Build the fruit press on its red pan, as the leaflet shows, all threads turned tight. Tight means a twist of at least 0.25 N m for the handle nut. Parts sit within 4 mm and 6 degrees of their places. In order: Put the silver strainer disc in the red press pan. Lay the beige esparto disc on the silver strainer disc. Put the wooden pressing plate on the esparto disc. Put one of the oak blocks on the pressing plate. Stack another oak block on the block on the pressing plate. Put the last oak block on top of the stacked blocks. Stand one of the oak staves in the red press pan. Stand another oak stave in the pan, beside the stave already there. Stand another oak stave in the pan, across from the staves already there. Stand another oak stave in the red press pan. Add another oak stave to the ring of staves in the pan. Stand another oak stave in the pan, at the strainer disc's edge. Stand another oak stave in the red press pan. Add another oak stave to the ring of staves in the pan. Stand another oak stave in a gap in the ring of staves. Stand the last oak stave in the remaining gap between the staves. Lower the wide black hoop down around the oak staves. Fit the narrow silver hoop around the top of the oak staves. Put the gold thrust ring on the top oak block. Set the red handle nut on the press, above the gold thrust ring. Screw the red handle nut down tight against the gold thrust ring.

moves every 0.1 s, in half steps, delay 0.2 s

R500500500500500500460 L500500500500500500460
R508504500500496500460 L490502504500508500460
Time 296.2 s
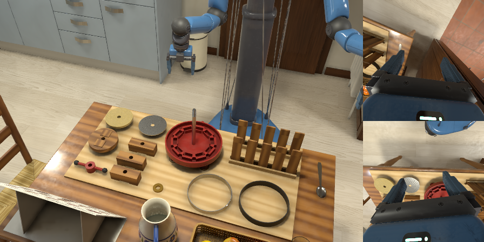C545 R497746579500600500599500490094e539710643 L683739510500600500599500490094e662695586

R524514499499492501460 L473506510499520501460
R541524499496488501500 L447512520497538503460
R555532499496482501464 L420516530496556501467
R568540498496478501500 L402522537494570503500
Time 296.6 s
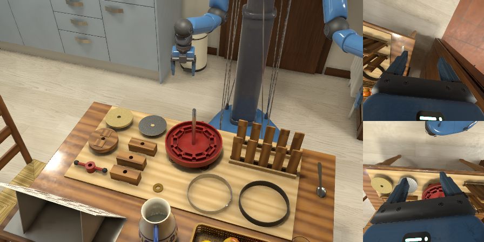C545 R500748578499600499600501494073e540710644 L679740511499600499598501479070e660696587

R576546498496476501500 L392524541494578503500
R579548498496474501500 L386526541494580503500
R581550497496472501500 L385528542496582504500
R585550496494472503500 L386526541496582504500
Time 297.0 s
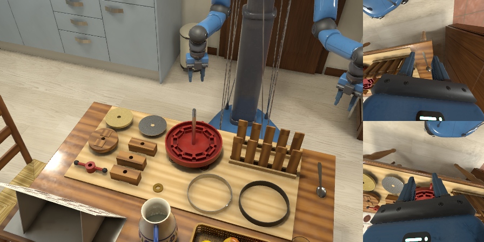C545 R516757578498600496599503511044e544710653 L656745520497600496572500430044e652703598

R585550496493472501500 L386526541494582506500
R583550497494472500500 L386526544494582506500
R583550497496472501500 L386526544494582503500
R585550496496474501500 L385526542494582503500
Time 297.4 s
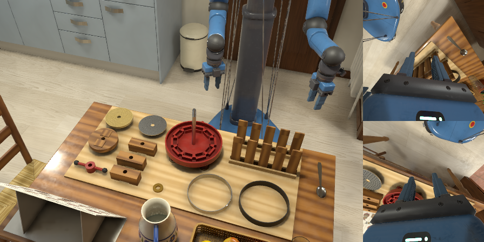C545 R534769577497600492595505532044e543709661 L631751529491600496516498401044e646707608

R582548496494474500500 L385526542494582506500
R576544495494474500500 L392526541494578506500
R569540497496478501500 L402524537496572504500
R558532497497482500500 L422518529497556503500
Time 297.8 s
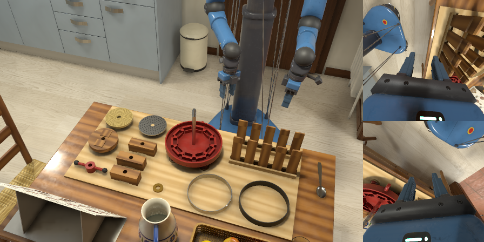C545 R553780576497599488586509551044e538709661 L605757539487599498455493411044e641708614

R544524496497486500500 L447510520497538503500
R525514498499492499500 L472506511500520503500
R510504499 L489502503500506503500
hold
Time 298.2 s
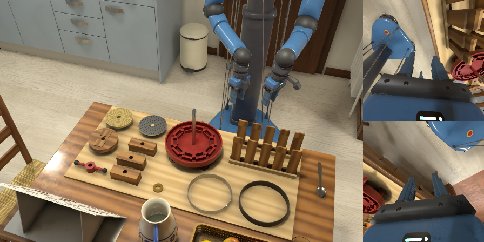C545 R564786576497599486579511561044e536709657 L590760545486599501425490435044e637707614

L500500500500500500500
hold
L500498500 B500498500
B502492500
B503484501
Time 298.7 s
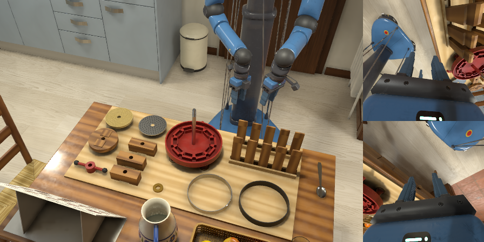C545 R564787576498599486579510561044e536709656 L589761545485599501424489436044e637707614

B505476502
B506469502
B508461502
B509455502
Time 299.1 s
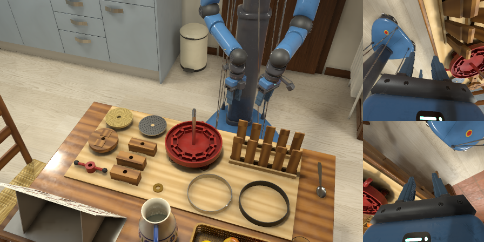C545 R557786575498599486578511561044e530709655 L582760544485599501424489436044e631707613

B510450502
B511446503
B512442503
B512439503
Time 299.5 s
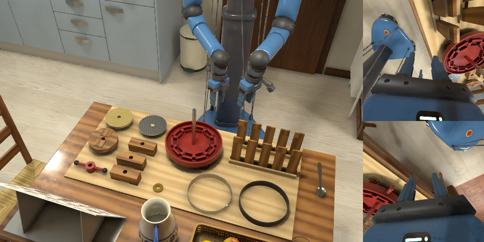C545 R536786573498599486578510562044e510709653 L561760542485599501425489435044e611707612

B512437503
B513435503
B513435503
B513436504
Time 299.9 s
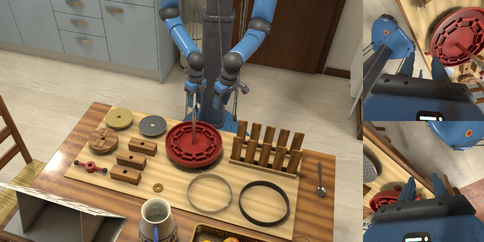C545 R505787569499599486577510563044e475709649 L531760538485599501425489434044e577707608

B513438504
B512441503
L503500500 B511445502
B510450502
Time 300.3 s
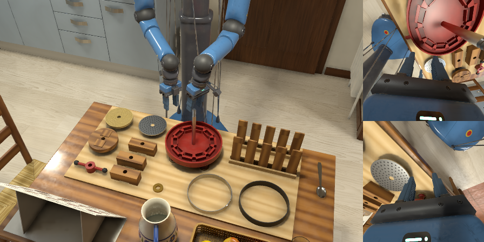C545 R481787565499599486577510563044e454709645 L507760535485599501426490434044e556707606

B509455503
B508461503
B506468502
B505475501
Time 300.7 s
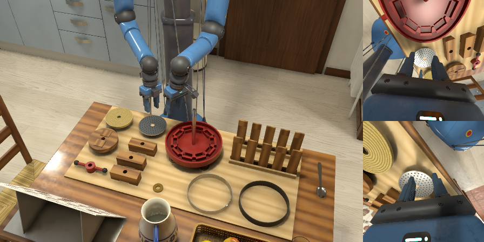C545 R459787562499599486576510564044e431709642 L486761532485599501427490433044e533707604

B503483500
B502491500
hold
hold
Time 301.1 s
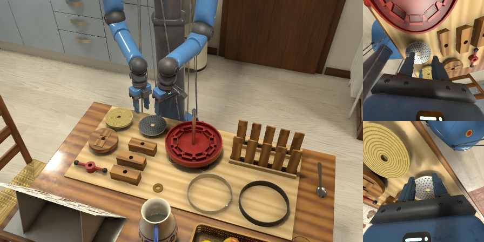C545 R449787561499599486576510564044e419709640 L476761531486599501427490433044e521707602

hold
hold
hold
hold
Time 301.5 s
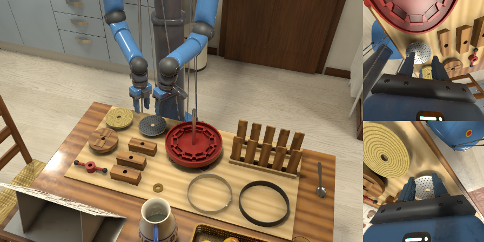C545 R450786561499599486576510564044e418709640 L477761531485599501427489433044e521707602

R499506499 L499520501
R500514500 L500540500
R501516499 L501554499
R501516499 L501560499
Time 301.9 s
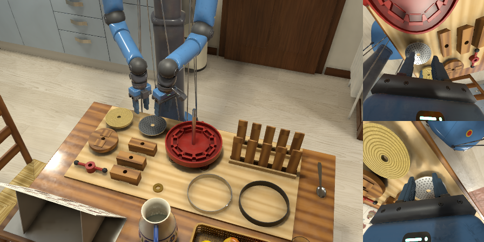C545 R450788561499599486576510564044e418709640 L476764531485599501427490433044e521707602

R499518499 L500562500
R497522500 L499562499
R499522499 L499562499
R500522500 L500562500
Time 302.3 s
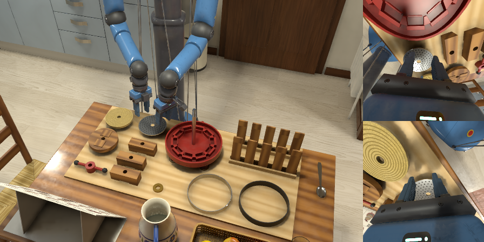C545 R450792561499599486576510564044e419709639 L476777531485599501427490433044e520707601

R501518499499498501500 L500562500
R501514499 L500560500
R501512499500500500500 L499548501
R501510499 L499534501
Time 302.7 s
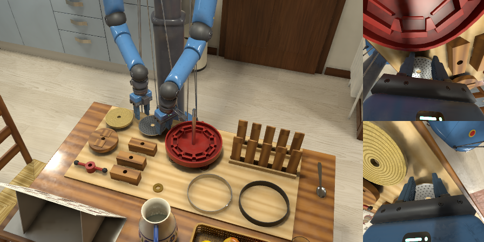C545 R450796560498599485575511565044e420710637 L476792531485599501427490433044e519706598

R501506499 L497518503
R501502499 L497504503
R504500496 L496498504
R507500493 L496498507
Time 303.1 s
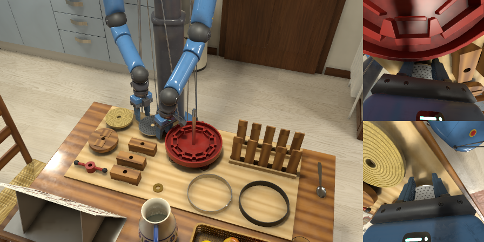C545 R450798560499599485576511565044e420710636 L475798531485599501427490433044e517705595

R506500494 L496500507
R506498494 L494502506
L494500506
hold
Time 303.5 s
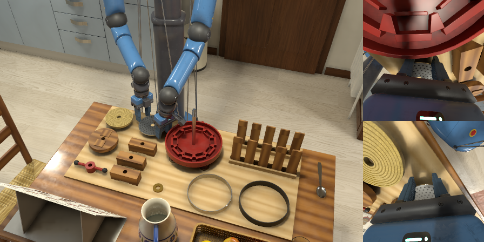C545 R451799559498599486576511565044e421710635 L475798532485599500427489433044e517705595

hold
R506478492 L496482507
R507454493 L497458506
R511428492 L501432504
R517410489 L507414502
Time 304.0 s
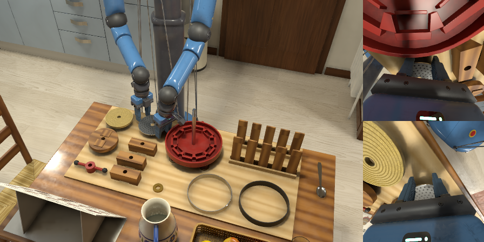C545 R451797559498599487576511565044e420710635 L475796532486599500427489433044e517705597

R531404483 L520408497
R544404479 L534408492
R551406475 L541412488
R556408474 L544412485
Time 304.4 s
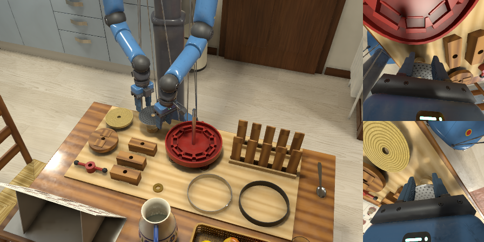C545 R453780558497599486576511565044e419710637 L477779531486599499427489433044e521707602

R557410473 L545412487
R556408474 L544412488
R557408475 L544414488
R557410473 L547416485
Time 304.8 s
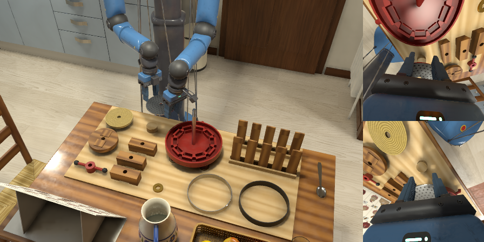C545 R464760554497599486576511565044e423710630 L488759527486599499427489433044e523708602

R564424460 L551428472
R570442443 L559446457
R573466429 L560472441
R573484418 L562492432
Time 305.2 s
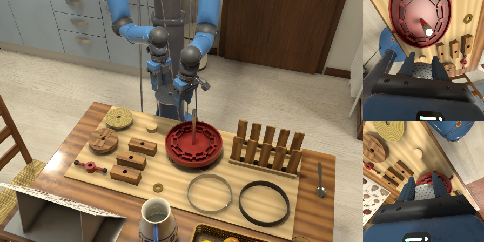C545 R475742549497599486576511565044e432709618 L499742521486599499427489433044e525706596

R572492416 L560498430
R568492423 L556498437
R553492440 L542498454
R537494458 L526498472
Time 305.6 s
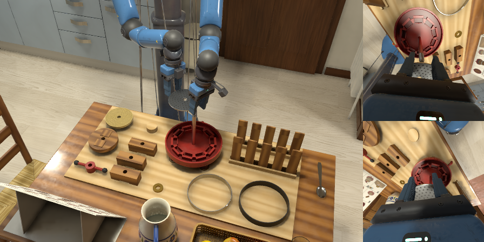C545 R490739533497599487575511565044e444703602 L514738506486599500427489433044e528701583

R522496476 L510502490
R510498490 L499506501
R506500494 L494506508
hold
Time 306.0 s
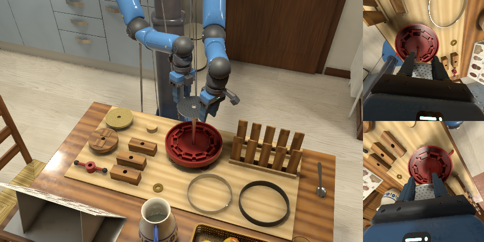C545 R497739524497599487575511565044e451698594 L522738497486599500427489433044e530697575

hold
hold
R507504496 L496510507
R507510496 L494516508
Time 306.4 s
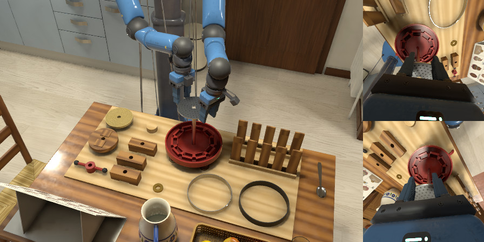C545 R497740525497599487575511565044e451698594 L522739497486599499427489433044e530697576

R507514496 L494520508
R506516494 L494522508
R506522494 L494528508
R506530494 L494536508
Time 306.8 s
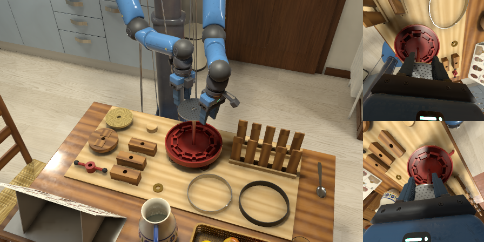C545 R498743525497599487575511565044e451699594 L522742497486599499427489433044e530698576

R506548494 L494554508
R506564494 L494570508
R506570494 L494578508
R506572494 L496578507
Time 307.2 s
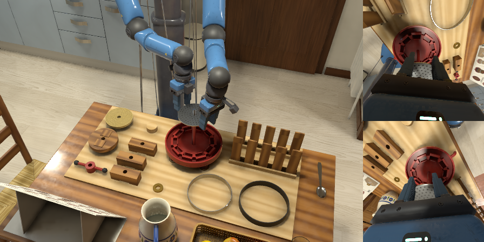C545 R497751525497599487575511565044e450699595 L522750497486599499427489433044e531698577

R506570494 L496578507
R506570494 L496576507
R506566494 L496570507
R506558494 L496564507
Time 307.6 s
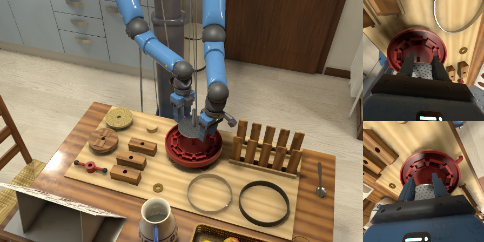C545 R497768525497599487575511565044e450699595 L522767497486599500427489433044e531698577

R506540494 L496548507
R506524494 L496530507
R506516494 L496522507
R506512494 L496518507
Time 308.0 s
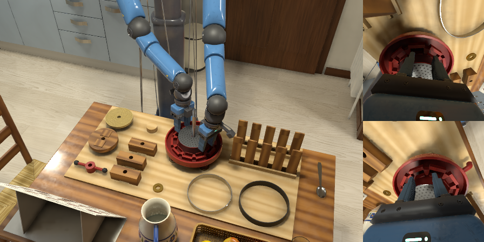C545 R497782525497599487575511565044e452697592 L522781497486599500427489433044e530695573

R504504499 L499510504
R501500501 L503504500
R499500504 L504500496
R494502506 L506498494
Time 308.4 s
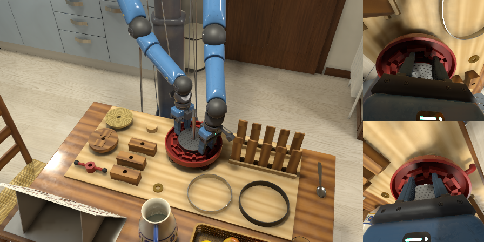C545 R497785525498599486576510565044e453696591 L522785497486599500427489433044e530694570

R496502504 L504498496
L501500499
hold
hold
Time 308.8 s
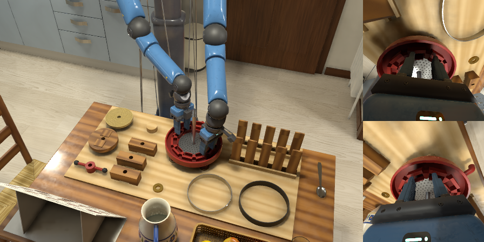C545 R497785525499599485576510565044e452697593 L523785496485599501427489433044e531692568

R496482504 L499478501
R491462508 L494456500501498499500
R474452514500496500500 L469450500501496499500
R450458523499492501500 L439456501503492497500
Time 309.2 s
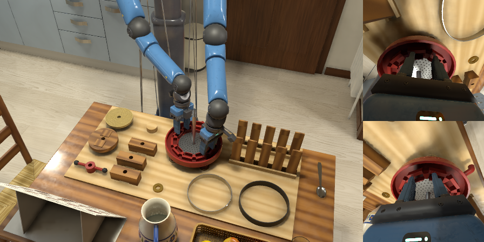C545 R497784526499599486576510565044e451698594 L523783496485599501427489433044e531693570

R423480533499486501500 L408476500506488494500
R400502541499484501500 L387496498506484494500
R390512542500484500500 L376506498506484494500
R388514542500482500500 L375508507507484496500
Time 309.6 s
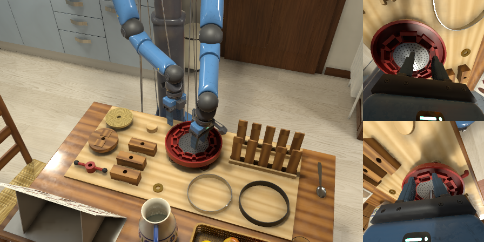C545 R487775531499599484571511569044e441705604 L510775496488599502431493428044e525694571

R390514542499482501500 L384510529503482497500
R392514544497482503500 L395512555500480500500
R393512545497482503500 L411514581497482503500
R392512546499482501500 L422514595493484504500
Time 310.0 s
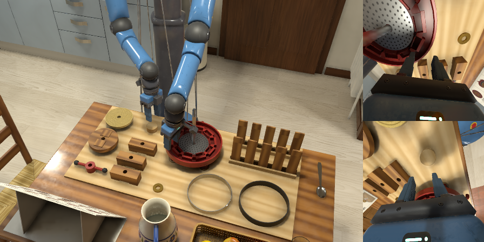C545 R462778540501599484562512578044e427710621 L483777499491599505441498419044e512689567

R392514546499482501500 L429518602493484504500
R392514544497482503500 L429518599493484504500
R392514541499484504500 L429518599493484504500
R392516541500484503500 L429518599493484504500
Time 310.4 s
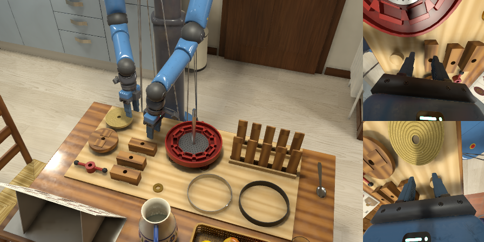C545 R438781550503598483550513586044e422710638 L464780519489599499452494412044e509699585

R396514539499484501500 L431516595494484506500
R405512537499484501500 L436514590494484506500
R427510529500488503500 L452512569496488504500
R453508518500492503500 L470510543497494503500
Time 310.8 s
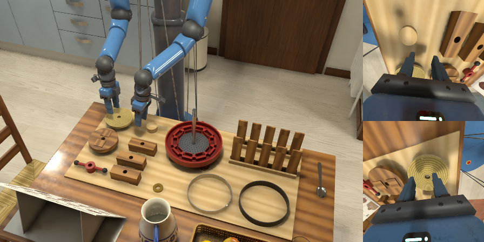C545 R414784559505598482538515591044e427708646 L449784540487599492464488408044e510705601

R477514508 L486512520499496501500
R492518500 L496518504
R499514499 L499514499
L501506499
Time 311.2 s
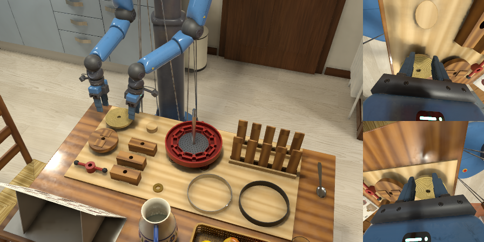C545 R403787564506598482532515594044e430708646 L441786551486598488470484406044e510706606

R500502500 L500502500
R500500500
hold
hold
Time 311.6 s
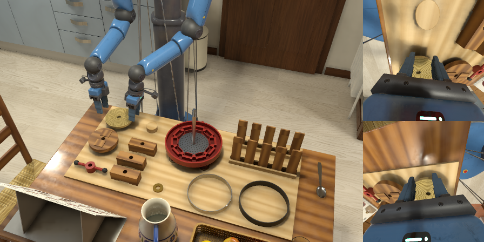C545 R403789564505598482532515594044e430708645 L441789551486598488471484406044e509706605

R501516499 L500516500
R503534497 L500534500
R503538497 L497538500
R501532499 L497532500
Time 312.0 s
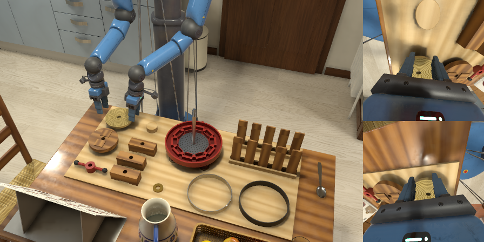C545 R403790564505598482532516593044e430709645 L441790551486598488471485406044e509706605

R503518500499500501500 L497518500
R504504499 L497506503
R508500500 L494498503
R510500499 L493498504
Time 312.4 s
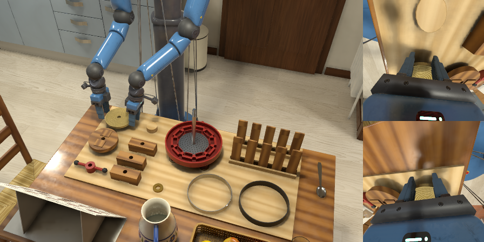C545 R404797563505598482532516593044e429709643 L440797551486598488471485406044e505704602

R507500499 L491500503
R509500497
L490498501
hold
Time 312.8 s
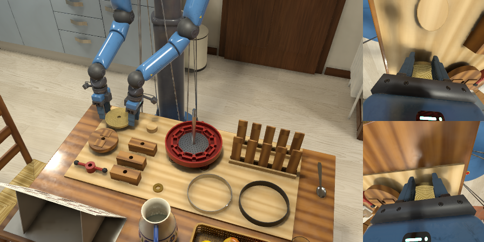C545 R405797563504598482532516593044e428709643 L440797552486598488471484406044e505704602

hold
R507480496 L490478501
R510456496 L491456503
R517430492 L500430497
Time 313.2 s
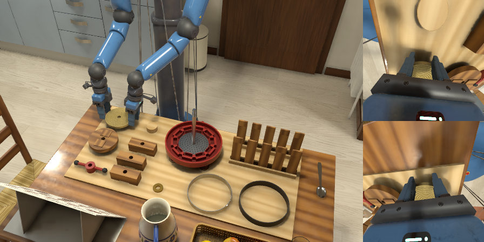C545 R405797563503598482532516593044e428709643 L440797552487598488471484406044e504704602

R531416486 L513412490
R553420474 L536416479
R573432463 L556430468
R583440456 L566440461
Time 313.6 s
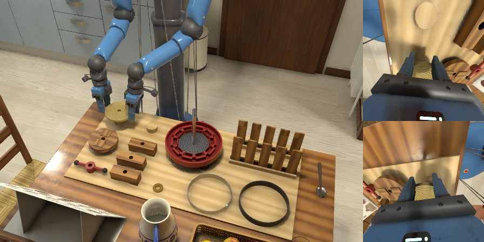C545 R409781561503598482532516593044e428708647 L443781550487598488471484406044e513707607

R586442453 L568442459
R587442455 L570444460
R588442453 L571444461
R587444455 L571442461
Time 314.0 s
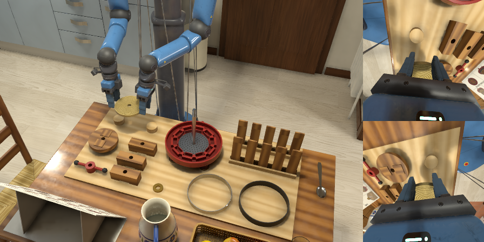C545 R423769554502598482532516593044e424709644 L458770542487598488471484406044e519708609

R587442455 L571442461
R590442455 L573444460
R588442453499500496500 L573446460
R588442453 L571444459
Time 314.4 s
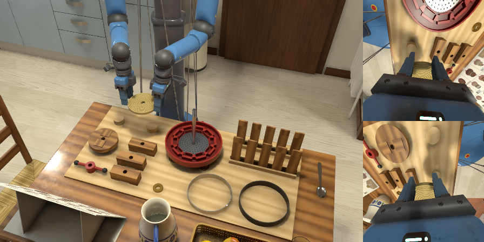C545 R440757544503598482532516593044e423710632 L475757533487598488471484406044e523709609

R588442453 L571444461
R590442455 L571446461
R590446455 L573450460
R595458452 L577462459
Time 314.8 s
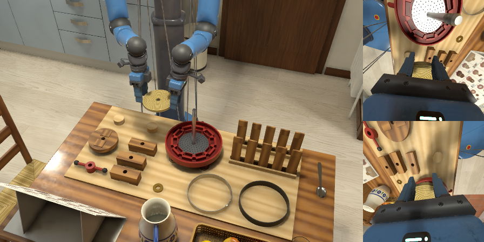C545 R458746535502598482532516593044e428709617 L492745524487598488471484406044e525708604

R598472449 L581476457
R600484451 L583488456
R595492452 L580496459
R577496462 L561498468
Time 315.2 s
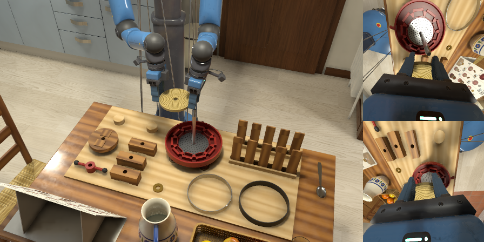C545 R476737525502598483532516593044e438705602 L511737514487598488470484406044e528706596

R554496475 L537500481
R531498486 L513504493
R514500495 L497504500
L490504504
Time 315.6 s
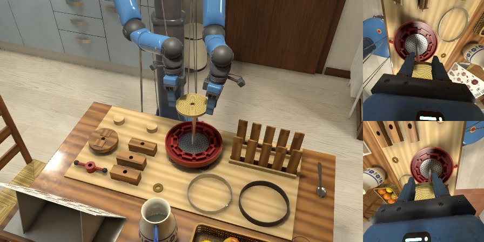C545 R491737517502599483532515593044e447699592 L526737506486598488471485406044e532704589

R509498497 L491504506
hold
R510498496
hold
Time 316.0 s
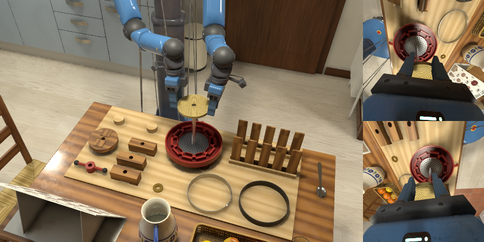C545 R492738517503598483532516593044e448699592 L527737506487598488471484406044e532704589

hold
L490500504
hold
R509504497 L490508504
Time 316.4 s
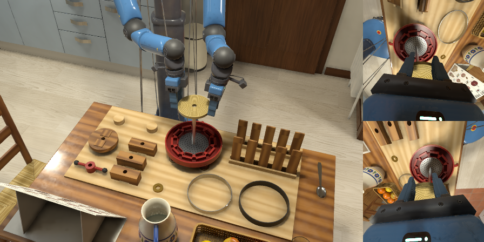C545 R492738517503598483532516593044e448699592 L527738505487598488471484406044e532704589

R509512497 L491516503
R509516497 L491520503
R509518497 L491522503
R509524497 L491528506
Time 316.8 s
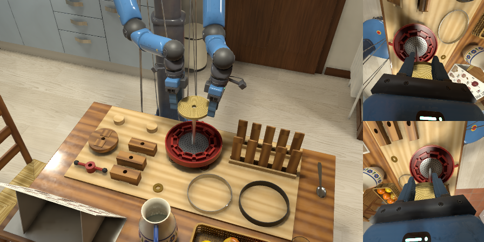C545 R492740517503598483532516593044e447699592 L527739505487598488471484406044e532704589

R509534497 L491538506
R509550497 L490556504
R509566497 L491572503
R509572497 L493578504
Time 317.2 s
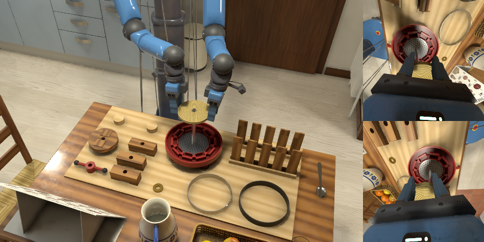C545 R492746517503598483532515593044e447699593 L527746505487598488471484406044e532704591

R509574497 L493578504
R509574497 L491578506
R509572497 L490576504
R509566497 L491572503
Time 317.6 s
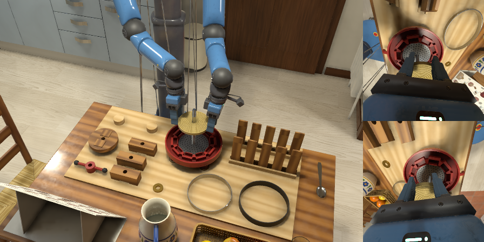C545 R492763517503598483532515593044e447700594 L527762505487598488471484406044e532705592

R509560497 L491566503
R509544497 L493548504
R509526497 L493530504
R507516496 L493522504
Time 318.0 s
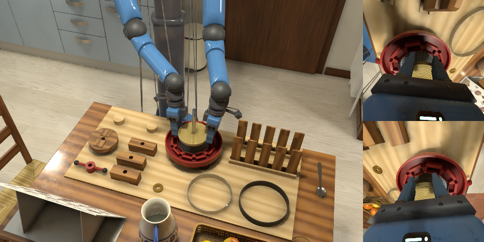C545 R492779517503598483532515593044e448698591 L527778505487598488470485406044e532704591

R507514496 L493518504
R504506499 L497510503
R500498500 L501504501
R496498501 L504500499
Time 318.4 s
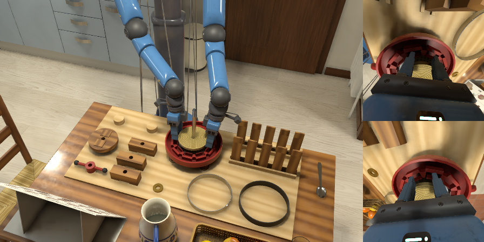C545 R492784517503598483532515593044e449697589 L527784505487598488470484406044e532704590

R493500501 L507498499
R493500501
R497498500
hold
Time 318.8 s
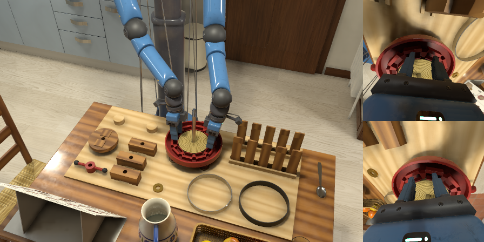C545 R491784517504598482532516593044e448698590 L528784505486598488471484406044e532704589

hold
R499482501 L500480500
R493464504500500500503 L497460497500500500503
R474452505500498500500 L482446487504500499500
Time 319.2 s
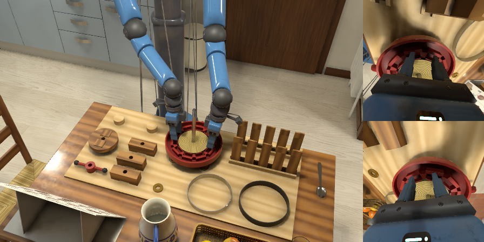C545 R491784517504598482532516593044e448698591 L528784505486598488471485406044e533704589

R453450506500496500500 L462444473507498499500
R429462507500494500500 L437456450509494497500
R409476504500494500500 L419474437513494496500
R401486501500492500500 L410482434514494497500
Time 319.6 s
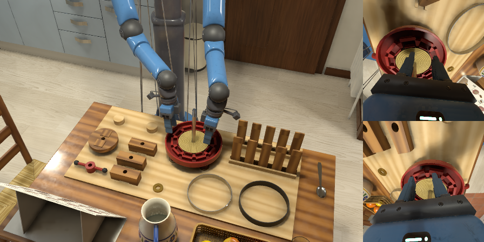C545 R484773518505598481530516594047e443702596 L522773501487599491472488405047e531703586

R401490501500492500500 L412484441513492499500
R400490503500492500500 L404484467507492499500
R398488504500492500500 L394484497501492499500
R395488507500492500500 L391488525497492500500
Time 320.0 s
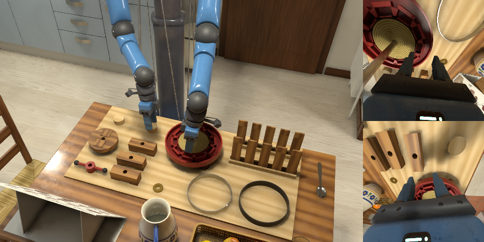C545 R462770519507598482525516596047e433706604 L502769487489599500477498403047e523689565

R394488508499492501500 L393488545494494503500
R394488506499492501500 L397490555493494504500
R395490504500492500500 L397492555491492503500
R395490501500492500500 L396494554493492501500
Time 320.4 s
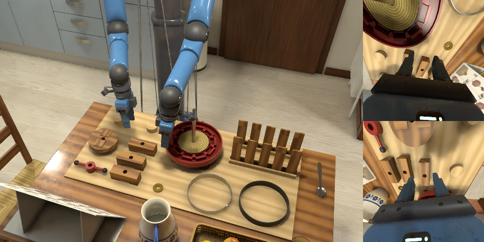C545 R438767520508598482518517597047e426708610 L478766494489599497482495402047e512689567

R395490501500492500500 L397494552494494503500
R397488503499492501500 L397492552493494504500
R397488503499492501500 L397492555493494501500
R402488503500494500500 L400490552493494501500
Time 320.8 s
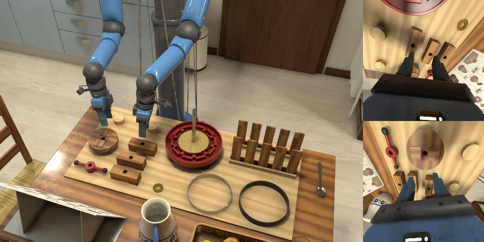C545 R415765521510598482512517598047e421708611 L455764506488599491488489401047e505694578

R409490504500494500500 L407490548494494503500
R431492503 L429494539496496501500
R453496501500496503500 L452496525496496501500
R476498501 L476498512
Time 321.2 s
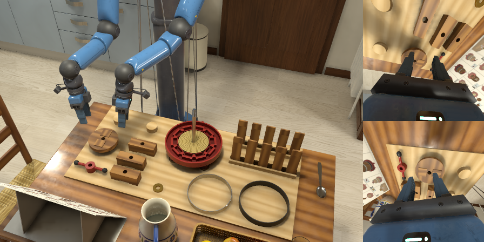C545 R394763522512598482507517598047e416707608 L434763517487598485493484402047e496694583

hold
R500498500
hold
hold
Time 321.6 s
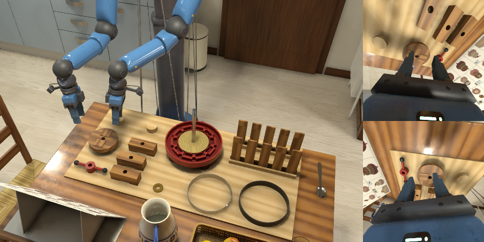C545 R389762522511598482505517598047e414707606 L429762519487598483495483402047e493693585

hold
R500502500 L500502500
R500512500e500512500 L500512500e500514500
R501528499e500530500 L500528500e500530500
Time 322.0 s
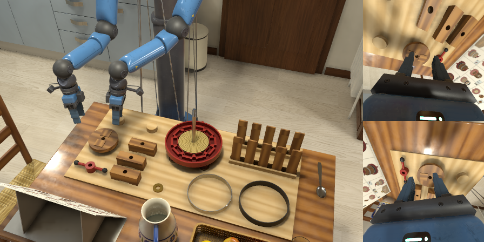C545 R389762522511598482506517598047e414707606 L429762519487598484494483402047e493693585

R500542500e500540500 L500542500e500540500
R500550500e500542500 L500550500e499540499
R500548500e500540500 L500548500e500540500
R500542500e500540500 L500542500e500540500
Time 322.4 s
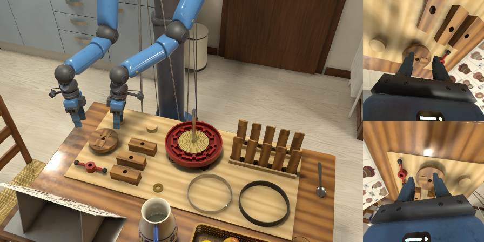C545 R389770522511598482506517598047e414712606 L429770519487598484494483402047e493698585

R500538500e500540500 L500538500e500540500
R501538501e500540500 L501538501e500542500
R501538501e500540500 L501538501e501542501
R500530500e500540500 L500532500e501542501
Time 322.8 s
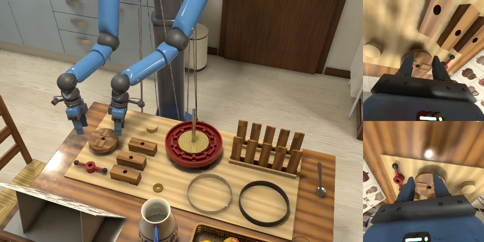C545 R389780522511598482506517598047e414721606 L429780519487598484494483402047e493707585

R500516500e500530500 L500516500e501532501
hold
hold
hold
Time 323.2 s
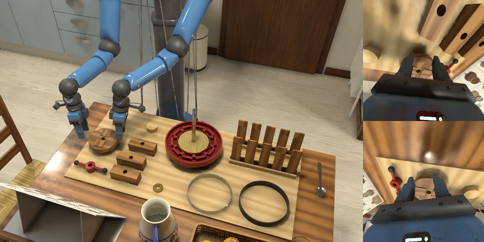C545 R389785522511598482506517598047e414730606 L429785519487598484494483402047e493716585

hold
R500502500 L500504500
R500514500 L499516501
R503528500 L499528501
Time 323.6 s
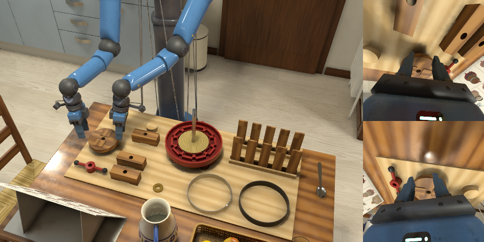C545 R389785522511598482506517598047e414730606 L429785520487598484494483402047e493716585

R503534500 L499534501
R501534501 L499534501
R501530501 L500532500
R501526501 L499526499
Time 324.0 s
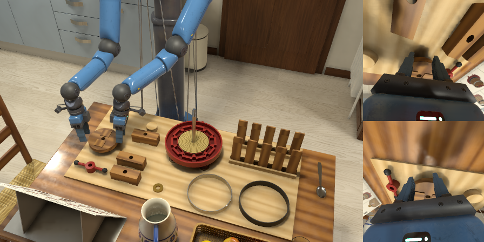C545 R390791522511598482506517598047e414730606 L429791520487598484494483402047e492715584

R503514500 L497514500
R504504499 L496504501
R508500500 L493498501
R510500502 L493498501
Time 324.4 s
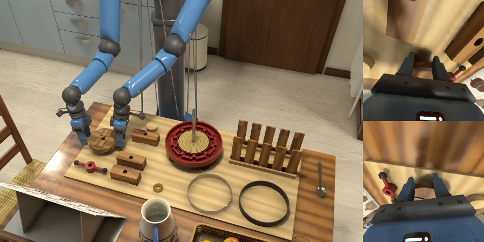C545 R390796522511598482506517598047e414729606 L428796520487598484494483402047e490713582

R508500500 L493500501
R510500499 L490498501
hold
L490498501500502503500
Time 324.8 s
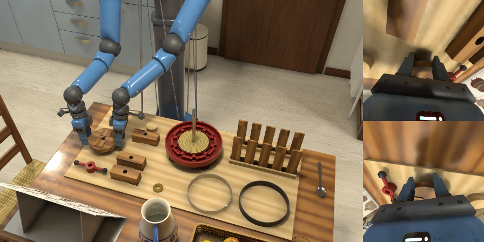C545 R391796522510598482506518598047e414730606 L428796520488598484495483402048e489712582

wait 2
R511496500 L490494501
R511484500e500484500 L490482501e497482500
R510466499e500466500 L490464501e497464500
R508452500e500458500 L487448501e499458501
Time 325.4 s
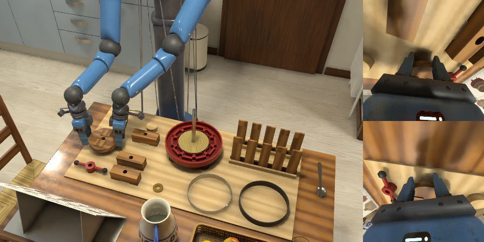C545 R391796522509598482506517598048e415730606 L428796520488598484494483402048e489712582

R510448502e500460500 L489444503e501462504
R510452502e500460500 L489448503e500462503
R510458499e500460500 L490454501e499460501
R510462499e499460499 L489458500e497460500
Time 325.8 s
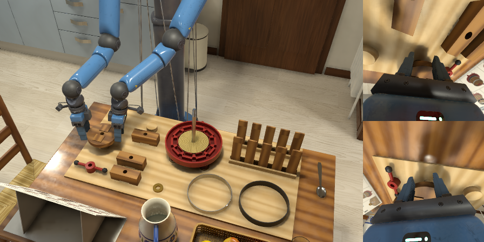C545 R391786522509598482505517598048e415722607 L428787520489598484495483402048e489704582

R510464499e499460499 L489460500e497458500
R508474500e499460499 L489470503e493454496
R508488500 L489484503e494472497
Le497492500
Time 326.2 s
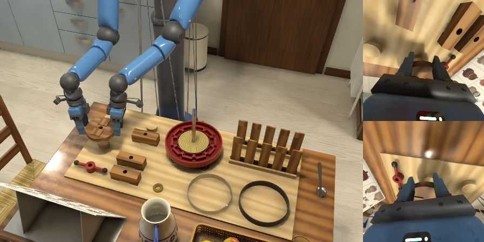C545 R391778522509598482505517598048e415713607 L428778520489598484495483402048e489695582

hold
L489494500
hold
R514496500 L493492501
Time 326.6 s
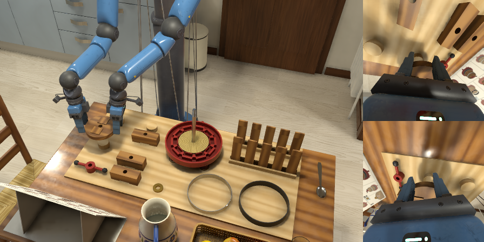C545 R391776522509598482505517598048e414710606 L428777520489598484495483402048e489692582

R530486499 L508484500
R550476496 L528474498
R572464494 L551462495
R591456493 L569452494
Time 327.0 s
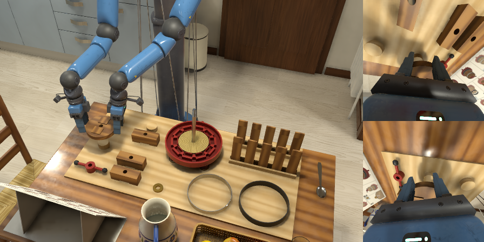C545 R393775522509598482506517598048e415710607 L430776520489598484494483402048e491693583

R598452492 L578448494
R601450492 L579448493
R601450492 L579450493
R599450490 L579448493
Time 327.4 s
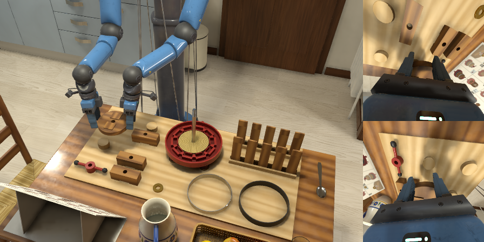C545 R409766520509598482506517598048e419711609 L446767518488598484494483402048e503702589

R599450490 L579448493
R601450492 L579448493
R601448492 L581450494500500503497
R602448490 L582448493
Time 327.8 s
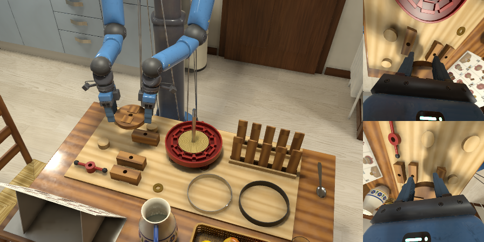C545 R429756518509598482506517598048e423711608 L465756516488598483494483402048e513707594

R602448490 L582448493
R601448492 L579450493
R601452492 L581452494
R605456490 L582456493
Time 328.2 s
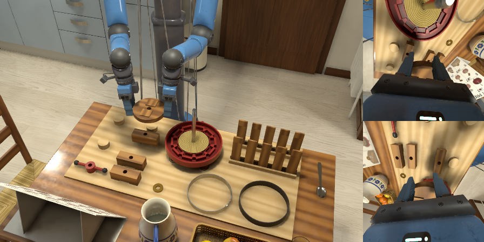C545 R449745516509598482506517598048e429709602 L485745514488598483495482402047e520708596

R608468490 L586468491
R610478490 L589480491
R610488490 L591490493
R605494490 L584496494
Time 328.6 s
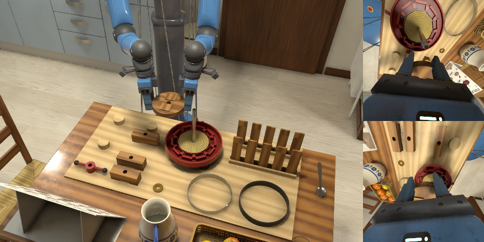C545 R469737514509598482506517598048e436705595 L506737512489598483495483402047e526709595

R584496494 L562498495
R558496497 L537500498
R533500499 L511502500
R516502499 L496504501
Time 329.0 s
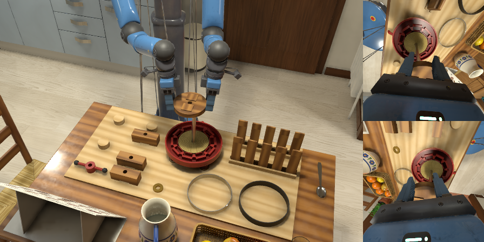C545 R488736512509598483506517598048e446701589 L525736510488598483495483402047e531709594

hold
R510500502 L489502503
hold
R511496500
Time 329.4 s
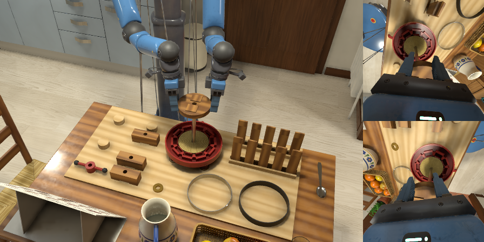C545 R491737512509598483506517598048e447700589 L528736510489598483495483402047e532709594

hold
hold
hold
R511504500 L490506501
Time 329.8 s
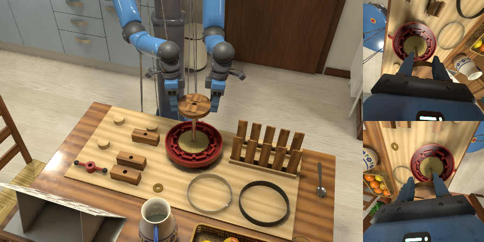C545 R491737512509598483506517598048e447700589 L528737510489598483495483402047e532709594

R511512500 L490514501
R511516500499498496500 L491518503
R511518500 L491520503
R510526502 L489528503
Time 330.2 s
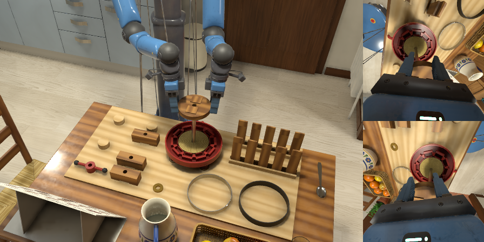C545 R491739512509598483506517598048e447700589 L528739510489598483495483402047e532709595

R508536500 L489538503
R510552502 L489554503
R511566500 L490570501
R511574500 L490578501
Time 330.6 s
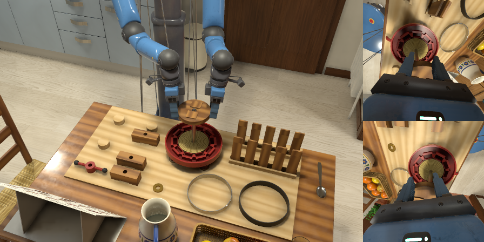C545 R491747512509598483505517598048e446701590 L528747510489598483495483402047e532709597

R511576500 L491578503
R510576502 L490578504
R510574502 L489576503
R510570502 L490572501
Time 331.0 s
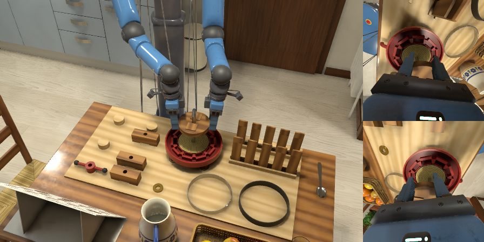C545 R491764512509598483505517598048e445702591 L528764510489598483495483402047e532710599

R511564500 L490566501
R510546499 L490548501
R510526499 L490530501
R511518500 L491520503
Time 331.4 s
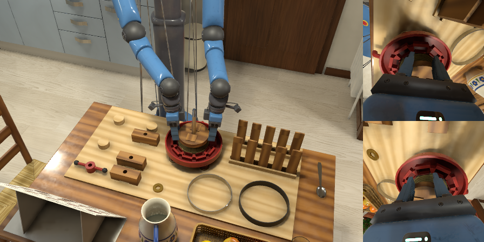C545 R491780512509598483506517598048e447700589 L528779510489598484495483402047e532710599

R510514502 L491516503
R506506500 L496510501
R501498499 L500502500
R497498500 L504498501
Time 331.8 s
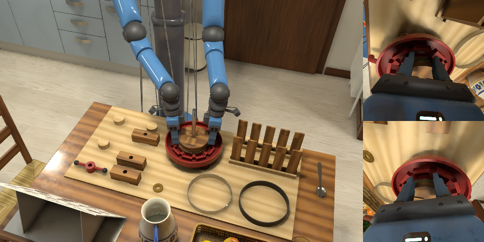C545 R491784512510598483506517598048e448699587 L528784510489598483495483402046e532710598

R494498500 L506498500
R493500501 L506500500
R496500501
hold
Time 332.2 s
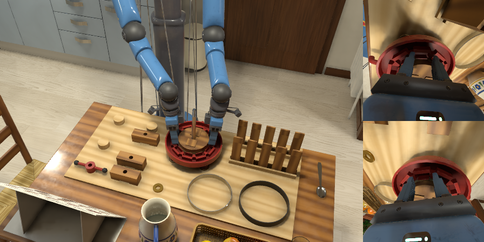C545 R490784512511598482505518598047e447700588 L529784510487598483495483402045e532710598

hold
R497482503 L501480501
R494464506500500497513 L503460503
R479458512502504493500 L507440504
R460462519503506489500 L517428503501500499500
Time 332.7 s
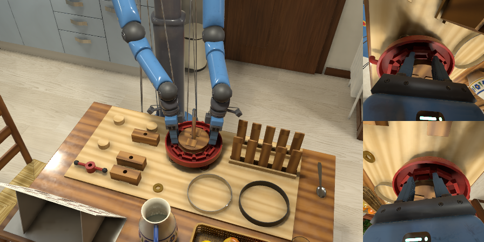C545 R490783512511598482505517598047e446701589 L529783510487598483495483402045e532710598

R440484527505508479500 L538430496504500499500
R422510534506512472500 L558440488506500497500
R410524537508514468500 L577454484509500494500
R409526535508514468500 L589464480510500493500
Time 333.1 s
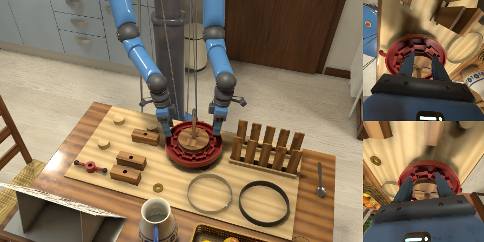C545 R482775516520597483511515598060e437706598 L534768510488598484494484402045e533710599

R413524534506512469500 L596468479510500493500
R423522533506512472500 L601470480509498492500
R443516525505510479500 L601472480509498492500
R463512516503506486500 L598474480507500493500
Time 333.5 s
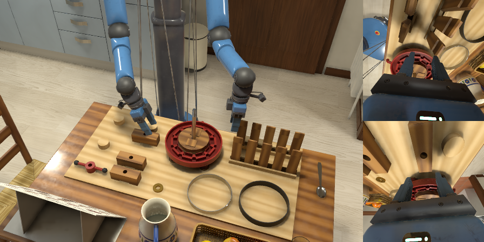C545 R462781524542590485523505597060e426711611 L553759506492599491494490401045e539706589

R482514507 L592476480509500494500
R494520503 L584478483507500493500
R500514500 L562482487506500494500
R501506499 L541488491504500496500
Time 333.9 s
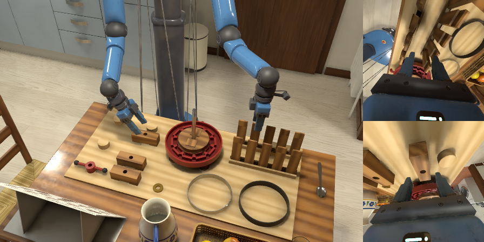C545 R453784528551584485529500596060e423712614 L575754502497600497494497400045e548700578

L521492496
hold
hold
hold
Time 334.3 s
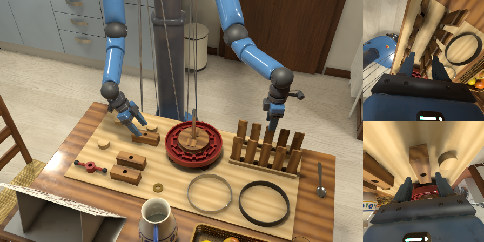C545 R453786528551585485529500596060e423712613 L585751499500600500494500400045e553695572

R500516500
R500534500
R500538500
R499534501500500500471
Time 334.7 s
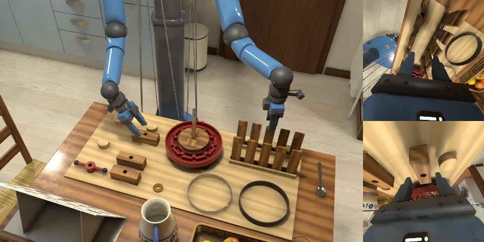C545 R453788528551585485529500596060e423712613 L585751499500600500494500400045e553695573

R499520501
hold
hold
hold
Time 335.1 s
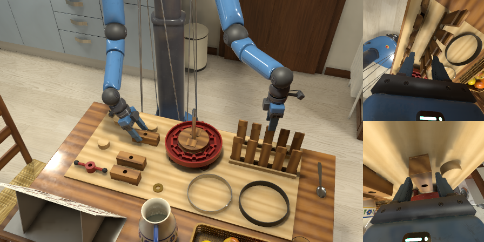C545 R453795528551585485529500596054e423711609 L585751499500600500494500400045e553695573

hold
R500496500
R500478500
R501456501
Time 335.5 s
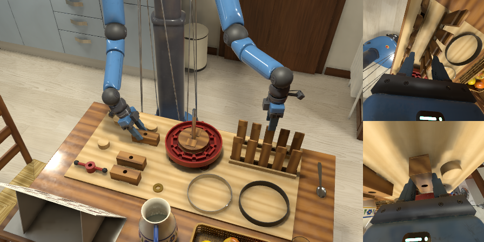C545 R453795528551585485529500596042e423711610 L585751499500600500494500400045e553695573

R507428502
R516404502
R537396503
R556400506
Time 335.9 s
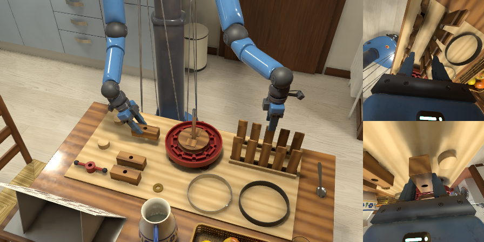C545 R454782528551585485529500596042e423712614 L585751499500600500494500400045e553695573

R571404507
R575408508500502497500
R578408508
R578408508
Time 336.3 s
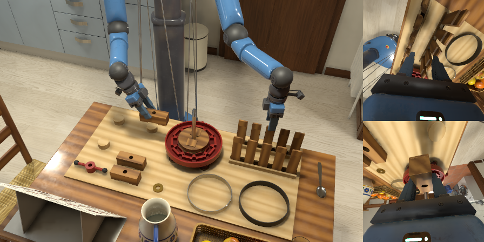C545 R466761529550585484529500596042e425712618 L585751499500600500494500400045e553695573

R578410505500500500500
R578412500
R582424479501502499500
R583440453
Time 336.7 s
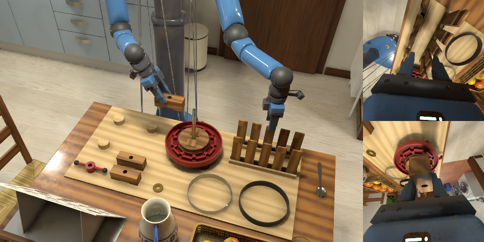C545 R484741531550585484530501595042e428712614 L585751499500600500494500400045e553695573

R575460433
R563478425
R546488438
R527494459499502499500
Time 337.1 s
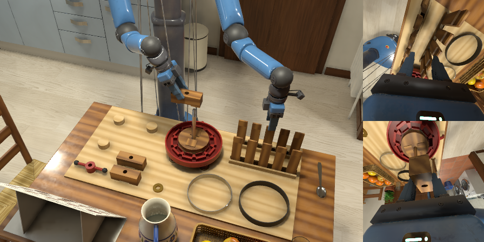C545 R501729520550585484531499595042e437707599 L585751499500600500494500400045e553695573

R510500482
R503504497
R499502501
R499502501
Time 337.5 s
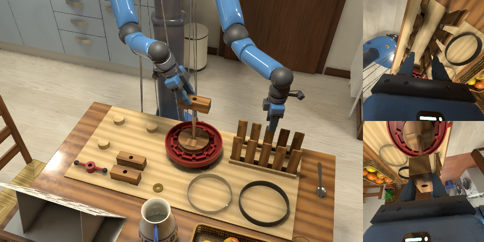C545 R507729512551585484531499595042e443702590 L585751499500600500494500400045e553695573

hold
hold
hold
hold
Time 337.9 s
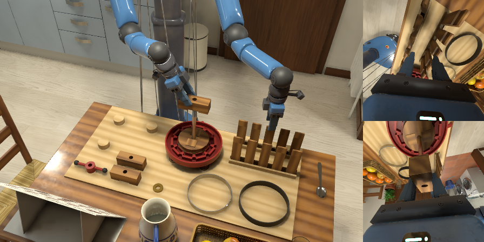C545 R507730512551585483531500595042e443702590 L585751499500600500494500400045e553695573

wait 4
R500498503
hold
hold
R500498500
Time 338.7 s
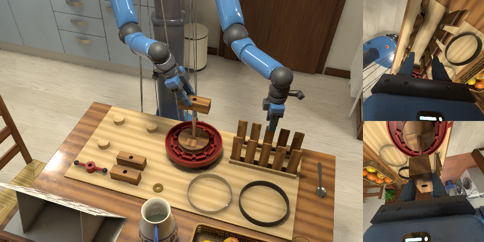C545 R507729512551585483531500595042e442702591 L585751499500600500494500400045e553695573

R500502500
R499508501499500501500
R497516503
R499518501499500499500
R500524500
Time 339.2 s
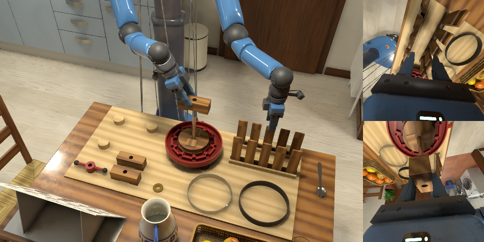C545 R506730512550585483531500595042e442702591 L585751499500600500494500400045e553695573

R499534501
R499548501
R500562500
R500568500
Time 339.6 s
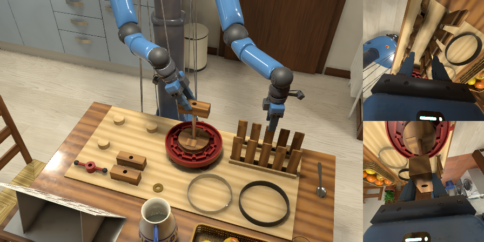C545 R506737512551585483531500595042e442703592 L585751499500600500494500400045e553695573

R499570501
R499572501
R499572501
R499566501
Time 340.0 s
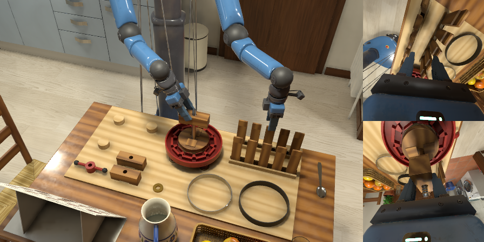C545 R506752512551585483531500595042e441704594 L585751499500600500494500400045e553695573

R499558501
R499544501
R500528500
R500516500
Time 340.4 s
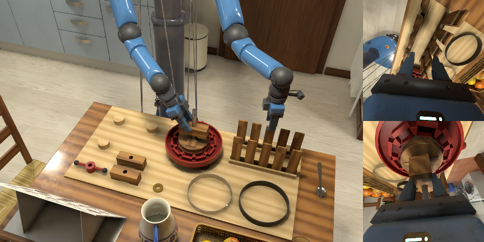C545 R506767512551585483531500595042e441704593 L585751499500600500494500400045e553695573

R500512503
R500510503500500500514
hold
hold
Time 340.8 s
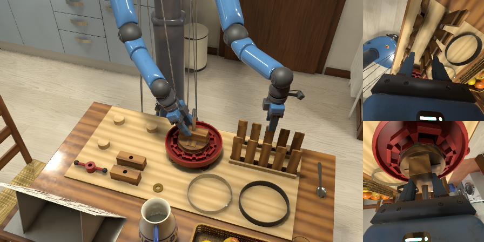C545 R506772512551585483532501595042e442703592 L585751499500600500494500400045e553695573

hold
hold
hold
hold
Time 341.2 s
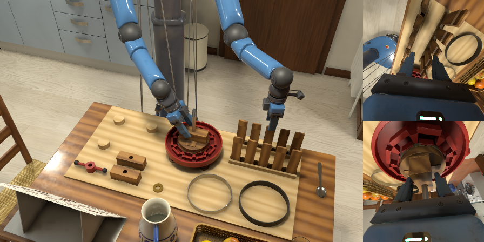C545 R506773512551585483532501595056e442703592 L585751499500600500494500400045e553695573

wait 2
R493482501
R483464505500500500504
R460458511500502500500
R435462513
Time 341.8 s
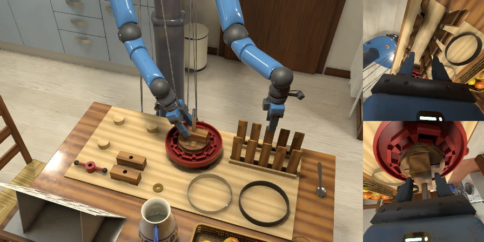C545 R505770513551585483531501595056e441703592 L585751499500600500494500400045e553695573

R411484517500504500500
R395510521500506500500
R387522524500504500500
R385522522500504500500
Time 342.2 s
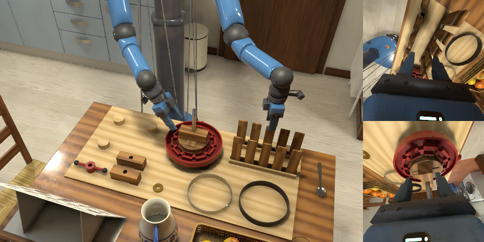C545 R489765516550585481534501594060e434708601 L585751499500600500494500400045e553695573

R388522522500506500500
R388522522500506500500
R388524522501506501500
R388524522501506501500
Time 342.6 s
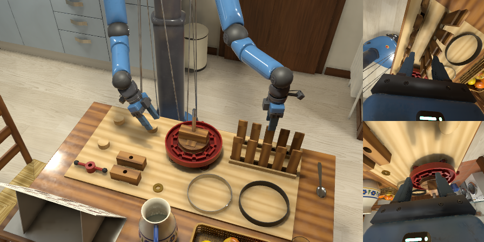C545 R464770521550584479538501593060e426711611 L585751499500600500494500400045e553695573

R387524521
R387522521500504500500
R388524522501506501500
R388524522501506501500
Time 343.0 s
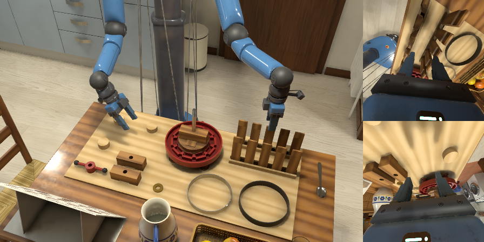C545 R439775526549584478541500591060e422712617 L585751499500600500494500400045e553695573

R387522521500506503500
R387522521500506503500
R392522521501506501500
R401520518
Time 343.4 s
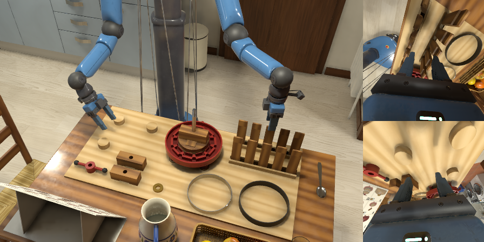C545 R414780531548585476545500589060e418712617 L585751499500600500494500400045e553695573

R425516514501502501500
R450510509
R476504504500502500500
R493500501
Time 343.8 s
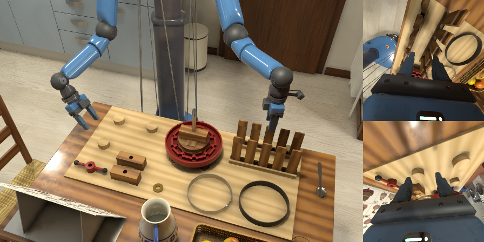C545 R395784535547585475547500588060e412711613 L585751499500600500494500400045e553695573

hold
R500498500500500503500
R500500500
hold
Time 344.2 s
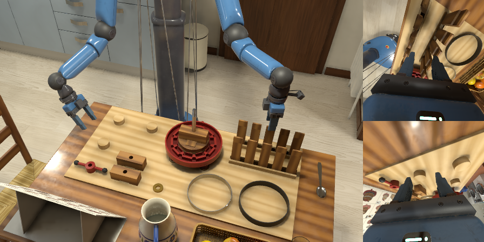C545 R393784535547585475548500588060e411711612 L585751499500600500494500400045e553695573

hold
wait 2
R500500497
hold
R500500500
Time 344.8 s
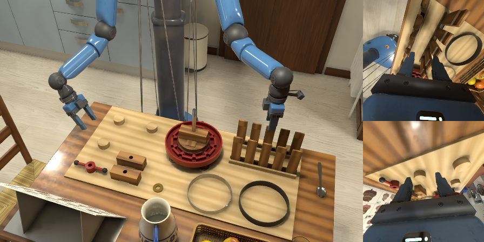C545 R393784535546585475548500588060e411711612 L585751499500600500494500400045e553695573

hold
hold
B502502502
B507506506
B513512512
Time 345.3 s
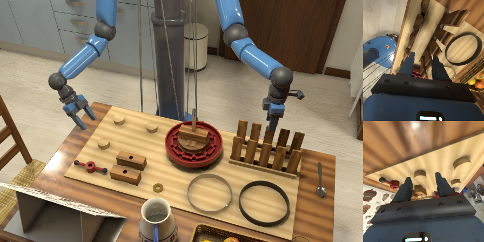C545 R393784535546585475548500588060e411711612 L585751499500600500494500400045e553695573

B519518519
B525524524
B529527526
B530528528
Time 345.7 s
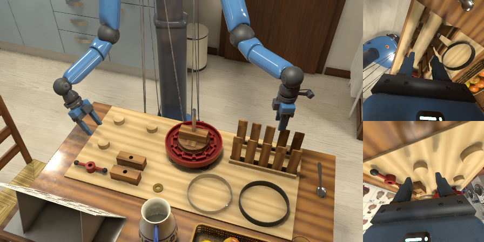C545 R404784525548585476544500590060e417711604 L596750498500600500499500400045e560695570

B529528529
B527526527
B524522523
B520518518
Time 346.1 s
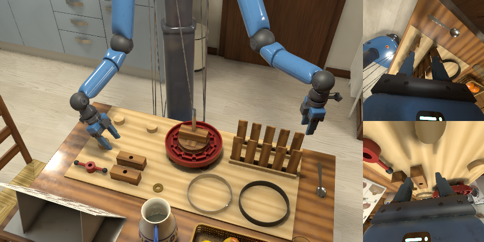C545 R427784504549585481536500593060e432711585 L622751494500600500508500400045e578695563

B514513513
B506506507
hold
hold
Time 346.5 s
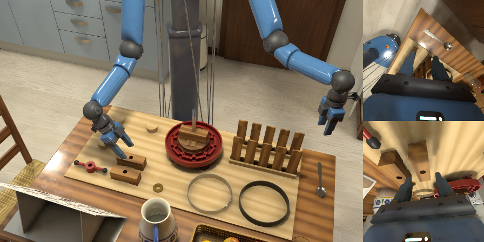C545 R441784494550585484531500595060e444711573 L636751493500600500513500401045e590695560

hold
hold
hold
hold
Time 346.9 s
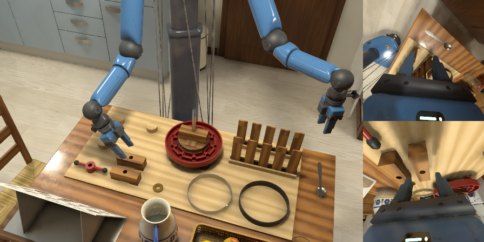C545 R440784495550585483531500595060e444711573 L635750495500600500513500401045e591695560

hold
hold
hold
R496514501
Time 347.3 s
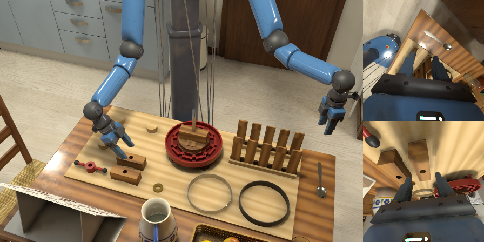C545 R441784494550585484531500595060e444711573 L636751494500600500513500401045e591695560

R496528501
R497534500
R497534500
R499530501
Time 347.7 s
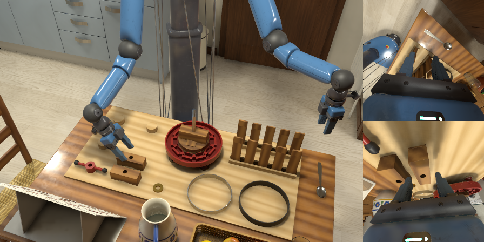C545 R440788495550585483531500595060e444710572 L635751494500600500513500401045e591695560

R499524501500500500471
R499514501
hold
hold
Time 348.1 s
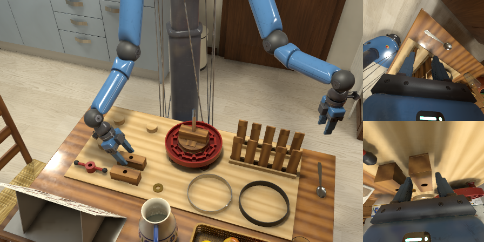C545 R440795494550585484531500595060e442709569 L636751494500600500513500401045e591695560

hold
hold
R500496500
R500480500
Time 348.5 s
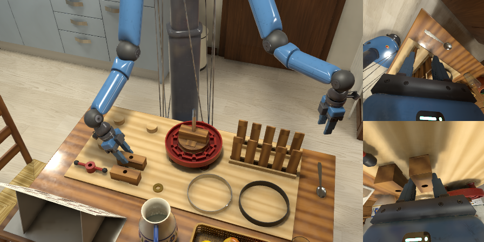C545 R440795495550585484531500595042e442709569 L636751494500600500513500401045e591695560

R501456499
R507428502500504500500
R515406507499512499500
R538402516499526499500
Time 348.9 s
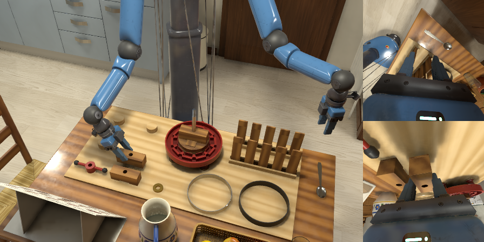C545 R440788494550585483532500595042e443710571 L636751494500600500513500401045e591695560

R559406524501540499500
R572414531501550499500
R576418532499554499500
R577420531499554499500
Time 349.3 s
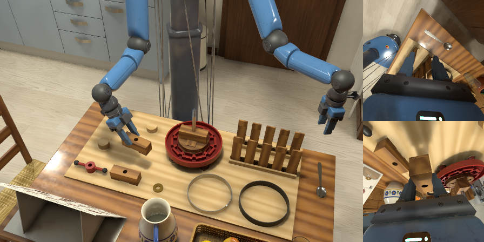C545 R450767498544586472553500585042e451713587 L636751494500600500513500401045e591695560

R576420532500554497500
R573422532499554496500
R570424532499552499500
R570428529499550499500
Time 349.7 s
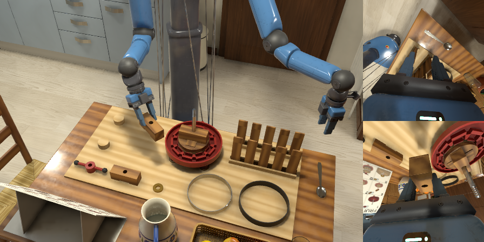C545 R467749506528585456583501555042e455712608 L636751494500600500513500401045e591695560

R570434526500550497500
R576448521500550497500
R583464514500548497500
R589476508501548499500
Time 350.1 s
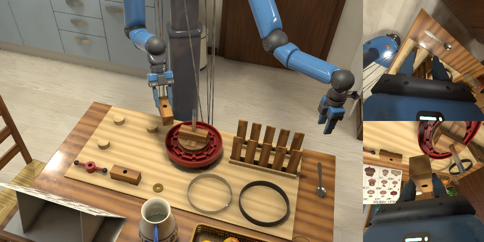C545 R482734512509585448598501519042e445710612 L636751494500600500513500401045e591695560

R596484504501548499500
R593488504500544500500
R571492504500534500500
R542496503501522499500
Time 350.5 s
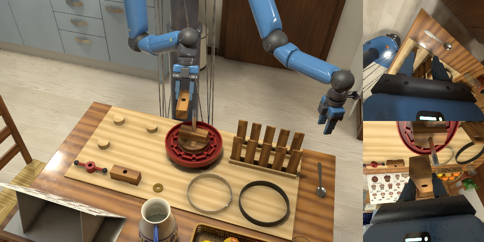C545 R502729514490585448598500482042e451713594 L636751494500600500513500401045e591695560

R517502503
R501506501
R497504500
R499502499
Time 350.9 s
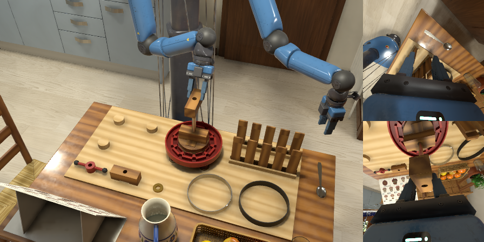C545 R511729514483585450595500469042e461713586 L636751494500600500513500401045e591695560

hold
hold
hold
hold
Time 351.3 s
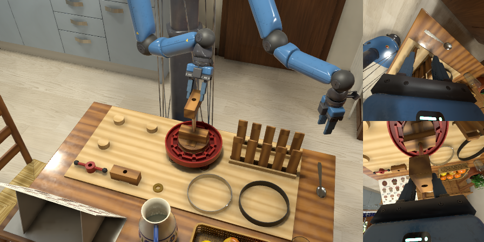C545 R510730514484585450595500469042e461713586 L636751494500600500513500401045e591695560

R501504504
R503510506
R503516503
R501520501499500499500
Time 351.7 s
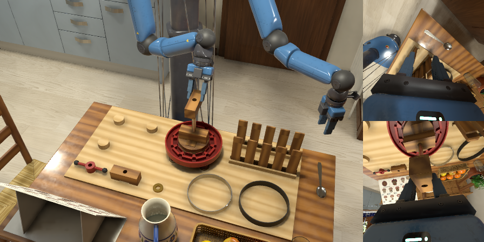C545 R511730515484585450595500469042e461713587 L636751494500600500513500401045e591695560

R501526501
R501534501
R500550503
R499562501500500500500
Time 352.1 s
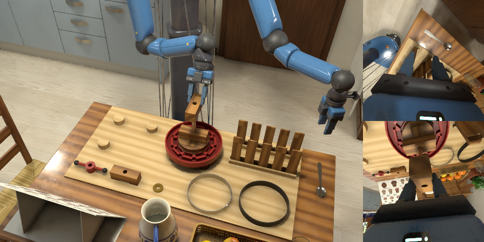C545 R511736515484585449595499469042e459713588 L636751494500600500513500401045e591695560

R500568503
R501568501
R501564501
R500552503
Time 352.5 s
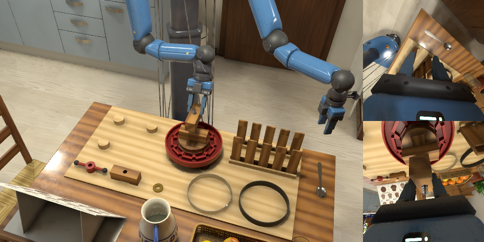C545 R511750515483585449595500469042e456713590 L636751494500600500513500401045e591695560

R500534503
R500520503
R501514501
R501512501500500500514
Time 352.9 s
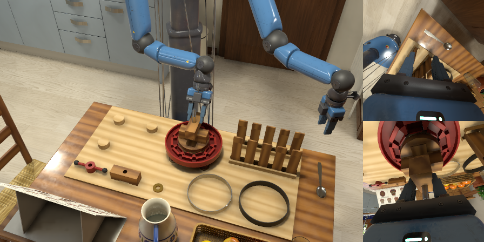C545 R511761515484585449595500469042e455713591 L636751494500600500513500401045e591695560

R501506501
hold
hold
hold
hold
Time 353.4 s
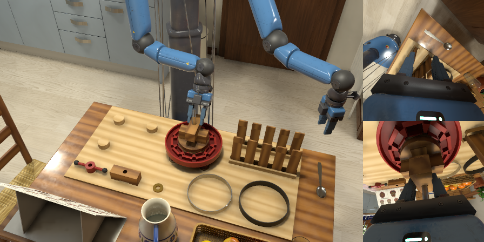C545 R511763514484585449595500469042e455713591 L636751494500600500513500401045e591695560

hold
hold
hold
hold
R500478503500498500500
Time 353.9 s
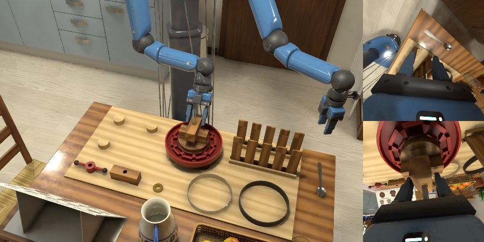C545 R511763515484585449595500469056e455713591 L636751494500600500513500401045e591695560

R500456503500496500504
R493448484501488501500
R486452457503476500500
R476466423503464500500
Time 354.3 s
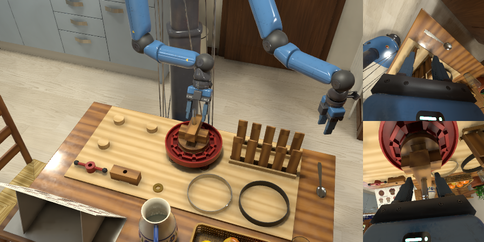C545 R511757515485585449596500472056e455713591 L636751494500600500513500401045e591695560

R466482396503456500500
R459490386503450500500
R452498390504446501500
R433516414504444501500
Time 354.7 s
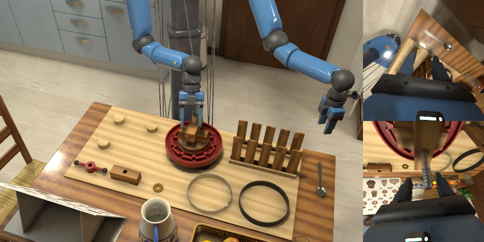C545 R505750496500586449600500501060e456713589 L636751494500600500513500401045e591695560

R415536441503444503500
R400550466501446501500
R394556483501448501500
R395560490503450503500
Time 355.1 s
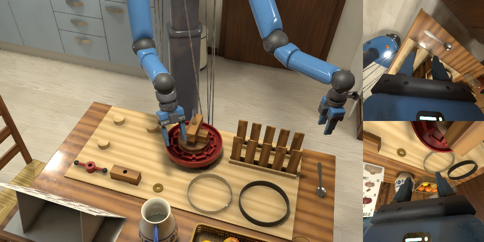C545 R489755479520588457591501542060e457712582 L636751494500600500513500401045e591695560

R395562490501450504500
R395562490501450504500
R395562490503450506500
R397558491503450506500
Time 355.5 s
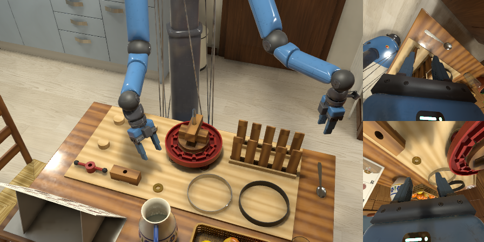C545 R465769477533589468568501574060e453712576 L636751494500600500513500401045e591695560

R405552494503454503500
R428538495503466503500
R452526496501478504500
R477522500500488503500
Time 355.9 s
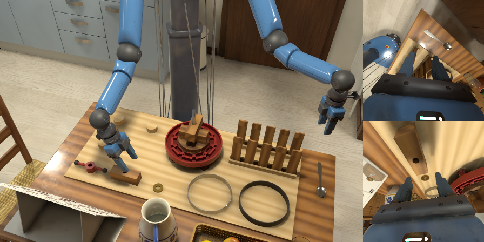C545 R444781474541590483538500593060e444707559 L636751494500600500513500401045e591695560

R494520503
R501514501
R500506500
R499502499
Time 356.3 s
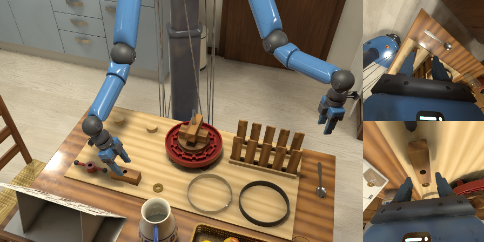C545 R439787474541590487531500595060e439703552 L636751494500600500513500401045e591695560

hold
hold
hold
R500510503
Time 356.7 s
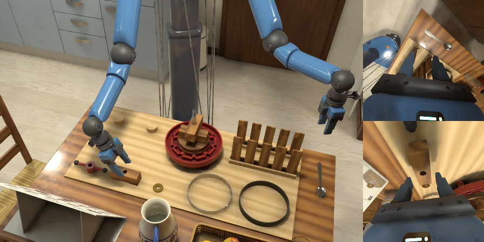C545 R439787474541590487531500595060e439702551 L636751494500600500513500401045e591695560

R499520504500502500500
R499524501
R499528499
R499526499
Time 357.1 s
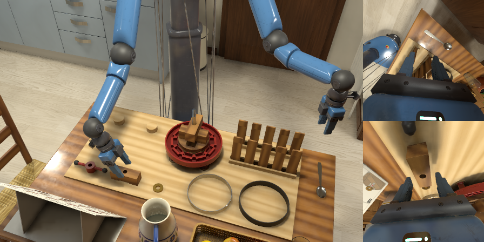C545 R439790475540590486531500595060e439702551 L636751494500600500513500401045e591695560

R499520499500500500471
R499512501
hold
hold
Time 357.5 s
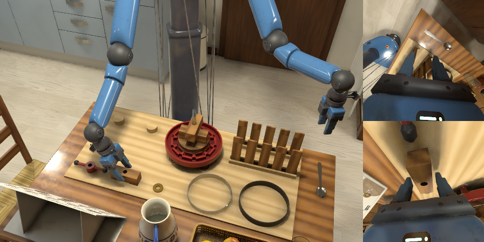C545 R439795474541590487531500595060e437699546 L636751494500600500513500401045e591695560

hold
hold
hold
hold
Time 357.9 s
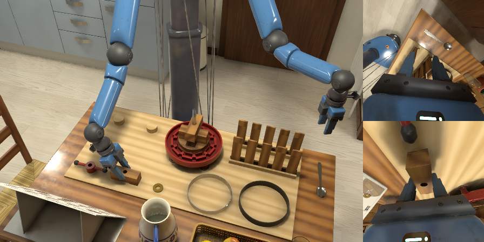C545 R439795474541590486531500595042e437699546 L636751494500600500513500401045e591695560

R501496501
R500480500
R500458500
R506430503
R514410512
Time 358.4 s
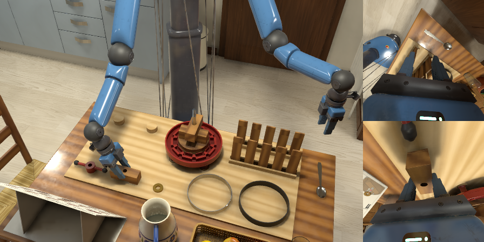C545 R439792474540591487532500595042e438700547 L636751494500600500513500401045e591695560

R532404525
R553408538
R567414546
R574418551
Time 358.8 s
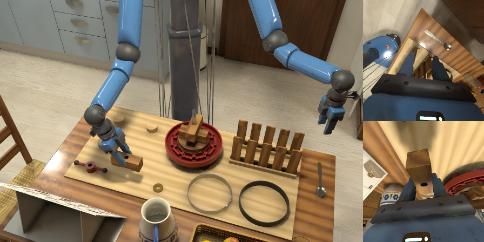C545 R444773478540591486532500595042e443707560 L636751494500600500513500401045e591695560

R577420553
R574420553
R574420553
R576420552
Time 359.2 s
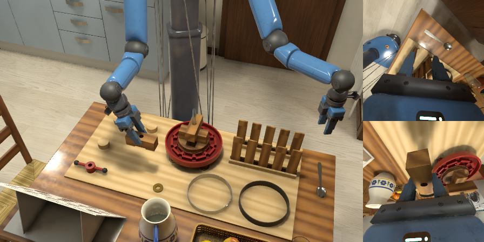C545 R460755489540591486532501595042e450711574 L636751494500600500513500401045e591695560

R580424551
R584428549
R594442545
R604460538
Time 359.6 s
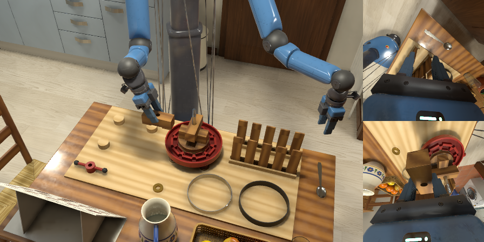C545 R477738501540591486532501595042e453713583 L636751494500600500513500401045e591695560

R608476531
R607484524
R586490517
R558494511500498500500
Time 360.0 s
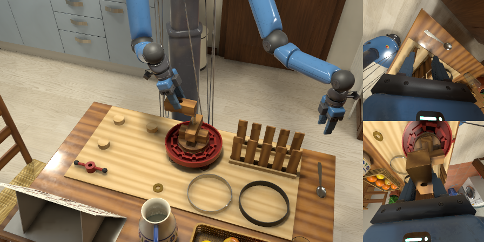C545 R499730509540591486532500595042e455713586 L636751494500600500513500401045e591695560

R531500506
R510504502
R500506500
R499504501
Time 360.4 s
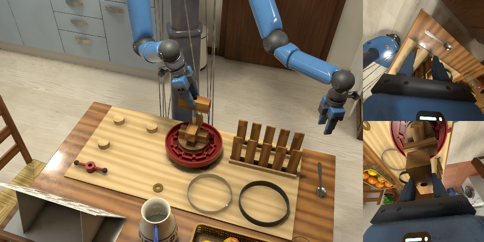C545 R510729511540591487531500595042e457713584 L636751494500600500513500401045e591695560

hold
hold
R500506500499502499500
R499514501
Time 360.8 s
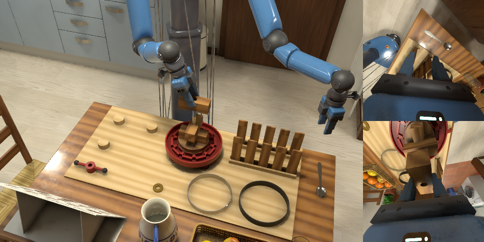C545 R510730511540591487531500595042e457713584 L636751494500600500513500401045e591695560

R499520501
R499522501
R500536503
R501552501
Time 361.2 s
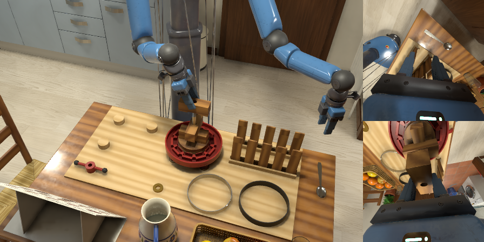C545 R510734511540590486532500595042e456713586 L636751494500600500513500401045e591695560

R500560500
R499562501
R499548501
R500528500
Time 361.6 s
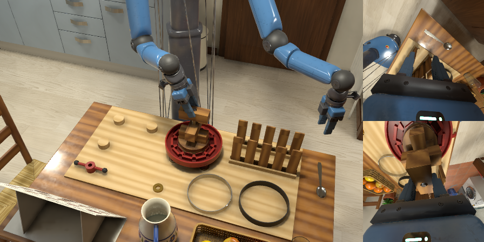C545 R510746511540590486532500595042e454713589 L636751494500600500513500401045e591695560

R501516501
R500514503500500500514
R499508501
hold
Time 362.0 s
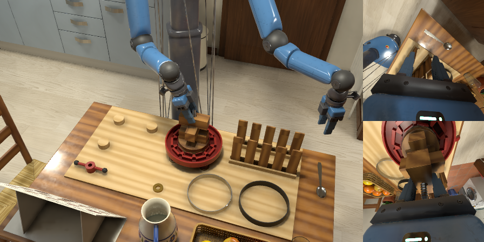C545 R510753511540590486532501595042e454713591 L636751494500600500513500401045e591695560

hold
hold
hold
R496486501 L487500501500488500481
R491472503 L472502500500472500500
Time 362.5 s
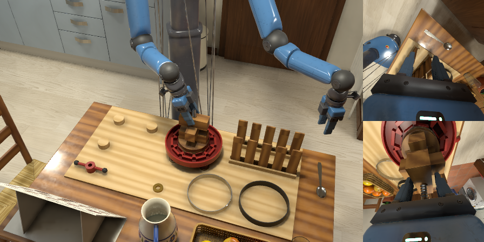C545 R510753511541590486532501595056e453713592 L636751494500600500513500401045e591695560

R482466507 L452504499500452500500
R469468511 L434502500500434500500
R455470513501500501500 L417504503500418500500
R443474516 L407506501500406500500
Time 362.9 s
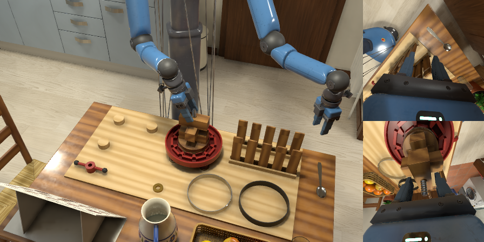C545 R508749512541590486532501595056e453713592 L630751494500600500534500406041e587697562

R435486522501500501500 L402508500500402500500
R428498523501500504500 L405508500500404500500
R423504524 L407508501500404500500
R423504524 L407506501500404500500
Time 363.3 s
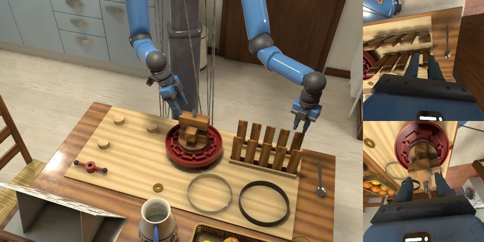C545 R495743516540591486532500595056e452713598 L610753494501600500586500448026e577703567

R425506523501500504500 L407506501500404503500
R422508520 L405508500500404503500
R422510517501500504500 L407508499500404500500
R422514514501500504500 L408508500500406500500
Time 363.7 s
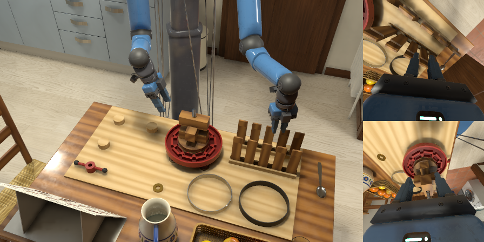C545 R478744521538592487532500595056e453712606 L589754495501600500598499519026e569706571

R422520509501500504500 L415506499499412501500
R422526503501500504500 L424504499499422501500
R424530496501500504500 L442504501500440503500
R427532490501500504500 L462504501501458501500
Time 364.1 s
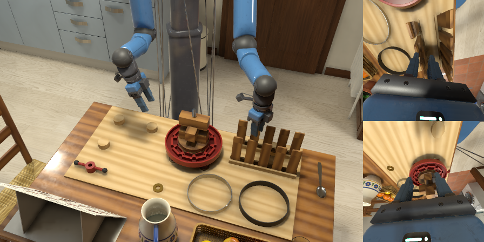C545 R461747524536592488532500595056e457712608 L568756494501600500562500578026e562707573

R435530491501500504500 L479508501500476500500
R444528491501500504500 L492516500
R453522492501500504500 L500516500
R466516494 L501508501
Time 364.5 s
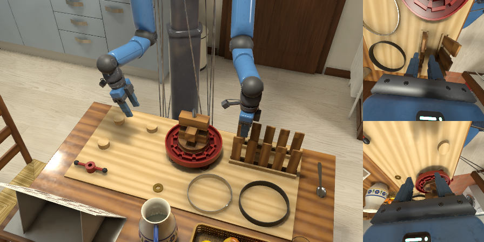C545 R445754523534593488532500595056e458712602 L559757494500600500532500595026e560708574

R480510497 L501504501
hold
hold
hold
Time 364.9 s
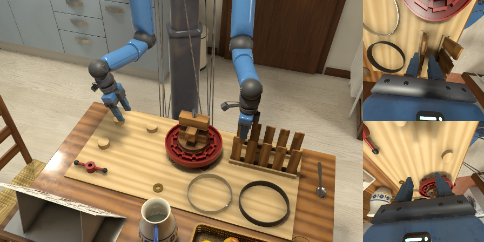C545 R438758522533594489532500595056e456713598 L559760495500600500532500595026e560708574

hold
L500498500
hold
L500498500
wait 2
L500502500
L500510497
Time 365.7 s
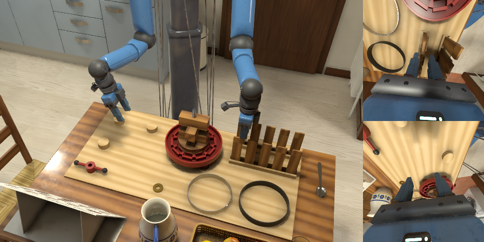C545 R437758522533594489532500595056e456713598 L559760494500600500532500595026e560708574

L499520496
L497526497
L500528500
L500526500
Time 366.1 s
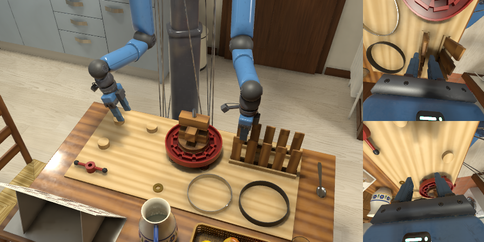C545 R437758522533594489532500595056e456713598 L559762494500600500532500595026e560707574

L500522500500500500474
hold
L500502500
hold
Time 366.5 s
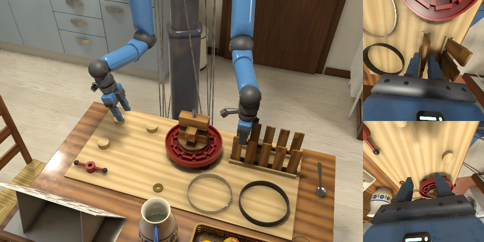C545 R437758522533594489532500595056e456713598 L559768494500600500532500595026e560707574

L500500503
hold
hold
hold
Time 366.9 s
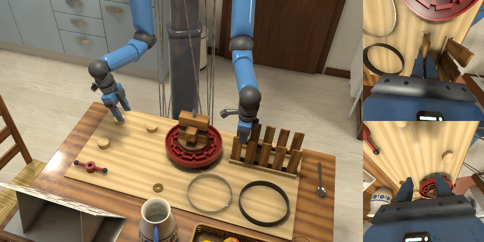C545 R437758522533594489532500595056e456713598 L559768494500600500532500595009e560707574

L500496500
L500480500
L499460499
L497440500500504500500
L493426501500510500500
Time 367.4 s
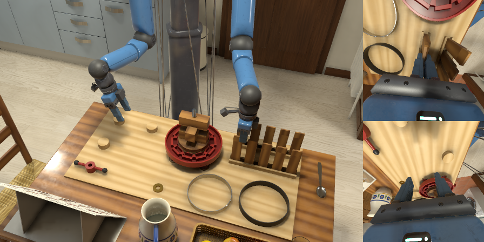C545 R437758522533594489532500595056e456713598 L559765494500600500532500595009e560708574

L484440501500522500500
L476462501501538501500
L463480502501556501500
L452492502500572500500
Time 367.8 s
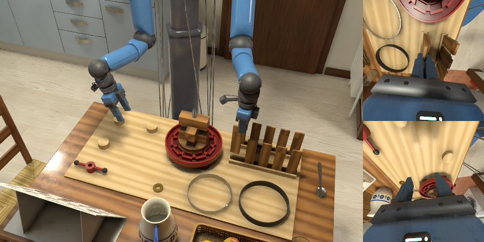C545 R437758522533594489532500595056e456713598 L556752494500600500544500590009e559707573

L443498502500582500500
L441498502500588500500
L439496503500592500500
L439496503500592500500
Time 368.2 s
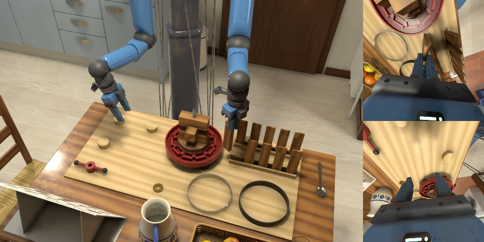C545 R437758522533594489532500595056e456713598 L545750495500600500586500552009e556707572

L439498503501590501500
L442498503501588501500
L450498504500578500500
L460498502500562500500
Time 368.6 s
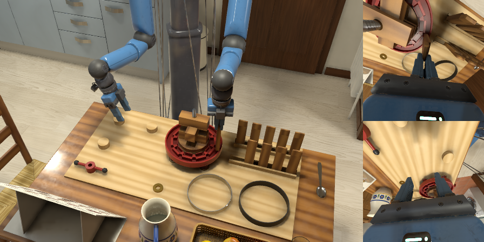C545 R437758522533594489532500595056e456713598 L531750495500600500599500484009e552706571

L470498501500544500500
L482498501501528501500
L493502501501514501500
R500500500 L499506501
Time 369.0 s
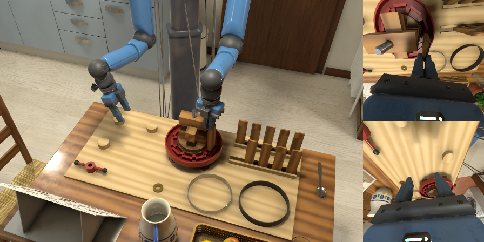C545 R437758522533594489532500595056e456713598 L523750496501600500583500444009e548705570

L500506500
L500504500
hold
hold
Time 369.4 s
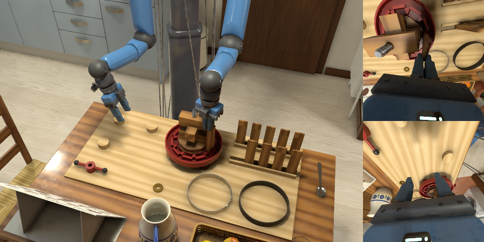C545 R437758522533594489532500595056e456713598 L523751496500600501581500441009e548705570

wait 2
L499502501499502499500
L499506501
L499508501
L500512500
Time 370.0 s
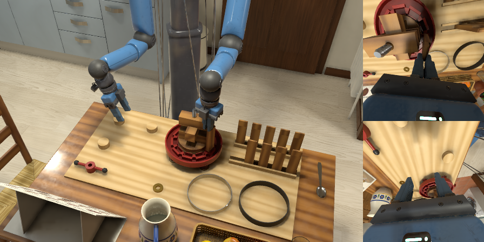C545 R437758522533594489532500595056e456713598 L523751496500600500580500441009e548705570

L501516501
L501514501
L501514501
L501512501
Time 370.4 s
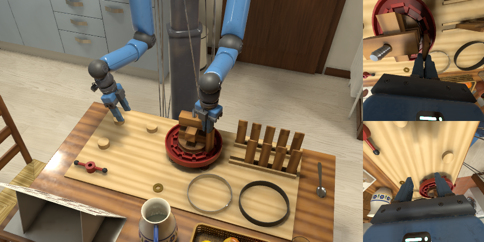C545 R437758522533594489532500595056e456713598 L522754496500600500580500440009e548705571

L501510501
hold
hold
hold
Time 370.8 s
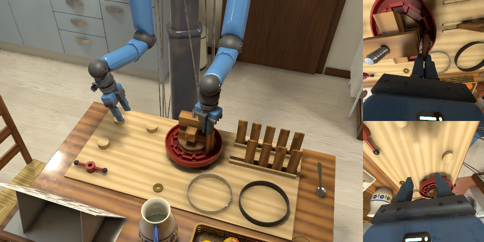C545 R437758522533594489532500595056e456713598 L522756496500600500580500440009e548705571

L501510501501500501510
L501510501501500501506
hold
hold
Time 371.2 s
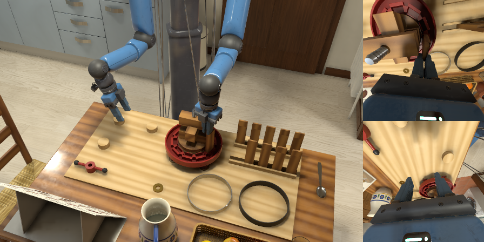C545 R437758522533594489532500595056e456713598 L522756496500600500580500440009e548705571

hold
hold
L500496500
L501478499
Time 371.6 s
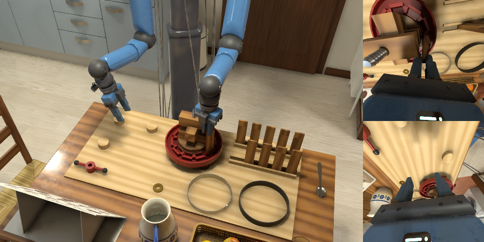C545 R437758522533594489532500595056e456713598 L522757496500600500580500440015e548706571

L504458499499496499511
L513446502499484499500
L527448505500470500500
L545460509500450500500
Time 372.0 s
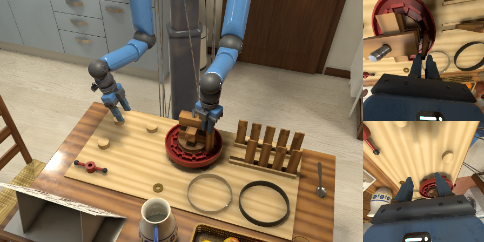C545 R437758522533594489532500595056e456713598 L523752496500600500581500441015e548705571

L559478512501432499500
L568492521503418500500
L569504531500408500500
L562520546500404500500
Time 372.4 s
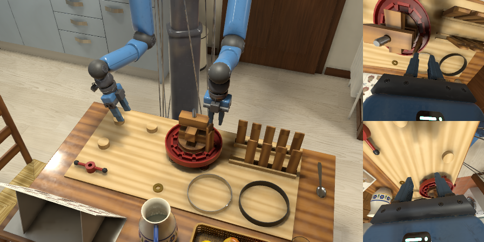C545 R437758522533594489532500595056e456713598 L532744497501600500597499475026e551706572

L553534557500402500500
L550538560499404499500
L547538560501406499500
L542534552500416500500
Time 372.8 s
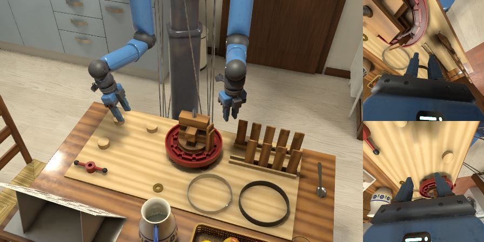C545 R437758522533594489532500595056e456713598 L546748507500600500589500546026e557710583

L535528542500432500500
L524522530501452499500
L514516520501470499500
L508516509500484500500
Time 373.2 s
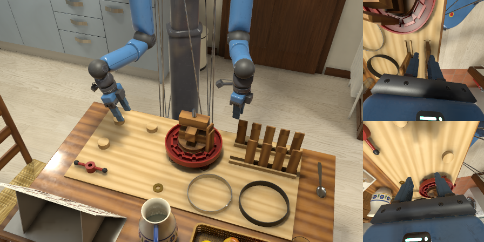C545 R437758522533594489532500595056e456713598 L555755518499600500544500590026e560713596

L503518503
L500514500
hold
L500502500
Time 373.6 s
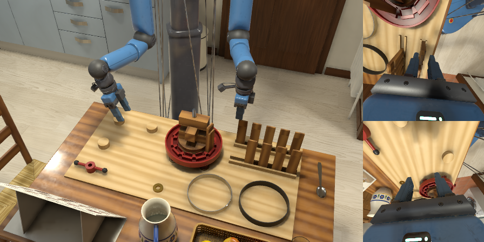C545 R437758522533594489532500595056e456713598 L557759521500600501530500595026e560713600

hold
hold
hold
L497510500499502499500
L497520500499504499500
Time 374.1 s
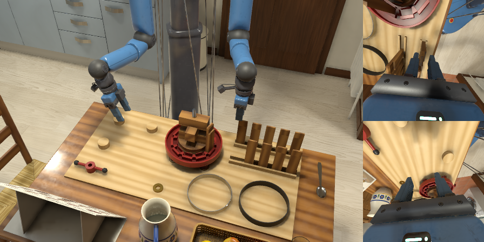C545 R437758522533594489532500595056e456713598 L557760521500600501531500595026e560713600

L497526500
L500528500
L500526500
L500522500500500500474
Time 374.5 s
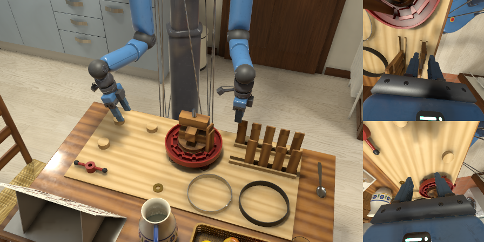C545 R437758522533594489532500595056e456713598 L557764521500600500532500595026e560713600

L500512500
hold
hold
hold
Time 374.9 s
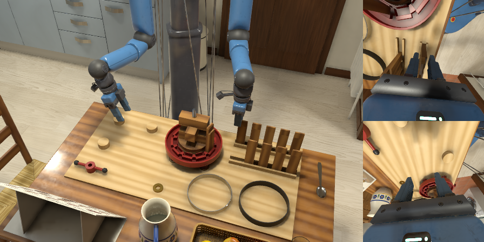C545 R437758522533594489532500595056e456713598 L557769521500600500532500595026e560713601

hold
L500496500
L500480500
L500460500
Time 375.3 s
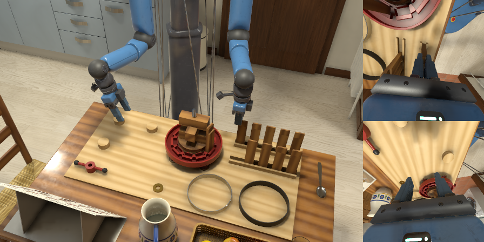C545 R437758522533594489532500595056e456713598 L557769521500600500532500595009e560713601

L497438500500504500500
L493426498500510500500
L486438497500524500500
L477462494500542500500
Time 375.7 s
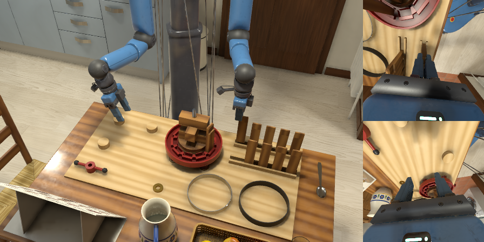C545 R437758522533594489532500595056e456713598 L557760521500600500533500594009e560713600

L468482492501560499500
L459492489501574499500
L452494488501586501500
L449494488501588501500
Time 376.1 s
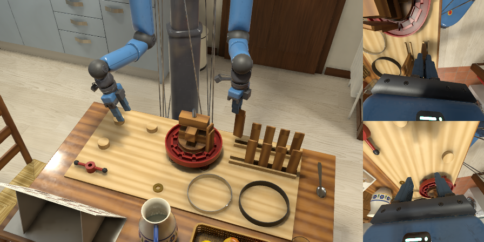C545 R437758522533594489532500595056e456713598 L552751520501600500561500579009e559713597

L455496488500580500500
L461496491500568500500
L460498494500550500500
L458498497499532501500
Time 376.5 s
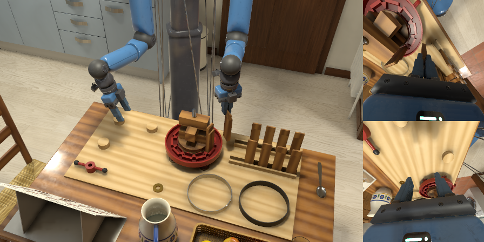C545 R437758522533594489532500595056e456713598 L541750517501600500596499527009e557712592

L458498499500516503500
L462498501
L476502501500500500500
L492506500
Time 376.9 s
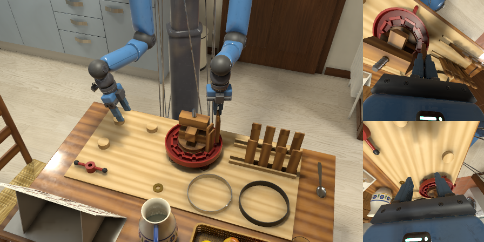C545 R437758522533594489532500595056e456713598 L532750516500600500600500500009e555712590

L500506500
hold
hold
L500500500
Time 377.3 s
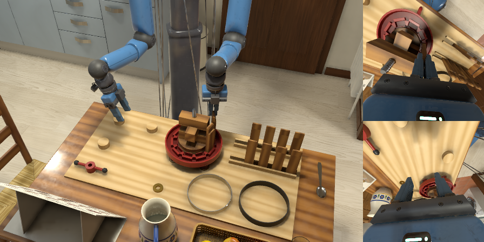C545 R437758522533594489532500595056e456713598 L529751516500600500600500500009e555712589

hold
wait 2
L499500499
L499504499
L500508500
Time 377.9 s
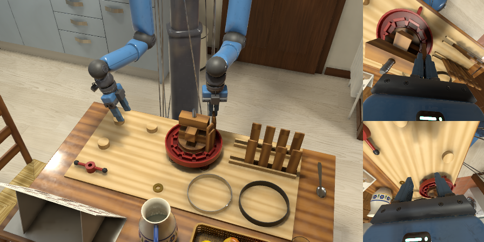C545 R437758522533594489532500595056e456713598 L529751516500600500600500500009e555712589

L499512501
L500514500
L500514500
L500514500
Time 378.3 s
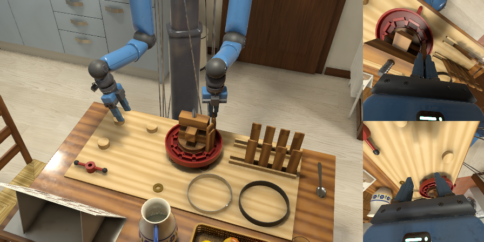C545 R437758522533594489532500595056e456713598 L529753516500600500600500500009e555712589

L500512500
L500510500
hold
hold
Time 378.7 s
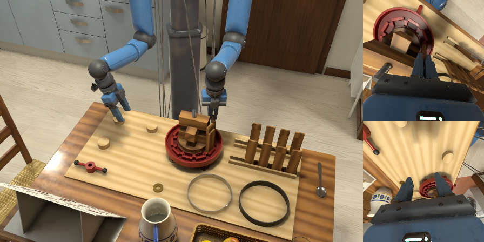C545 R437758522533594489532500595056e456713598 L529756516500600500600500500009e555712590

L500504500
hold
L500504500500500500510
L501504501500500500506
hold
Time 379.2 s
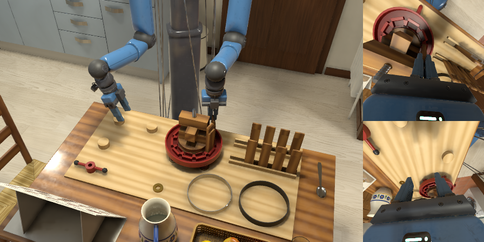C545 R437758522533594489532500595056e456713598 L529756516500600500600500500009e555712590

hold
L500498500
L501480499500502500500
L506464497500508500511
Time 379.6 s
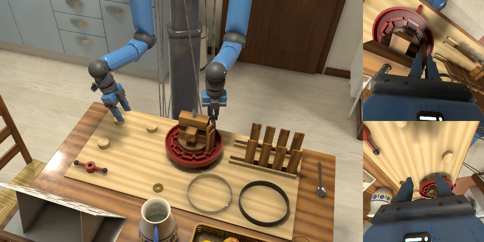C545 R437758522533594489532500595056e456713598 L529757516500600500600500500015e555712590

L516462496500520500500
L528468492500536500500
L544484485500554500500
L557498481500570500500
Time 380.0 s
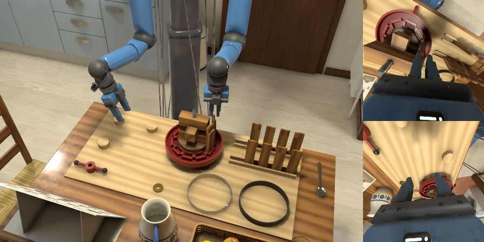C545 R437758522533594489532500595056e456713598 L531750515500600500599500488015e555712589

L565506478501584499500
L571508476500592500500
L571510473500594500500
L566512467499594499500
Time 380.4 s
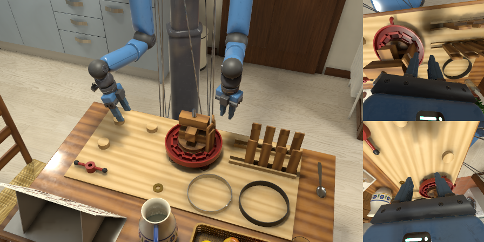C545 R437758522533594489532500595056e456713598 L544749511500600500577500436026e557711587

L554516456499594499500
L542522448499592499500
L532522450499580499500
L525518457499564499500
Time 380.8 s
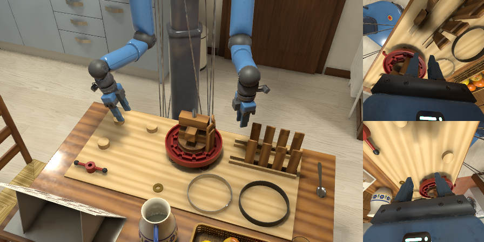C545 R437758522533594489532500595056e456713598 L558753502499600500516500401026e560710582

L516512468499546499500
L510508482500530500500
L506512492500516500500
L501518499
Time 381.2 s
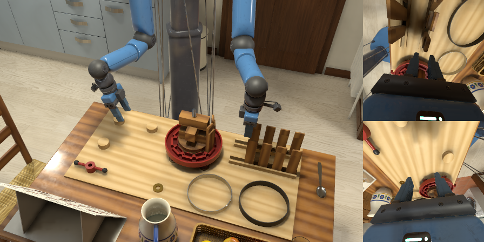C545 R437758522533594489532500595056e456713598 L563757493500600500472500404026e561707574

L500514500
L499506501
hold
L500500500
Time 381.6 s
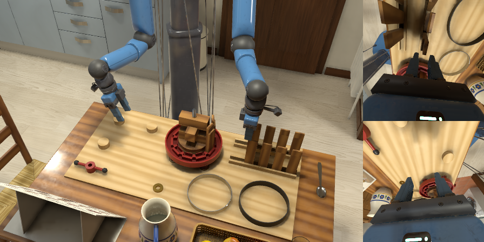C545 R437758522533594489532500595056e456713598 L563760493500600500468500405026e561707573

hold
L500500500
L500502500
L499510499
L497520497
L499526499
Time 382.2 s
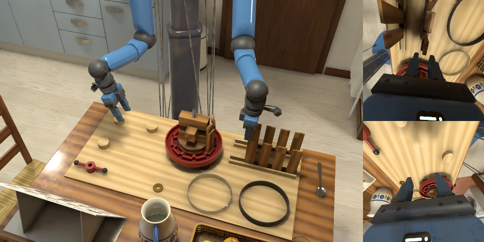C545 R437758522533594489532500595056e456713598 L563760493500600500468500405026e561707573

L500530500
L500528500
L500522500500498500474
hold
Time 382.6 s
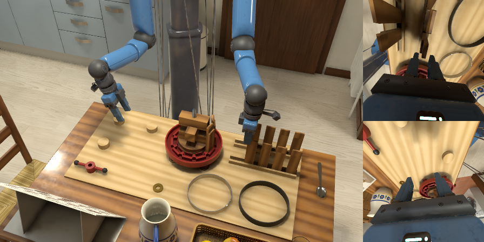C545 R437758522533594489532500595056e456713598 L563766492500600500468500405026e561707572

L500502500
hold
hold
hold
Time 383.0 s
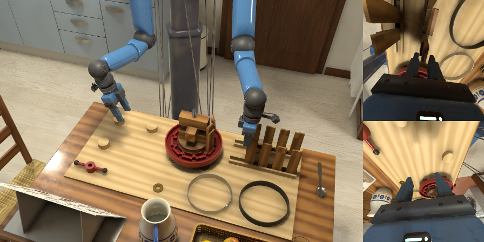C545 R437758522533594489532500595056e456713598 L563769492500600500469500405019e561707572

L500496500
L500478500
L500456500
L492434497499496499500
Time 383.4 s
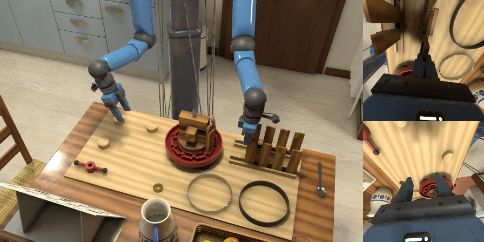C545 R437758522533594489532500595056e456713598 L563769492500600500469500405009e561707572

L478424491500488500500
L449442479500472500500
L420466466500454500500
L399486459500442500500
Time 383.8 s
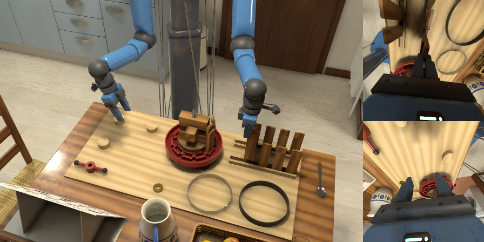C545 R437758522533594489532500595056e456713598 L561756492500600500473500404009e560707571

L388494453500438500500
L383498457500436500500
L382496464499432501500
L381496484499430501500
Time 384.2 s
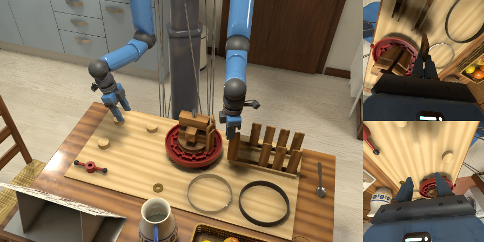C545 R437758522533594489532500595056e456713598 L540751483501600500514500401009e553701561

L378496504499432501500
L378496524499434501500
L383496538500432500500
L397496549501432501500
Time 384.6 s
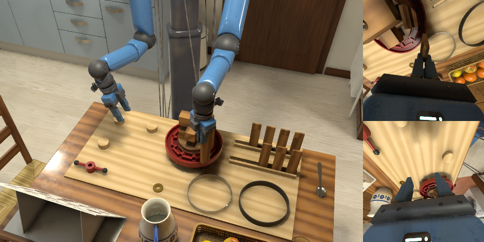C545 R437758522533594489532500595056e456713598 L513751479501600500562499421009e541695554

L417496561500432503500
L455496577499432501500
L493496588500438500500
R501498501 L512498575501454501500
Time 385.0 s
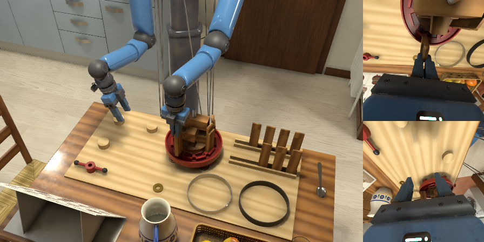C545 R437758522533594489532500595056e456713598 L490750490500600500593500462009e531694558

L515498553501470501500
L511502526501484499500
L503508506
hold
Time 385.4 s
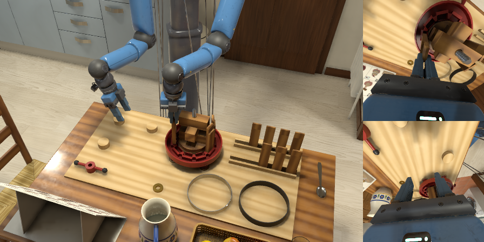C545 R437758522533594489532500595056e456713598 L490749505500600499600500498009e536702570

L499504499
hold
hold
hold
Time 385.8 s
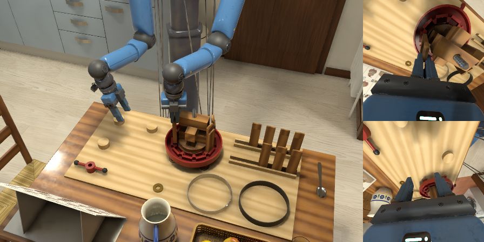C545 R437758522533594489532500595056e456713598 L490751506501600500600499500009e536703571

hold
hold
L500500500
L500504500
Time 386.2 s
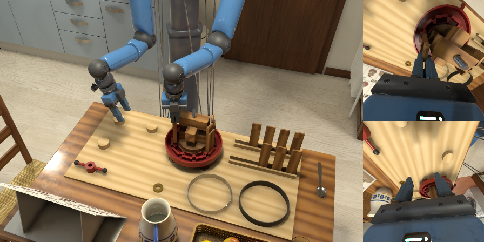C545 R437758522533594489532500595056e456713598 L490751506500600500600500500009e536703571

L500508500
L501512501
L501514501
L500516500
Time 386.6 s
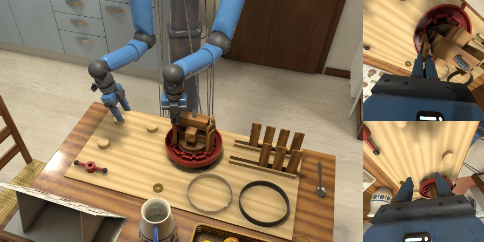C545 R437758522533594489532500595056e456713598 L490752506501600500600499500009e536703571

L500514500
L500512500
L500510500
hold
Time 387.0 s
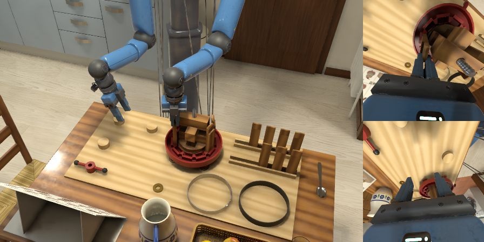C545 R437758522533594489532500595056e456713598 L490755506500600500600500500009e536703571

hold
L501502501500500500510
L501502501500500500506
hold
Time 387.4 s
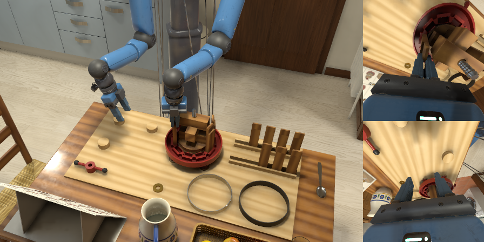C545 R437758522533594489532500595056e456713598 L490756506500600500600500500009e536703571

hold
L500494500
L501476499500502500500
L507458496500506500511
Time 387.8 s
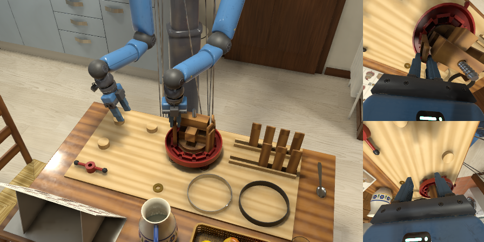C545 R437758522533594489532500595056e456713598 L490757506500600500600500500015e536703571

L530448488500518500500
L555446480500532500500
L587462469500550500500
L609480461500564500500
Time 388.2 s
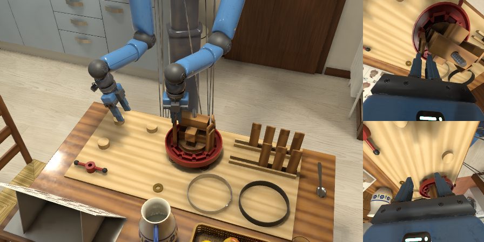C545 R437758522533594489532500595056e456713598 L493749505500600500600500493015e537703571

L621492466501570499500
L623498478501574499500
L623510500501574499500
L620520520500572500500
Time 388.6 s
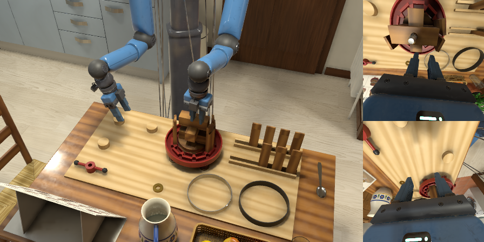C545 R437758522533594489532500595056e456713598 L516743497500600500587500450026e545704569

L617528534499572499500
L617530540499572499500
L618530541499572499500
L617532540500570497500
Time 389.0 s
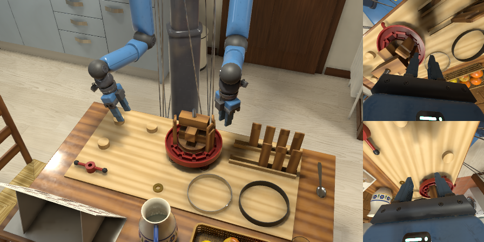C545 R437758522533594489532500595056e456713598 L542747500499600500547500411026e556708577

L610532538500568497500
L603528537501562499500
L580522528500548500500
L551516518499532499500
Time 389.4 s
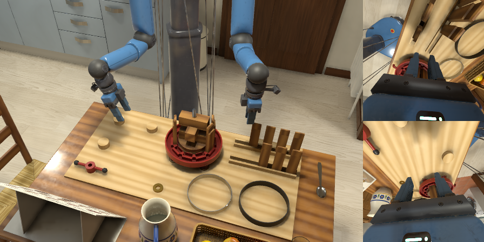C545 R437758522533594489532500595056e456713598 L568754509500600500494500400026e562711587

L525516509500516497500
L508520503
L500516500
hold
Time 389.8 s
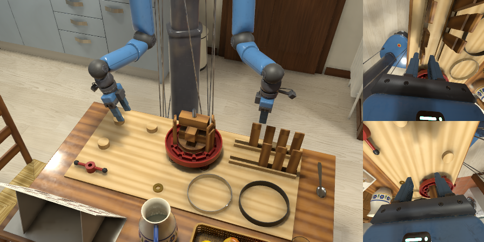C545 R437758522533594489532500595056e456713598 L581758513500600500469500405026e564712590

L500502500
hold
hold
hold
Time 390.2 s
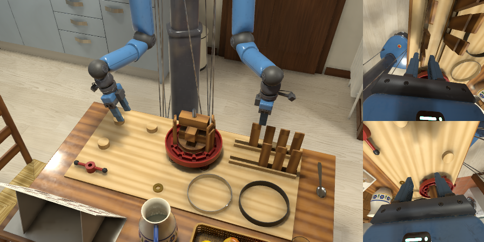C545 R437758522533594489532500595056e456713598 L581760513500600500469500405026e563712591

L499510499
L496522499
L497528500
L500528500
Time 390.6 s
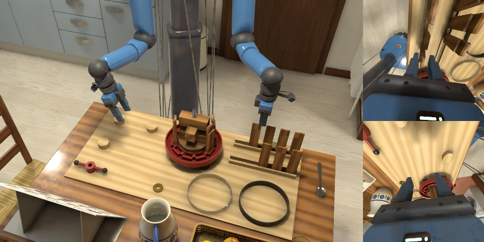C545 R437758522533594489532500595056e456713598 L581762513500600500469500405026e563712591

L500526500
L500522500499500501474
hold
L500502500
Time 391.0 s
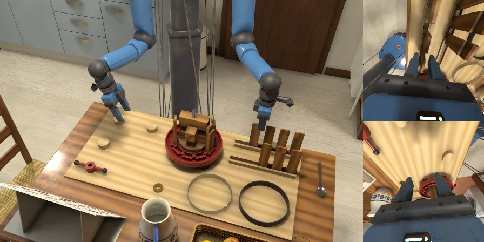C545 R437758522533594489532500595056e456713598 L580768513500600500469500405026e563712591

hold
hold
hold
L500496500
L500480500
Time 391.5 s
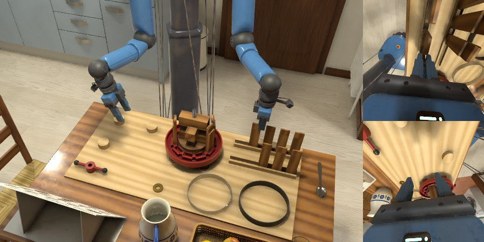C545 R437758522533594489532500595056e456713598 L580769513500600500469500405009e563712591

L499458501
L491436503500496500500
L480424508500492500500
L453440521501482499500
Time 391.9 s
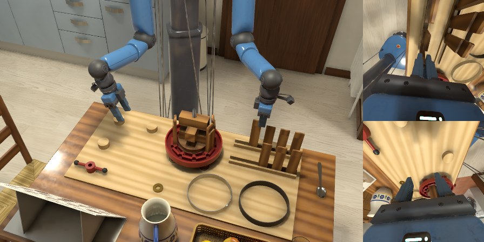C545 R437758522533594489532500595056e456713598 L580762513500600499469499405009e563712591

L425466534503470500500
L405484542501462501500
L392494546500456500500
L389498549500454500500
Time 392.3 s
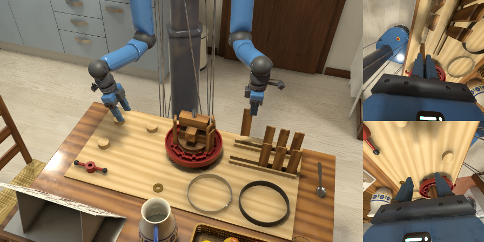C545 R437758522533594489532500595056e456713598 L568751519500600500486500401009e561712595

L389500549500454503500
L389500549500454503500
L389500546501454501500
L386500541501454501500
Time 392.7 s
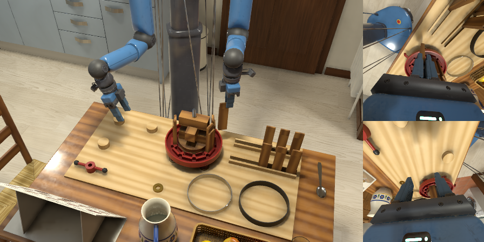C545 R437758522533594489532500595056e456713598 L543750529501600499521499402009e560713604

L385498531500454503500
L382498511500452503500
L381498493501452501500
L389498480501456501500
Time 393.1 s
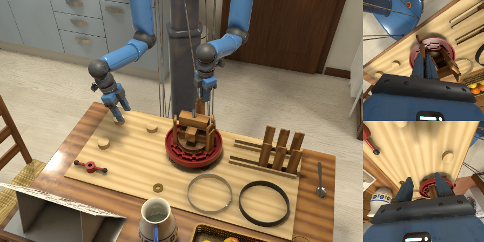C545 R437758522533594489532500595056e456713598 L518750537501600499553499415009e559713604

L403496472500462503500
L437496469500472503500
L474498470500482503500
L505500473499490501500
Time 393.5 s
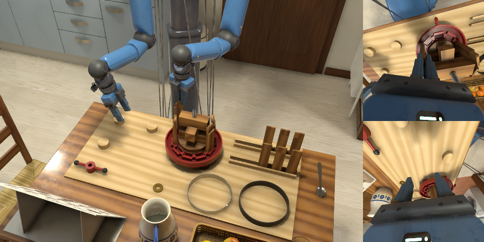C545 R437758522533594489532500595056e456713598 L496749532501600500577499436009e548711592

L523500478500496500500
L519502488
L507506496
L500506500
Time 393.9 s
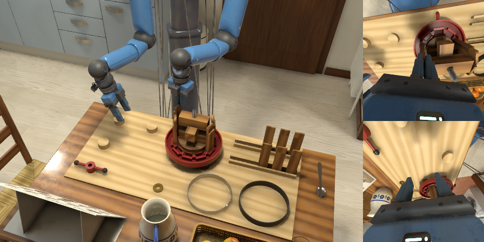C545 R437758522533594489532500595056e456713598 L497750527500600500581500441009e546710587

hold
hold
L500500500
hold
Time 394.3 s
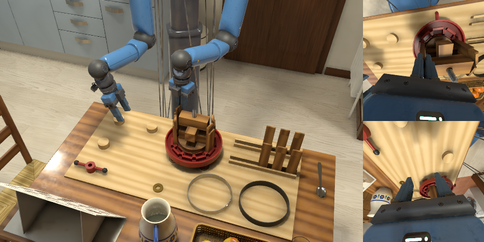C545 R437758522533594489532500595056e456713598 L497751527500600500581500441009e546710587

hold
L497500497
L496502496
L497506497
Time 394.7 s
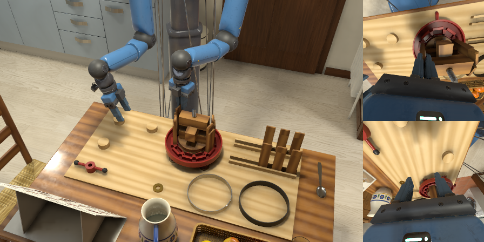C545 R437758522533594489532500595056e456713598 L497751527500600500581500441009e546710587

L499510499
L500512500
L501514501
L500514500499500501500
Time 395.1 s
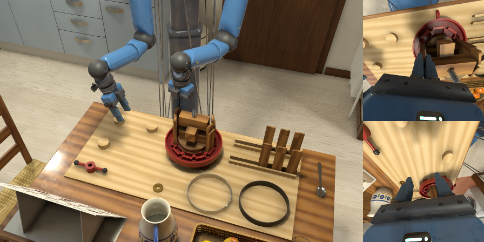C545 R437758522533594489532500595056e456713598 L497752526500600501581500441009e546710587

L500514500
L500512500
L500510500
hold
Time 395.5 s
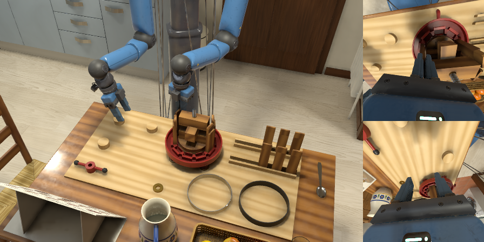C545 R437758522533594489532500595056e456713598 L497756526500600500581500441009e546710587

hold
hold
L499504499500500500510
L499504499500500500506
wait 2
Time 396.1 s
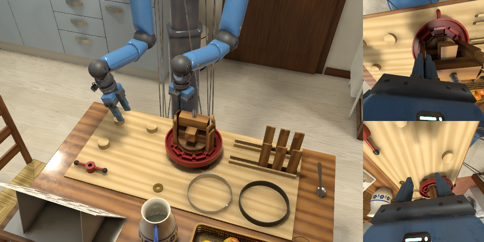C545 R437758522533594489532500595056e456713598 L497756526500600500581500441009e546710588

hold
hold
L501496501
L503478500
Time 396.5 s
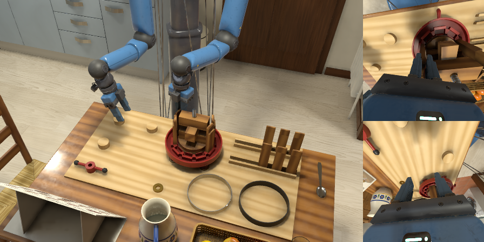C545 R437758522533594489532500595056e456713598 L497757526500600500581500441015e546710588

L509458497500504500511
L531450489500512500500
L557456481500522500500
L587476472501534499500
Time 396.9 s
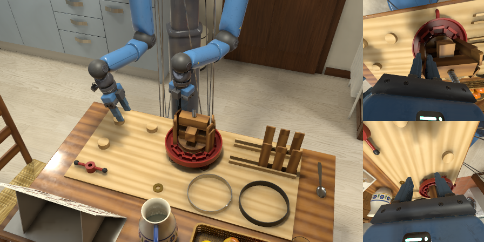C545 R437758522533594489532500595056e456713598 L498752526500600500580500440015e546710587

L609496466501544499500
L619506462500546500500
L622506462499546499500
L619506462499548499500
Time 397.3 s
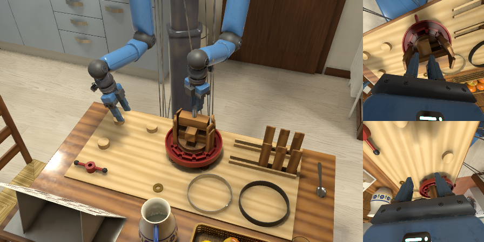C545 R437758522533594489532500595056e456713598 L515746520500600500563500422026e551711587

L618506461499548499500
L617510456499548499500
L615514449500548497500
L608520439500548497500
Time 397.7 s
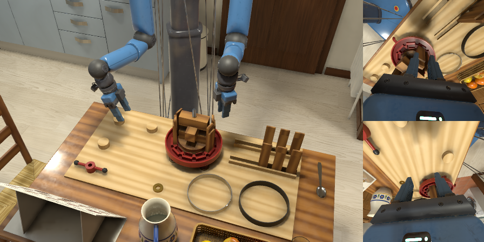C545 R437758522533594489532500595056e456713598 L542747511499600500531500405026e557711587

L601526432499548499500
L596530429499546499500
L586528433499542499500
L566520450499532499500
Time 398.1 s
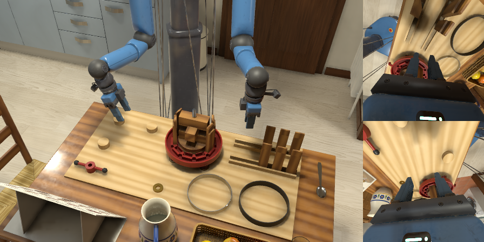C545 R437758522533594489532500595056e456713598 L566752499499600500494500400026e562708577

L543514467499520499500
L520516483499510499500
L506518494
L500514500
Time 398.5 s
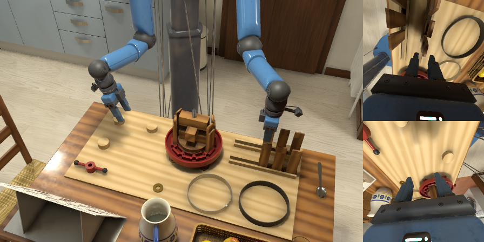C545 R437758522533594489532500595056e456713598 L581757487499600501470500405026e567704566

L500506500
L500502500
hold
hold
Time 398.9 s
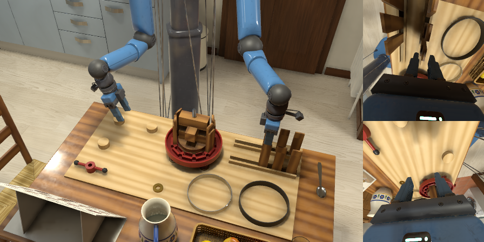C545 R437758522533594489532500595056e456713598 L582760487500600500469500405026e568703565

hold
L499510499
L499522499500502500500
L499528499
L500528500
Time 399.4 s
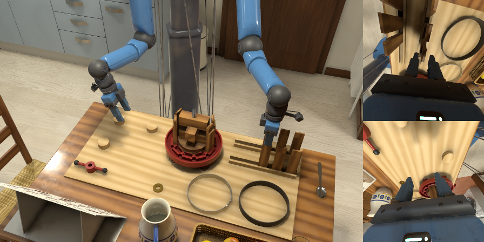C545 R437758522533594489532500595056e456713598 L582762486500600500469500405026e567703565

L500526500
L499522501500500500474
L500512500
hold
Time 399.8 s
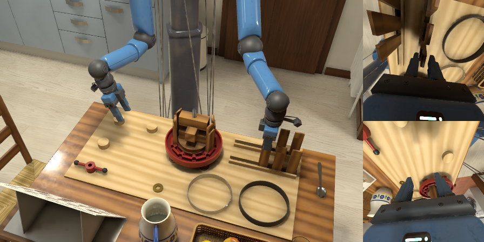C545 R437758522533594489532500595056e456713598 L581768486500600500468500405026e567703565

hold
hold
hold
L500496500
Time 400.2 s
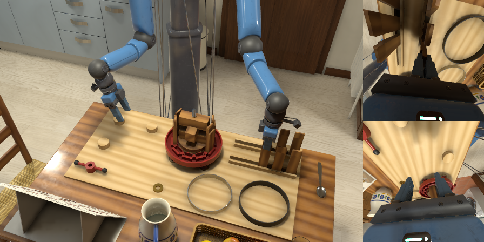C545 R437758522533594489532500595056e456713598 L581769486500600500468500405009e567703565

L500476500
L499454501
L490434501500494500500
L477424500500484500500
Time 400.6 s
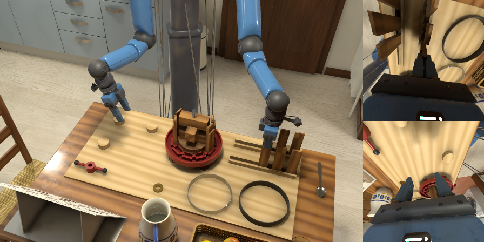C545 R437758522533594489532500595056e456713598 L581765486500600500468500405009e567703565

L453442498500466500500
L428470498500448500500
L401488496501430501500
L383494494501416501500
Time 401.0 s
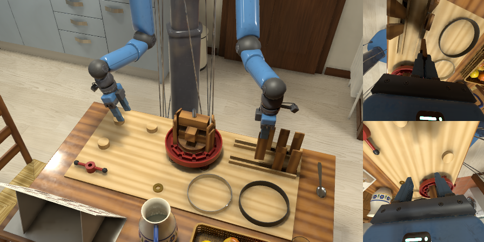C545 R437758522533594489532500595056e456713598 L574752486500600499487499401009e565704565

L377498494500410500500
L377498494500410500500
L378498493499410501500
L380498494499410501500
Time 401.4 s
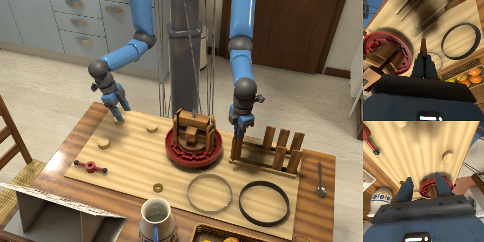C545 R437758522533594489532500595056e456713598 L548751485501600500549500413009e557703564

L377498494500408503500
L374498494500406503500
L376496501500406500500
L380496511500406500500
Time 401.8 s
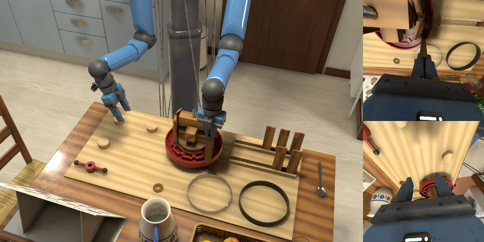C545 R437758522533594489532500595056e456713598 L521751483500600500594500465009e547700560

L394494528499412501500
L412494547499420501500
L443494556500436503500
L475496552501456501500
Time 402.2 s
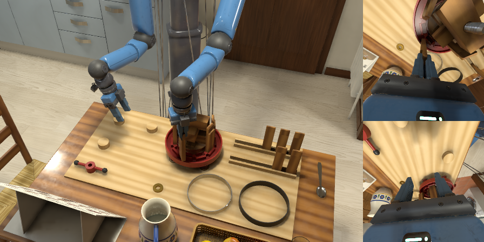C545 R437758522533594489532500595056e456713598 L496750488501600500595499532009e535695557

L505498540500476500500
L525500531500490500500
L525502520
L510506507
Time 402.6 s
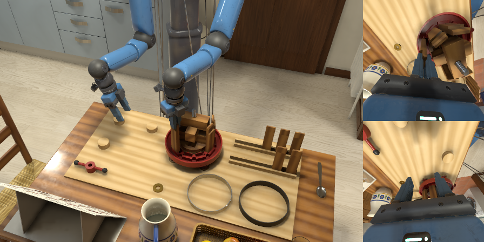C545 R437758522533594489532500595056e456713598 L492749498500600500582500558009e534699564

L500506500
L500504500
hold
hold
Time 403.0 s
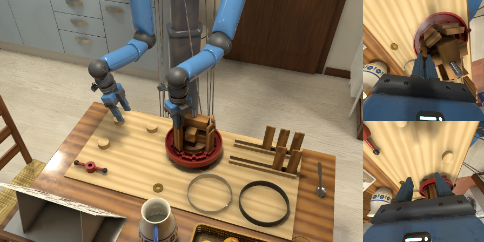C545 R437758522533594489532500595056e456713598 L494751500500600500581500558009e536701567

hold
L500500500
L499502499
L497506500
L499510501
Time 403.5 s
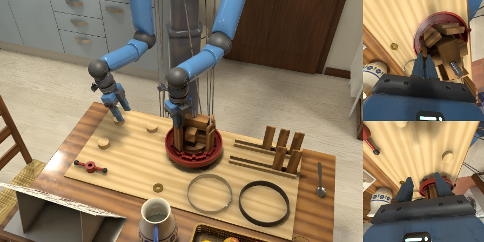C545 R437758522533594489532500595056e456713598 L494751500500600500581500558009e536701567

L500512500
L500514500
L501514501
L501514501
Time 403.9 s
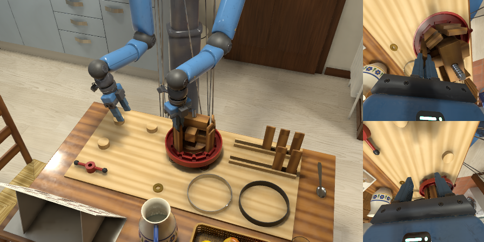C545 R437758522533594489532500595056e456713598 L494753500500600500581500558009e536701567

L500512500
L500510500
hold
hold
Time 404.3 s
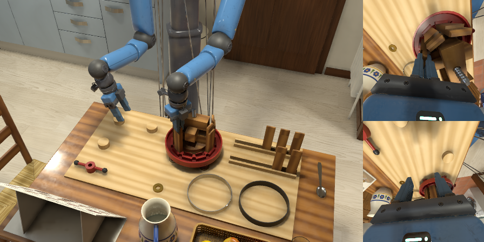C545 R437758522533594489532500595056e456713598 L494756500500600500581500558009e536701567

L500504500500500500510
L500504500500500500506
hold
hold
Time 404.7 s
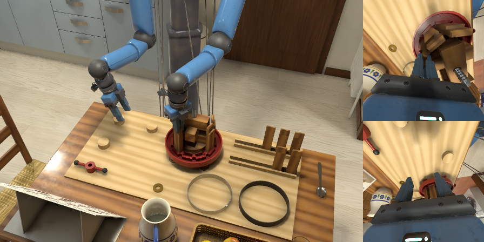C545 R437758522533594489532500595056e456713598 L494756500500600500581500558009e536701567

hold
hold
L501488501
L503468500500502500500
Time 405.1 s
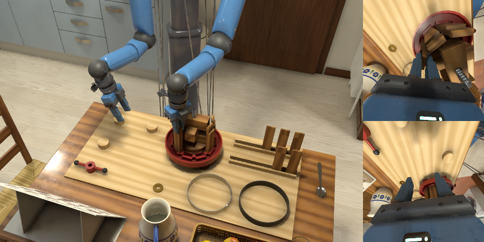C545 R437758522533594489532500595056e456713598 L494757500500600500581500558015e536701567

L514454500500510500511
L531450500500522500500
L555464499500540500500
L581484500500558500500
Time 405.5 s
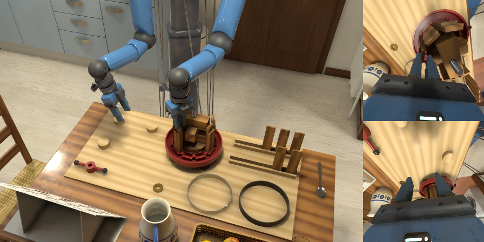C545 R437758522533594489532500595056e456713598 L496750500500600500585500553015e537701567

L600500500501572499500
L616504499501584499500
L622504499500590500500
L620504500500590500500
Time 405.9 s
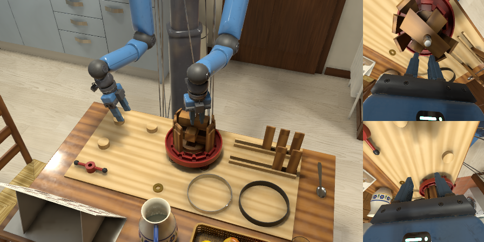C545 R437758522533594489532500595056e456713598 L515746499500600500600500509026e544705571

L620506500501588499500
L617506500500588497500
L616508505499588499500
L614514512499586499500
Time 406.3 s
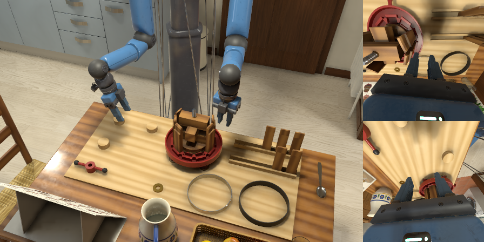C545 R437758522533594489532500595056e456713598 L542748499499600500582501443026e554708575

L613520521500586497500
L608524528500586497500
L604526533500584500500
L593524532500576500500
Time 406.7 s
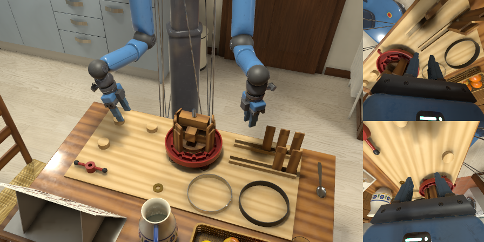C545 R437758522533594489532500595056e456713598 L567751503500600500530500405026e561710580

L579522527499564499500
L558516519500546497500
L534512512500528497500
L514516506499514499500
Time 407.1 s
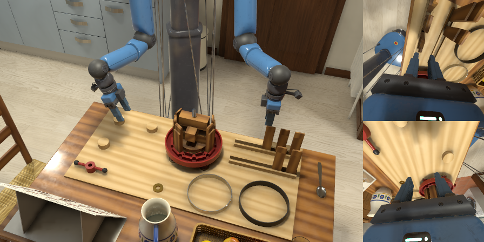C545 R437758522533594489532500595056e456713598 L587756509499600500477500403026e566711585

L504518501
L500512500
L499504499
L500502500
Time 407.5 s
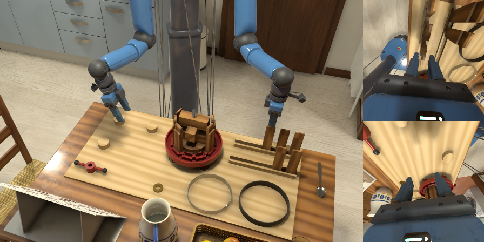C545 R437758522533594489532500595056e456713598 L590760510500600500468500405026e566711586

hold
hold
L499510499
L499522499
L500528500
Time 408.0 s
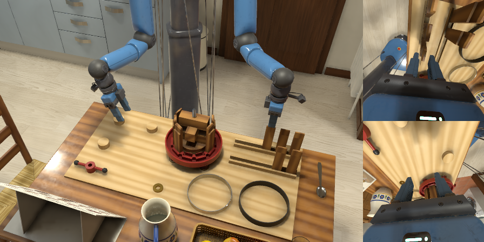C545 R437758522533594489532500595056e456713598 L590760510500600500468500405026e566711586

L500528500
L500526500
L500522500501500501474
L500512500
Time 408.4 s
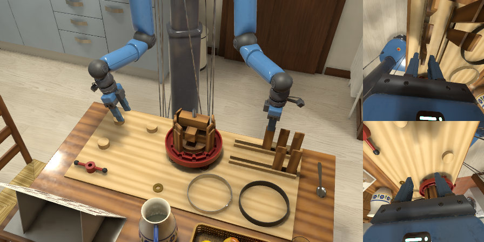C545 R437758522533594489532500595056e456713598 L589766510500600500468500405026e566711587

hold
hold
hold
hold
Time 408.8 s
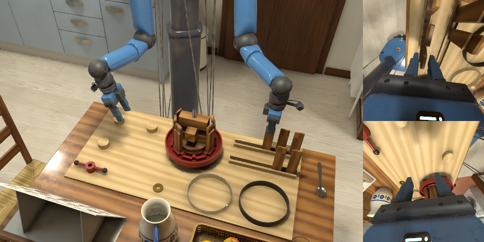C545 R437758522533594489532500595056e456713598 L589769510499600500468500405024e566711586

L500496500
L500478500
L499458501
L491436503501502499500
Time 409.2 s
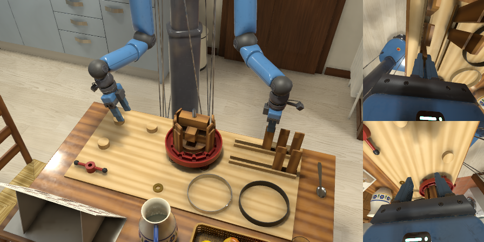C545 R437758522533594489532500595056e456713598 L589769510499600500468500405009e566711586

L479424507501506499500
L450440515500516500500
L420464524500524500500
L398482530500530500500
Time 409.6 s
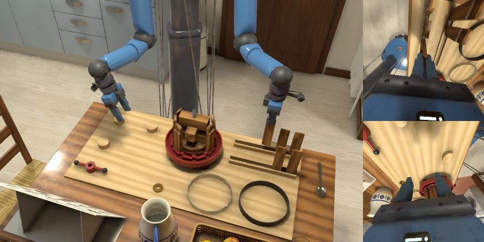C545 R437758522533594489532500595056e456713598 L587756511500600500466500406009e566711586

L388492531501534501500
L385496534501536501500
L385498534500536503500
L385498534500536503500
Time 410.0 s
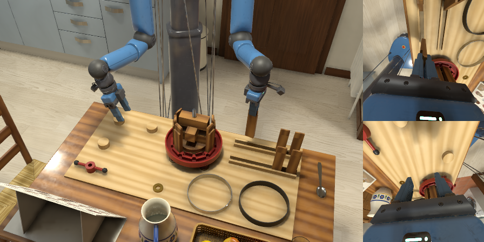C545 R437758522533594489532500595056e456713598 L566750517501600500447501415009e561712594

L386496532501536501500
L395496521501530501500
L409498507500522503500
L432500491499512501500
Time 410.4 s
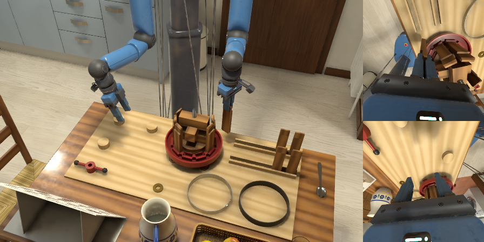C545 R437758522533594489532500595056e456713598 L541750524501600500425501433009e559713599

L456500481500504500500
L479504487
L494506494
L500506500
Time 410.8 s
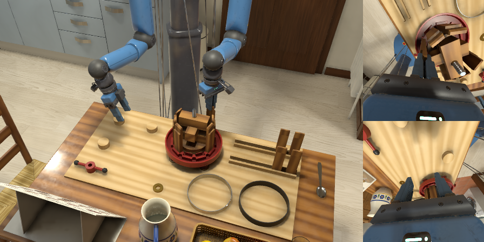C545 R437758522533594489532500595056e456713598 L526749523501600500419500442009e556712594

hold
hold
L500500500
hold
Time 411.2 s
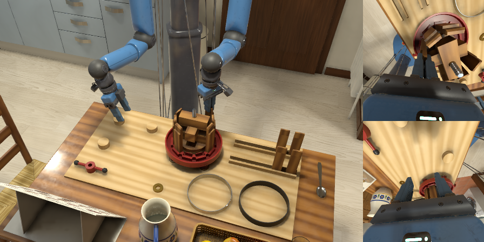C545 R437758522533594489532500595056e456713598 L525751522500600500419500441009e555712594

hold
L500500500
L499502501
L499506501
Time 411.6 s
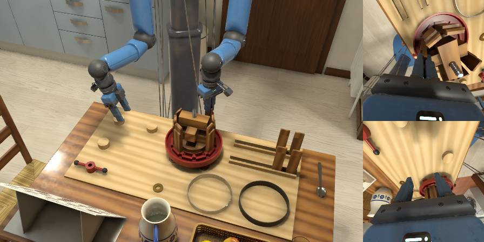C545 R437758522533594489532500595056e456713598 L525751522500600500419500441009e555712594

L499510501
L500512500
L500514500
L500516500
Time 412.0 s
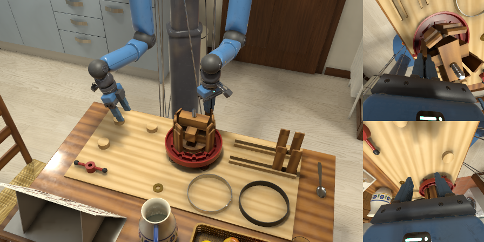C545 R437758522533594489532500595056e456713598 L525753522500600500419500442009e555712594

L500514500
L500512500
L500510500
hold
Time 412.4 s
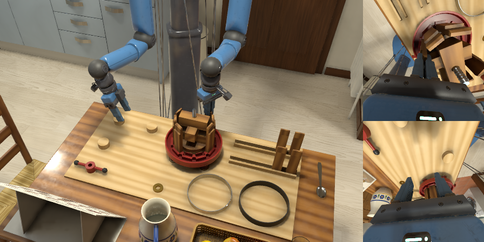C545 R437758522533594489532500595056e456713598 L525756522500600500419500442009e556712594

hold
L500504500500500500510
L500504500500500500506
hold
hold
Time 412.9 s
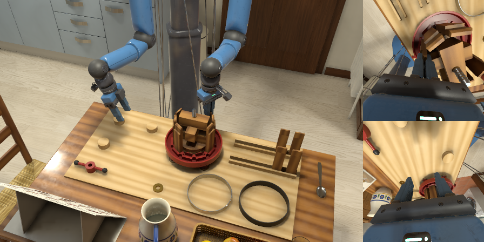C545 R437758522533594489532500595056e456713598 L525756522500600500419500442009e556712594

L503488500
L506468497500498500500
L520456480500494500511
L543454455500486500500
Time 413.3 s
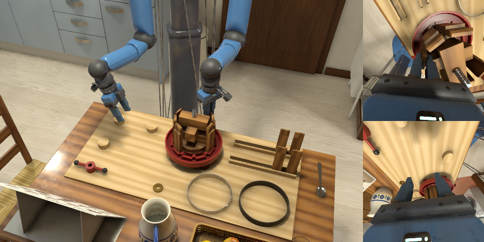C545 R437758522533594489532500595056e456713598 L525756522500600500419500442015e556712595

L566464436500480500500
L582478423500476500500
L593492424500474500500
L601504429500474500500
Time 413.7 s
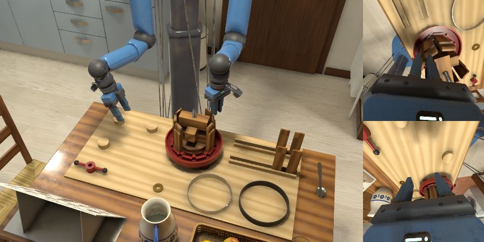C545 R437758522533594489532500595056e456713598 L534747513500600500425500434022e555711587

L607514441500472500500
L608520451499472499500
L610526455499474499500
L611528456499474499500
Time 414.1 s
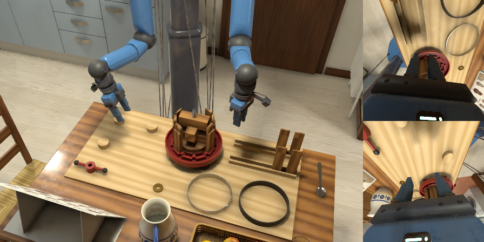C545 R437758522533594489532500595056e456713598 L556747498499600501440500420026e559708575

L611528456499474499500
L605526459500476497500
L587522466500480497500
L563516475499484499500
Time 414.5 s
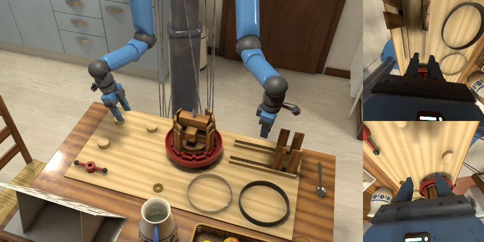C545 R437758522533594489532500595056e456713598 L581753488499600500458500409026e567704566

L534514486499490499500
L511518495
L503516500
L500510500
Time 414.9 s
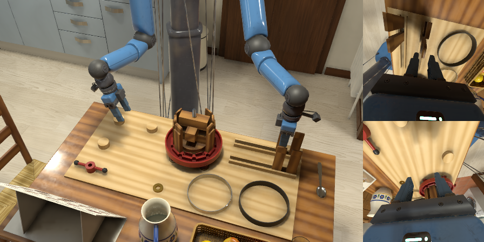C545 R437758522533594489532500595056e456713598 L595757482500600501469500405026e573699559

hold
hold
hold
L497512500
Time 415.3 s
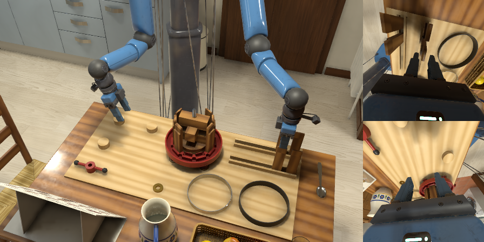C545 R437758522533594489532500595056e456713598 L595760482500600500469500405026e573699559

L497524500499502501500
L499528501
L500528500
L500526500
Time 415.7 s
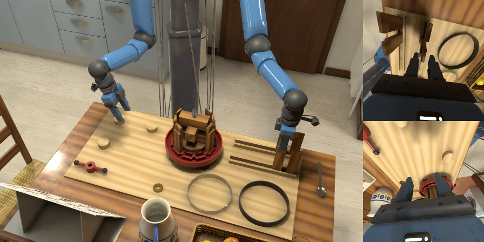C545 R437758522533594489532500595056e456713598 L595763482500600500468500405026e573699559

L500522500500500500474
L500512500
hold
L500500500
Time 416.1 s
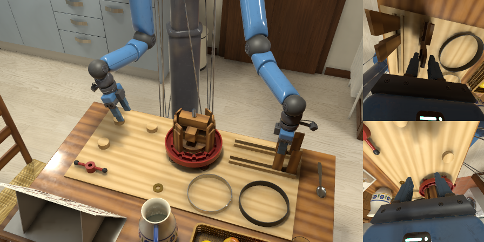C545 R437758522533594489532500595056e456713598 L595769482500600500468500405026e574699558

hold
hold
L500496500
L500480500
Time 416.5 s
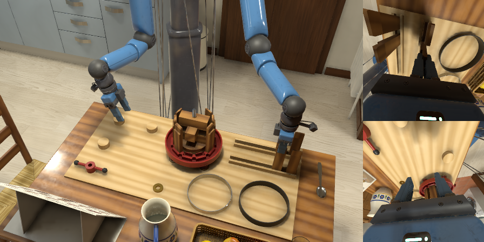C545 R437758522533594489532500595056e456713598 L595769482500600500468500405009e574699558

L499458499
L494436500500494500500
L487424501500488500500
L470440504500474500500
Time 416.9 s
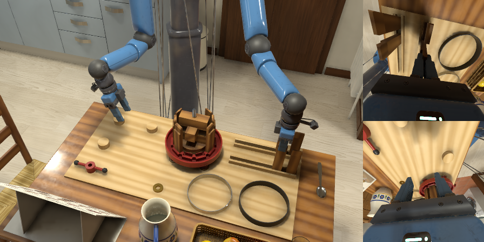C545 R437758522533594489532500595056e456713598 L595765482500600500468500405009e573699559

L453464504500456500500
L432484502501436501500
L418494502501420501500
L407498504500410500500
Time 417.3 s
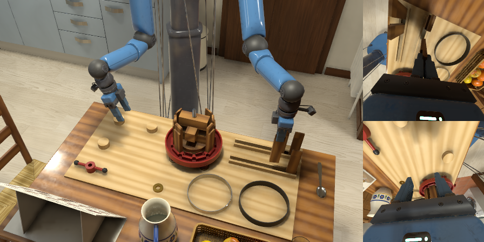C545 R437758522533594489532500595056e456713598 L589752482500600499489499401009e571701560

L401498504500406500500
L400496503501404501500
L401496504501402501500
L401498504501402501500
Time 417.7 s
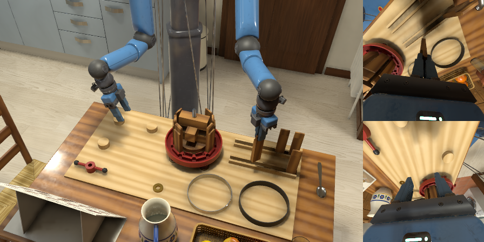C545 R437758522533594489532500595056e456713598 L569751483501600499552499415009e563702562

L401498504500402500500
L400496503499404501500
L401496501499404501500
L401496501500402500500
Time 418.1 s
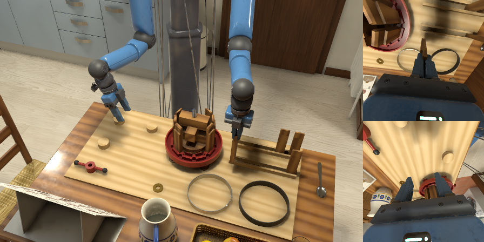C545 R437758522533594489532500595056e456713598 L546751484501600500596499473009e555702562

L401496504500402500500
L401496504499404501500
L404496504499406501500
L417498503500418503500
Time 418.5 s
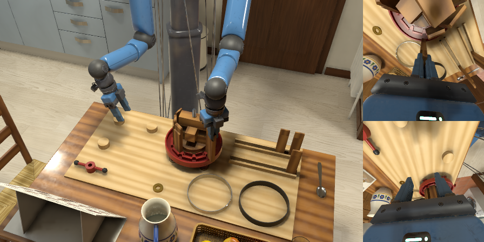C545 R437758522533594489532500595056e456713598 L524750484501600500589499546009e547700560

L432498505500432503500
L456496515499450501500
L477498525500468500500
L497500534500484500500
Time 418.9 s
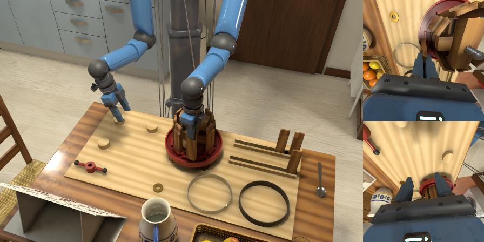C545 R437758522533594489532500595056e456713598 L505750485500600500545500589009e538697558

L508500537
L508502523
L503504506
L500506500
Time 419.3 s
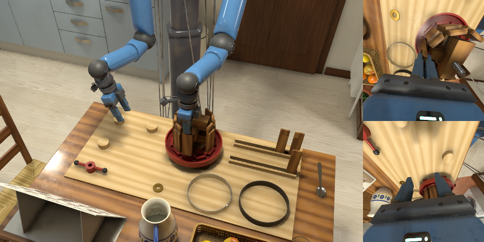C545 R437758522533594489532500595056e456713598 L503750492500600500531500595009e539700563

hold
hold
hold
hold
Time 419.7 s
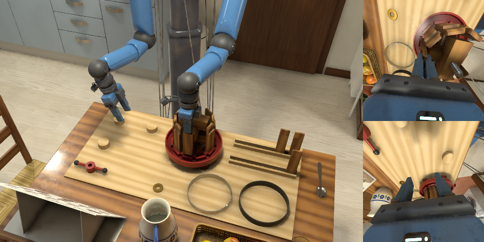C545 R437758522533594489532500595056e456713598 L503751493500600500531500595009e539700564

L501500501
L501502499
L501506499
L500510500
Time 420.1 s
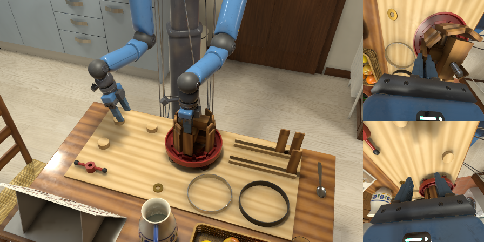C545 R437758522533594489532500595056e456713598 L503751493500600500531500595009e539700564

L500514500
L500514500
L500512500
L500514500
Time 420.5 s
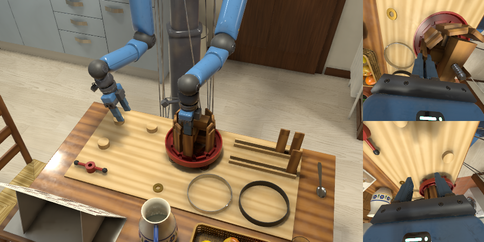C545 R437758522533594489532500595056e456713598 L504753492500600500531500595009e539700564

L500512500
L500510500
hold
hold
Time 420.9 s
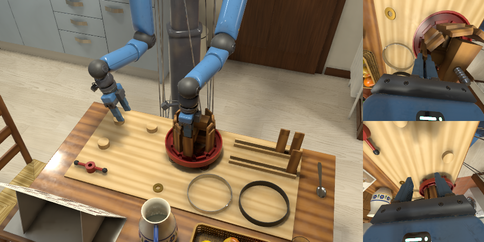C545 R437758522533594489532500595056e456713598 L504756492500600500531500595009e539700564

hold
hold
L500502500500500500510
L500502500500500500506
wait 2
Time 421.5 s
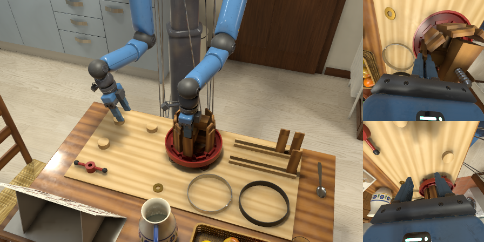C545 R437758522533594489532500595056e456713598 L504757492500600500531500595009e539700564

L501486501
L503466503500502500500
L511454503500512500511
L525454503500524500500
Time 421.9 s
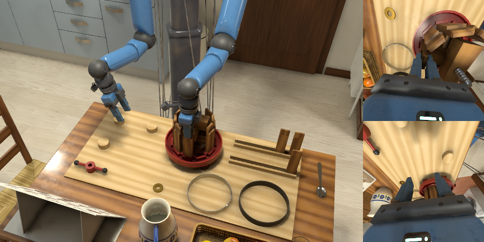C545 R437758522533594489532500595056e456713598 L504756493500600500531500595015e539701564

L547468505500542500500
L569490508500562500500
L588506513501578499500
L600510514501588499500
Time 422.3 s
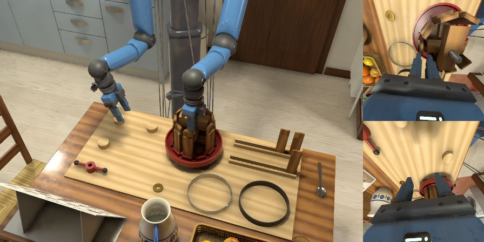C545 R437758522533594489532500595056e456713598 L509747493500600499549500587016e542702565

L604512516500594500500
L603512514500596500500
L603512514501594499500
L602512513501592499500
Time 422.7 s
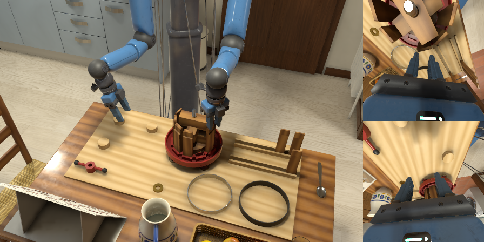C545 R437758522533594489532500595056e456713598 L531749496500600500592501539026e551706572

L600512514500592500500
L600510514499592499500
L600510514499592499500
L599512513500592497500
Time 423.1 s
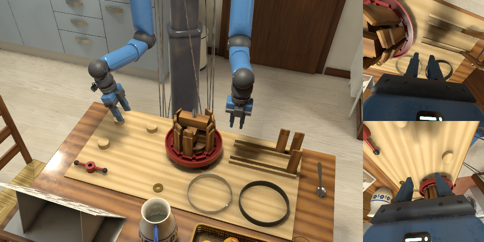C545 R437758522533594489532500595056e456713598 L554751499499600500595501469026e559709577

L599512513500592497500
L599510513501592499500
L599510513500592500500
L595510511499586499500
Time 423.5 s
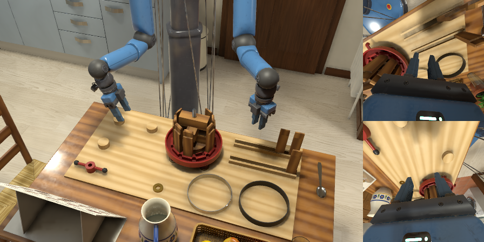C545 R437758522533594489532500595056e456713598 L576754502500600500553500415026e564709580

L585510513499576499500
L568508509499562499500
L547504505500544497500
L525506503500524497500
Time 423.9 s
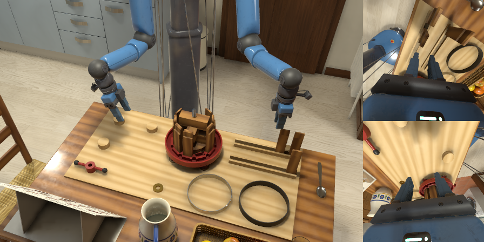C545 R437758522533594489532500595056e456713598 L597756505499600500491500400026e570709580

L510514502500510500500
L500518500
L499510499
hold
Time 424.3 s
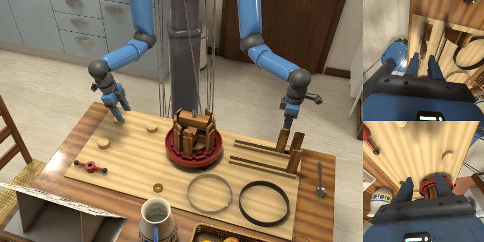C545 R437758522533594489532500595056e456713598 L603759506500600500469500405026e572708579

hold
L499500501
hold
L500500500
L500506500
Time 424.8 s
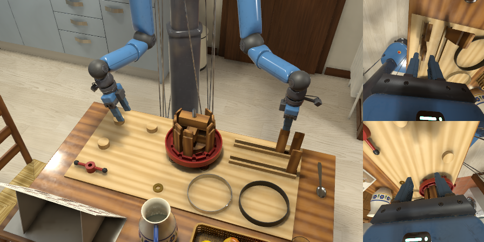C545 R437758522533594489532500595056e456713598 L603760506500600500469500405026e572709579

L499516499
L499524499
L500526500
L500526500
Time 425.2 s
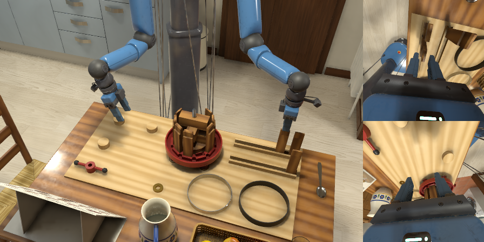C545 R437758522533594489532500595056e456713598 L603762506500600500469500405026e572709579

L500524500
L500518500500500500474
hold
hold
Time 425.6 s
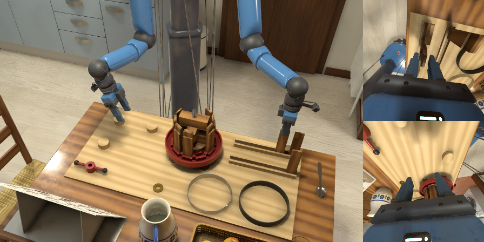C545 R437758522533594489532500595056e456713598 L603768506500600500469500405026e572709579

hold
hold
hold
L500488500
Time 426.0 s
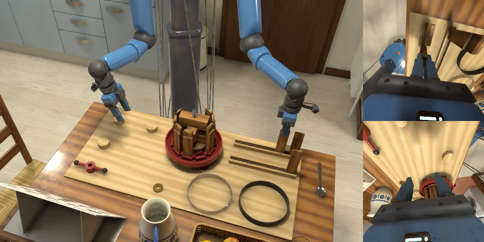C545 R437758522533594489532500595056e456713598 L603769506500600500469500405009e572709579

L500468500
L494444503
L483422505
L459428515
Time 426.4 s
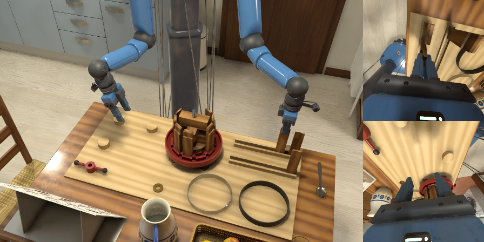C545 R437758522533594489532500595056e456713598 L603766506500600500469500405009e572709579

L426454527
L400480538
L388492542
L382496542500500500500
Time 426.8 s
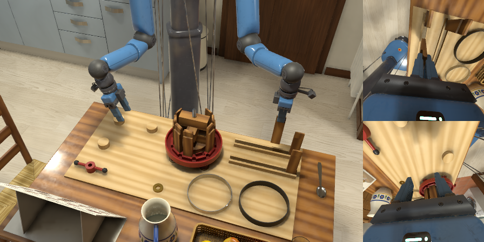C545 R437758522533594489532500595056e456713598 L594752509500600500469500405009e568710583

L381498543
L382500545
L383500544
L383498544
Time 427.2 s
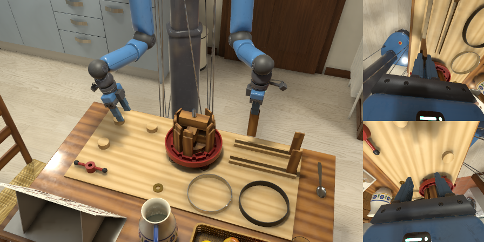C545 R437758522533594489532500595056e456713598 L568750518501600499469500405009e561713595

L382498542
L382500542
L383500544
L398498532
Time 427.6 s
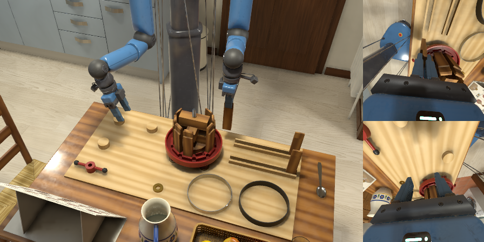C545 R437758522533594489532500595056e456713598 L543750528501600499469500405009e560713603

L416498511
L442500489
L466500471
L483502469
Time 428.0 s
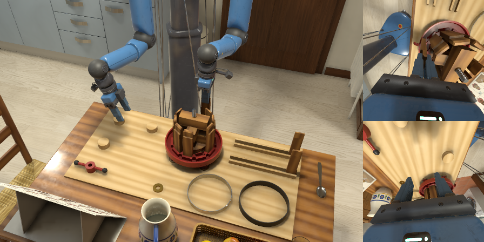C545 R437758522533594489532500595056e456713598 L520749534501600499469500405009e558713601

L495504483
L500506497
L500504503
hold
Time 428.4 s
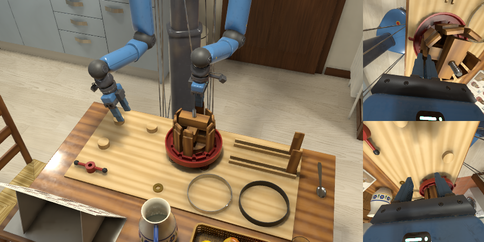C545 R437758522533594489532500595056e456713598 L516750529500600500469500405009e555712596

hold
hold
L499500499
L497502500
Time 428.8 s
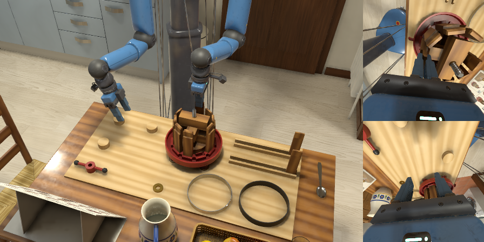C545 R437758522533594489532500595056e456713598 L516751530500600500469500405009e555712596

L499506501
L499508501
L500512500
L500514500
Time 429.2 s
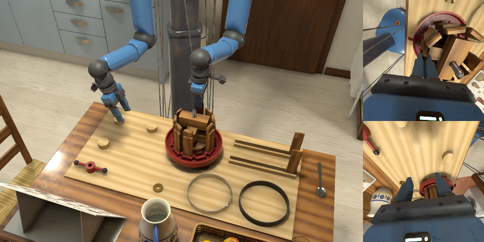C545 R437758522533594489532500595056e456713598 L515752529500600500469500405009e555712596

L500516500
L500514500
L500512500
L500510500
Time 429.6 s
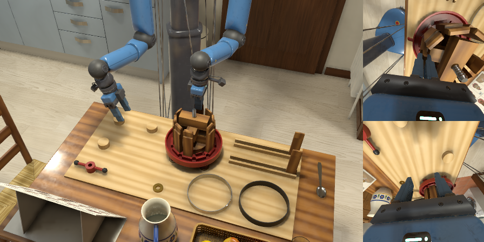C545 R437758522533594489532500595056e456713598 L515755529500600500469500405009e555713597

hold
hold
L500504500500500500510
L500504500500500500506
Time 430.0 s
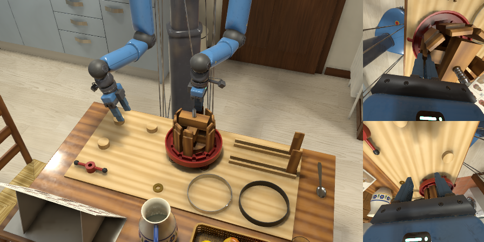C545 R437758522533594489532500595056e456713598 L515756529500600500469500405009e555713597

hold
hold
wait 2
L503488500
L507470499
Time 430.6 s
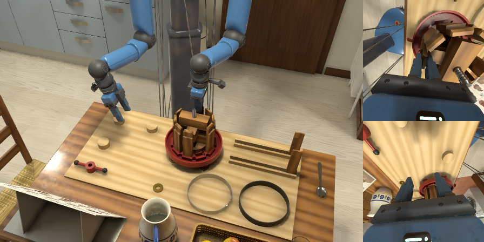C545 R437758522533594489532500595056e456713598 L515757529500600500469500405015e555713597

L526462489500500500511
L554464478
L581476466
L601492458
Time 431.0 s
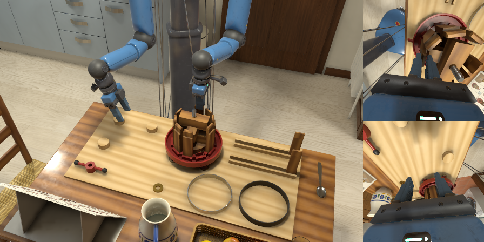C545 R437758522533594489532500595056e456713598 L519751528500600500469500405015e556713596

L610502455
L611504454
L612504452
L614504454
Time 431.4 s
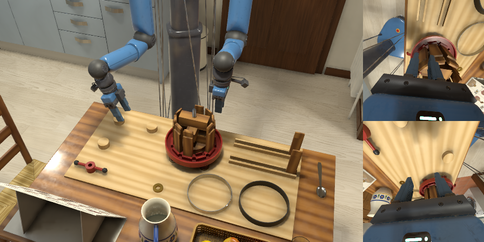C545 R437758522533594489532500595056e456713598 L542749518499600500469500405026e558712593

L611504454
L611506451
L610508446
L607510441
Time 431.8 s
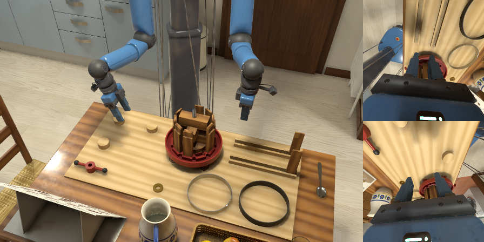C545 R437758522533594489532500595056e456713598 L563750509499600500469500405026e561711586

L601514432
L596518426
L589518425
L585516426
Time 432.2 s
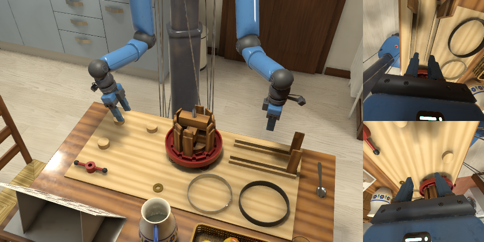C545 R437758522533594489532500595056e456713598 L587752496499600500469500405026e568707573

L572514439
L550510457
L529510475
L510514490
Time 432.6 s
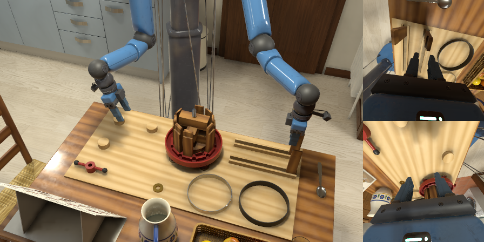C545 R437758522533594489532500595056e456713598 L605756481500600501469500405026e578696556

L500516497
L499510499
L500504500
hold
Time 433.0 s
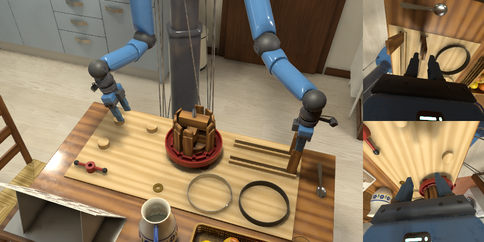C545 R437758522533594489532500595056e456713598 L609759478500600500469500405026e581693552

hold
hold
hold
L499510499
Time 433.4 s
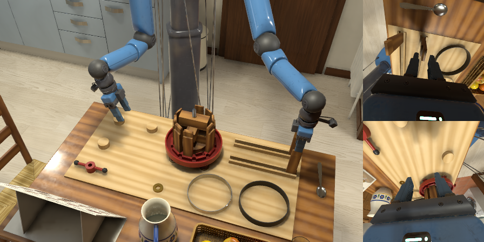C545 R437758522533594489532500595056e456713598 L609760478500600500469500405026e581693552

L499522499
L500526497
L500526497
L500526500
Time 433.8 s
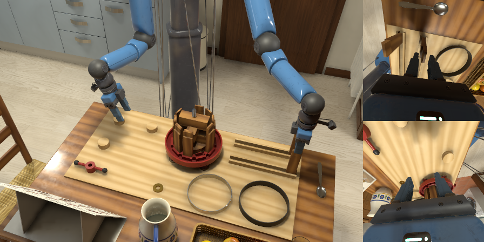C545 R437758522533594489532500595056e456713598 L609763478500600500469500405026e581693551

L499522501500500500474
L500512500
hold
hold
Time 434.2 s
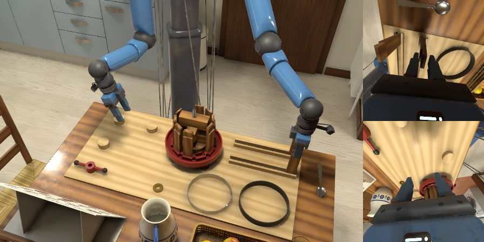C545 R437758522533594489532500595056e456713598 L609769477500600500469500405026e581691550

hold
hold
L499496501
L499478501
L500454500
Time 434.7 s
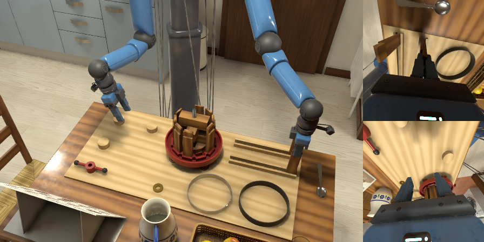C545 R437758522533594489532500595056e456713598 L609769477500600500469500405009e581691550

L496432501500494500500
L489424503500486500500
L473442504501468501500
L456468504501450501500
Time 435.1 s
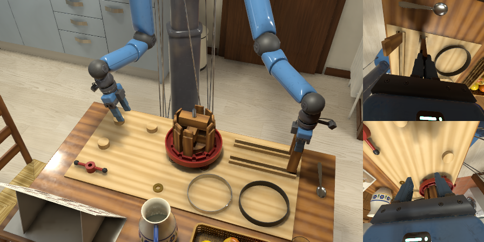C545 R437758522533594489532500595056e456713598 L609760477500600500470500404009e580693552

L439486503500430500500
L426496505500414500500
L419498506500404500500
L416498509501400501500
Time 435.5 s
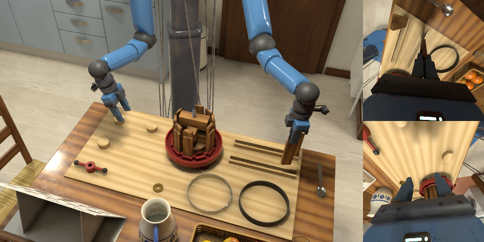C545 R437758522533594489532500595056e456713598 L599751478500600500507500400009e576696555

L416498509501400501500
L416498509500398500500
L416498506500398500500
L415498507499398501500
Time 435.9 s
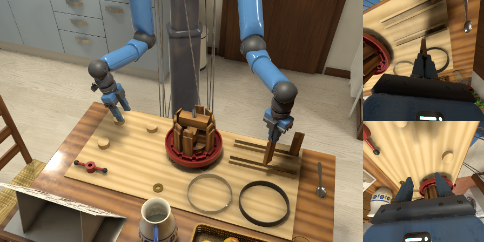C545 R437758522533594489532500595056e456713598 L581751480500600500574500432009e568700558

L415498507499400501500
L416498509501400501500
L418498507501398501500
L416496506500398500500
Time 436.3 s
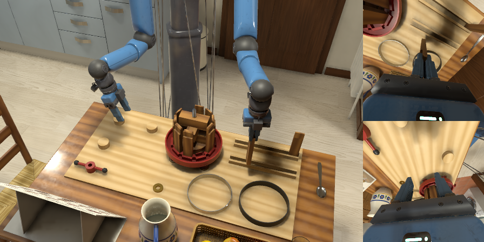C545 R437758522533594489532500595056e456713598 L562750481500600499600500504009e561702561

L415498507500398500500
L415498507499398501500
L416498509499398501500
L418496507500400500500
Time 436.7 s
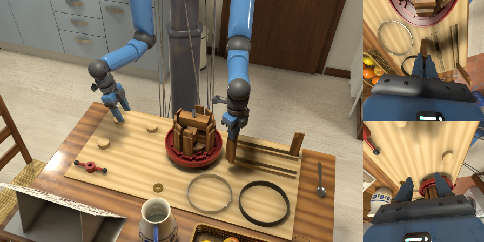C545 R437758522533594489532500595056e456713598 L543750483501600500568499573009e554702561

L425496506500410500500
L436498506499424501500
L450498515499442501500
L463498525500460500500
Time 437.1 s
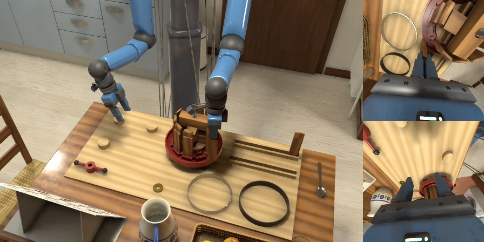C545 R437758522533594489532500595056e456713598 L525750484501600500501500600009e547700561

L475500535500480500500
L484500538
L493502527
L497504508501500501500
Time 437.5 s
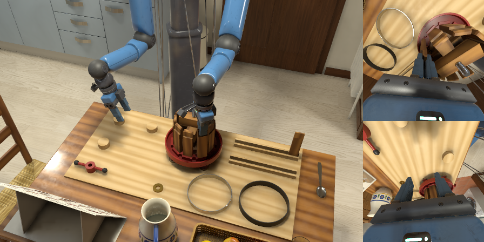C545 R437758522533594489532500595056e456713598 L516750489501600500470500595009e544702564

L500506500
hold
L500502500
hold
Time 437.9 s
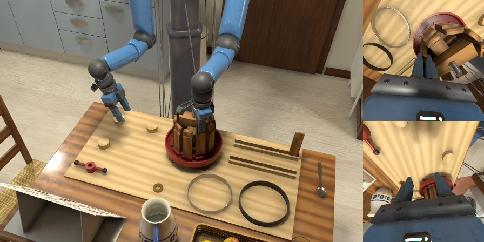C545 R437758522533594489532500595056e456713598 L515750493500600500469500595009e545703566

hold
hold
hold
L501500499
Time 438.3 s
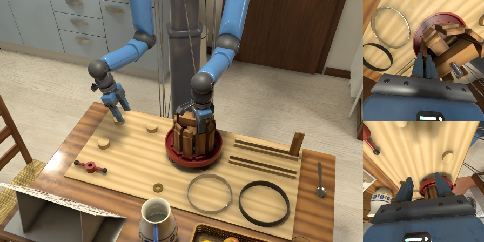C545 R437758522533594489532500595056e456713598 L515751493500600500469500595009e545703566

hold
L501504499
L500508500
L500512500
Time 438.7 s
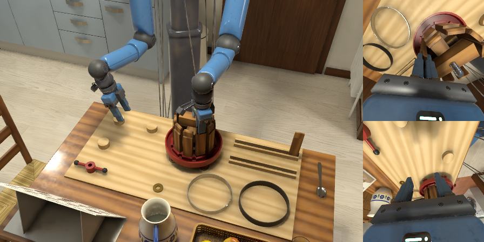C545 R437758522533594489532500595056e456713598 L515751493500600500469500595009e545703566

L500514500
L500514500
L501514501
L501512501
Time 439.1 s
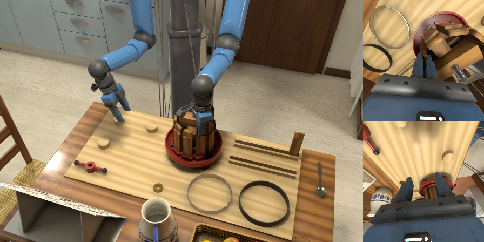C545 R437758522533594489532500595056e456713598 L515754492500600500469500595009e545703566

L500508500
L500504500
hold
hold
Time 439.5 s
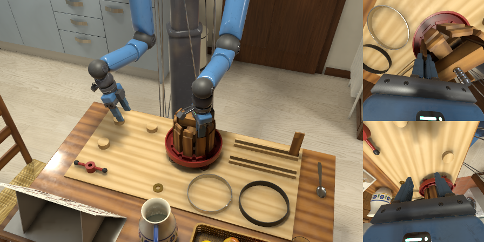C545 R437758522533594489532500595056e456713598 L516756492500600500469500595009e545703567

L500502500500500500510
L500502500500500500506
hold
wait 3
L501488501
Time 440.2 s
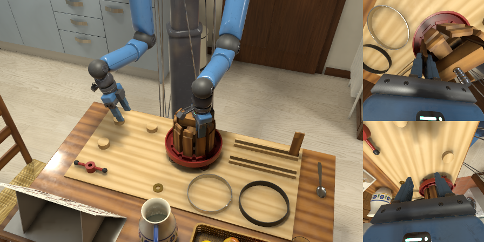C545 R437758522533594489532500595056e456713598 L516756493500600500469500595018e545703567

L501468501500502500500
L508456500500510500511
L521452502500522500500
L537466503500538500500
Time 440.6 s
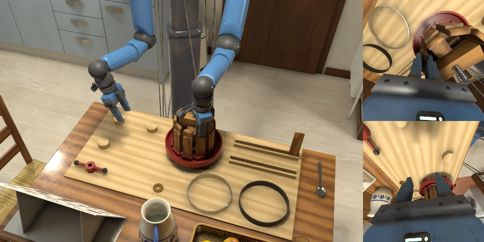C545 R437758522533594489532500595056e456713598 L516753493500600500470500595015e545703567

L555488505500558500500
L571502507500574500500
L583508508500586500500
L589510508500594500500
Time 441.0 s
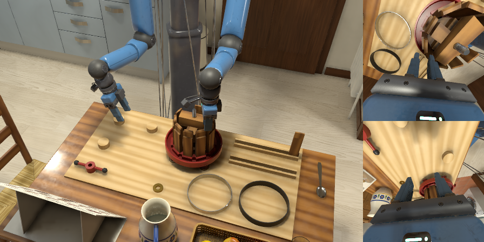C545 R437758522533594489532500595056e456713598 L524746493500600500499500600026e548704568

L590510510501598499500
L589510508500598497500
L589510508499598499500
L590510507500598500500
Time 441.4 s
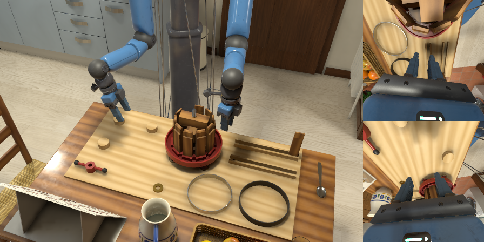C545 R437758522533594489532500595056e456713598 L543748495499600500564500577026e555707572

L592510508500598500500
L590510510499598499500
L589510508499598499500
L589510508500598497500
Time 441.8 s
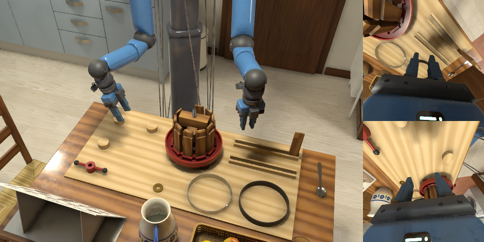C545 R437758522533594489532500595056e456713598 L563751497499600500599501512026e561708575

L590510507500598497500
L590510507501598499500
L590508507500598500500
L589508508499598499500
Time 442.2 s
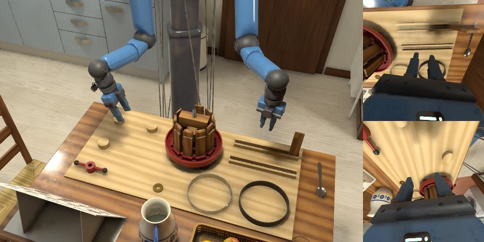C545 R437758522533594489532500595056e456713598 L583753499500600500581500441026e567708576

L590510510499598499500
L583508508500590500500
L571506507500576500500
L554506504500560497500
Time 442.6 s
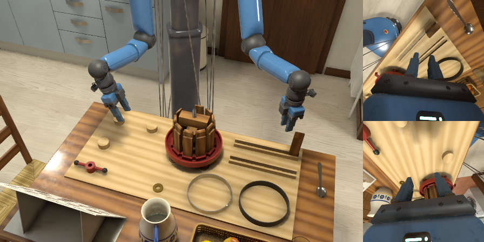C545 R437758522533594489532500595056e456713598 L604756500499600500519500402026e573706574

L535504502500540497500
L520506503499522499500
L507514502499510499500
L500516500
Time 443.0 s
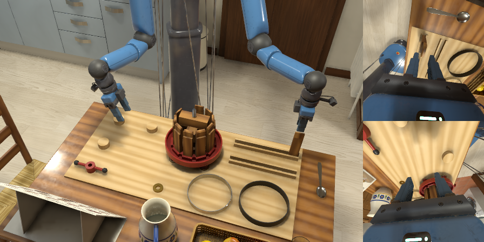C545 R437758522533594489532500595056e456713598 L616757501500600500473500404026e578705571

L500510500
hold
hold
hold
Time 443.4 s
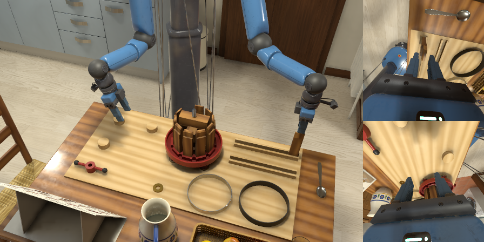C545 R437758522533594489532500595056e456713598 L617760501500600500469500405026e579705572

L499510499
L497522497501500501500
L499528499
L500530500
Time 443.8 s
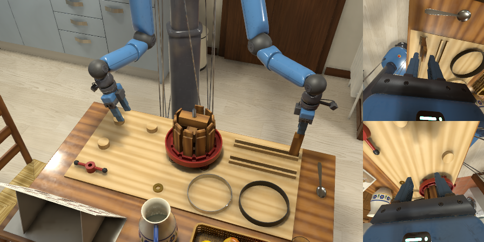C545 R437758522533594489532500595056e456713598 L617762501500600500469500405026e579705572

L500528500
L500522500499500501474
L500512500
hold
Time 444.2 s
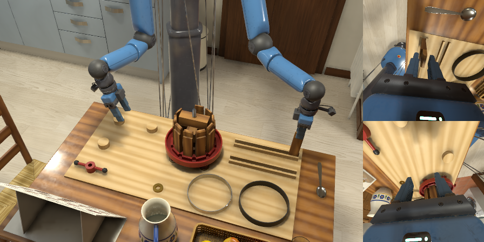C545 R437758522533594489532500595056e456713598 L617768501499600501469500405026e579704571

hold
hold
hold
L499496501
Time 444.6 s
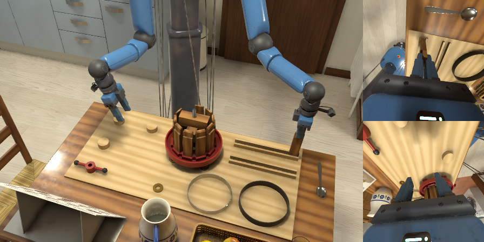C545 R437758522533594489532500595056e456713598 L617769501499600500469500405009e579704571

L499476501
L499452501
L487430504500498500500
L472422511501496499500
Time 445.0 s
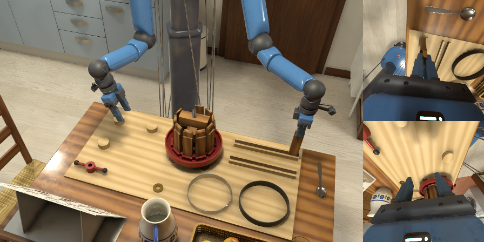C545 R437758522533594489532500595056e456713598 L617765501499600500469500405009e579704571

L439442523501490499500
L408472537500484500500
L388490545500482500500
L380496549501482501500
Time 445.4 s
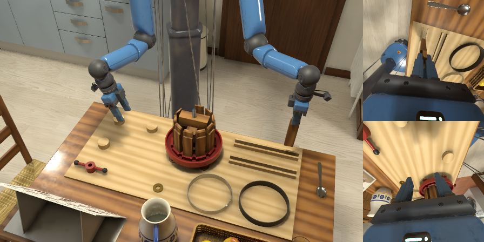C545 R437758522533594489532500595056e456713598 L607752505500600500474500403009e575707575

L379500548501482501500
L381500546501482501500
L379500548501480501500
L379500548500480503500
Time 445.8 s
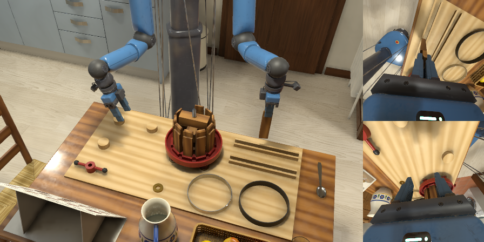C545 R437758522533594489532500595056e456713598 L581751515501600500488500401009e564712589

L379500548500482503500
L379500548501482501500
L379500548501480501500
L379500548500480503500
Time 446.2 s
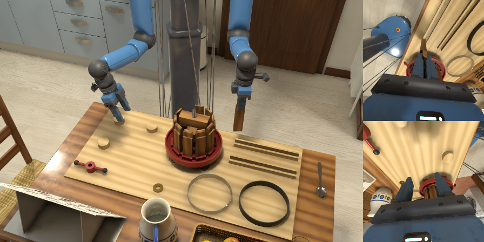C545 R437758522533594489532500595056e456713598 L554751526500600500502500400009e560713601

L378500546500480503500
L376498539501480501500
L375498524501482501500
L380496508501482501500
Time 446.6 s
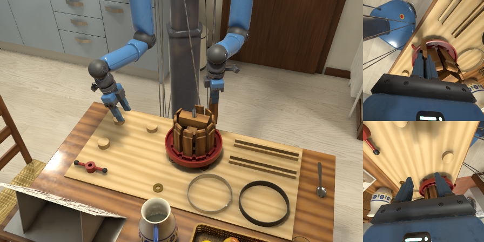C545 R437758522533594489532500595056e456713598 L528750536500600500517499402009e561713606

L405496489501484501500
L437496472501490501500
L472498463500494503500
L498498460
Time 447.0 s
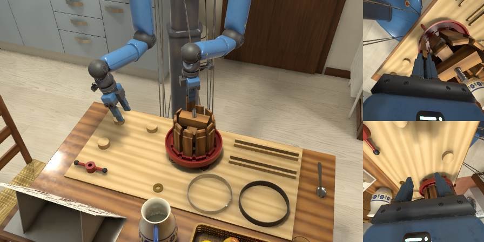C545 R437758522533594489532500595056e456713598 L504749535501600500530500405009e552712595

L506502475
L503506492
L500506500
hold
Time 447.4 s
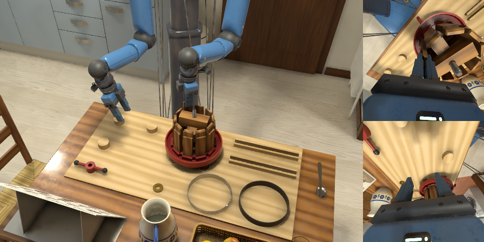C545 R437758522533594489532500595056e456713598 L504750529499600500531500405009e550711591

hold
hold
hold
hold
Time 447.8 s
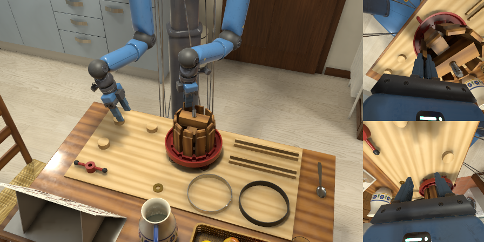C545 R437758522533594489532500595056e456713598 L504751529500600500531500405009e550712592

L500502500
L500506500
L500510500
L500512500
L500514500
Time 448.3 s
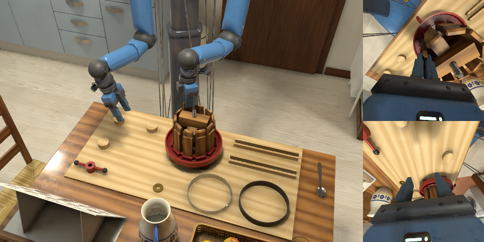C545 R437758522533594489532500595056e456713598 L504751529500600500531500405009e550712592

L500514500
L501514501
L501512501
L500510500
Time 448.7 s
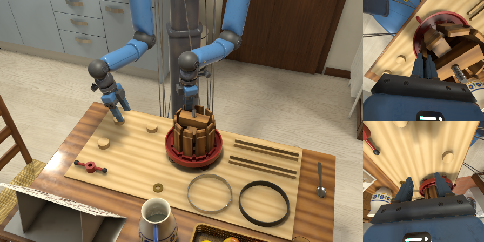C545 R437758522533594489532500595056e456713598 L504755529500600500531500405009e551712592

hold
hold
hold
hold
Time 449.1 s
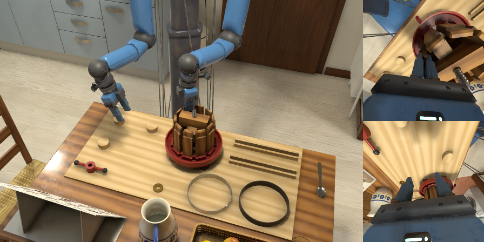C545 R437758522533594489532500595056e456713598 L504757529500600500531500405009e551712593

L500502500500500500510
L500502500500500500506
hold
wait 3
R506500494501506501510 L503488503
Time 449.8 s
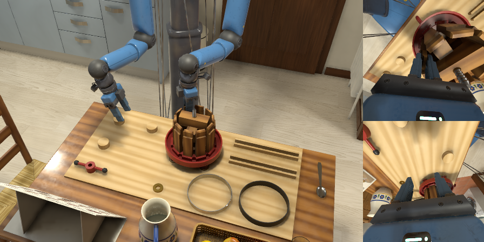C545 R437758522533594489532500595056e456713598 L504757529500600500531500405015e551712593

R519500485504514501500 L506470506500496500500
R532500472507526502500 L515464516500486497540
R546502458510540504500 L531472534501470496540
R557502447511550506500 L552488553503452497540
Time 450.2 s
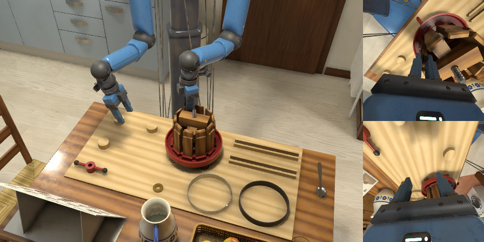C545 R440758519531594489539498592066e456713598 L505753530500600500534500406015e551712593

R566502442511556506500 L571506568504436496540
R572502436514560506500 L583514556506428497540
R573502435514562506500 L585514524506424500534
R573504432514562506500 L585512481507424504500
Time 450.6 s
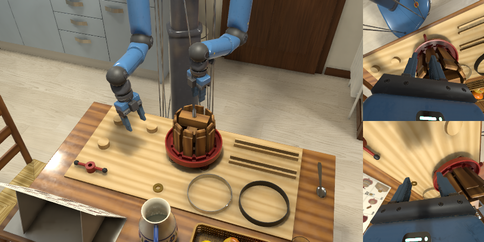C545 R453759507522597487572493569066e454713594 L517751543502600503568501427039e558713603

R573506432515564504500 L584510443507424507500
R573504432515564504500 L585506423506424509500
R573504435514562506500 L586504416506426509500
R574502436514564506500 L588506415506426509500
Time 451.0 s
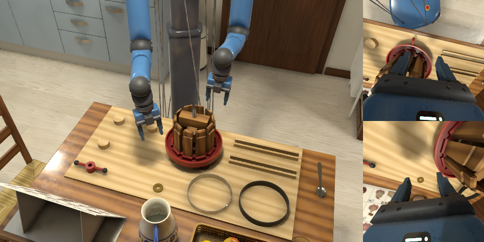C545 R470760492511599491596491527066e454712579 L536754536494600507597507478066e561713608

R576500437514564506500 L588504415504424510500
R580502445513564502500 L588504415504424510500
R588508456511566497500 L589504414503426509500
R594512470507568493500 L588504412503426509500
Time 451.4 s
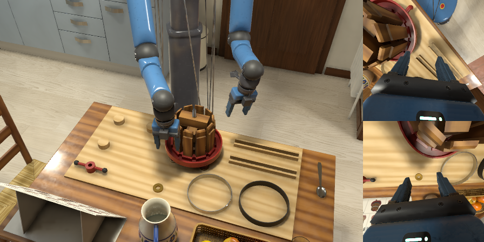C545 R486761478504600499597496478066e462706558 L556755518482598505592515536066e561713595

R596516487504566487500 L588502412504424510500
R599520501502564484500 L589502414504424510500
R603522509499564482500 L589502414503426509500
R602522513497562480500 L585506418503430509500
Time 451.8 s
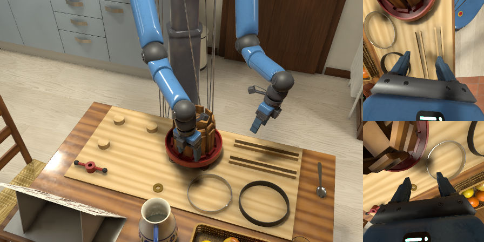C545 R507764472510599501574493433066e471699546 L575756499474596496556519581066e567709580

R599520513497560480500 L577512425504436507500
R592520511499556482500 L562530440503450506500
R582518510499552482500 L537554461500468503500
R565514507497542486500 L517562480500484500500
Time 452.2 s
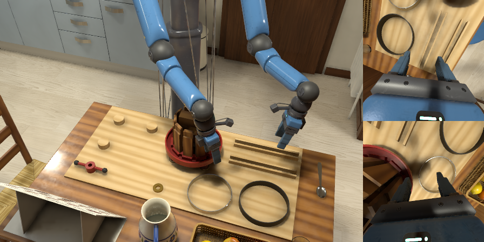C545 R530769475522597493534485407066e477698547 L593759482472595486507517598066e577702565

R545510506497530489500 L506552492
R525506506499518493500 L500532497
L497514500
R500500500
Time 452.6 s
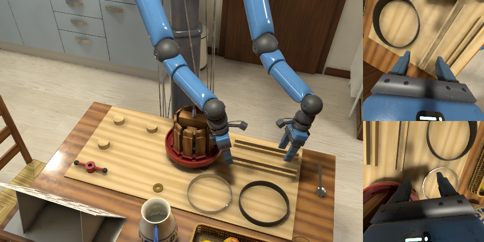C545 R543772476528595485505483402066e483697549 L597771478473595483496516599066e581698560

hold
hold
B502503498
B506512490
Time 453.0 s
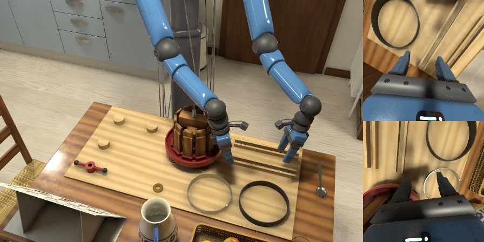C545 R544772476528595484503483402066e483697549 L597772478473595483497517599066e581698559

B513524480
B519535471
B524544465
B527550460
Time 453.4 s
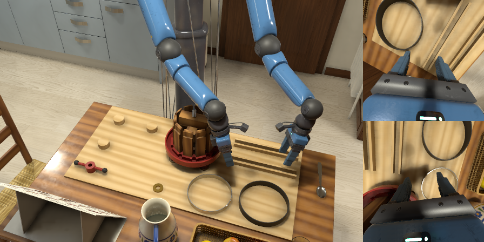C545 R544771472528594483499482402066e486697548 L597771472473595484501517598066e584698555

R506502497 B528552457
B527549458
B525545461
B521538468
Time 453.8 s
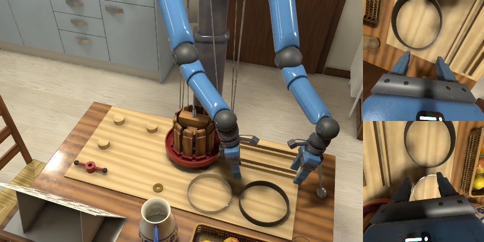C545 R550772458525595480487483402066e500697541 L603773451470595488513517598066e598698536

B515528476
B509516486
hold
hold
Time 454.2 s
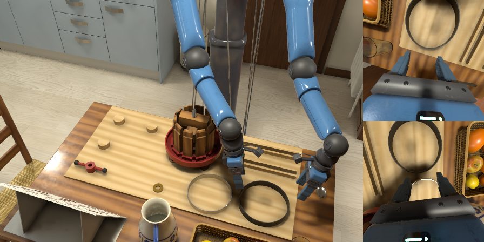C545 R551773447523595478478483404066e510697534 L603773436469595491522517596066e608698520

hold
hold
hold
hold
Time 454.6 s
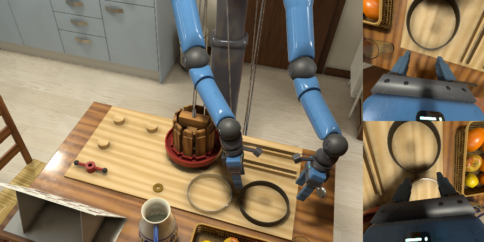C545 R551772448523595478478483404066e511697534 L602772436470595490522517596066e608698518

hold
hold
hold
hold
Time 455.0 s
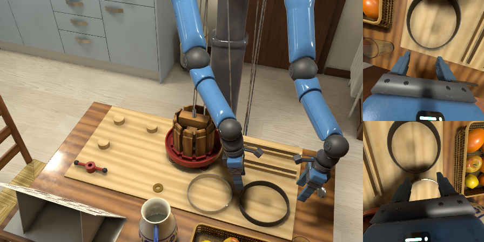C545 R551772447523595478478483404066e511697534 L603772435469595490522517596066e608698518

R499502501 L499502501
R500514500e500514500 L500514500e500514500
R501530499e500532500 L501530499e500532500
R501544499e500540500 L501544499e500542500
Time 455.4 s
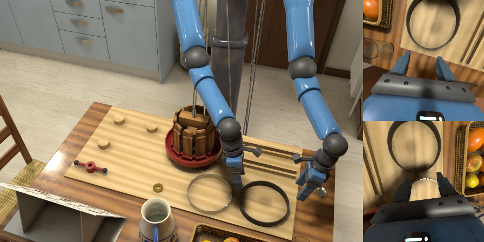C545 R551773448523595478478483404066e511697534 L603773436470595490522517596066e608698518

R501548499e500540497 L500550500e500540497
R500546500e500538497 L500548500e500540497
R499540501e500540500 L500540500e500540500
R499532501e499542501 L500532500e500542503
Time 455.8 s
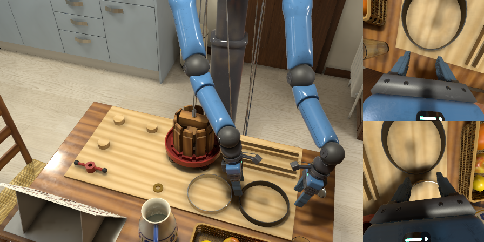C545 R551783447523595478478483404066e511704533 L603783436470595491522517596066e608706518

R500520500e499536504 L500518500e499536504
hold
hold
L500500503
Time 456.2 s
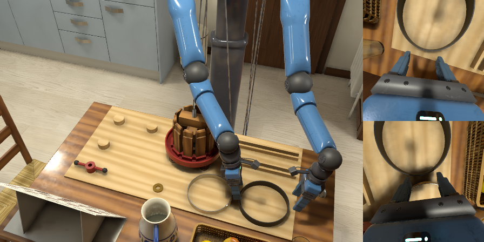C545 R551789447523595478478483404066e511713534 L603789435470595490522517596066e608714518

hold
hold
R497514503 L497514500
R494528503 L493530501
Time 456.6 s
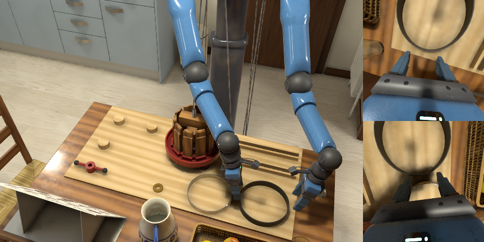C545 R551789448523595478478483404066e511713534 L603789436470595490522517596066e608715518

R494536500 L491536503
R494536500500502500500 L493536501
R499532501 L494534500
R501526501 L497526500
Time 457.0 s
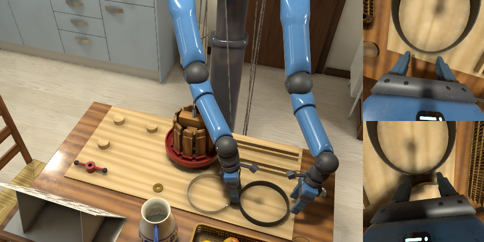C545 R550795448523595478478483404066e511712532 L602795436469595490522517596066e608714517

R503514500 L499512501
R503504500 L497504503
R506498500 L493500504
R509498497 L491500503
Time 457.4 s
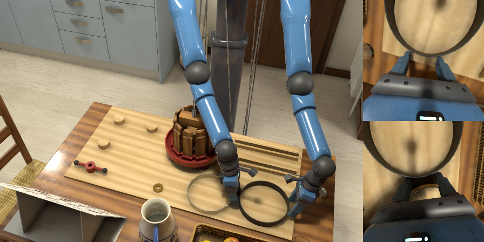C545 R550800448523595478477483404066e513710529 L601800436470595490522517596066e608712514

R511498497 L490500504
R513498496 L487500504499502501500
hold
hold
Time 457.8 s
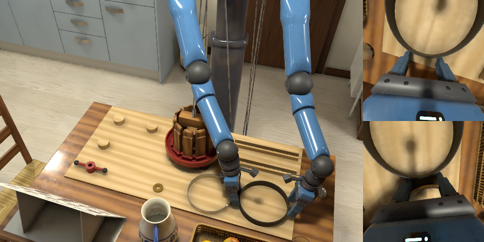C545 R551800448522595478477483404066e513709528 L600800436471595489521517596066e608713515

R514496497497498497500
R514488497e503488500 L487492504e499488499
R514472497e504470496 L486474505e499472499
R513452496e503458497 L489458505e499460499
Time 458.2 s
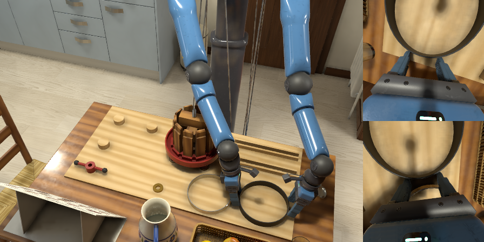C545 R551800448521595478477483404066e514709528 L600800436471595489522518596066e607713516

R514440497e500460503 L487448507501502504500e499458501
R513438499e500462506 L487446507e497460503
R514446497e501460501 L487452507e499460501
R513454496e503458497 L489460505e499458499
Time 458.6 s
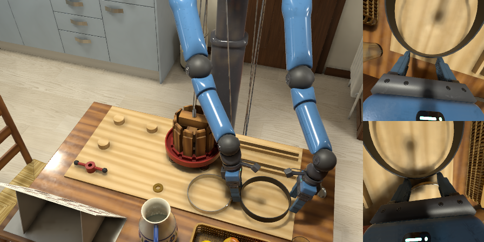C545 R551791448521595478477483404066e513702529 L600790436471595489522518596066e607706516

R514458495e503454494 L487466504e500456494
R514470495e506454489 L487478504e499458490
hold
hold
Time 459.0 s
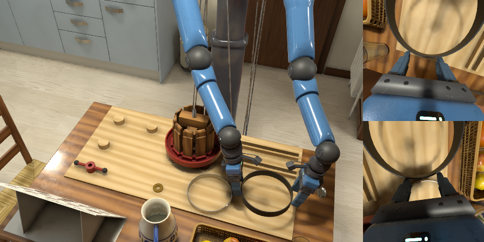C545 R551782448521595478477483404066e513693529 L600781436471595489522518596066e607697516

hold
hold
hold
R500480508 L473486518
R483466522499498496500 L457472530501504504500
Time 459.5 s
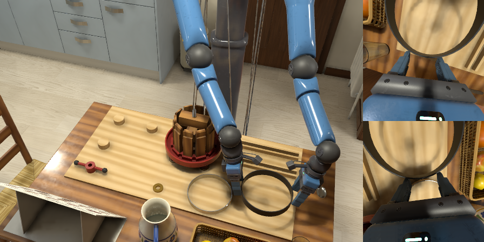C545 R551782448521595478477483404066e514690528 L600781436471595489522518596066e607694516

R468454536 L441460543
R460444545497500494500 L431450550501506504500
R453438552 L426444555
R447434554499500496500 L421440560501506504500
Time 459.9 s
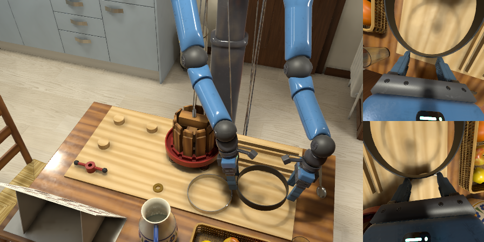C545 R545777453520595478476483404066e508698539 L595776440471595489522518596067e604700524

R445432556 L418438562
R443432556499500496500 L417438561503506506500
R443432556 L416438562
R443434559499500496500 L416436562501508504500
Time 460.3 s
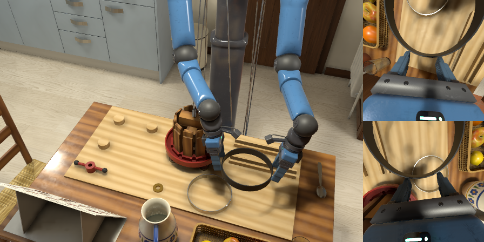C545 R531764465520595477474483405066e500707556 L580763452472595489523518596067e599706539

R443434559 L416434562
R444434557499500496500 L417436564
R444434557499500496500 L417436564501508507500
R444434557499500496500 L416436562
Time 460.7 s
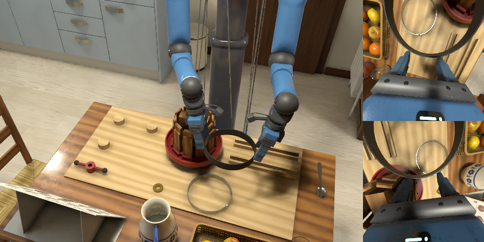C545 R516750479520595477473483405066e495710570 L564749465472595490525518595067e596709548

R444440563499500496500 L418442568503508506500
R445452573499500496500 L418452577
R452470583499502496500 L424470588503508506500
R458488594 L431488598
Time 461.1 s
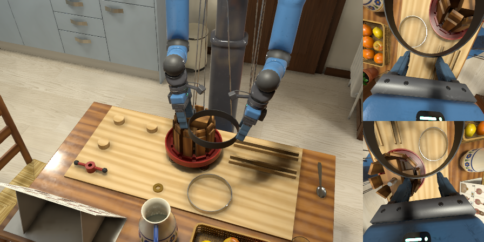C545 R500736493519595476471482406067e493711580 L549736478471595490526518595067e594710553

R468508587499500496500 L442508592501508507500
R479528570 L452526577500508506500
R491546545 L464542552
R501556518 L476556527
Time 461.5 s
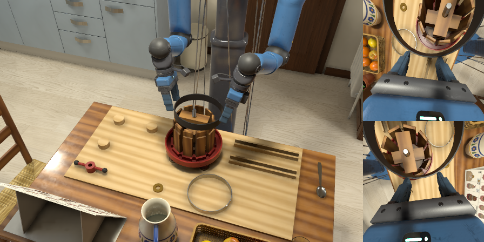C545 R488734512519595476469482407067e498710597 L537734496471595491528517594067e596711561

R508558503 L483556511
R511550497499498496500 L486548505503506506500
R511534497 L486534505
R511518497 L487518507
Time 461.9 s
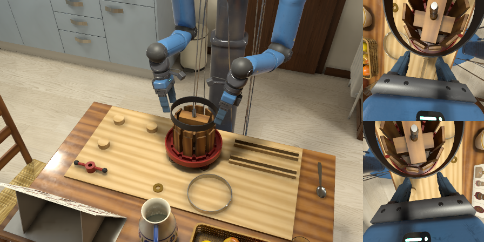C545 R486745519519595476469482407067e502708606 L534746503471595491529518594067e600711567

R513508499 L487506507
R513502499 L487500507
R511500497
hold
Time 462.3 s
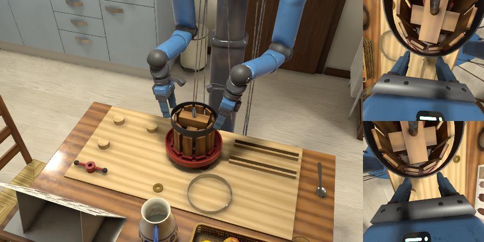C545 R485751519519595476469483407067e503707607 L534752503471595492529517594067e601711568

R511498495
hold
hold
hold
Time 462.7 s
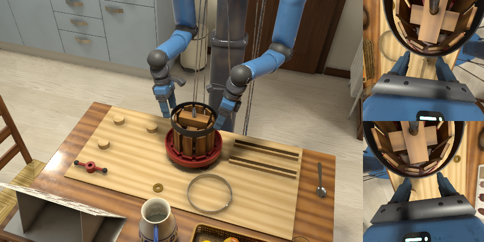C545 R485751519519595476468483407067e503707607 L534752503471595492529517594067e601711568

R511498497502498493500 L487494507506506503500
R511498497506498489500 L487492507508506500500
R513498496507498487500 L487490504510506499500
R513498496506498489500 L487492504510506499500
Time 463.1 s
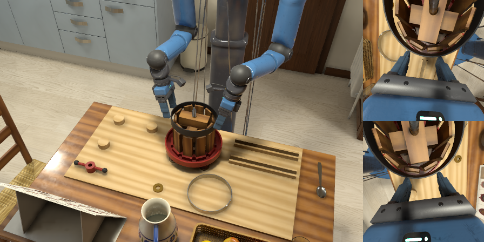C545 R485751519520595478468485406067e503707606 L534751503472596494529515595067e600711568

R511502497503498492500 L486498505
R513506499 L487504507
R513504499 L489504508
hold
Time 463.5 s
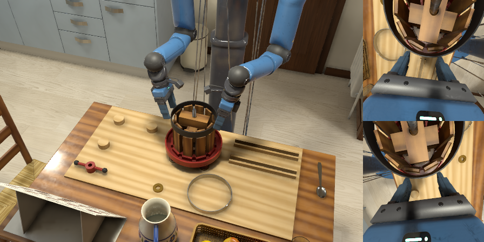C545 R485752519523596482468491406067e502708603 L534751503476597498530509595067e598711565

R513500496
L487498504
hold
hold
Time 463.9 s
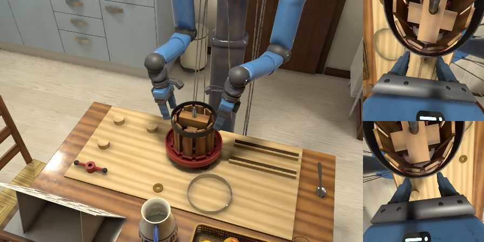C545 R486753519523596482468491406067e502708603 L534752503476597498530509595067e598711565

hold
R513502499 L487502507
R513508499 L487508507
R511510497 L487512507
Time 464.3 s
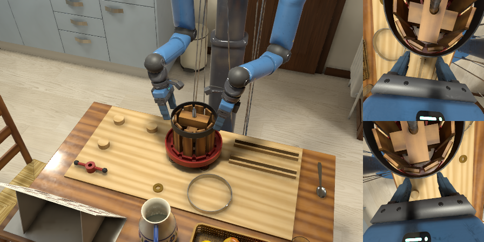C545 R486753519523596482468491406067e502708603 L534752503476597498530509595067e598711565

R511510497 L487512507
R513510496 L487510507
R513510496 L487508504
hold
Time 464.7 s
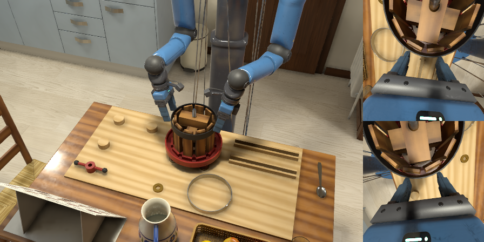C545 R486756519523596483468491406067e502708603 L534755503476597498530509595067e598711565

hold
hold
R511514497 L487514507
R513534496 L486534505
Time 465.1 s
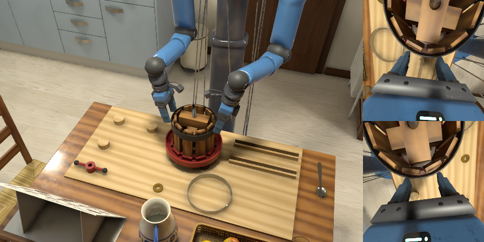C545 R486757519523596482468491406067e502708604 L534756503476597498530509595067e598711565

R513552496 L487552504
R513564496 L487562504
R513568496 L486568505
R511566497 L487564507
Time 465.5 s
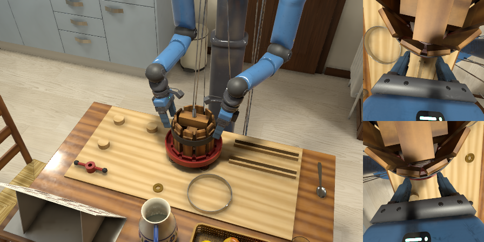C545 R486767519523596482468491406067e502708604 L534766503476597498530509595067e599711566

R511550497 L486548505
R511532495 L487532504
R511522495 L487520504
R511516497 L487514504
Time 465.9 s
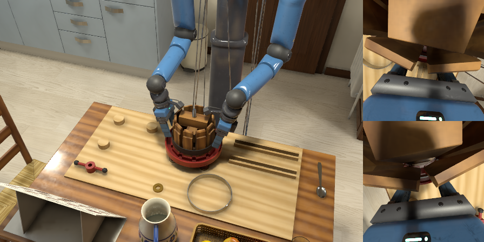C545 R486780519523596483468491406067e502708603 L534779503476597498530509595067e599711566

R507506499 L491506503
R501502499 L497502503
R497502500 L501502501
R494502503 L504500499
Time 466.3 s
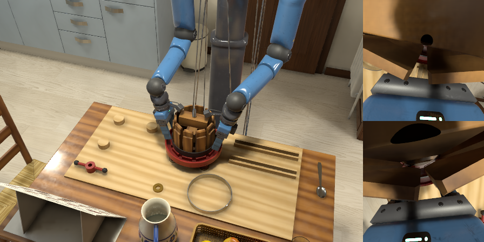C545 R486783519524595482468490406067e502709602 L534782503475597498530510595066e598711565

L504498499
L503498500500500500500
hold
R500498500
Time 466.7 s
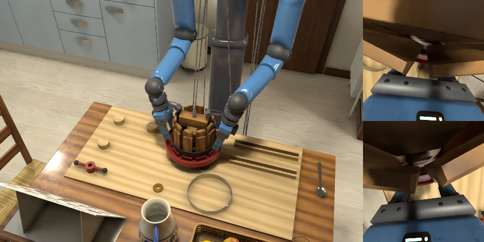C545 R485783520525595482468490406066e502709601 L534782503473596499531509594066e599711566

hold
hold
R497478500500498500500 L501480499500502500500
R493458501500494500486 L504460499500504500486
R490452496500484503500 L509454494499514499500
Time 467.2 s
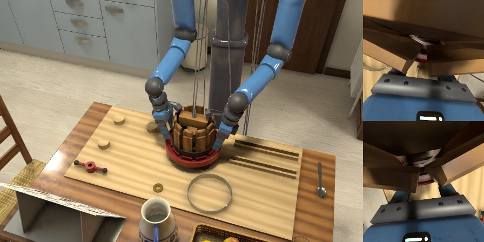C545 R485783520525595482468490406066e502709601 L535782503474596499531510594066e599711566

R488458484501470504500 L512460486499526496500
R483476469503452506500 L513478473497544494500
R481496454503434509500 L512500463496562493500
R478506443504418510500 L515514455496576490500
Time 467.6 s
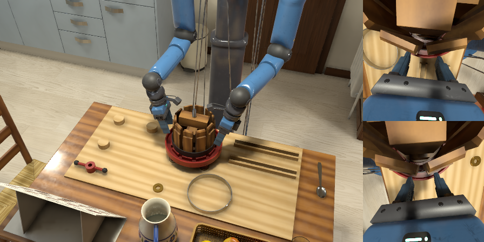C545 R483773518526595485481490402052e501709599 L536773502475597501542510590056e598711565

R474506436504408513500 L516516448493588487500
R474506436503404514500 L519516445493592487500
R480506436503402514500 L521514447495592489500
R495508435496402513500 L518512452493584490500
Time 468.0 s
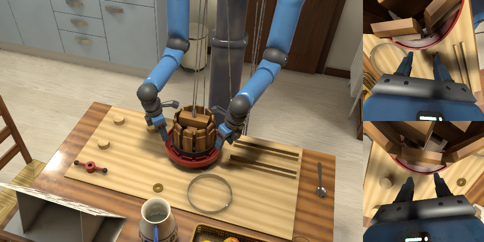C545 R478774506522598502541493409052e493711580 L540774492485598509584508553052e592710554

R511510437490402510500 L516510459494572491500
R524514438486404508500 L513510465493558493500
R533514437483404505500 L510508468492552497500
R538516435483404505500 L509508463487560498500
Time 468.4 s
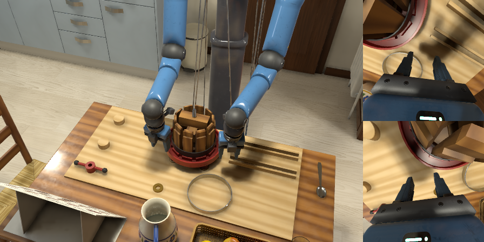C545 R476776492506599511593499462052e489709563 L544778481499599510600502492052e585706543

R538516435482404507500 L511512453484570498500
R538516435482402504500 L512514446482582498500
R541514436482402504500 L512514441480590500500
R542514434482404504500 L512514441480592500500
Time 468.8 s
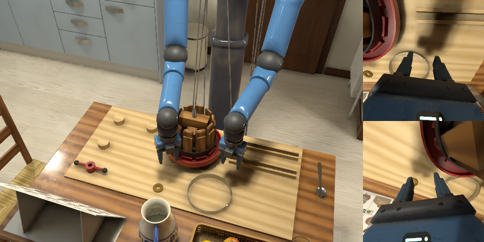C545 R484780477497600499594503535052e492707557 L546780472504600501585497448052e584705539

R541514438483408505500 L511514442480588500500
R536512445484418504500 L509512449483578500500
R530510454486430503500 L506508460486566500500
R522506468490450501500 L505506473489546500500
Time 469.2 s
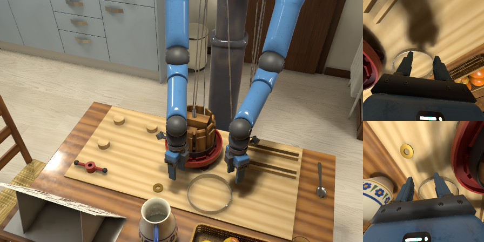C545 R493783463499599484546514588052e494705550 L549783459499599485533486406052e585704537

R514504480493470501500 L503506483493528498500
R506512492496486501500 L500510492496514499500
R501516499 L499516499
R500512503 L500514500
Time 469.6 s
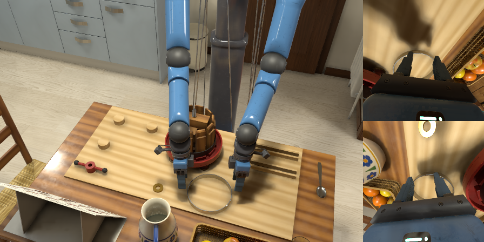C545 R498785455505597478508522597052e494703544 L550785452492597479496478402052e585703534

R500506500500500500500
R500504500 L500500500
hold
hold
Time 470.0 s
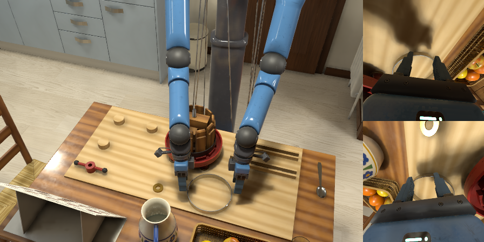C545 R498788455505597477506522597052e494702543 L550788452492597478494478403052e585703533

hold
R500514503 L501516501
R500532503 L501532501
R501540499 L500540500
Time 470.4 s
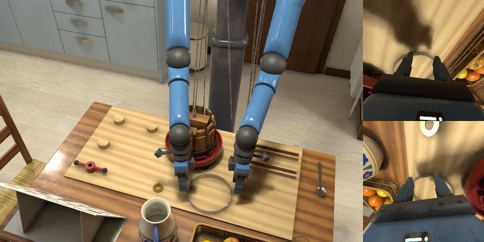C545 R498788455505597477506523597052e494702543 L550788452492597478494477403052e585703533

R501542499 L499542501
R501538501 L499538501
R501528501 L499528501
R504514501 L499512501
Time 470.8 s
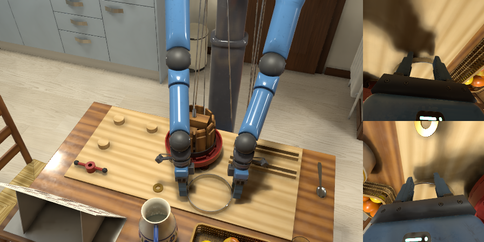C545 R499798455505597477506522597052e494699538 L550798452492597478494478403052e583700529

R506504500 L496502501
R507498502 L493500501
R508498500 L490500501
R511500500 L489500503
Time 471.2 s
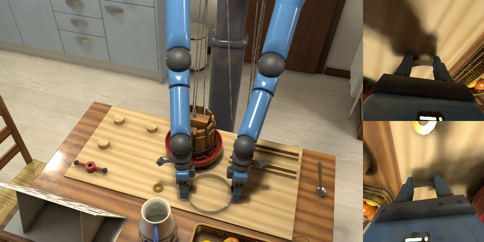C545 R499801455505597477506522597052e495696533 L549800452492597478494478403052e581698525

R513500499 L487500501
R514500500500498497500 L486500500
hold
hold
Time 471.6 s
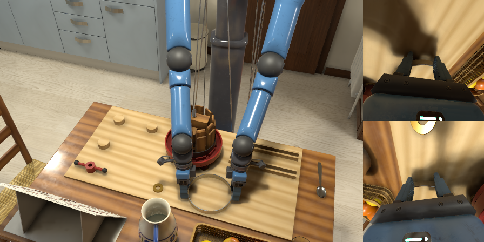C545 R500801455504597477506522597052e495696533 L549800452494597478495478403052e580698525

R513480499 L486480500
R514456500 L486456500
R513430502 L484428501
R511412509499500496500 L484410507500504506500
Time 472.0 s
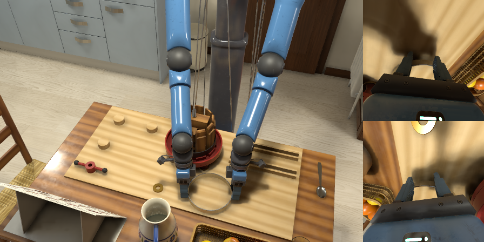C545 R500798455504597478506522597052e495698535 L549798452494597478495478403053e581699526

R508402520499502496500 L481400515500508506500
R507398530499504496500 L478396521499510504500
R505398534500504494500 L477396522499510504500
R507400535500504494500 L477398525501510504500
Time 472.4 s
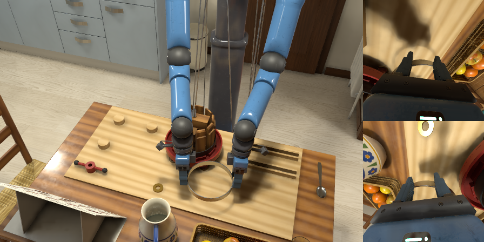C545 R499779458503597477509522597052e495704548 L548779455493597478493478403053e585704537

R505400537500506497500 L476398527501512504500
R505398537500506497500 L476396527500512506500
R507398538500504494500 L476396529500512506500
R506400541500504494500 L475398532501512504500
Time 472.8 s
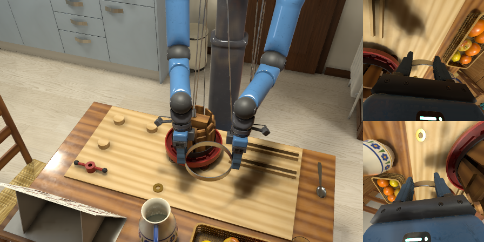C545 R497757467501597477515523596052e494708559 L546757460493597478487478403053e587707543

R501412555500506494500 L471412545501512504500
R496432573500506494500 L467432563501512507500
R493460590499506496500 L462458581501512507500
R490484602499506496500 L460482594501512504500
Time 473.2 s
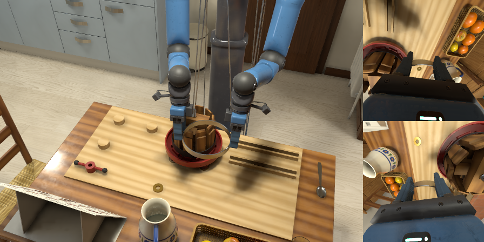C545 R495737478500597477521522595052e494709565 L543737468491597479481478404053e587707544

R488494609500504494500 L459492601501512504500
R487496607500504494500 L459496601503512506500
R490498596499504496500 L460498591501512507500
R493500582499504496500 L465498579500510506500
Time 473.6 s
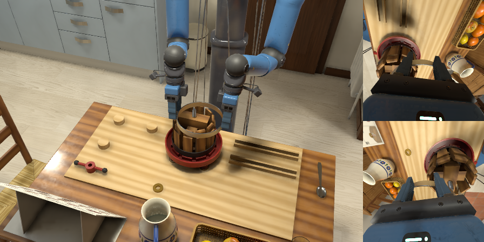C545 R490734501499597477527522594052e494711583 L537734488490597480475478406053e589709554

R499514557 L471512559501508504500
R505532534 L478532538503508506500
R508542514499498496500 L481542521
R510540504 L484540510
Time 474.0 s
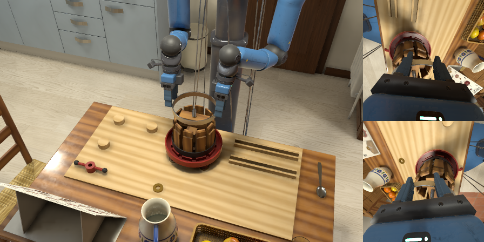C545 R487736517498597477531523592052e496709603 L533736502490597480471478407053e594711562

R511528497 L486526505
R511514497 L486512505
R511506497499496496500 L486504505
R513502496 L487502504
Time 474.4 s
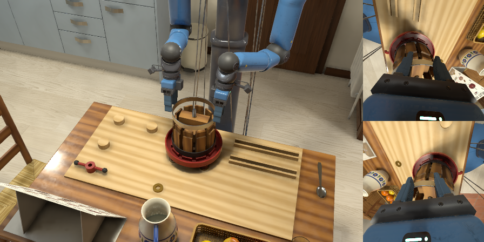C545 R486745519497597477532522592052e497707609 L533745503489597481470478407053e597711565

R513500496
hold
hold
R511506497500496494500 L486504505504504504500
R511514497502496493500 L487512507
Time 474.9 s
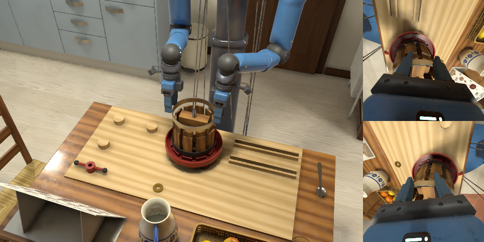C545 R486745519497597477532522592052e497707609 L533745503489597481470478407053e597711565

R513516496502496493500 L487514504504504504500
R513516496 L487514504
R511516497 L487514504
R511516497 L486514505
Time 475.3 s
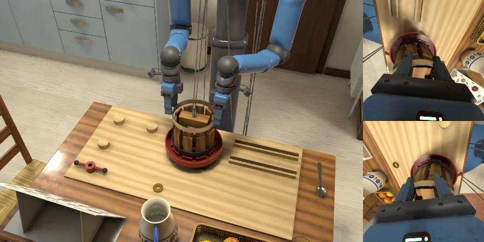C545 R486748519499598479532520593052e497707609 L533748503490598483470480407053e597711565

R511516497 L486516505
R511518497 L486516505
R511516495 L487514504
R510514496 L487512504
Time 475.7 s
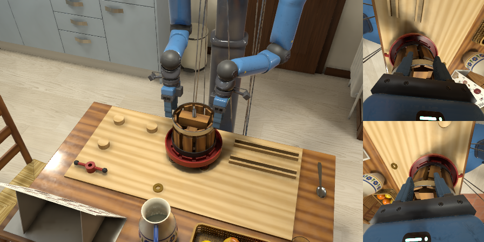C545 R486753519499598480532520593052e497707609 L533753503490598483470481407053e598711565

R506508497 L491506503
R503500500 L496500501
R499498501 L501498501
R494498503 L506498500500502503500
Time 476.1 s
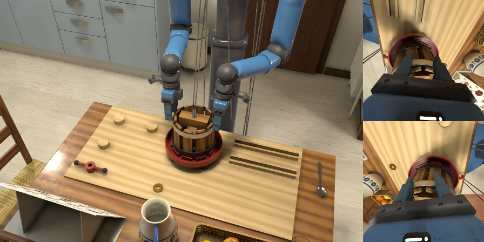C545 R486756519499598479532520593052e497707610 L533756503489598483470481407053e598711566

hold
L501498499
hold
hold
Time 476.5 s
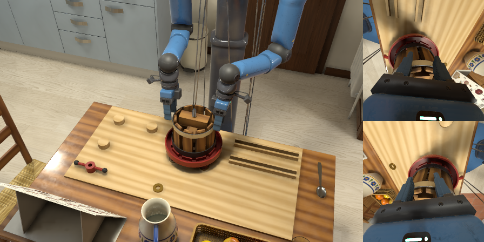C545 R486756519501598479531520593052e498707610 L534756503487598483469480407052e599711567

R499480501 L501488501
R496460499501504499510 L504476501
R488454484506512494500 L510472502
R475460463510520490500 L516474499501500499500
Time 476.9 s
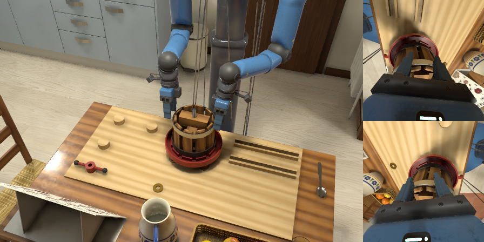C545 R485753519501598479531520593052e498707610 L534754503487598483469480407052e599711567

R461484434513530485500 L524478493503500497500
R456514412516540479500 L533482488503500497500
R463540402509546480500 L543492484504500496500
R475560402502548484500 L553502482507500496500
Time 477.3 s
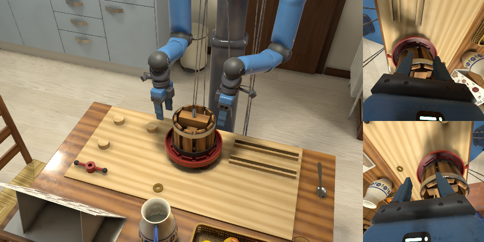C545 R479747509507599486550509586062e497710594 L538748503488598484469481407052e599711567

R487572406495546489500 L558510482507500496500
R497578411490546493500 L563516481506498494500
R500582414487546496500 L567518480506498494500
R498582412487546496500 L567518477506500494500
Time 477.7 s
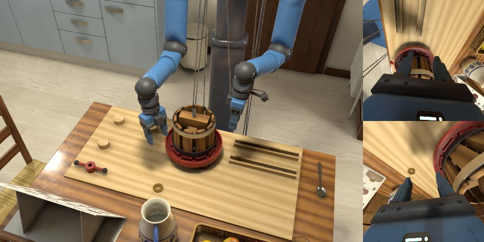C545 R474761487514598483577500563062e491711574 L550749498491599489468487406052e600711568

R497580414487544496500 L565520476507500493500
R497574419487540496500 L563520475507500493500
R498556441492530497500 L561518477506500494500
R501536463493520498500 L558516480506500494500
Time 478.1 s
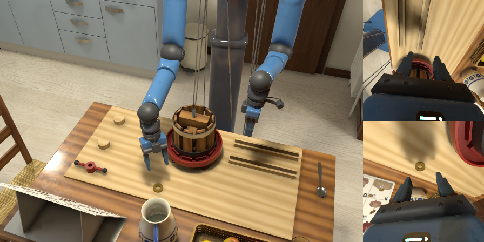C545 R473779468510595471594500533062e488708562 L565754493495600495468494405052e600711568

R502526484494510500500 L550512485
R501522499 L540510489501500496500
R501514501 L530508491503500494500
R500506500500500500500 L523506492
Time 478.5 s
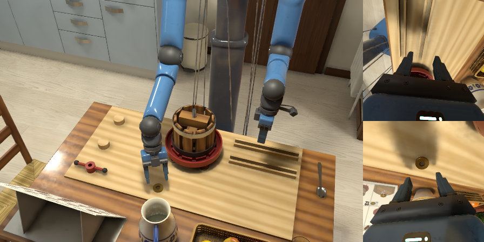C545 R473788460507594467598500520062e486706554 L577757489498600499468498405052e600711566

L511504495
hold
L500498500
hold
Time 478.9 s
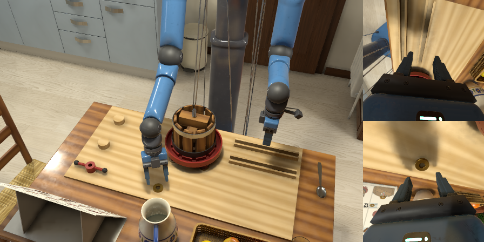C545 R473789460507594467598500520062e486706553 L581758487500600500468500405052e600711565

hold
hold
R500514500
R500532500
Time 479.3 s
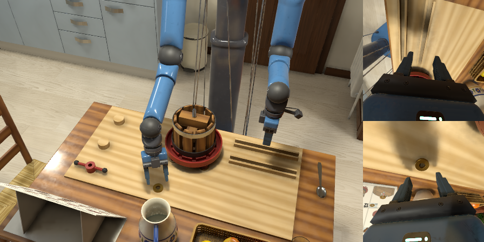C545 R473789460507594467598500520062e486706553 L581758488500600500468500405052e600711565

R500542500
R501544501
R501538501
R500528500500500500469
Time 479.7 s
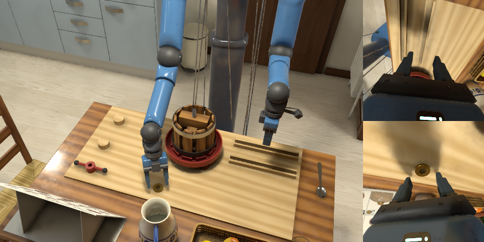C545 R473796460507594467598500521062e486704550 L581758488500600500468500405052e600711565

R500514500
hold
hold
hold
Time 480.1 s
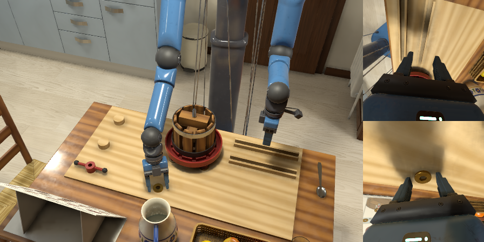C545 R473802460507594467598500521062e484702545 L581758488500600500468500405052e600711565

hold
hold
hold
R500496500
R500480500500500500490
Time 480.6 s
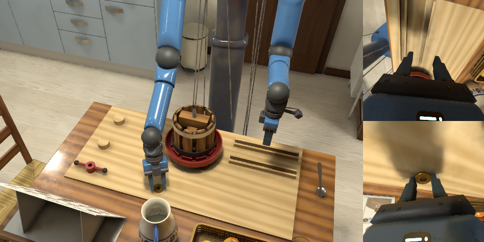C545 R473802461507594467598500521038e484702545 L581758488500600500468500405052e600711565

R501458501
R503428506
R507404516
R516398534
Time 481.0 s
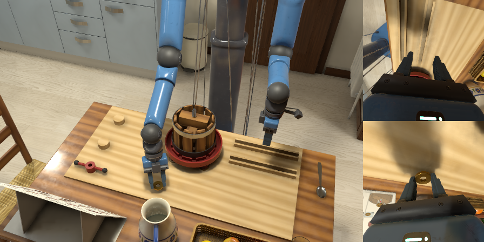C545 R473795461507594467598500521038e485704549 L581758487500600500468500405052e600711565

R526402553
R533406563
R534410567
R534412570
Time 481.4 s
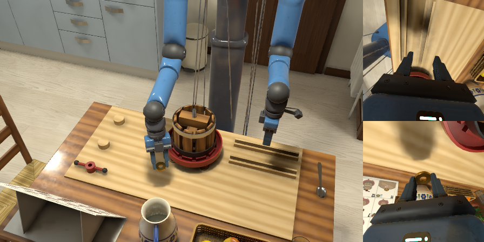C545 R477773470507594466598500521038e490709565 L581758488500600500468500405052e600711565

R534412570
R537412570
R540416570
R551426573
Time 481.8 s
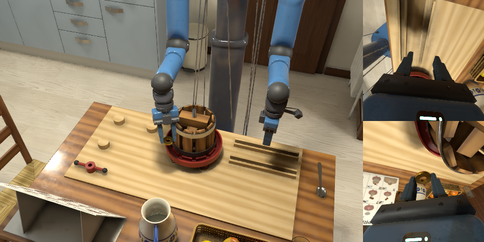C545 R485753485507594466598500520038e493711581 L581758488500600500468500405052e600711565

R565440573
R577462568
R580478559
R564488543
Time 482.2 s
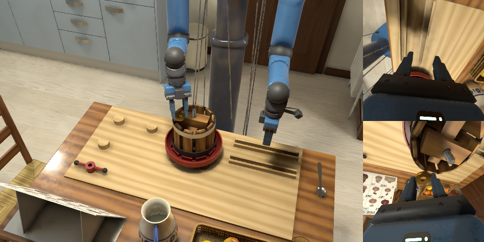C545 R497737501507594466598500520038e494710594 L581758488500600500468500405052e600711565

R542496529
R521502513
R507508502
hold
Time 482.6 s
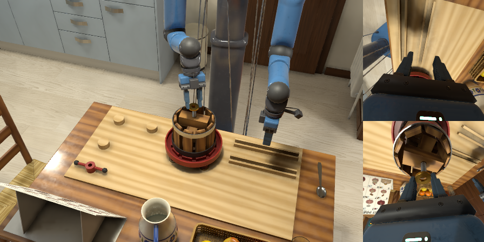C545 R510735510507594467598500521038e490709602 L581758488500600500468500405052e600711565

R500502500
hold
hold
R500500500
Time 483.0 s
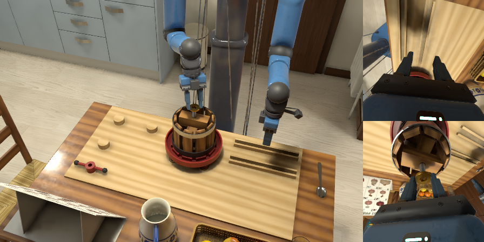C545 R510736510507594467598500521038e489709602 L581758488500600500468500405052e600711565

hold
R500500500
R500506503
R500512506
R501516504
R500520503
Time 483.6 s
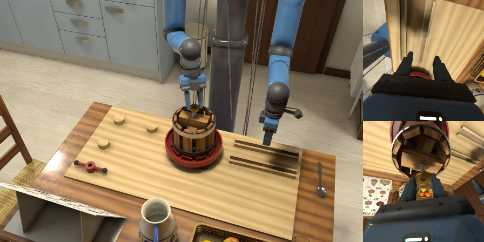C545 R510737510507594467598500521038e489709603 L581758488500600500468500405052e600711565

R499528501
R500532500
R500532500
R500528500500500500516
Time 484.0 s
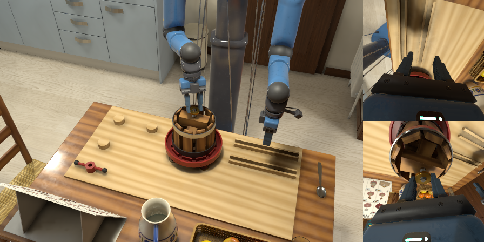C545 R510742510507594467598500521038e489708605 L581758488500600500468500405052e600711565

R500516500
hold
hold
hold
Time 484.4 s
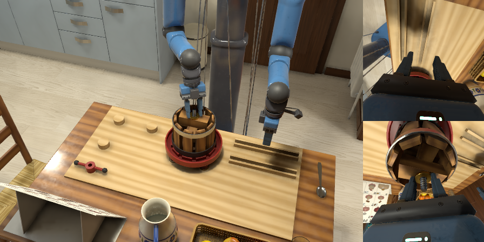C545 R510748510507594467598500521045e488708606 L581758488500600500468500405052e600711565

hold
R497480503 L514498495
R496458501500498500508 L527496488
R485446484501492501500 L538494482
R472448460506484503500 L550492480
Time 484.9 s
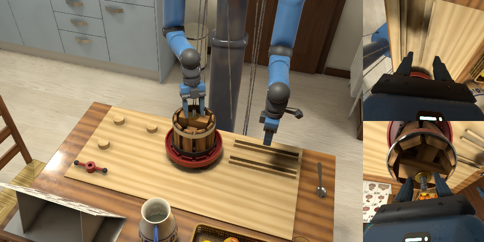C545 R510746511507594467598500521054e488708606 L582758487500600500468500405052e600711564

R459462432510474504500 L560490475
R446480410511466506500 L566490470
R434496403513464507500 L570490466
R428508406513464507500 L573490466
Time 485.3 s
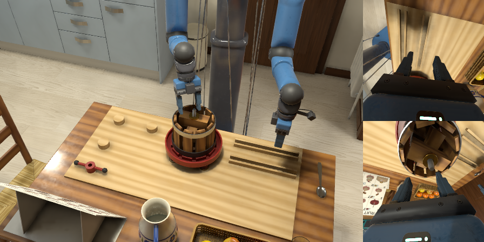C545 R504736502510595471594500533062e493711593 L593756483500600500468500405052e600711561

R421522418511464509500 L575488469
R415536429510464510500 L574486470
R413544434508464511500 L574486470
R412546435508464511500 L575488469
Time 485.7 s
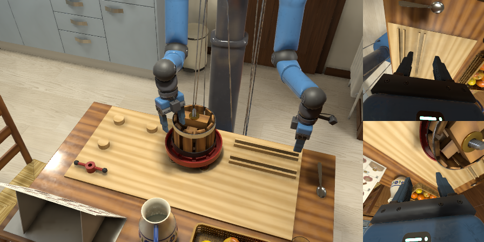C545 R488738482511598484581500558062e491709565 L609754475500600500468500405052e602710554

R412548435507464510500 L573490469
R412550435505464511500 L567490471
R416548437507466513500 L558490474
R422542442505470511500 L550490480
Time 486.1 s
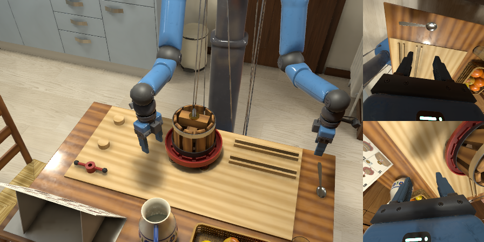C545 R468748467508599493562500579062e484703547 L625752468500600500468500405052e606708544

R441532457503476509500 L538492485
R462520473503484506500 L528494489
R483510488501492504500 L517496495
hold
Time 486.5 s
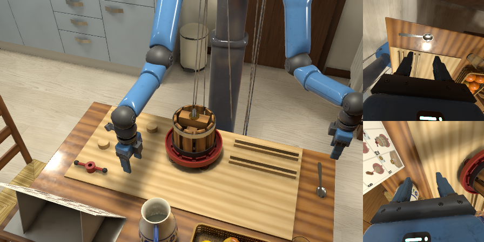C545 R451757455502600499542500591062e476693531 L637750463500600500468500405052e611705538

hold
hold
hold
hold
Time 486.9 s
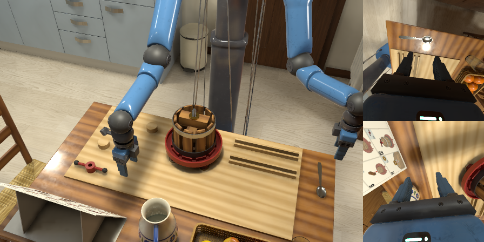C545 R449758453500600500539500592062e475690528 L639749462500600500468500405052e612705536

R500500497
hold
R500500500
hold
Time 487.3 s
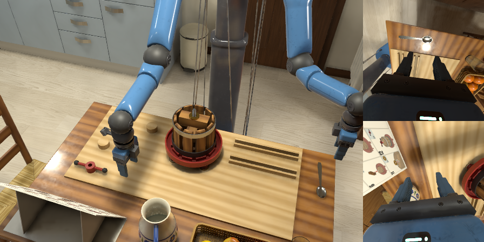C545 R449758453500600500539500592062e475690528 L639749462500600500468500405052e612705536

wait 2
B499499500
B497494501
B493487503
B489479504
B486473505
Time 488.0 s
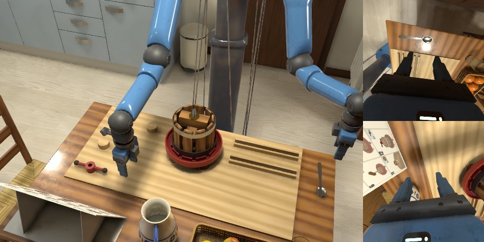C545 R449758453500600500539500592062e474690529 L638750463500600500468500405052e611705537

B483468506
B480464507
B478460508
B477457509
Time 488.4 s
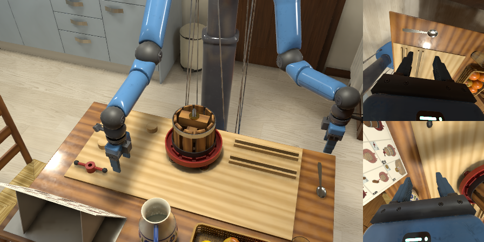C545 R440758459500600500537500593062e465690535 L630750472500600500470500405052e601705546

B476455509
B476454509
B476455508
B477457508
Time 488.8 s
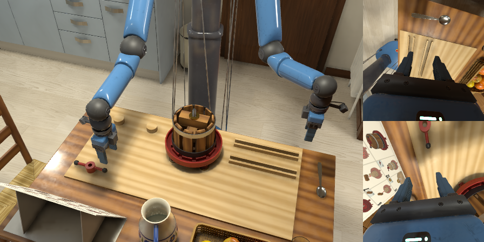C545 R427758469500600500535500594062e449690545 L616750487500600500472500404052e585705560

B478459508
B480462508
B482468506
B485473505
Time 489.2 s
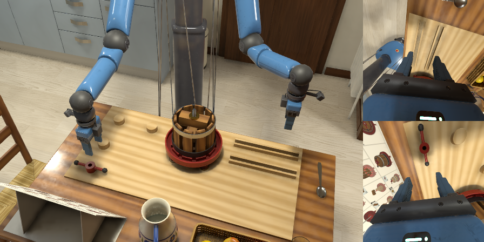C545 R411758479500600500533500595062e432690556 L600749502500600500475500403052e568705574

B489479504
B492485503
B496493501
hold
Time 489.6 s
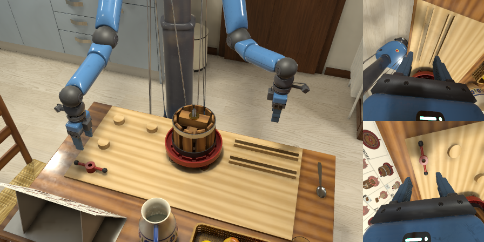C545 R402758485500600500531500595062e421690562 L590749511500600500476500403052e557705582

hold
hold
hold
L497498503
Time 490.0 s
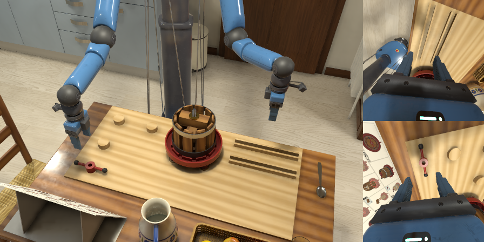C545 R401758486500600500531500595062e420690563 L589749512500600500477500403052e555705583

hold
hold
hold
hold
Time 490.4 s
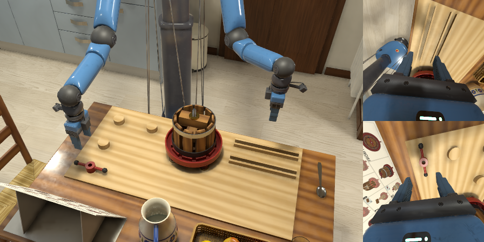C545 R401758486500600500531500595062e420690563 L589749512500600500477500403052e555705583

hold
R500506500e500508500 L500508500e500508500
R499520501e500520500 L499520501e500520500
R499534501e500534500 L499532501e500534500
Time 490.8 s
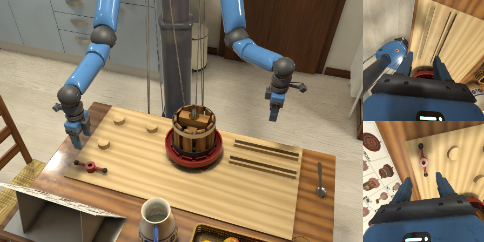C545 R401759486500600500531500595062e420691563 L589750512500600500477500403052e555705583

R500546500e500540500 L500544500e500540500
R500550500e499540499 L500550500e499542501
R500544500e500540500 L501544499e500540500
R500542500e500540500 L500542500e500540500
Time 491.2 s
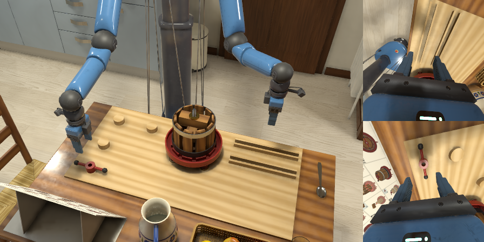C545 R401766486500600500531500595062e420697563 L589757512500600500477500403052e555711584

R501540501e500540500 L499540501e500540500
R500538500e500540500 L499538501e500540500
R500536500e500540500 L500536500e500540500
R500538500e500540500 L500536500e500540500
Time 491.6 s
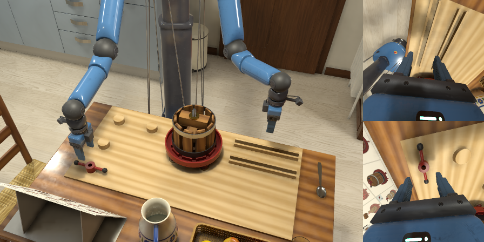C545 R401776486500600500531500595062e420706563 L589767512500600500477500403052e555720584

R500538500e500540500 L501538501e500540500
R500540500e500540500 L501540501e500540500
R500534500e501542501 L500534500e501540499
R500522503e500538503 L500522500e500536497
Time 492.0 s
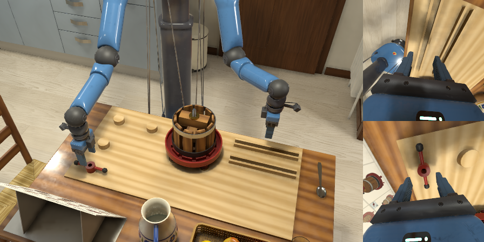C545 R401785486500600500531500595062e420715563 L589776512500600500477500403052e555729584

hold
R500500500
hold
hold
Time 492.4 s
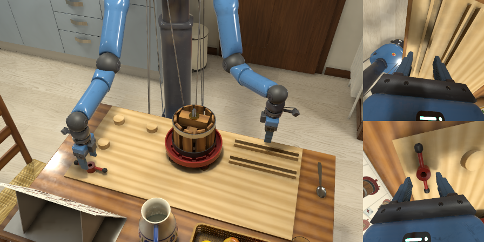C545 R401790486500600500531500595062e420722563 L589781512500600500477500403052e555736583

hold
R499516501
R497530503
R499536504
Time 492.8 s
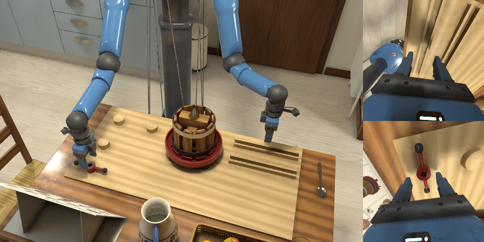C545 R401790486500600500531500595062e420722563 L589781512500600500477500403052e555736583

R500536503
R499534501
R500526500
R500514500
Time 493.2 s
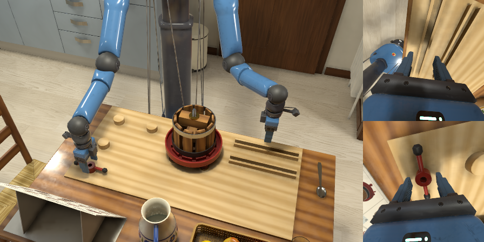C545 R400797487500600500531500595062e419721562 L589781512500600500477500403052e555736583

hold
hold
R500500503500502500469
hold
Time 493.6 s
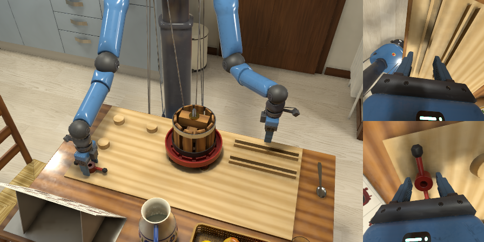C545 R400801486500600500531500595062e419720561 L589781512500600500477500403052e555736583

R500500500
hold
hold
hold
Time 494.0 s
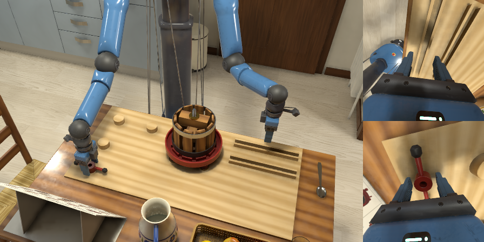C545 R400801487500600500532500595054e419720561 L589781512500600500477500403052e555736583

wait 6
R499498501
hold
R499498501
hold
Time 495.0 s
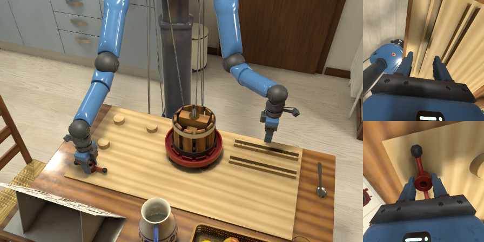C545 R400801487500600500532500595042e419720561 L589781512500600500477500403052e555736583

hold
R500494500 L500496500
R500484500e500490503 L500486500e500488500
R500470500e500472503 L500472500e500472500
R500456500e500462503 L500460503e500460500
R501444501e501464504 L500450503e500458500
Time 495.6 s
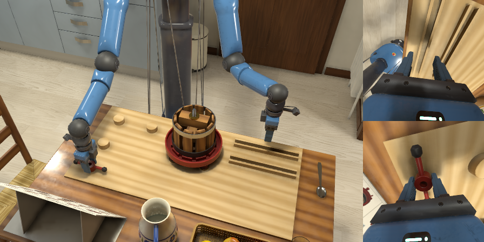C545 R400799487500600500532500595042e419719561 L589779512500600500477500403052e556735583

R501446501e501464504 L500450503e501460499
R501454501e500462503 L500456500e500460500
R499460501e500460500 L500462500e500460500
R500460500e500460500 L500462500e500460500
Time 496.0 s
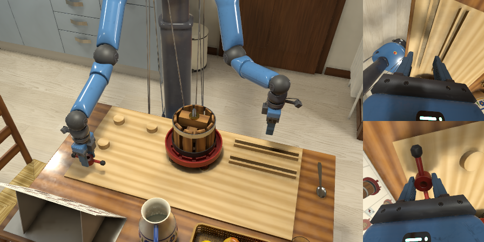C545 R400788487500600500532500595042e419711562 L589768512500600500477500403052e556726583

R500460500e500460500 L501462501e500460500
R501458501e500460500 L501460501e500460500
R500456503e500462503 L501458501e500460500
R500458500e501462501 L499460501e500460500
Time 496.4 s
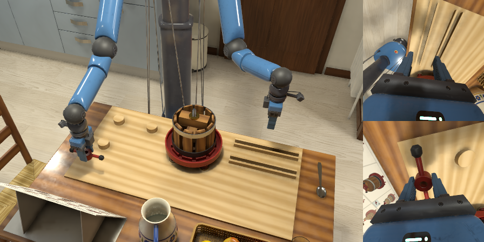C545 R400780487500600500532500595042e419702562 L589760512500600500477500403052e556717583

R500462500e500460500 L499464501e500462500
R500468500e500458497 L500472500e499462501
R500482500e500470497 L501484501e499472501
Re499488499
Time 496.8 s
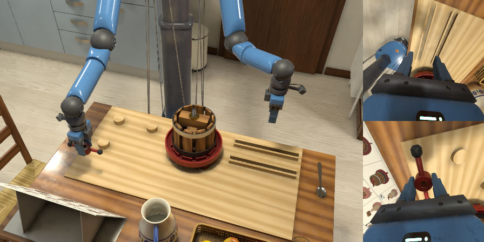C545 R400771487500600500532500595042e419693562 L589751512500600500477500403052e556709583

hold
R500494500
hold
hold
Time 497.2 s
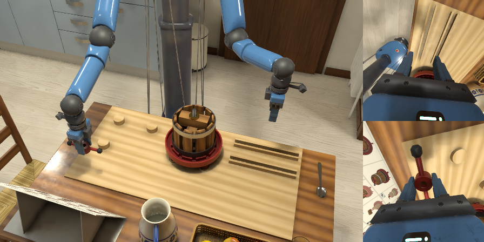C545 R400770487500600500532500595042e419689561 L589750512500600500477500403052e555705584

R513492504500498500500
R532484508
R561476514499496501500
R587468518499494501500
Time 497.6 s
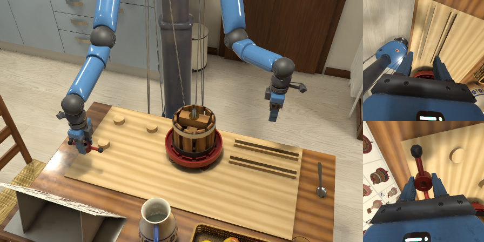C545 R402769487500600500531500595042e420690562 L589750512500600500477500403052e555705584

R606464526500494500500
R611462526501494499500
R614462526501494499500
R614462526501494499500
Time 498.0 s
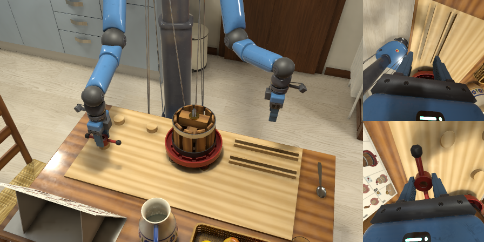C545 R422763492499600499527501596042e428697571 L589750512500600500477500403052e555705584

R614462526500494500500
R614462526500494500500
R614460526501492499500
R616460527501492499500
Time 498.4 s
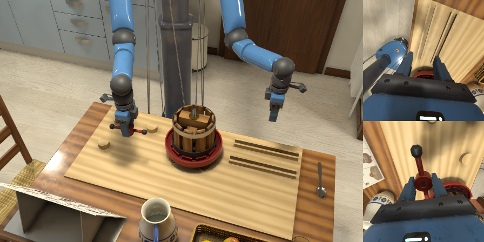C545 R447755497499600499522501597042e438701577 L589750512500600500477500403052e555705584

R616460527500494500500
R614460526500494500500
R614460526501494499500
R616460524500494497500
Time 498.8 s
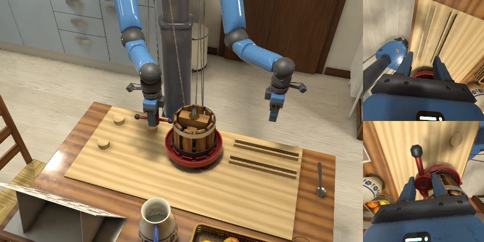C545 R473746503499600500517500599042e447701578 L589750512500600500477500403052e555705584

R611462526500494500500
R606464523500494500500
R586468520501494499500
R561476514
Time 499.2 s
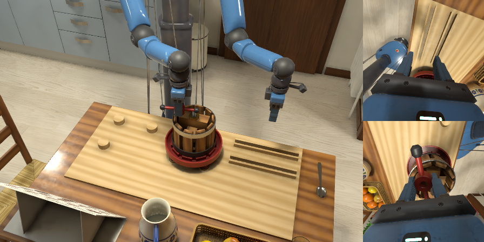C545 R498738509499600500512500599042e457698577 L589750512500600500477500403052e555705584

R532490508499498499500
R511500503
hold
R497500500
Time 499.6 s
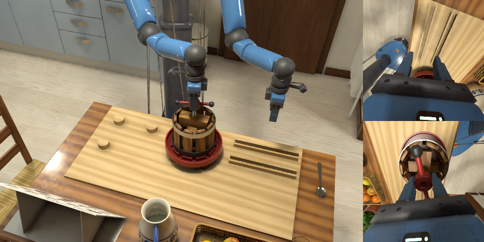C545 R510735511500600500510500600042e465694575 L589750512500600500477500403052e555705584

hold
hold
R501500501
R501504501
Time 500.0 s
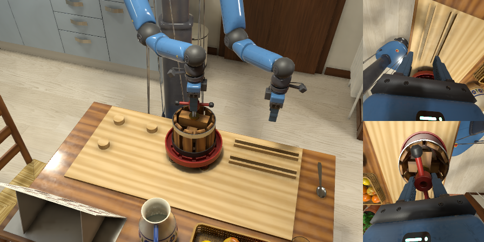C545 R509736511500600500510500600042e464694575 L589750512500600500477500403052e555705584

R500508500
R500512500500502500500
R500512500
R500510500
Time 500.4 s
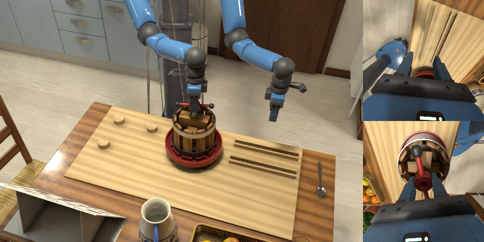C545 R510737511500600500510500599042e465694575 L589750512500600500477500403052e555705584

R499508501
R500504503
R500502500500504500500
R500502500500522500500
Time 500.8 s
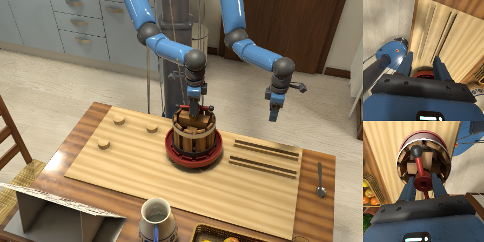C545 R510740511500600500511500599042e464695576 L589750512500600500477500403052e555705584

R500502500500546500500
R500504500500576500500
R500504500500598500500
R500504500500608500500
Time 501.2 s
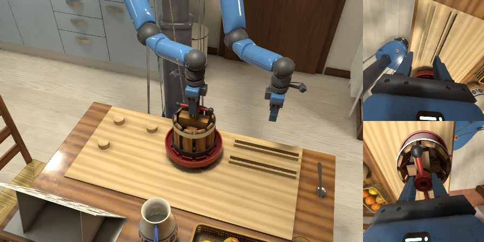C545 R510740511500600500536500593042e464694576 L589750512500600500477500403052e555705584

R500504500500610500500
R500504500500608500500
R500504500500608500500
R500504500499610501500
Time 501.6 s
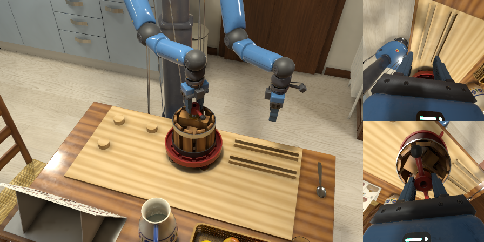C545 R510740511500600500593500537042e464694576 L589750512500600500477500403052e555705584

R499504499499604501500
R499504499500584500500
R499502499500562500500
R499502499500534500500
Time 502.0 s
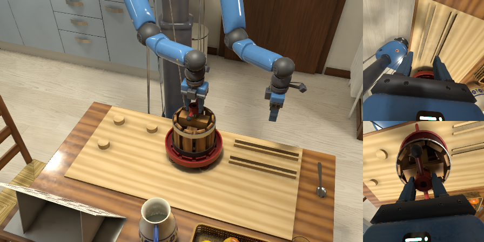C545 R510740511500600500592500460042e464694576 L589750512500600500477500403052e555705584

hold
hold
R499504499500500500510
hold
hold
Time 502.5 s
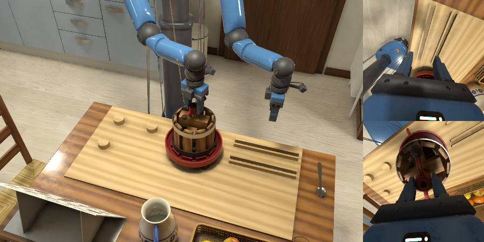C545 R510740511500600500581500441042e464695576 L589750512500600500477500403052e555705584

hold
R500498500
R500484503
R500470503
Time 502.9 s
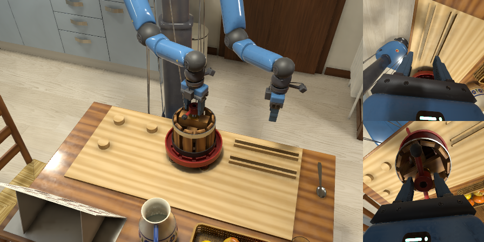C545 R509741511500600500581500441052e464695576 L589750512500600500477500403052e555705584

R501466501
R499468501500500500464
R487482501499500499500
R472494502494500497500
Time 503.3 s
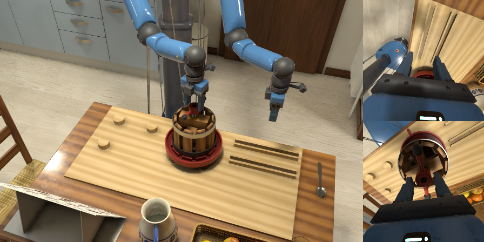C545 R510735511500600500581500441052e465694575 L589750512500600500477500403052e555705584

R457500505493500496500
R448500506490500493500
R453500506492500494500
R467500504494500497500
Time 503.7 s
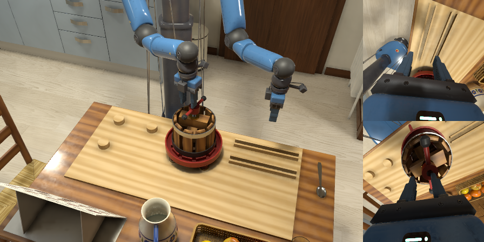C545 R503733512503600495581495441032e461697578 L589750512500600500477500403052e555705584

R484500501
hold
R501500499500500500500
R501500499500500500484
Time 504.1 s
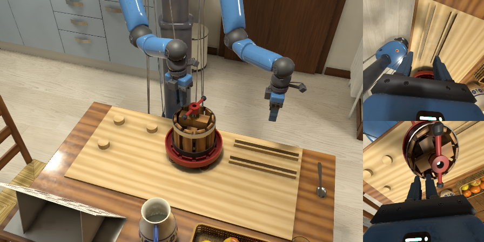C545 R496733513506599492581490442016e455701583 L589750512500600500477500403052e555705584

hold
hold
hold
hold
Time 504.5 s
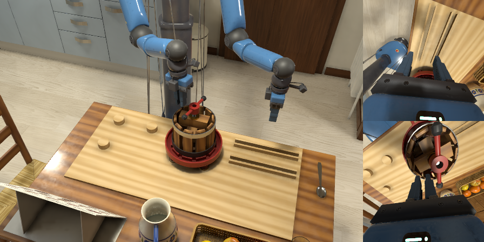C545 R497733512506599492581490442006e455701582 L589750512500600500477500403052e555705584

hold
R501502504
R508510526
R521518547
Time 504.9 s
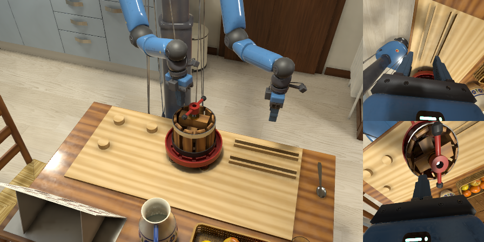C545 R497733512506599492581490442000e455701582 L589750512500600500477500403052e555705584

R544526554
R567528546
R586520514
R594508476
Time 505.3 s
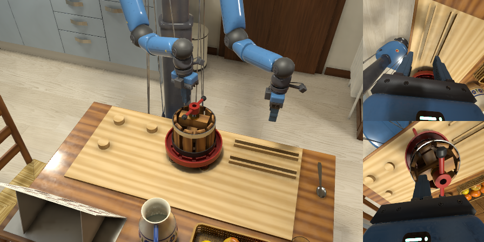C545 R504738522506599492581490442000e455703588 L589750512500600500477500403052e555705584

R573502437
R542500412
R494500405
R452500416
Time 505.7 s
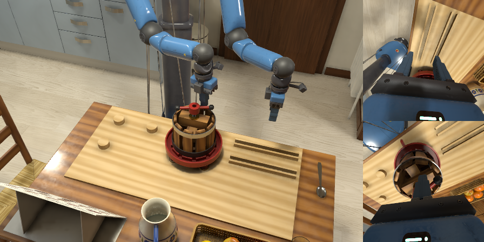C545 R521740514505600492581491442000e466697581 L589750512500600500477500403052e555705584

R416500448
R401500487
R410502534
R432500571
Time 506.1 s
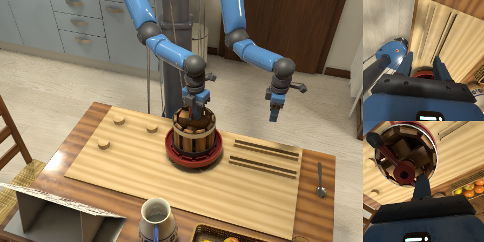C545 R509741499506600492581491442000e465691571 L589750512500600500477500403052e555705584

R472502592
R516502596
R558504577
R588504545
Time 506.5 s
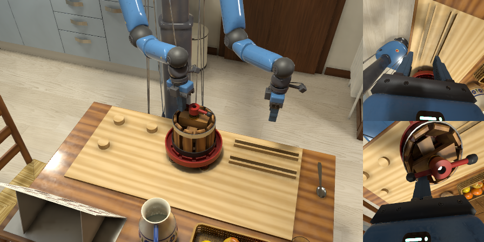C545 R498741515506599491581490442000e455702584 L589750512500600500477500403052e555705583

R596502499
R587500457
R556500423
R516500404
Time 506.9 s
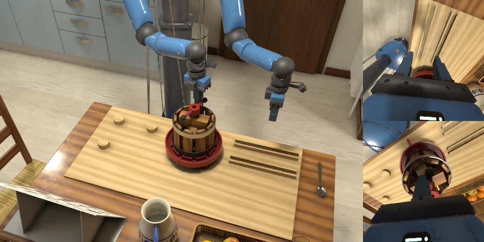C545 R516742520505600492581491442000e461701586 L589750512500600500477500403052e555705584

R467500409
R430500431
R407500470 L497498500
R402502514
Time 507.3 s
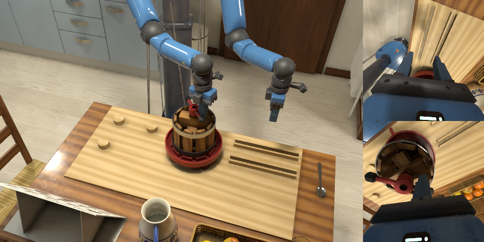C545 R517742502505600492581491442000e468691572 L589750512500600500477500403052e555705584

R423502555
R452502586
R499502596
R543502590
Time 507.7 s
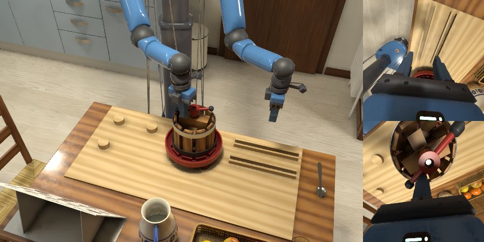C545 R498742507507599492581490442000e457698578 L589750512500600500477500403052e555705583

R577502559
R594502520
R591502473
R573502443
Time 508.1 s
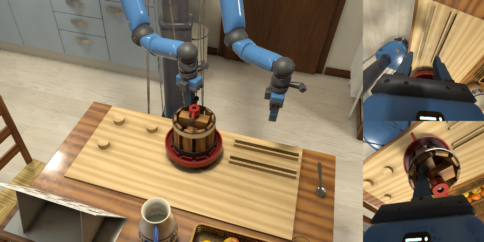C545 R509743523506599491581490442000e456704589 L589750512500600500477500403052e555705583

R542500457
R513498485
hold
hold
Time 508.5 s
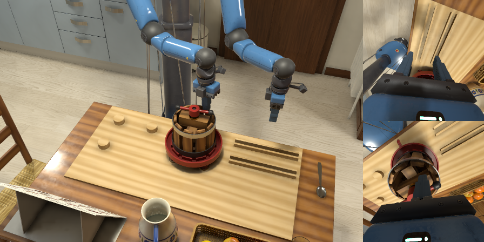C545 R522744514505600492581491442000e467695580 L589750512500600500477500403052e555705583

hold
hold
R491502453
R476502415
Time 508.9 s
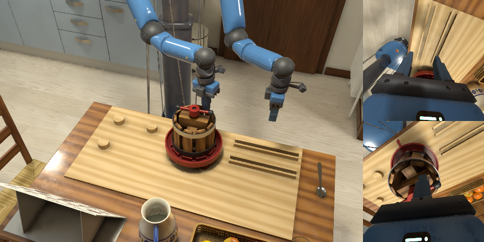C545 R522743515506599492581490442000e467695580 L589750512500600500477500403052e555705583

R446502419
R417502449
R404500496
R409500538
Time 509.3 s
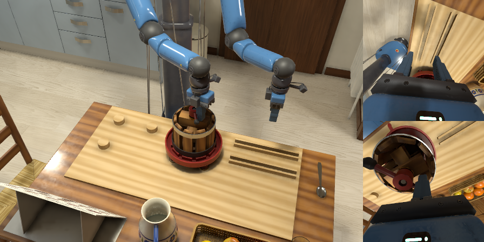C545 R514744500506600492581491442000e467691572 L589750512500600500477500403052e555705584

R438502577
R477502597
R525502595
R565502573
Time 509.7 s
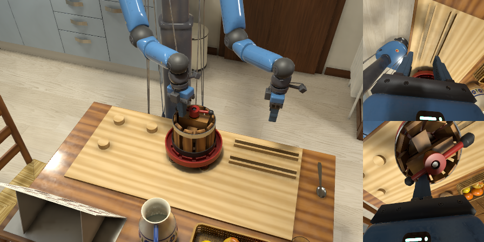C545 R498744510507599491581490442000e456700581 L589750512500600500477500403052e555705583

R590504535
R598504494
R581502452
R554500420
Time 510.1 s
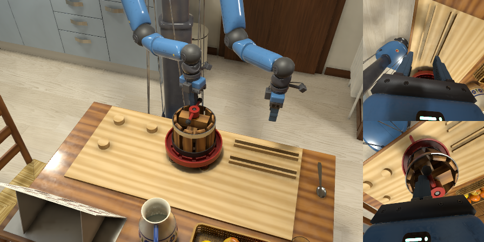C545 R512745522506599491581490442000e458703589 L589750512500600500477500403052e555705583

R507498404
R465498409
R425500434
R402500465
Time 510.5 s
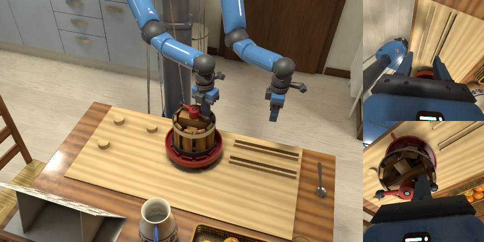C545 R520745505505600492581491442000e468692575 L589750512500600500477500403052e555705583

R407502499
R427500526
R453502537
R470502538
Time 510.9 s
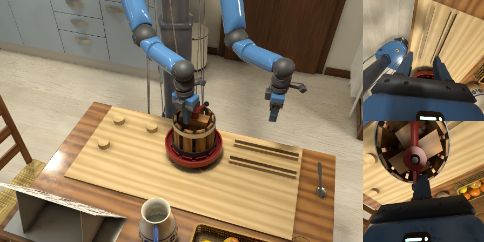C545 R501745500506599492581490442000e460695573 L589750512500600500477500403052e555705583

R483500534
R490500527
R494502520
R494502517
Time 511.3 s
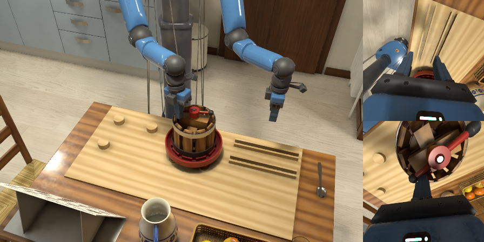C545 R495745507506599491581490442000e454701581 L589750512500600500477500403052e555705583

R496502515
hold
R494502508
R494502508
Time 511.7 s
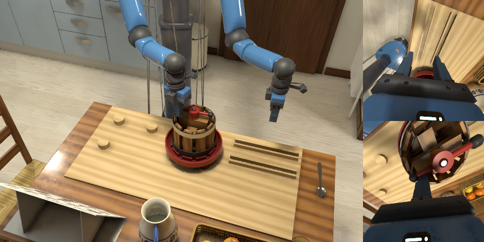C545 R495745510506599491581490442000e453702584 L589750512500600500477500403052e556705583

hold
hold
R496500493 L497498503500500500508
R499494482
R502472482
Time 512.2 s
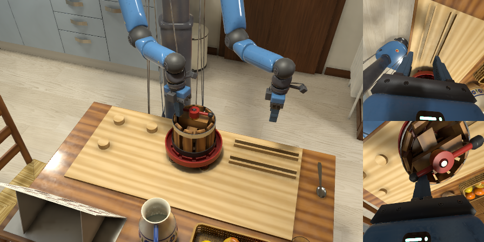C545 R495745510506599491580489442000e453702584 L589750512500600500477500403052e555705583

R499450490499500499540
R483434500494500497540
R463430508492500497540
R442438515486500494540
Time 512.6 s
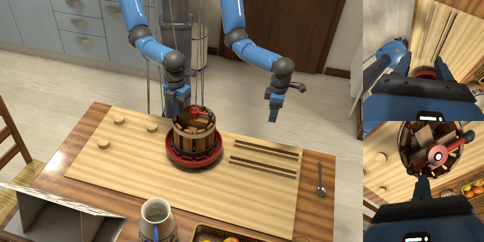C545 R494740507507599491581489442000e454700581 L588750512500600500476500403060e555705583

R425448520483500491538
R418452521483500491500
R422456520483500491500
R442468515486500494500
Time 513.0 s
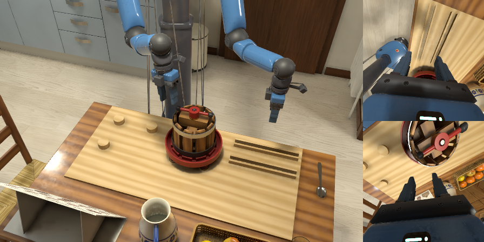C545 R483726509511598481580480443051e448704586 L589750512500600500477500403060e555705583

R462478509490500496500
R482490504
hold
R500500500
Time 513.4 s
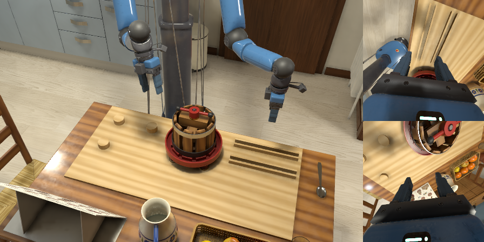C545 R469718513517594471578469446060e441708594 L589750512500600500477500403060e555705583

hold
hold
hold
L499498501
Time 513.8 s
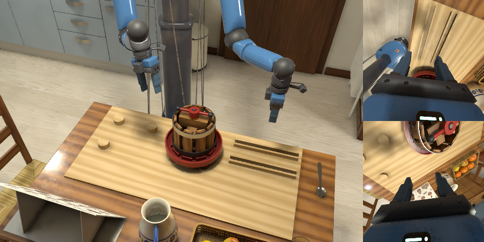C545 R469718513517594470578469446060e441708594 L589750512500600500477500403060e555705583

hold
L499500501
hold
hold
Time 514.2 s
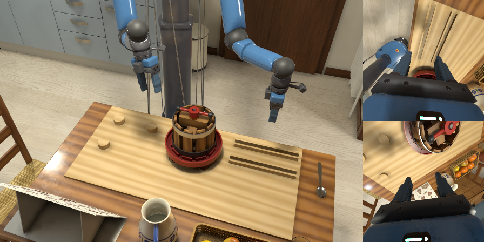C545 R469718513517594470578469446060e441708594 L589750512500600500477500403060e555705584

hold
hold
hold
hold
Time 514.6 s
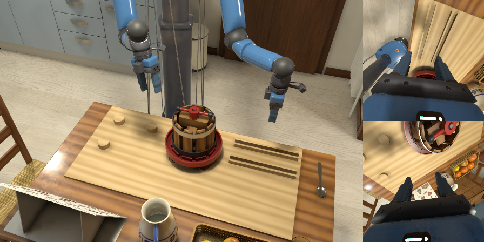C545 R469718513517594470578469446060e441708594 L588750512500600500477500403060e555705584

done
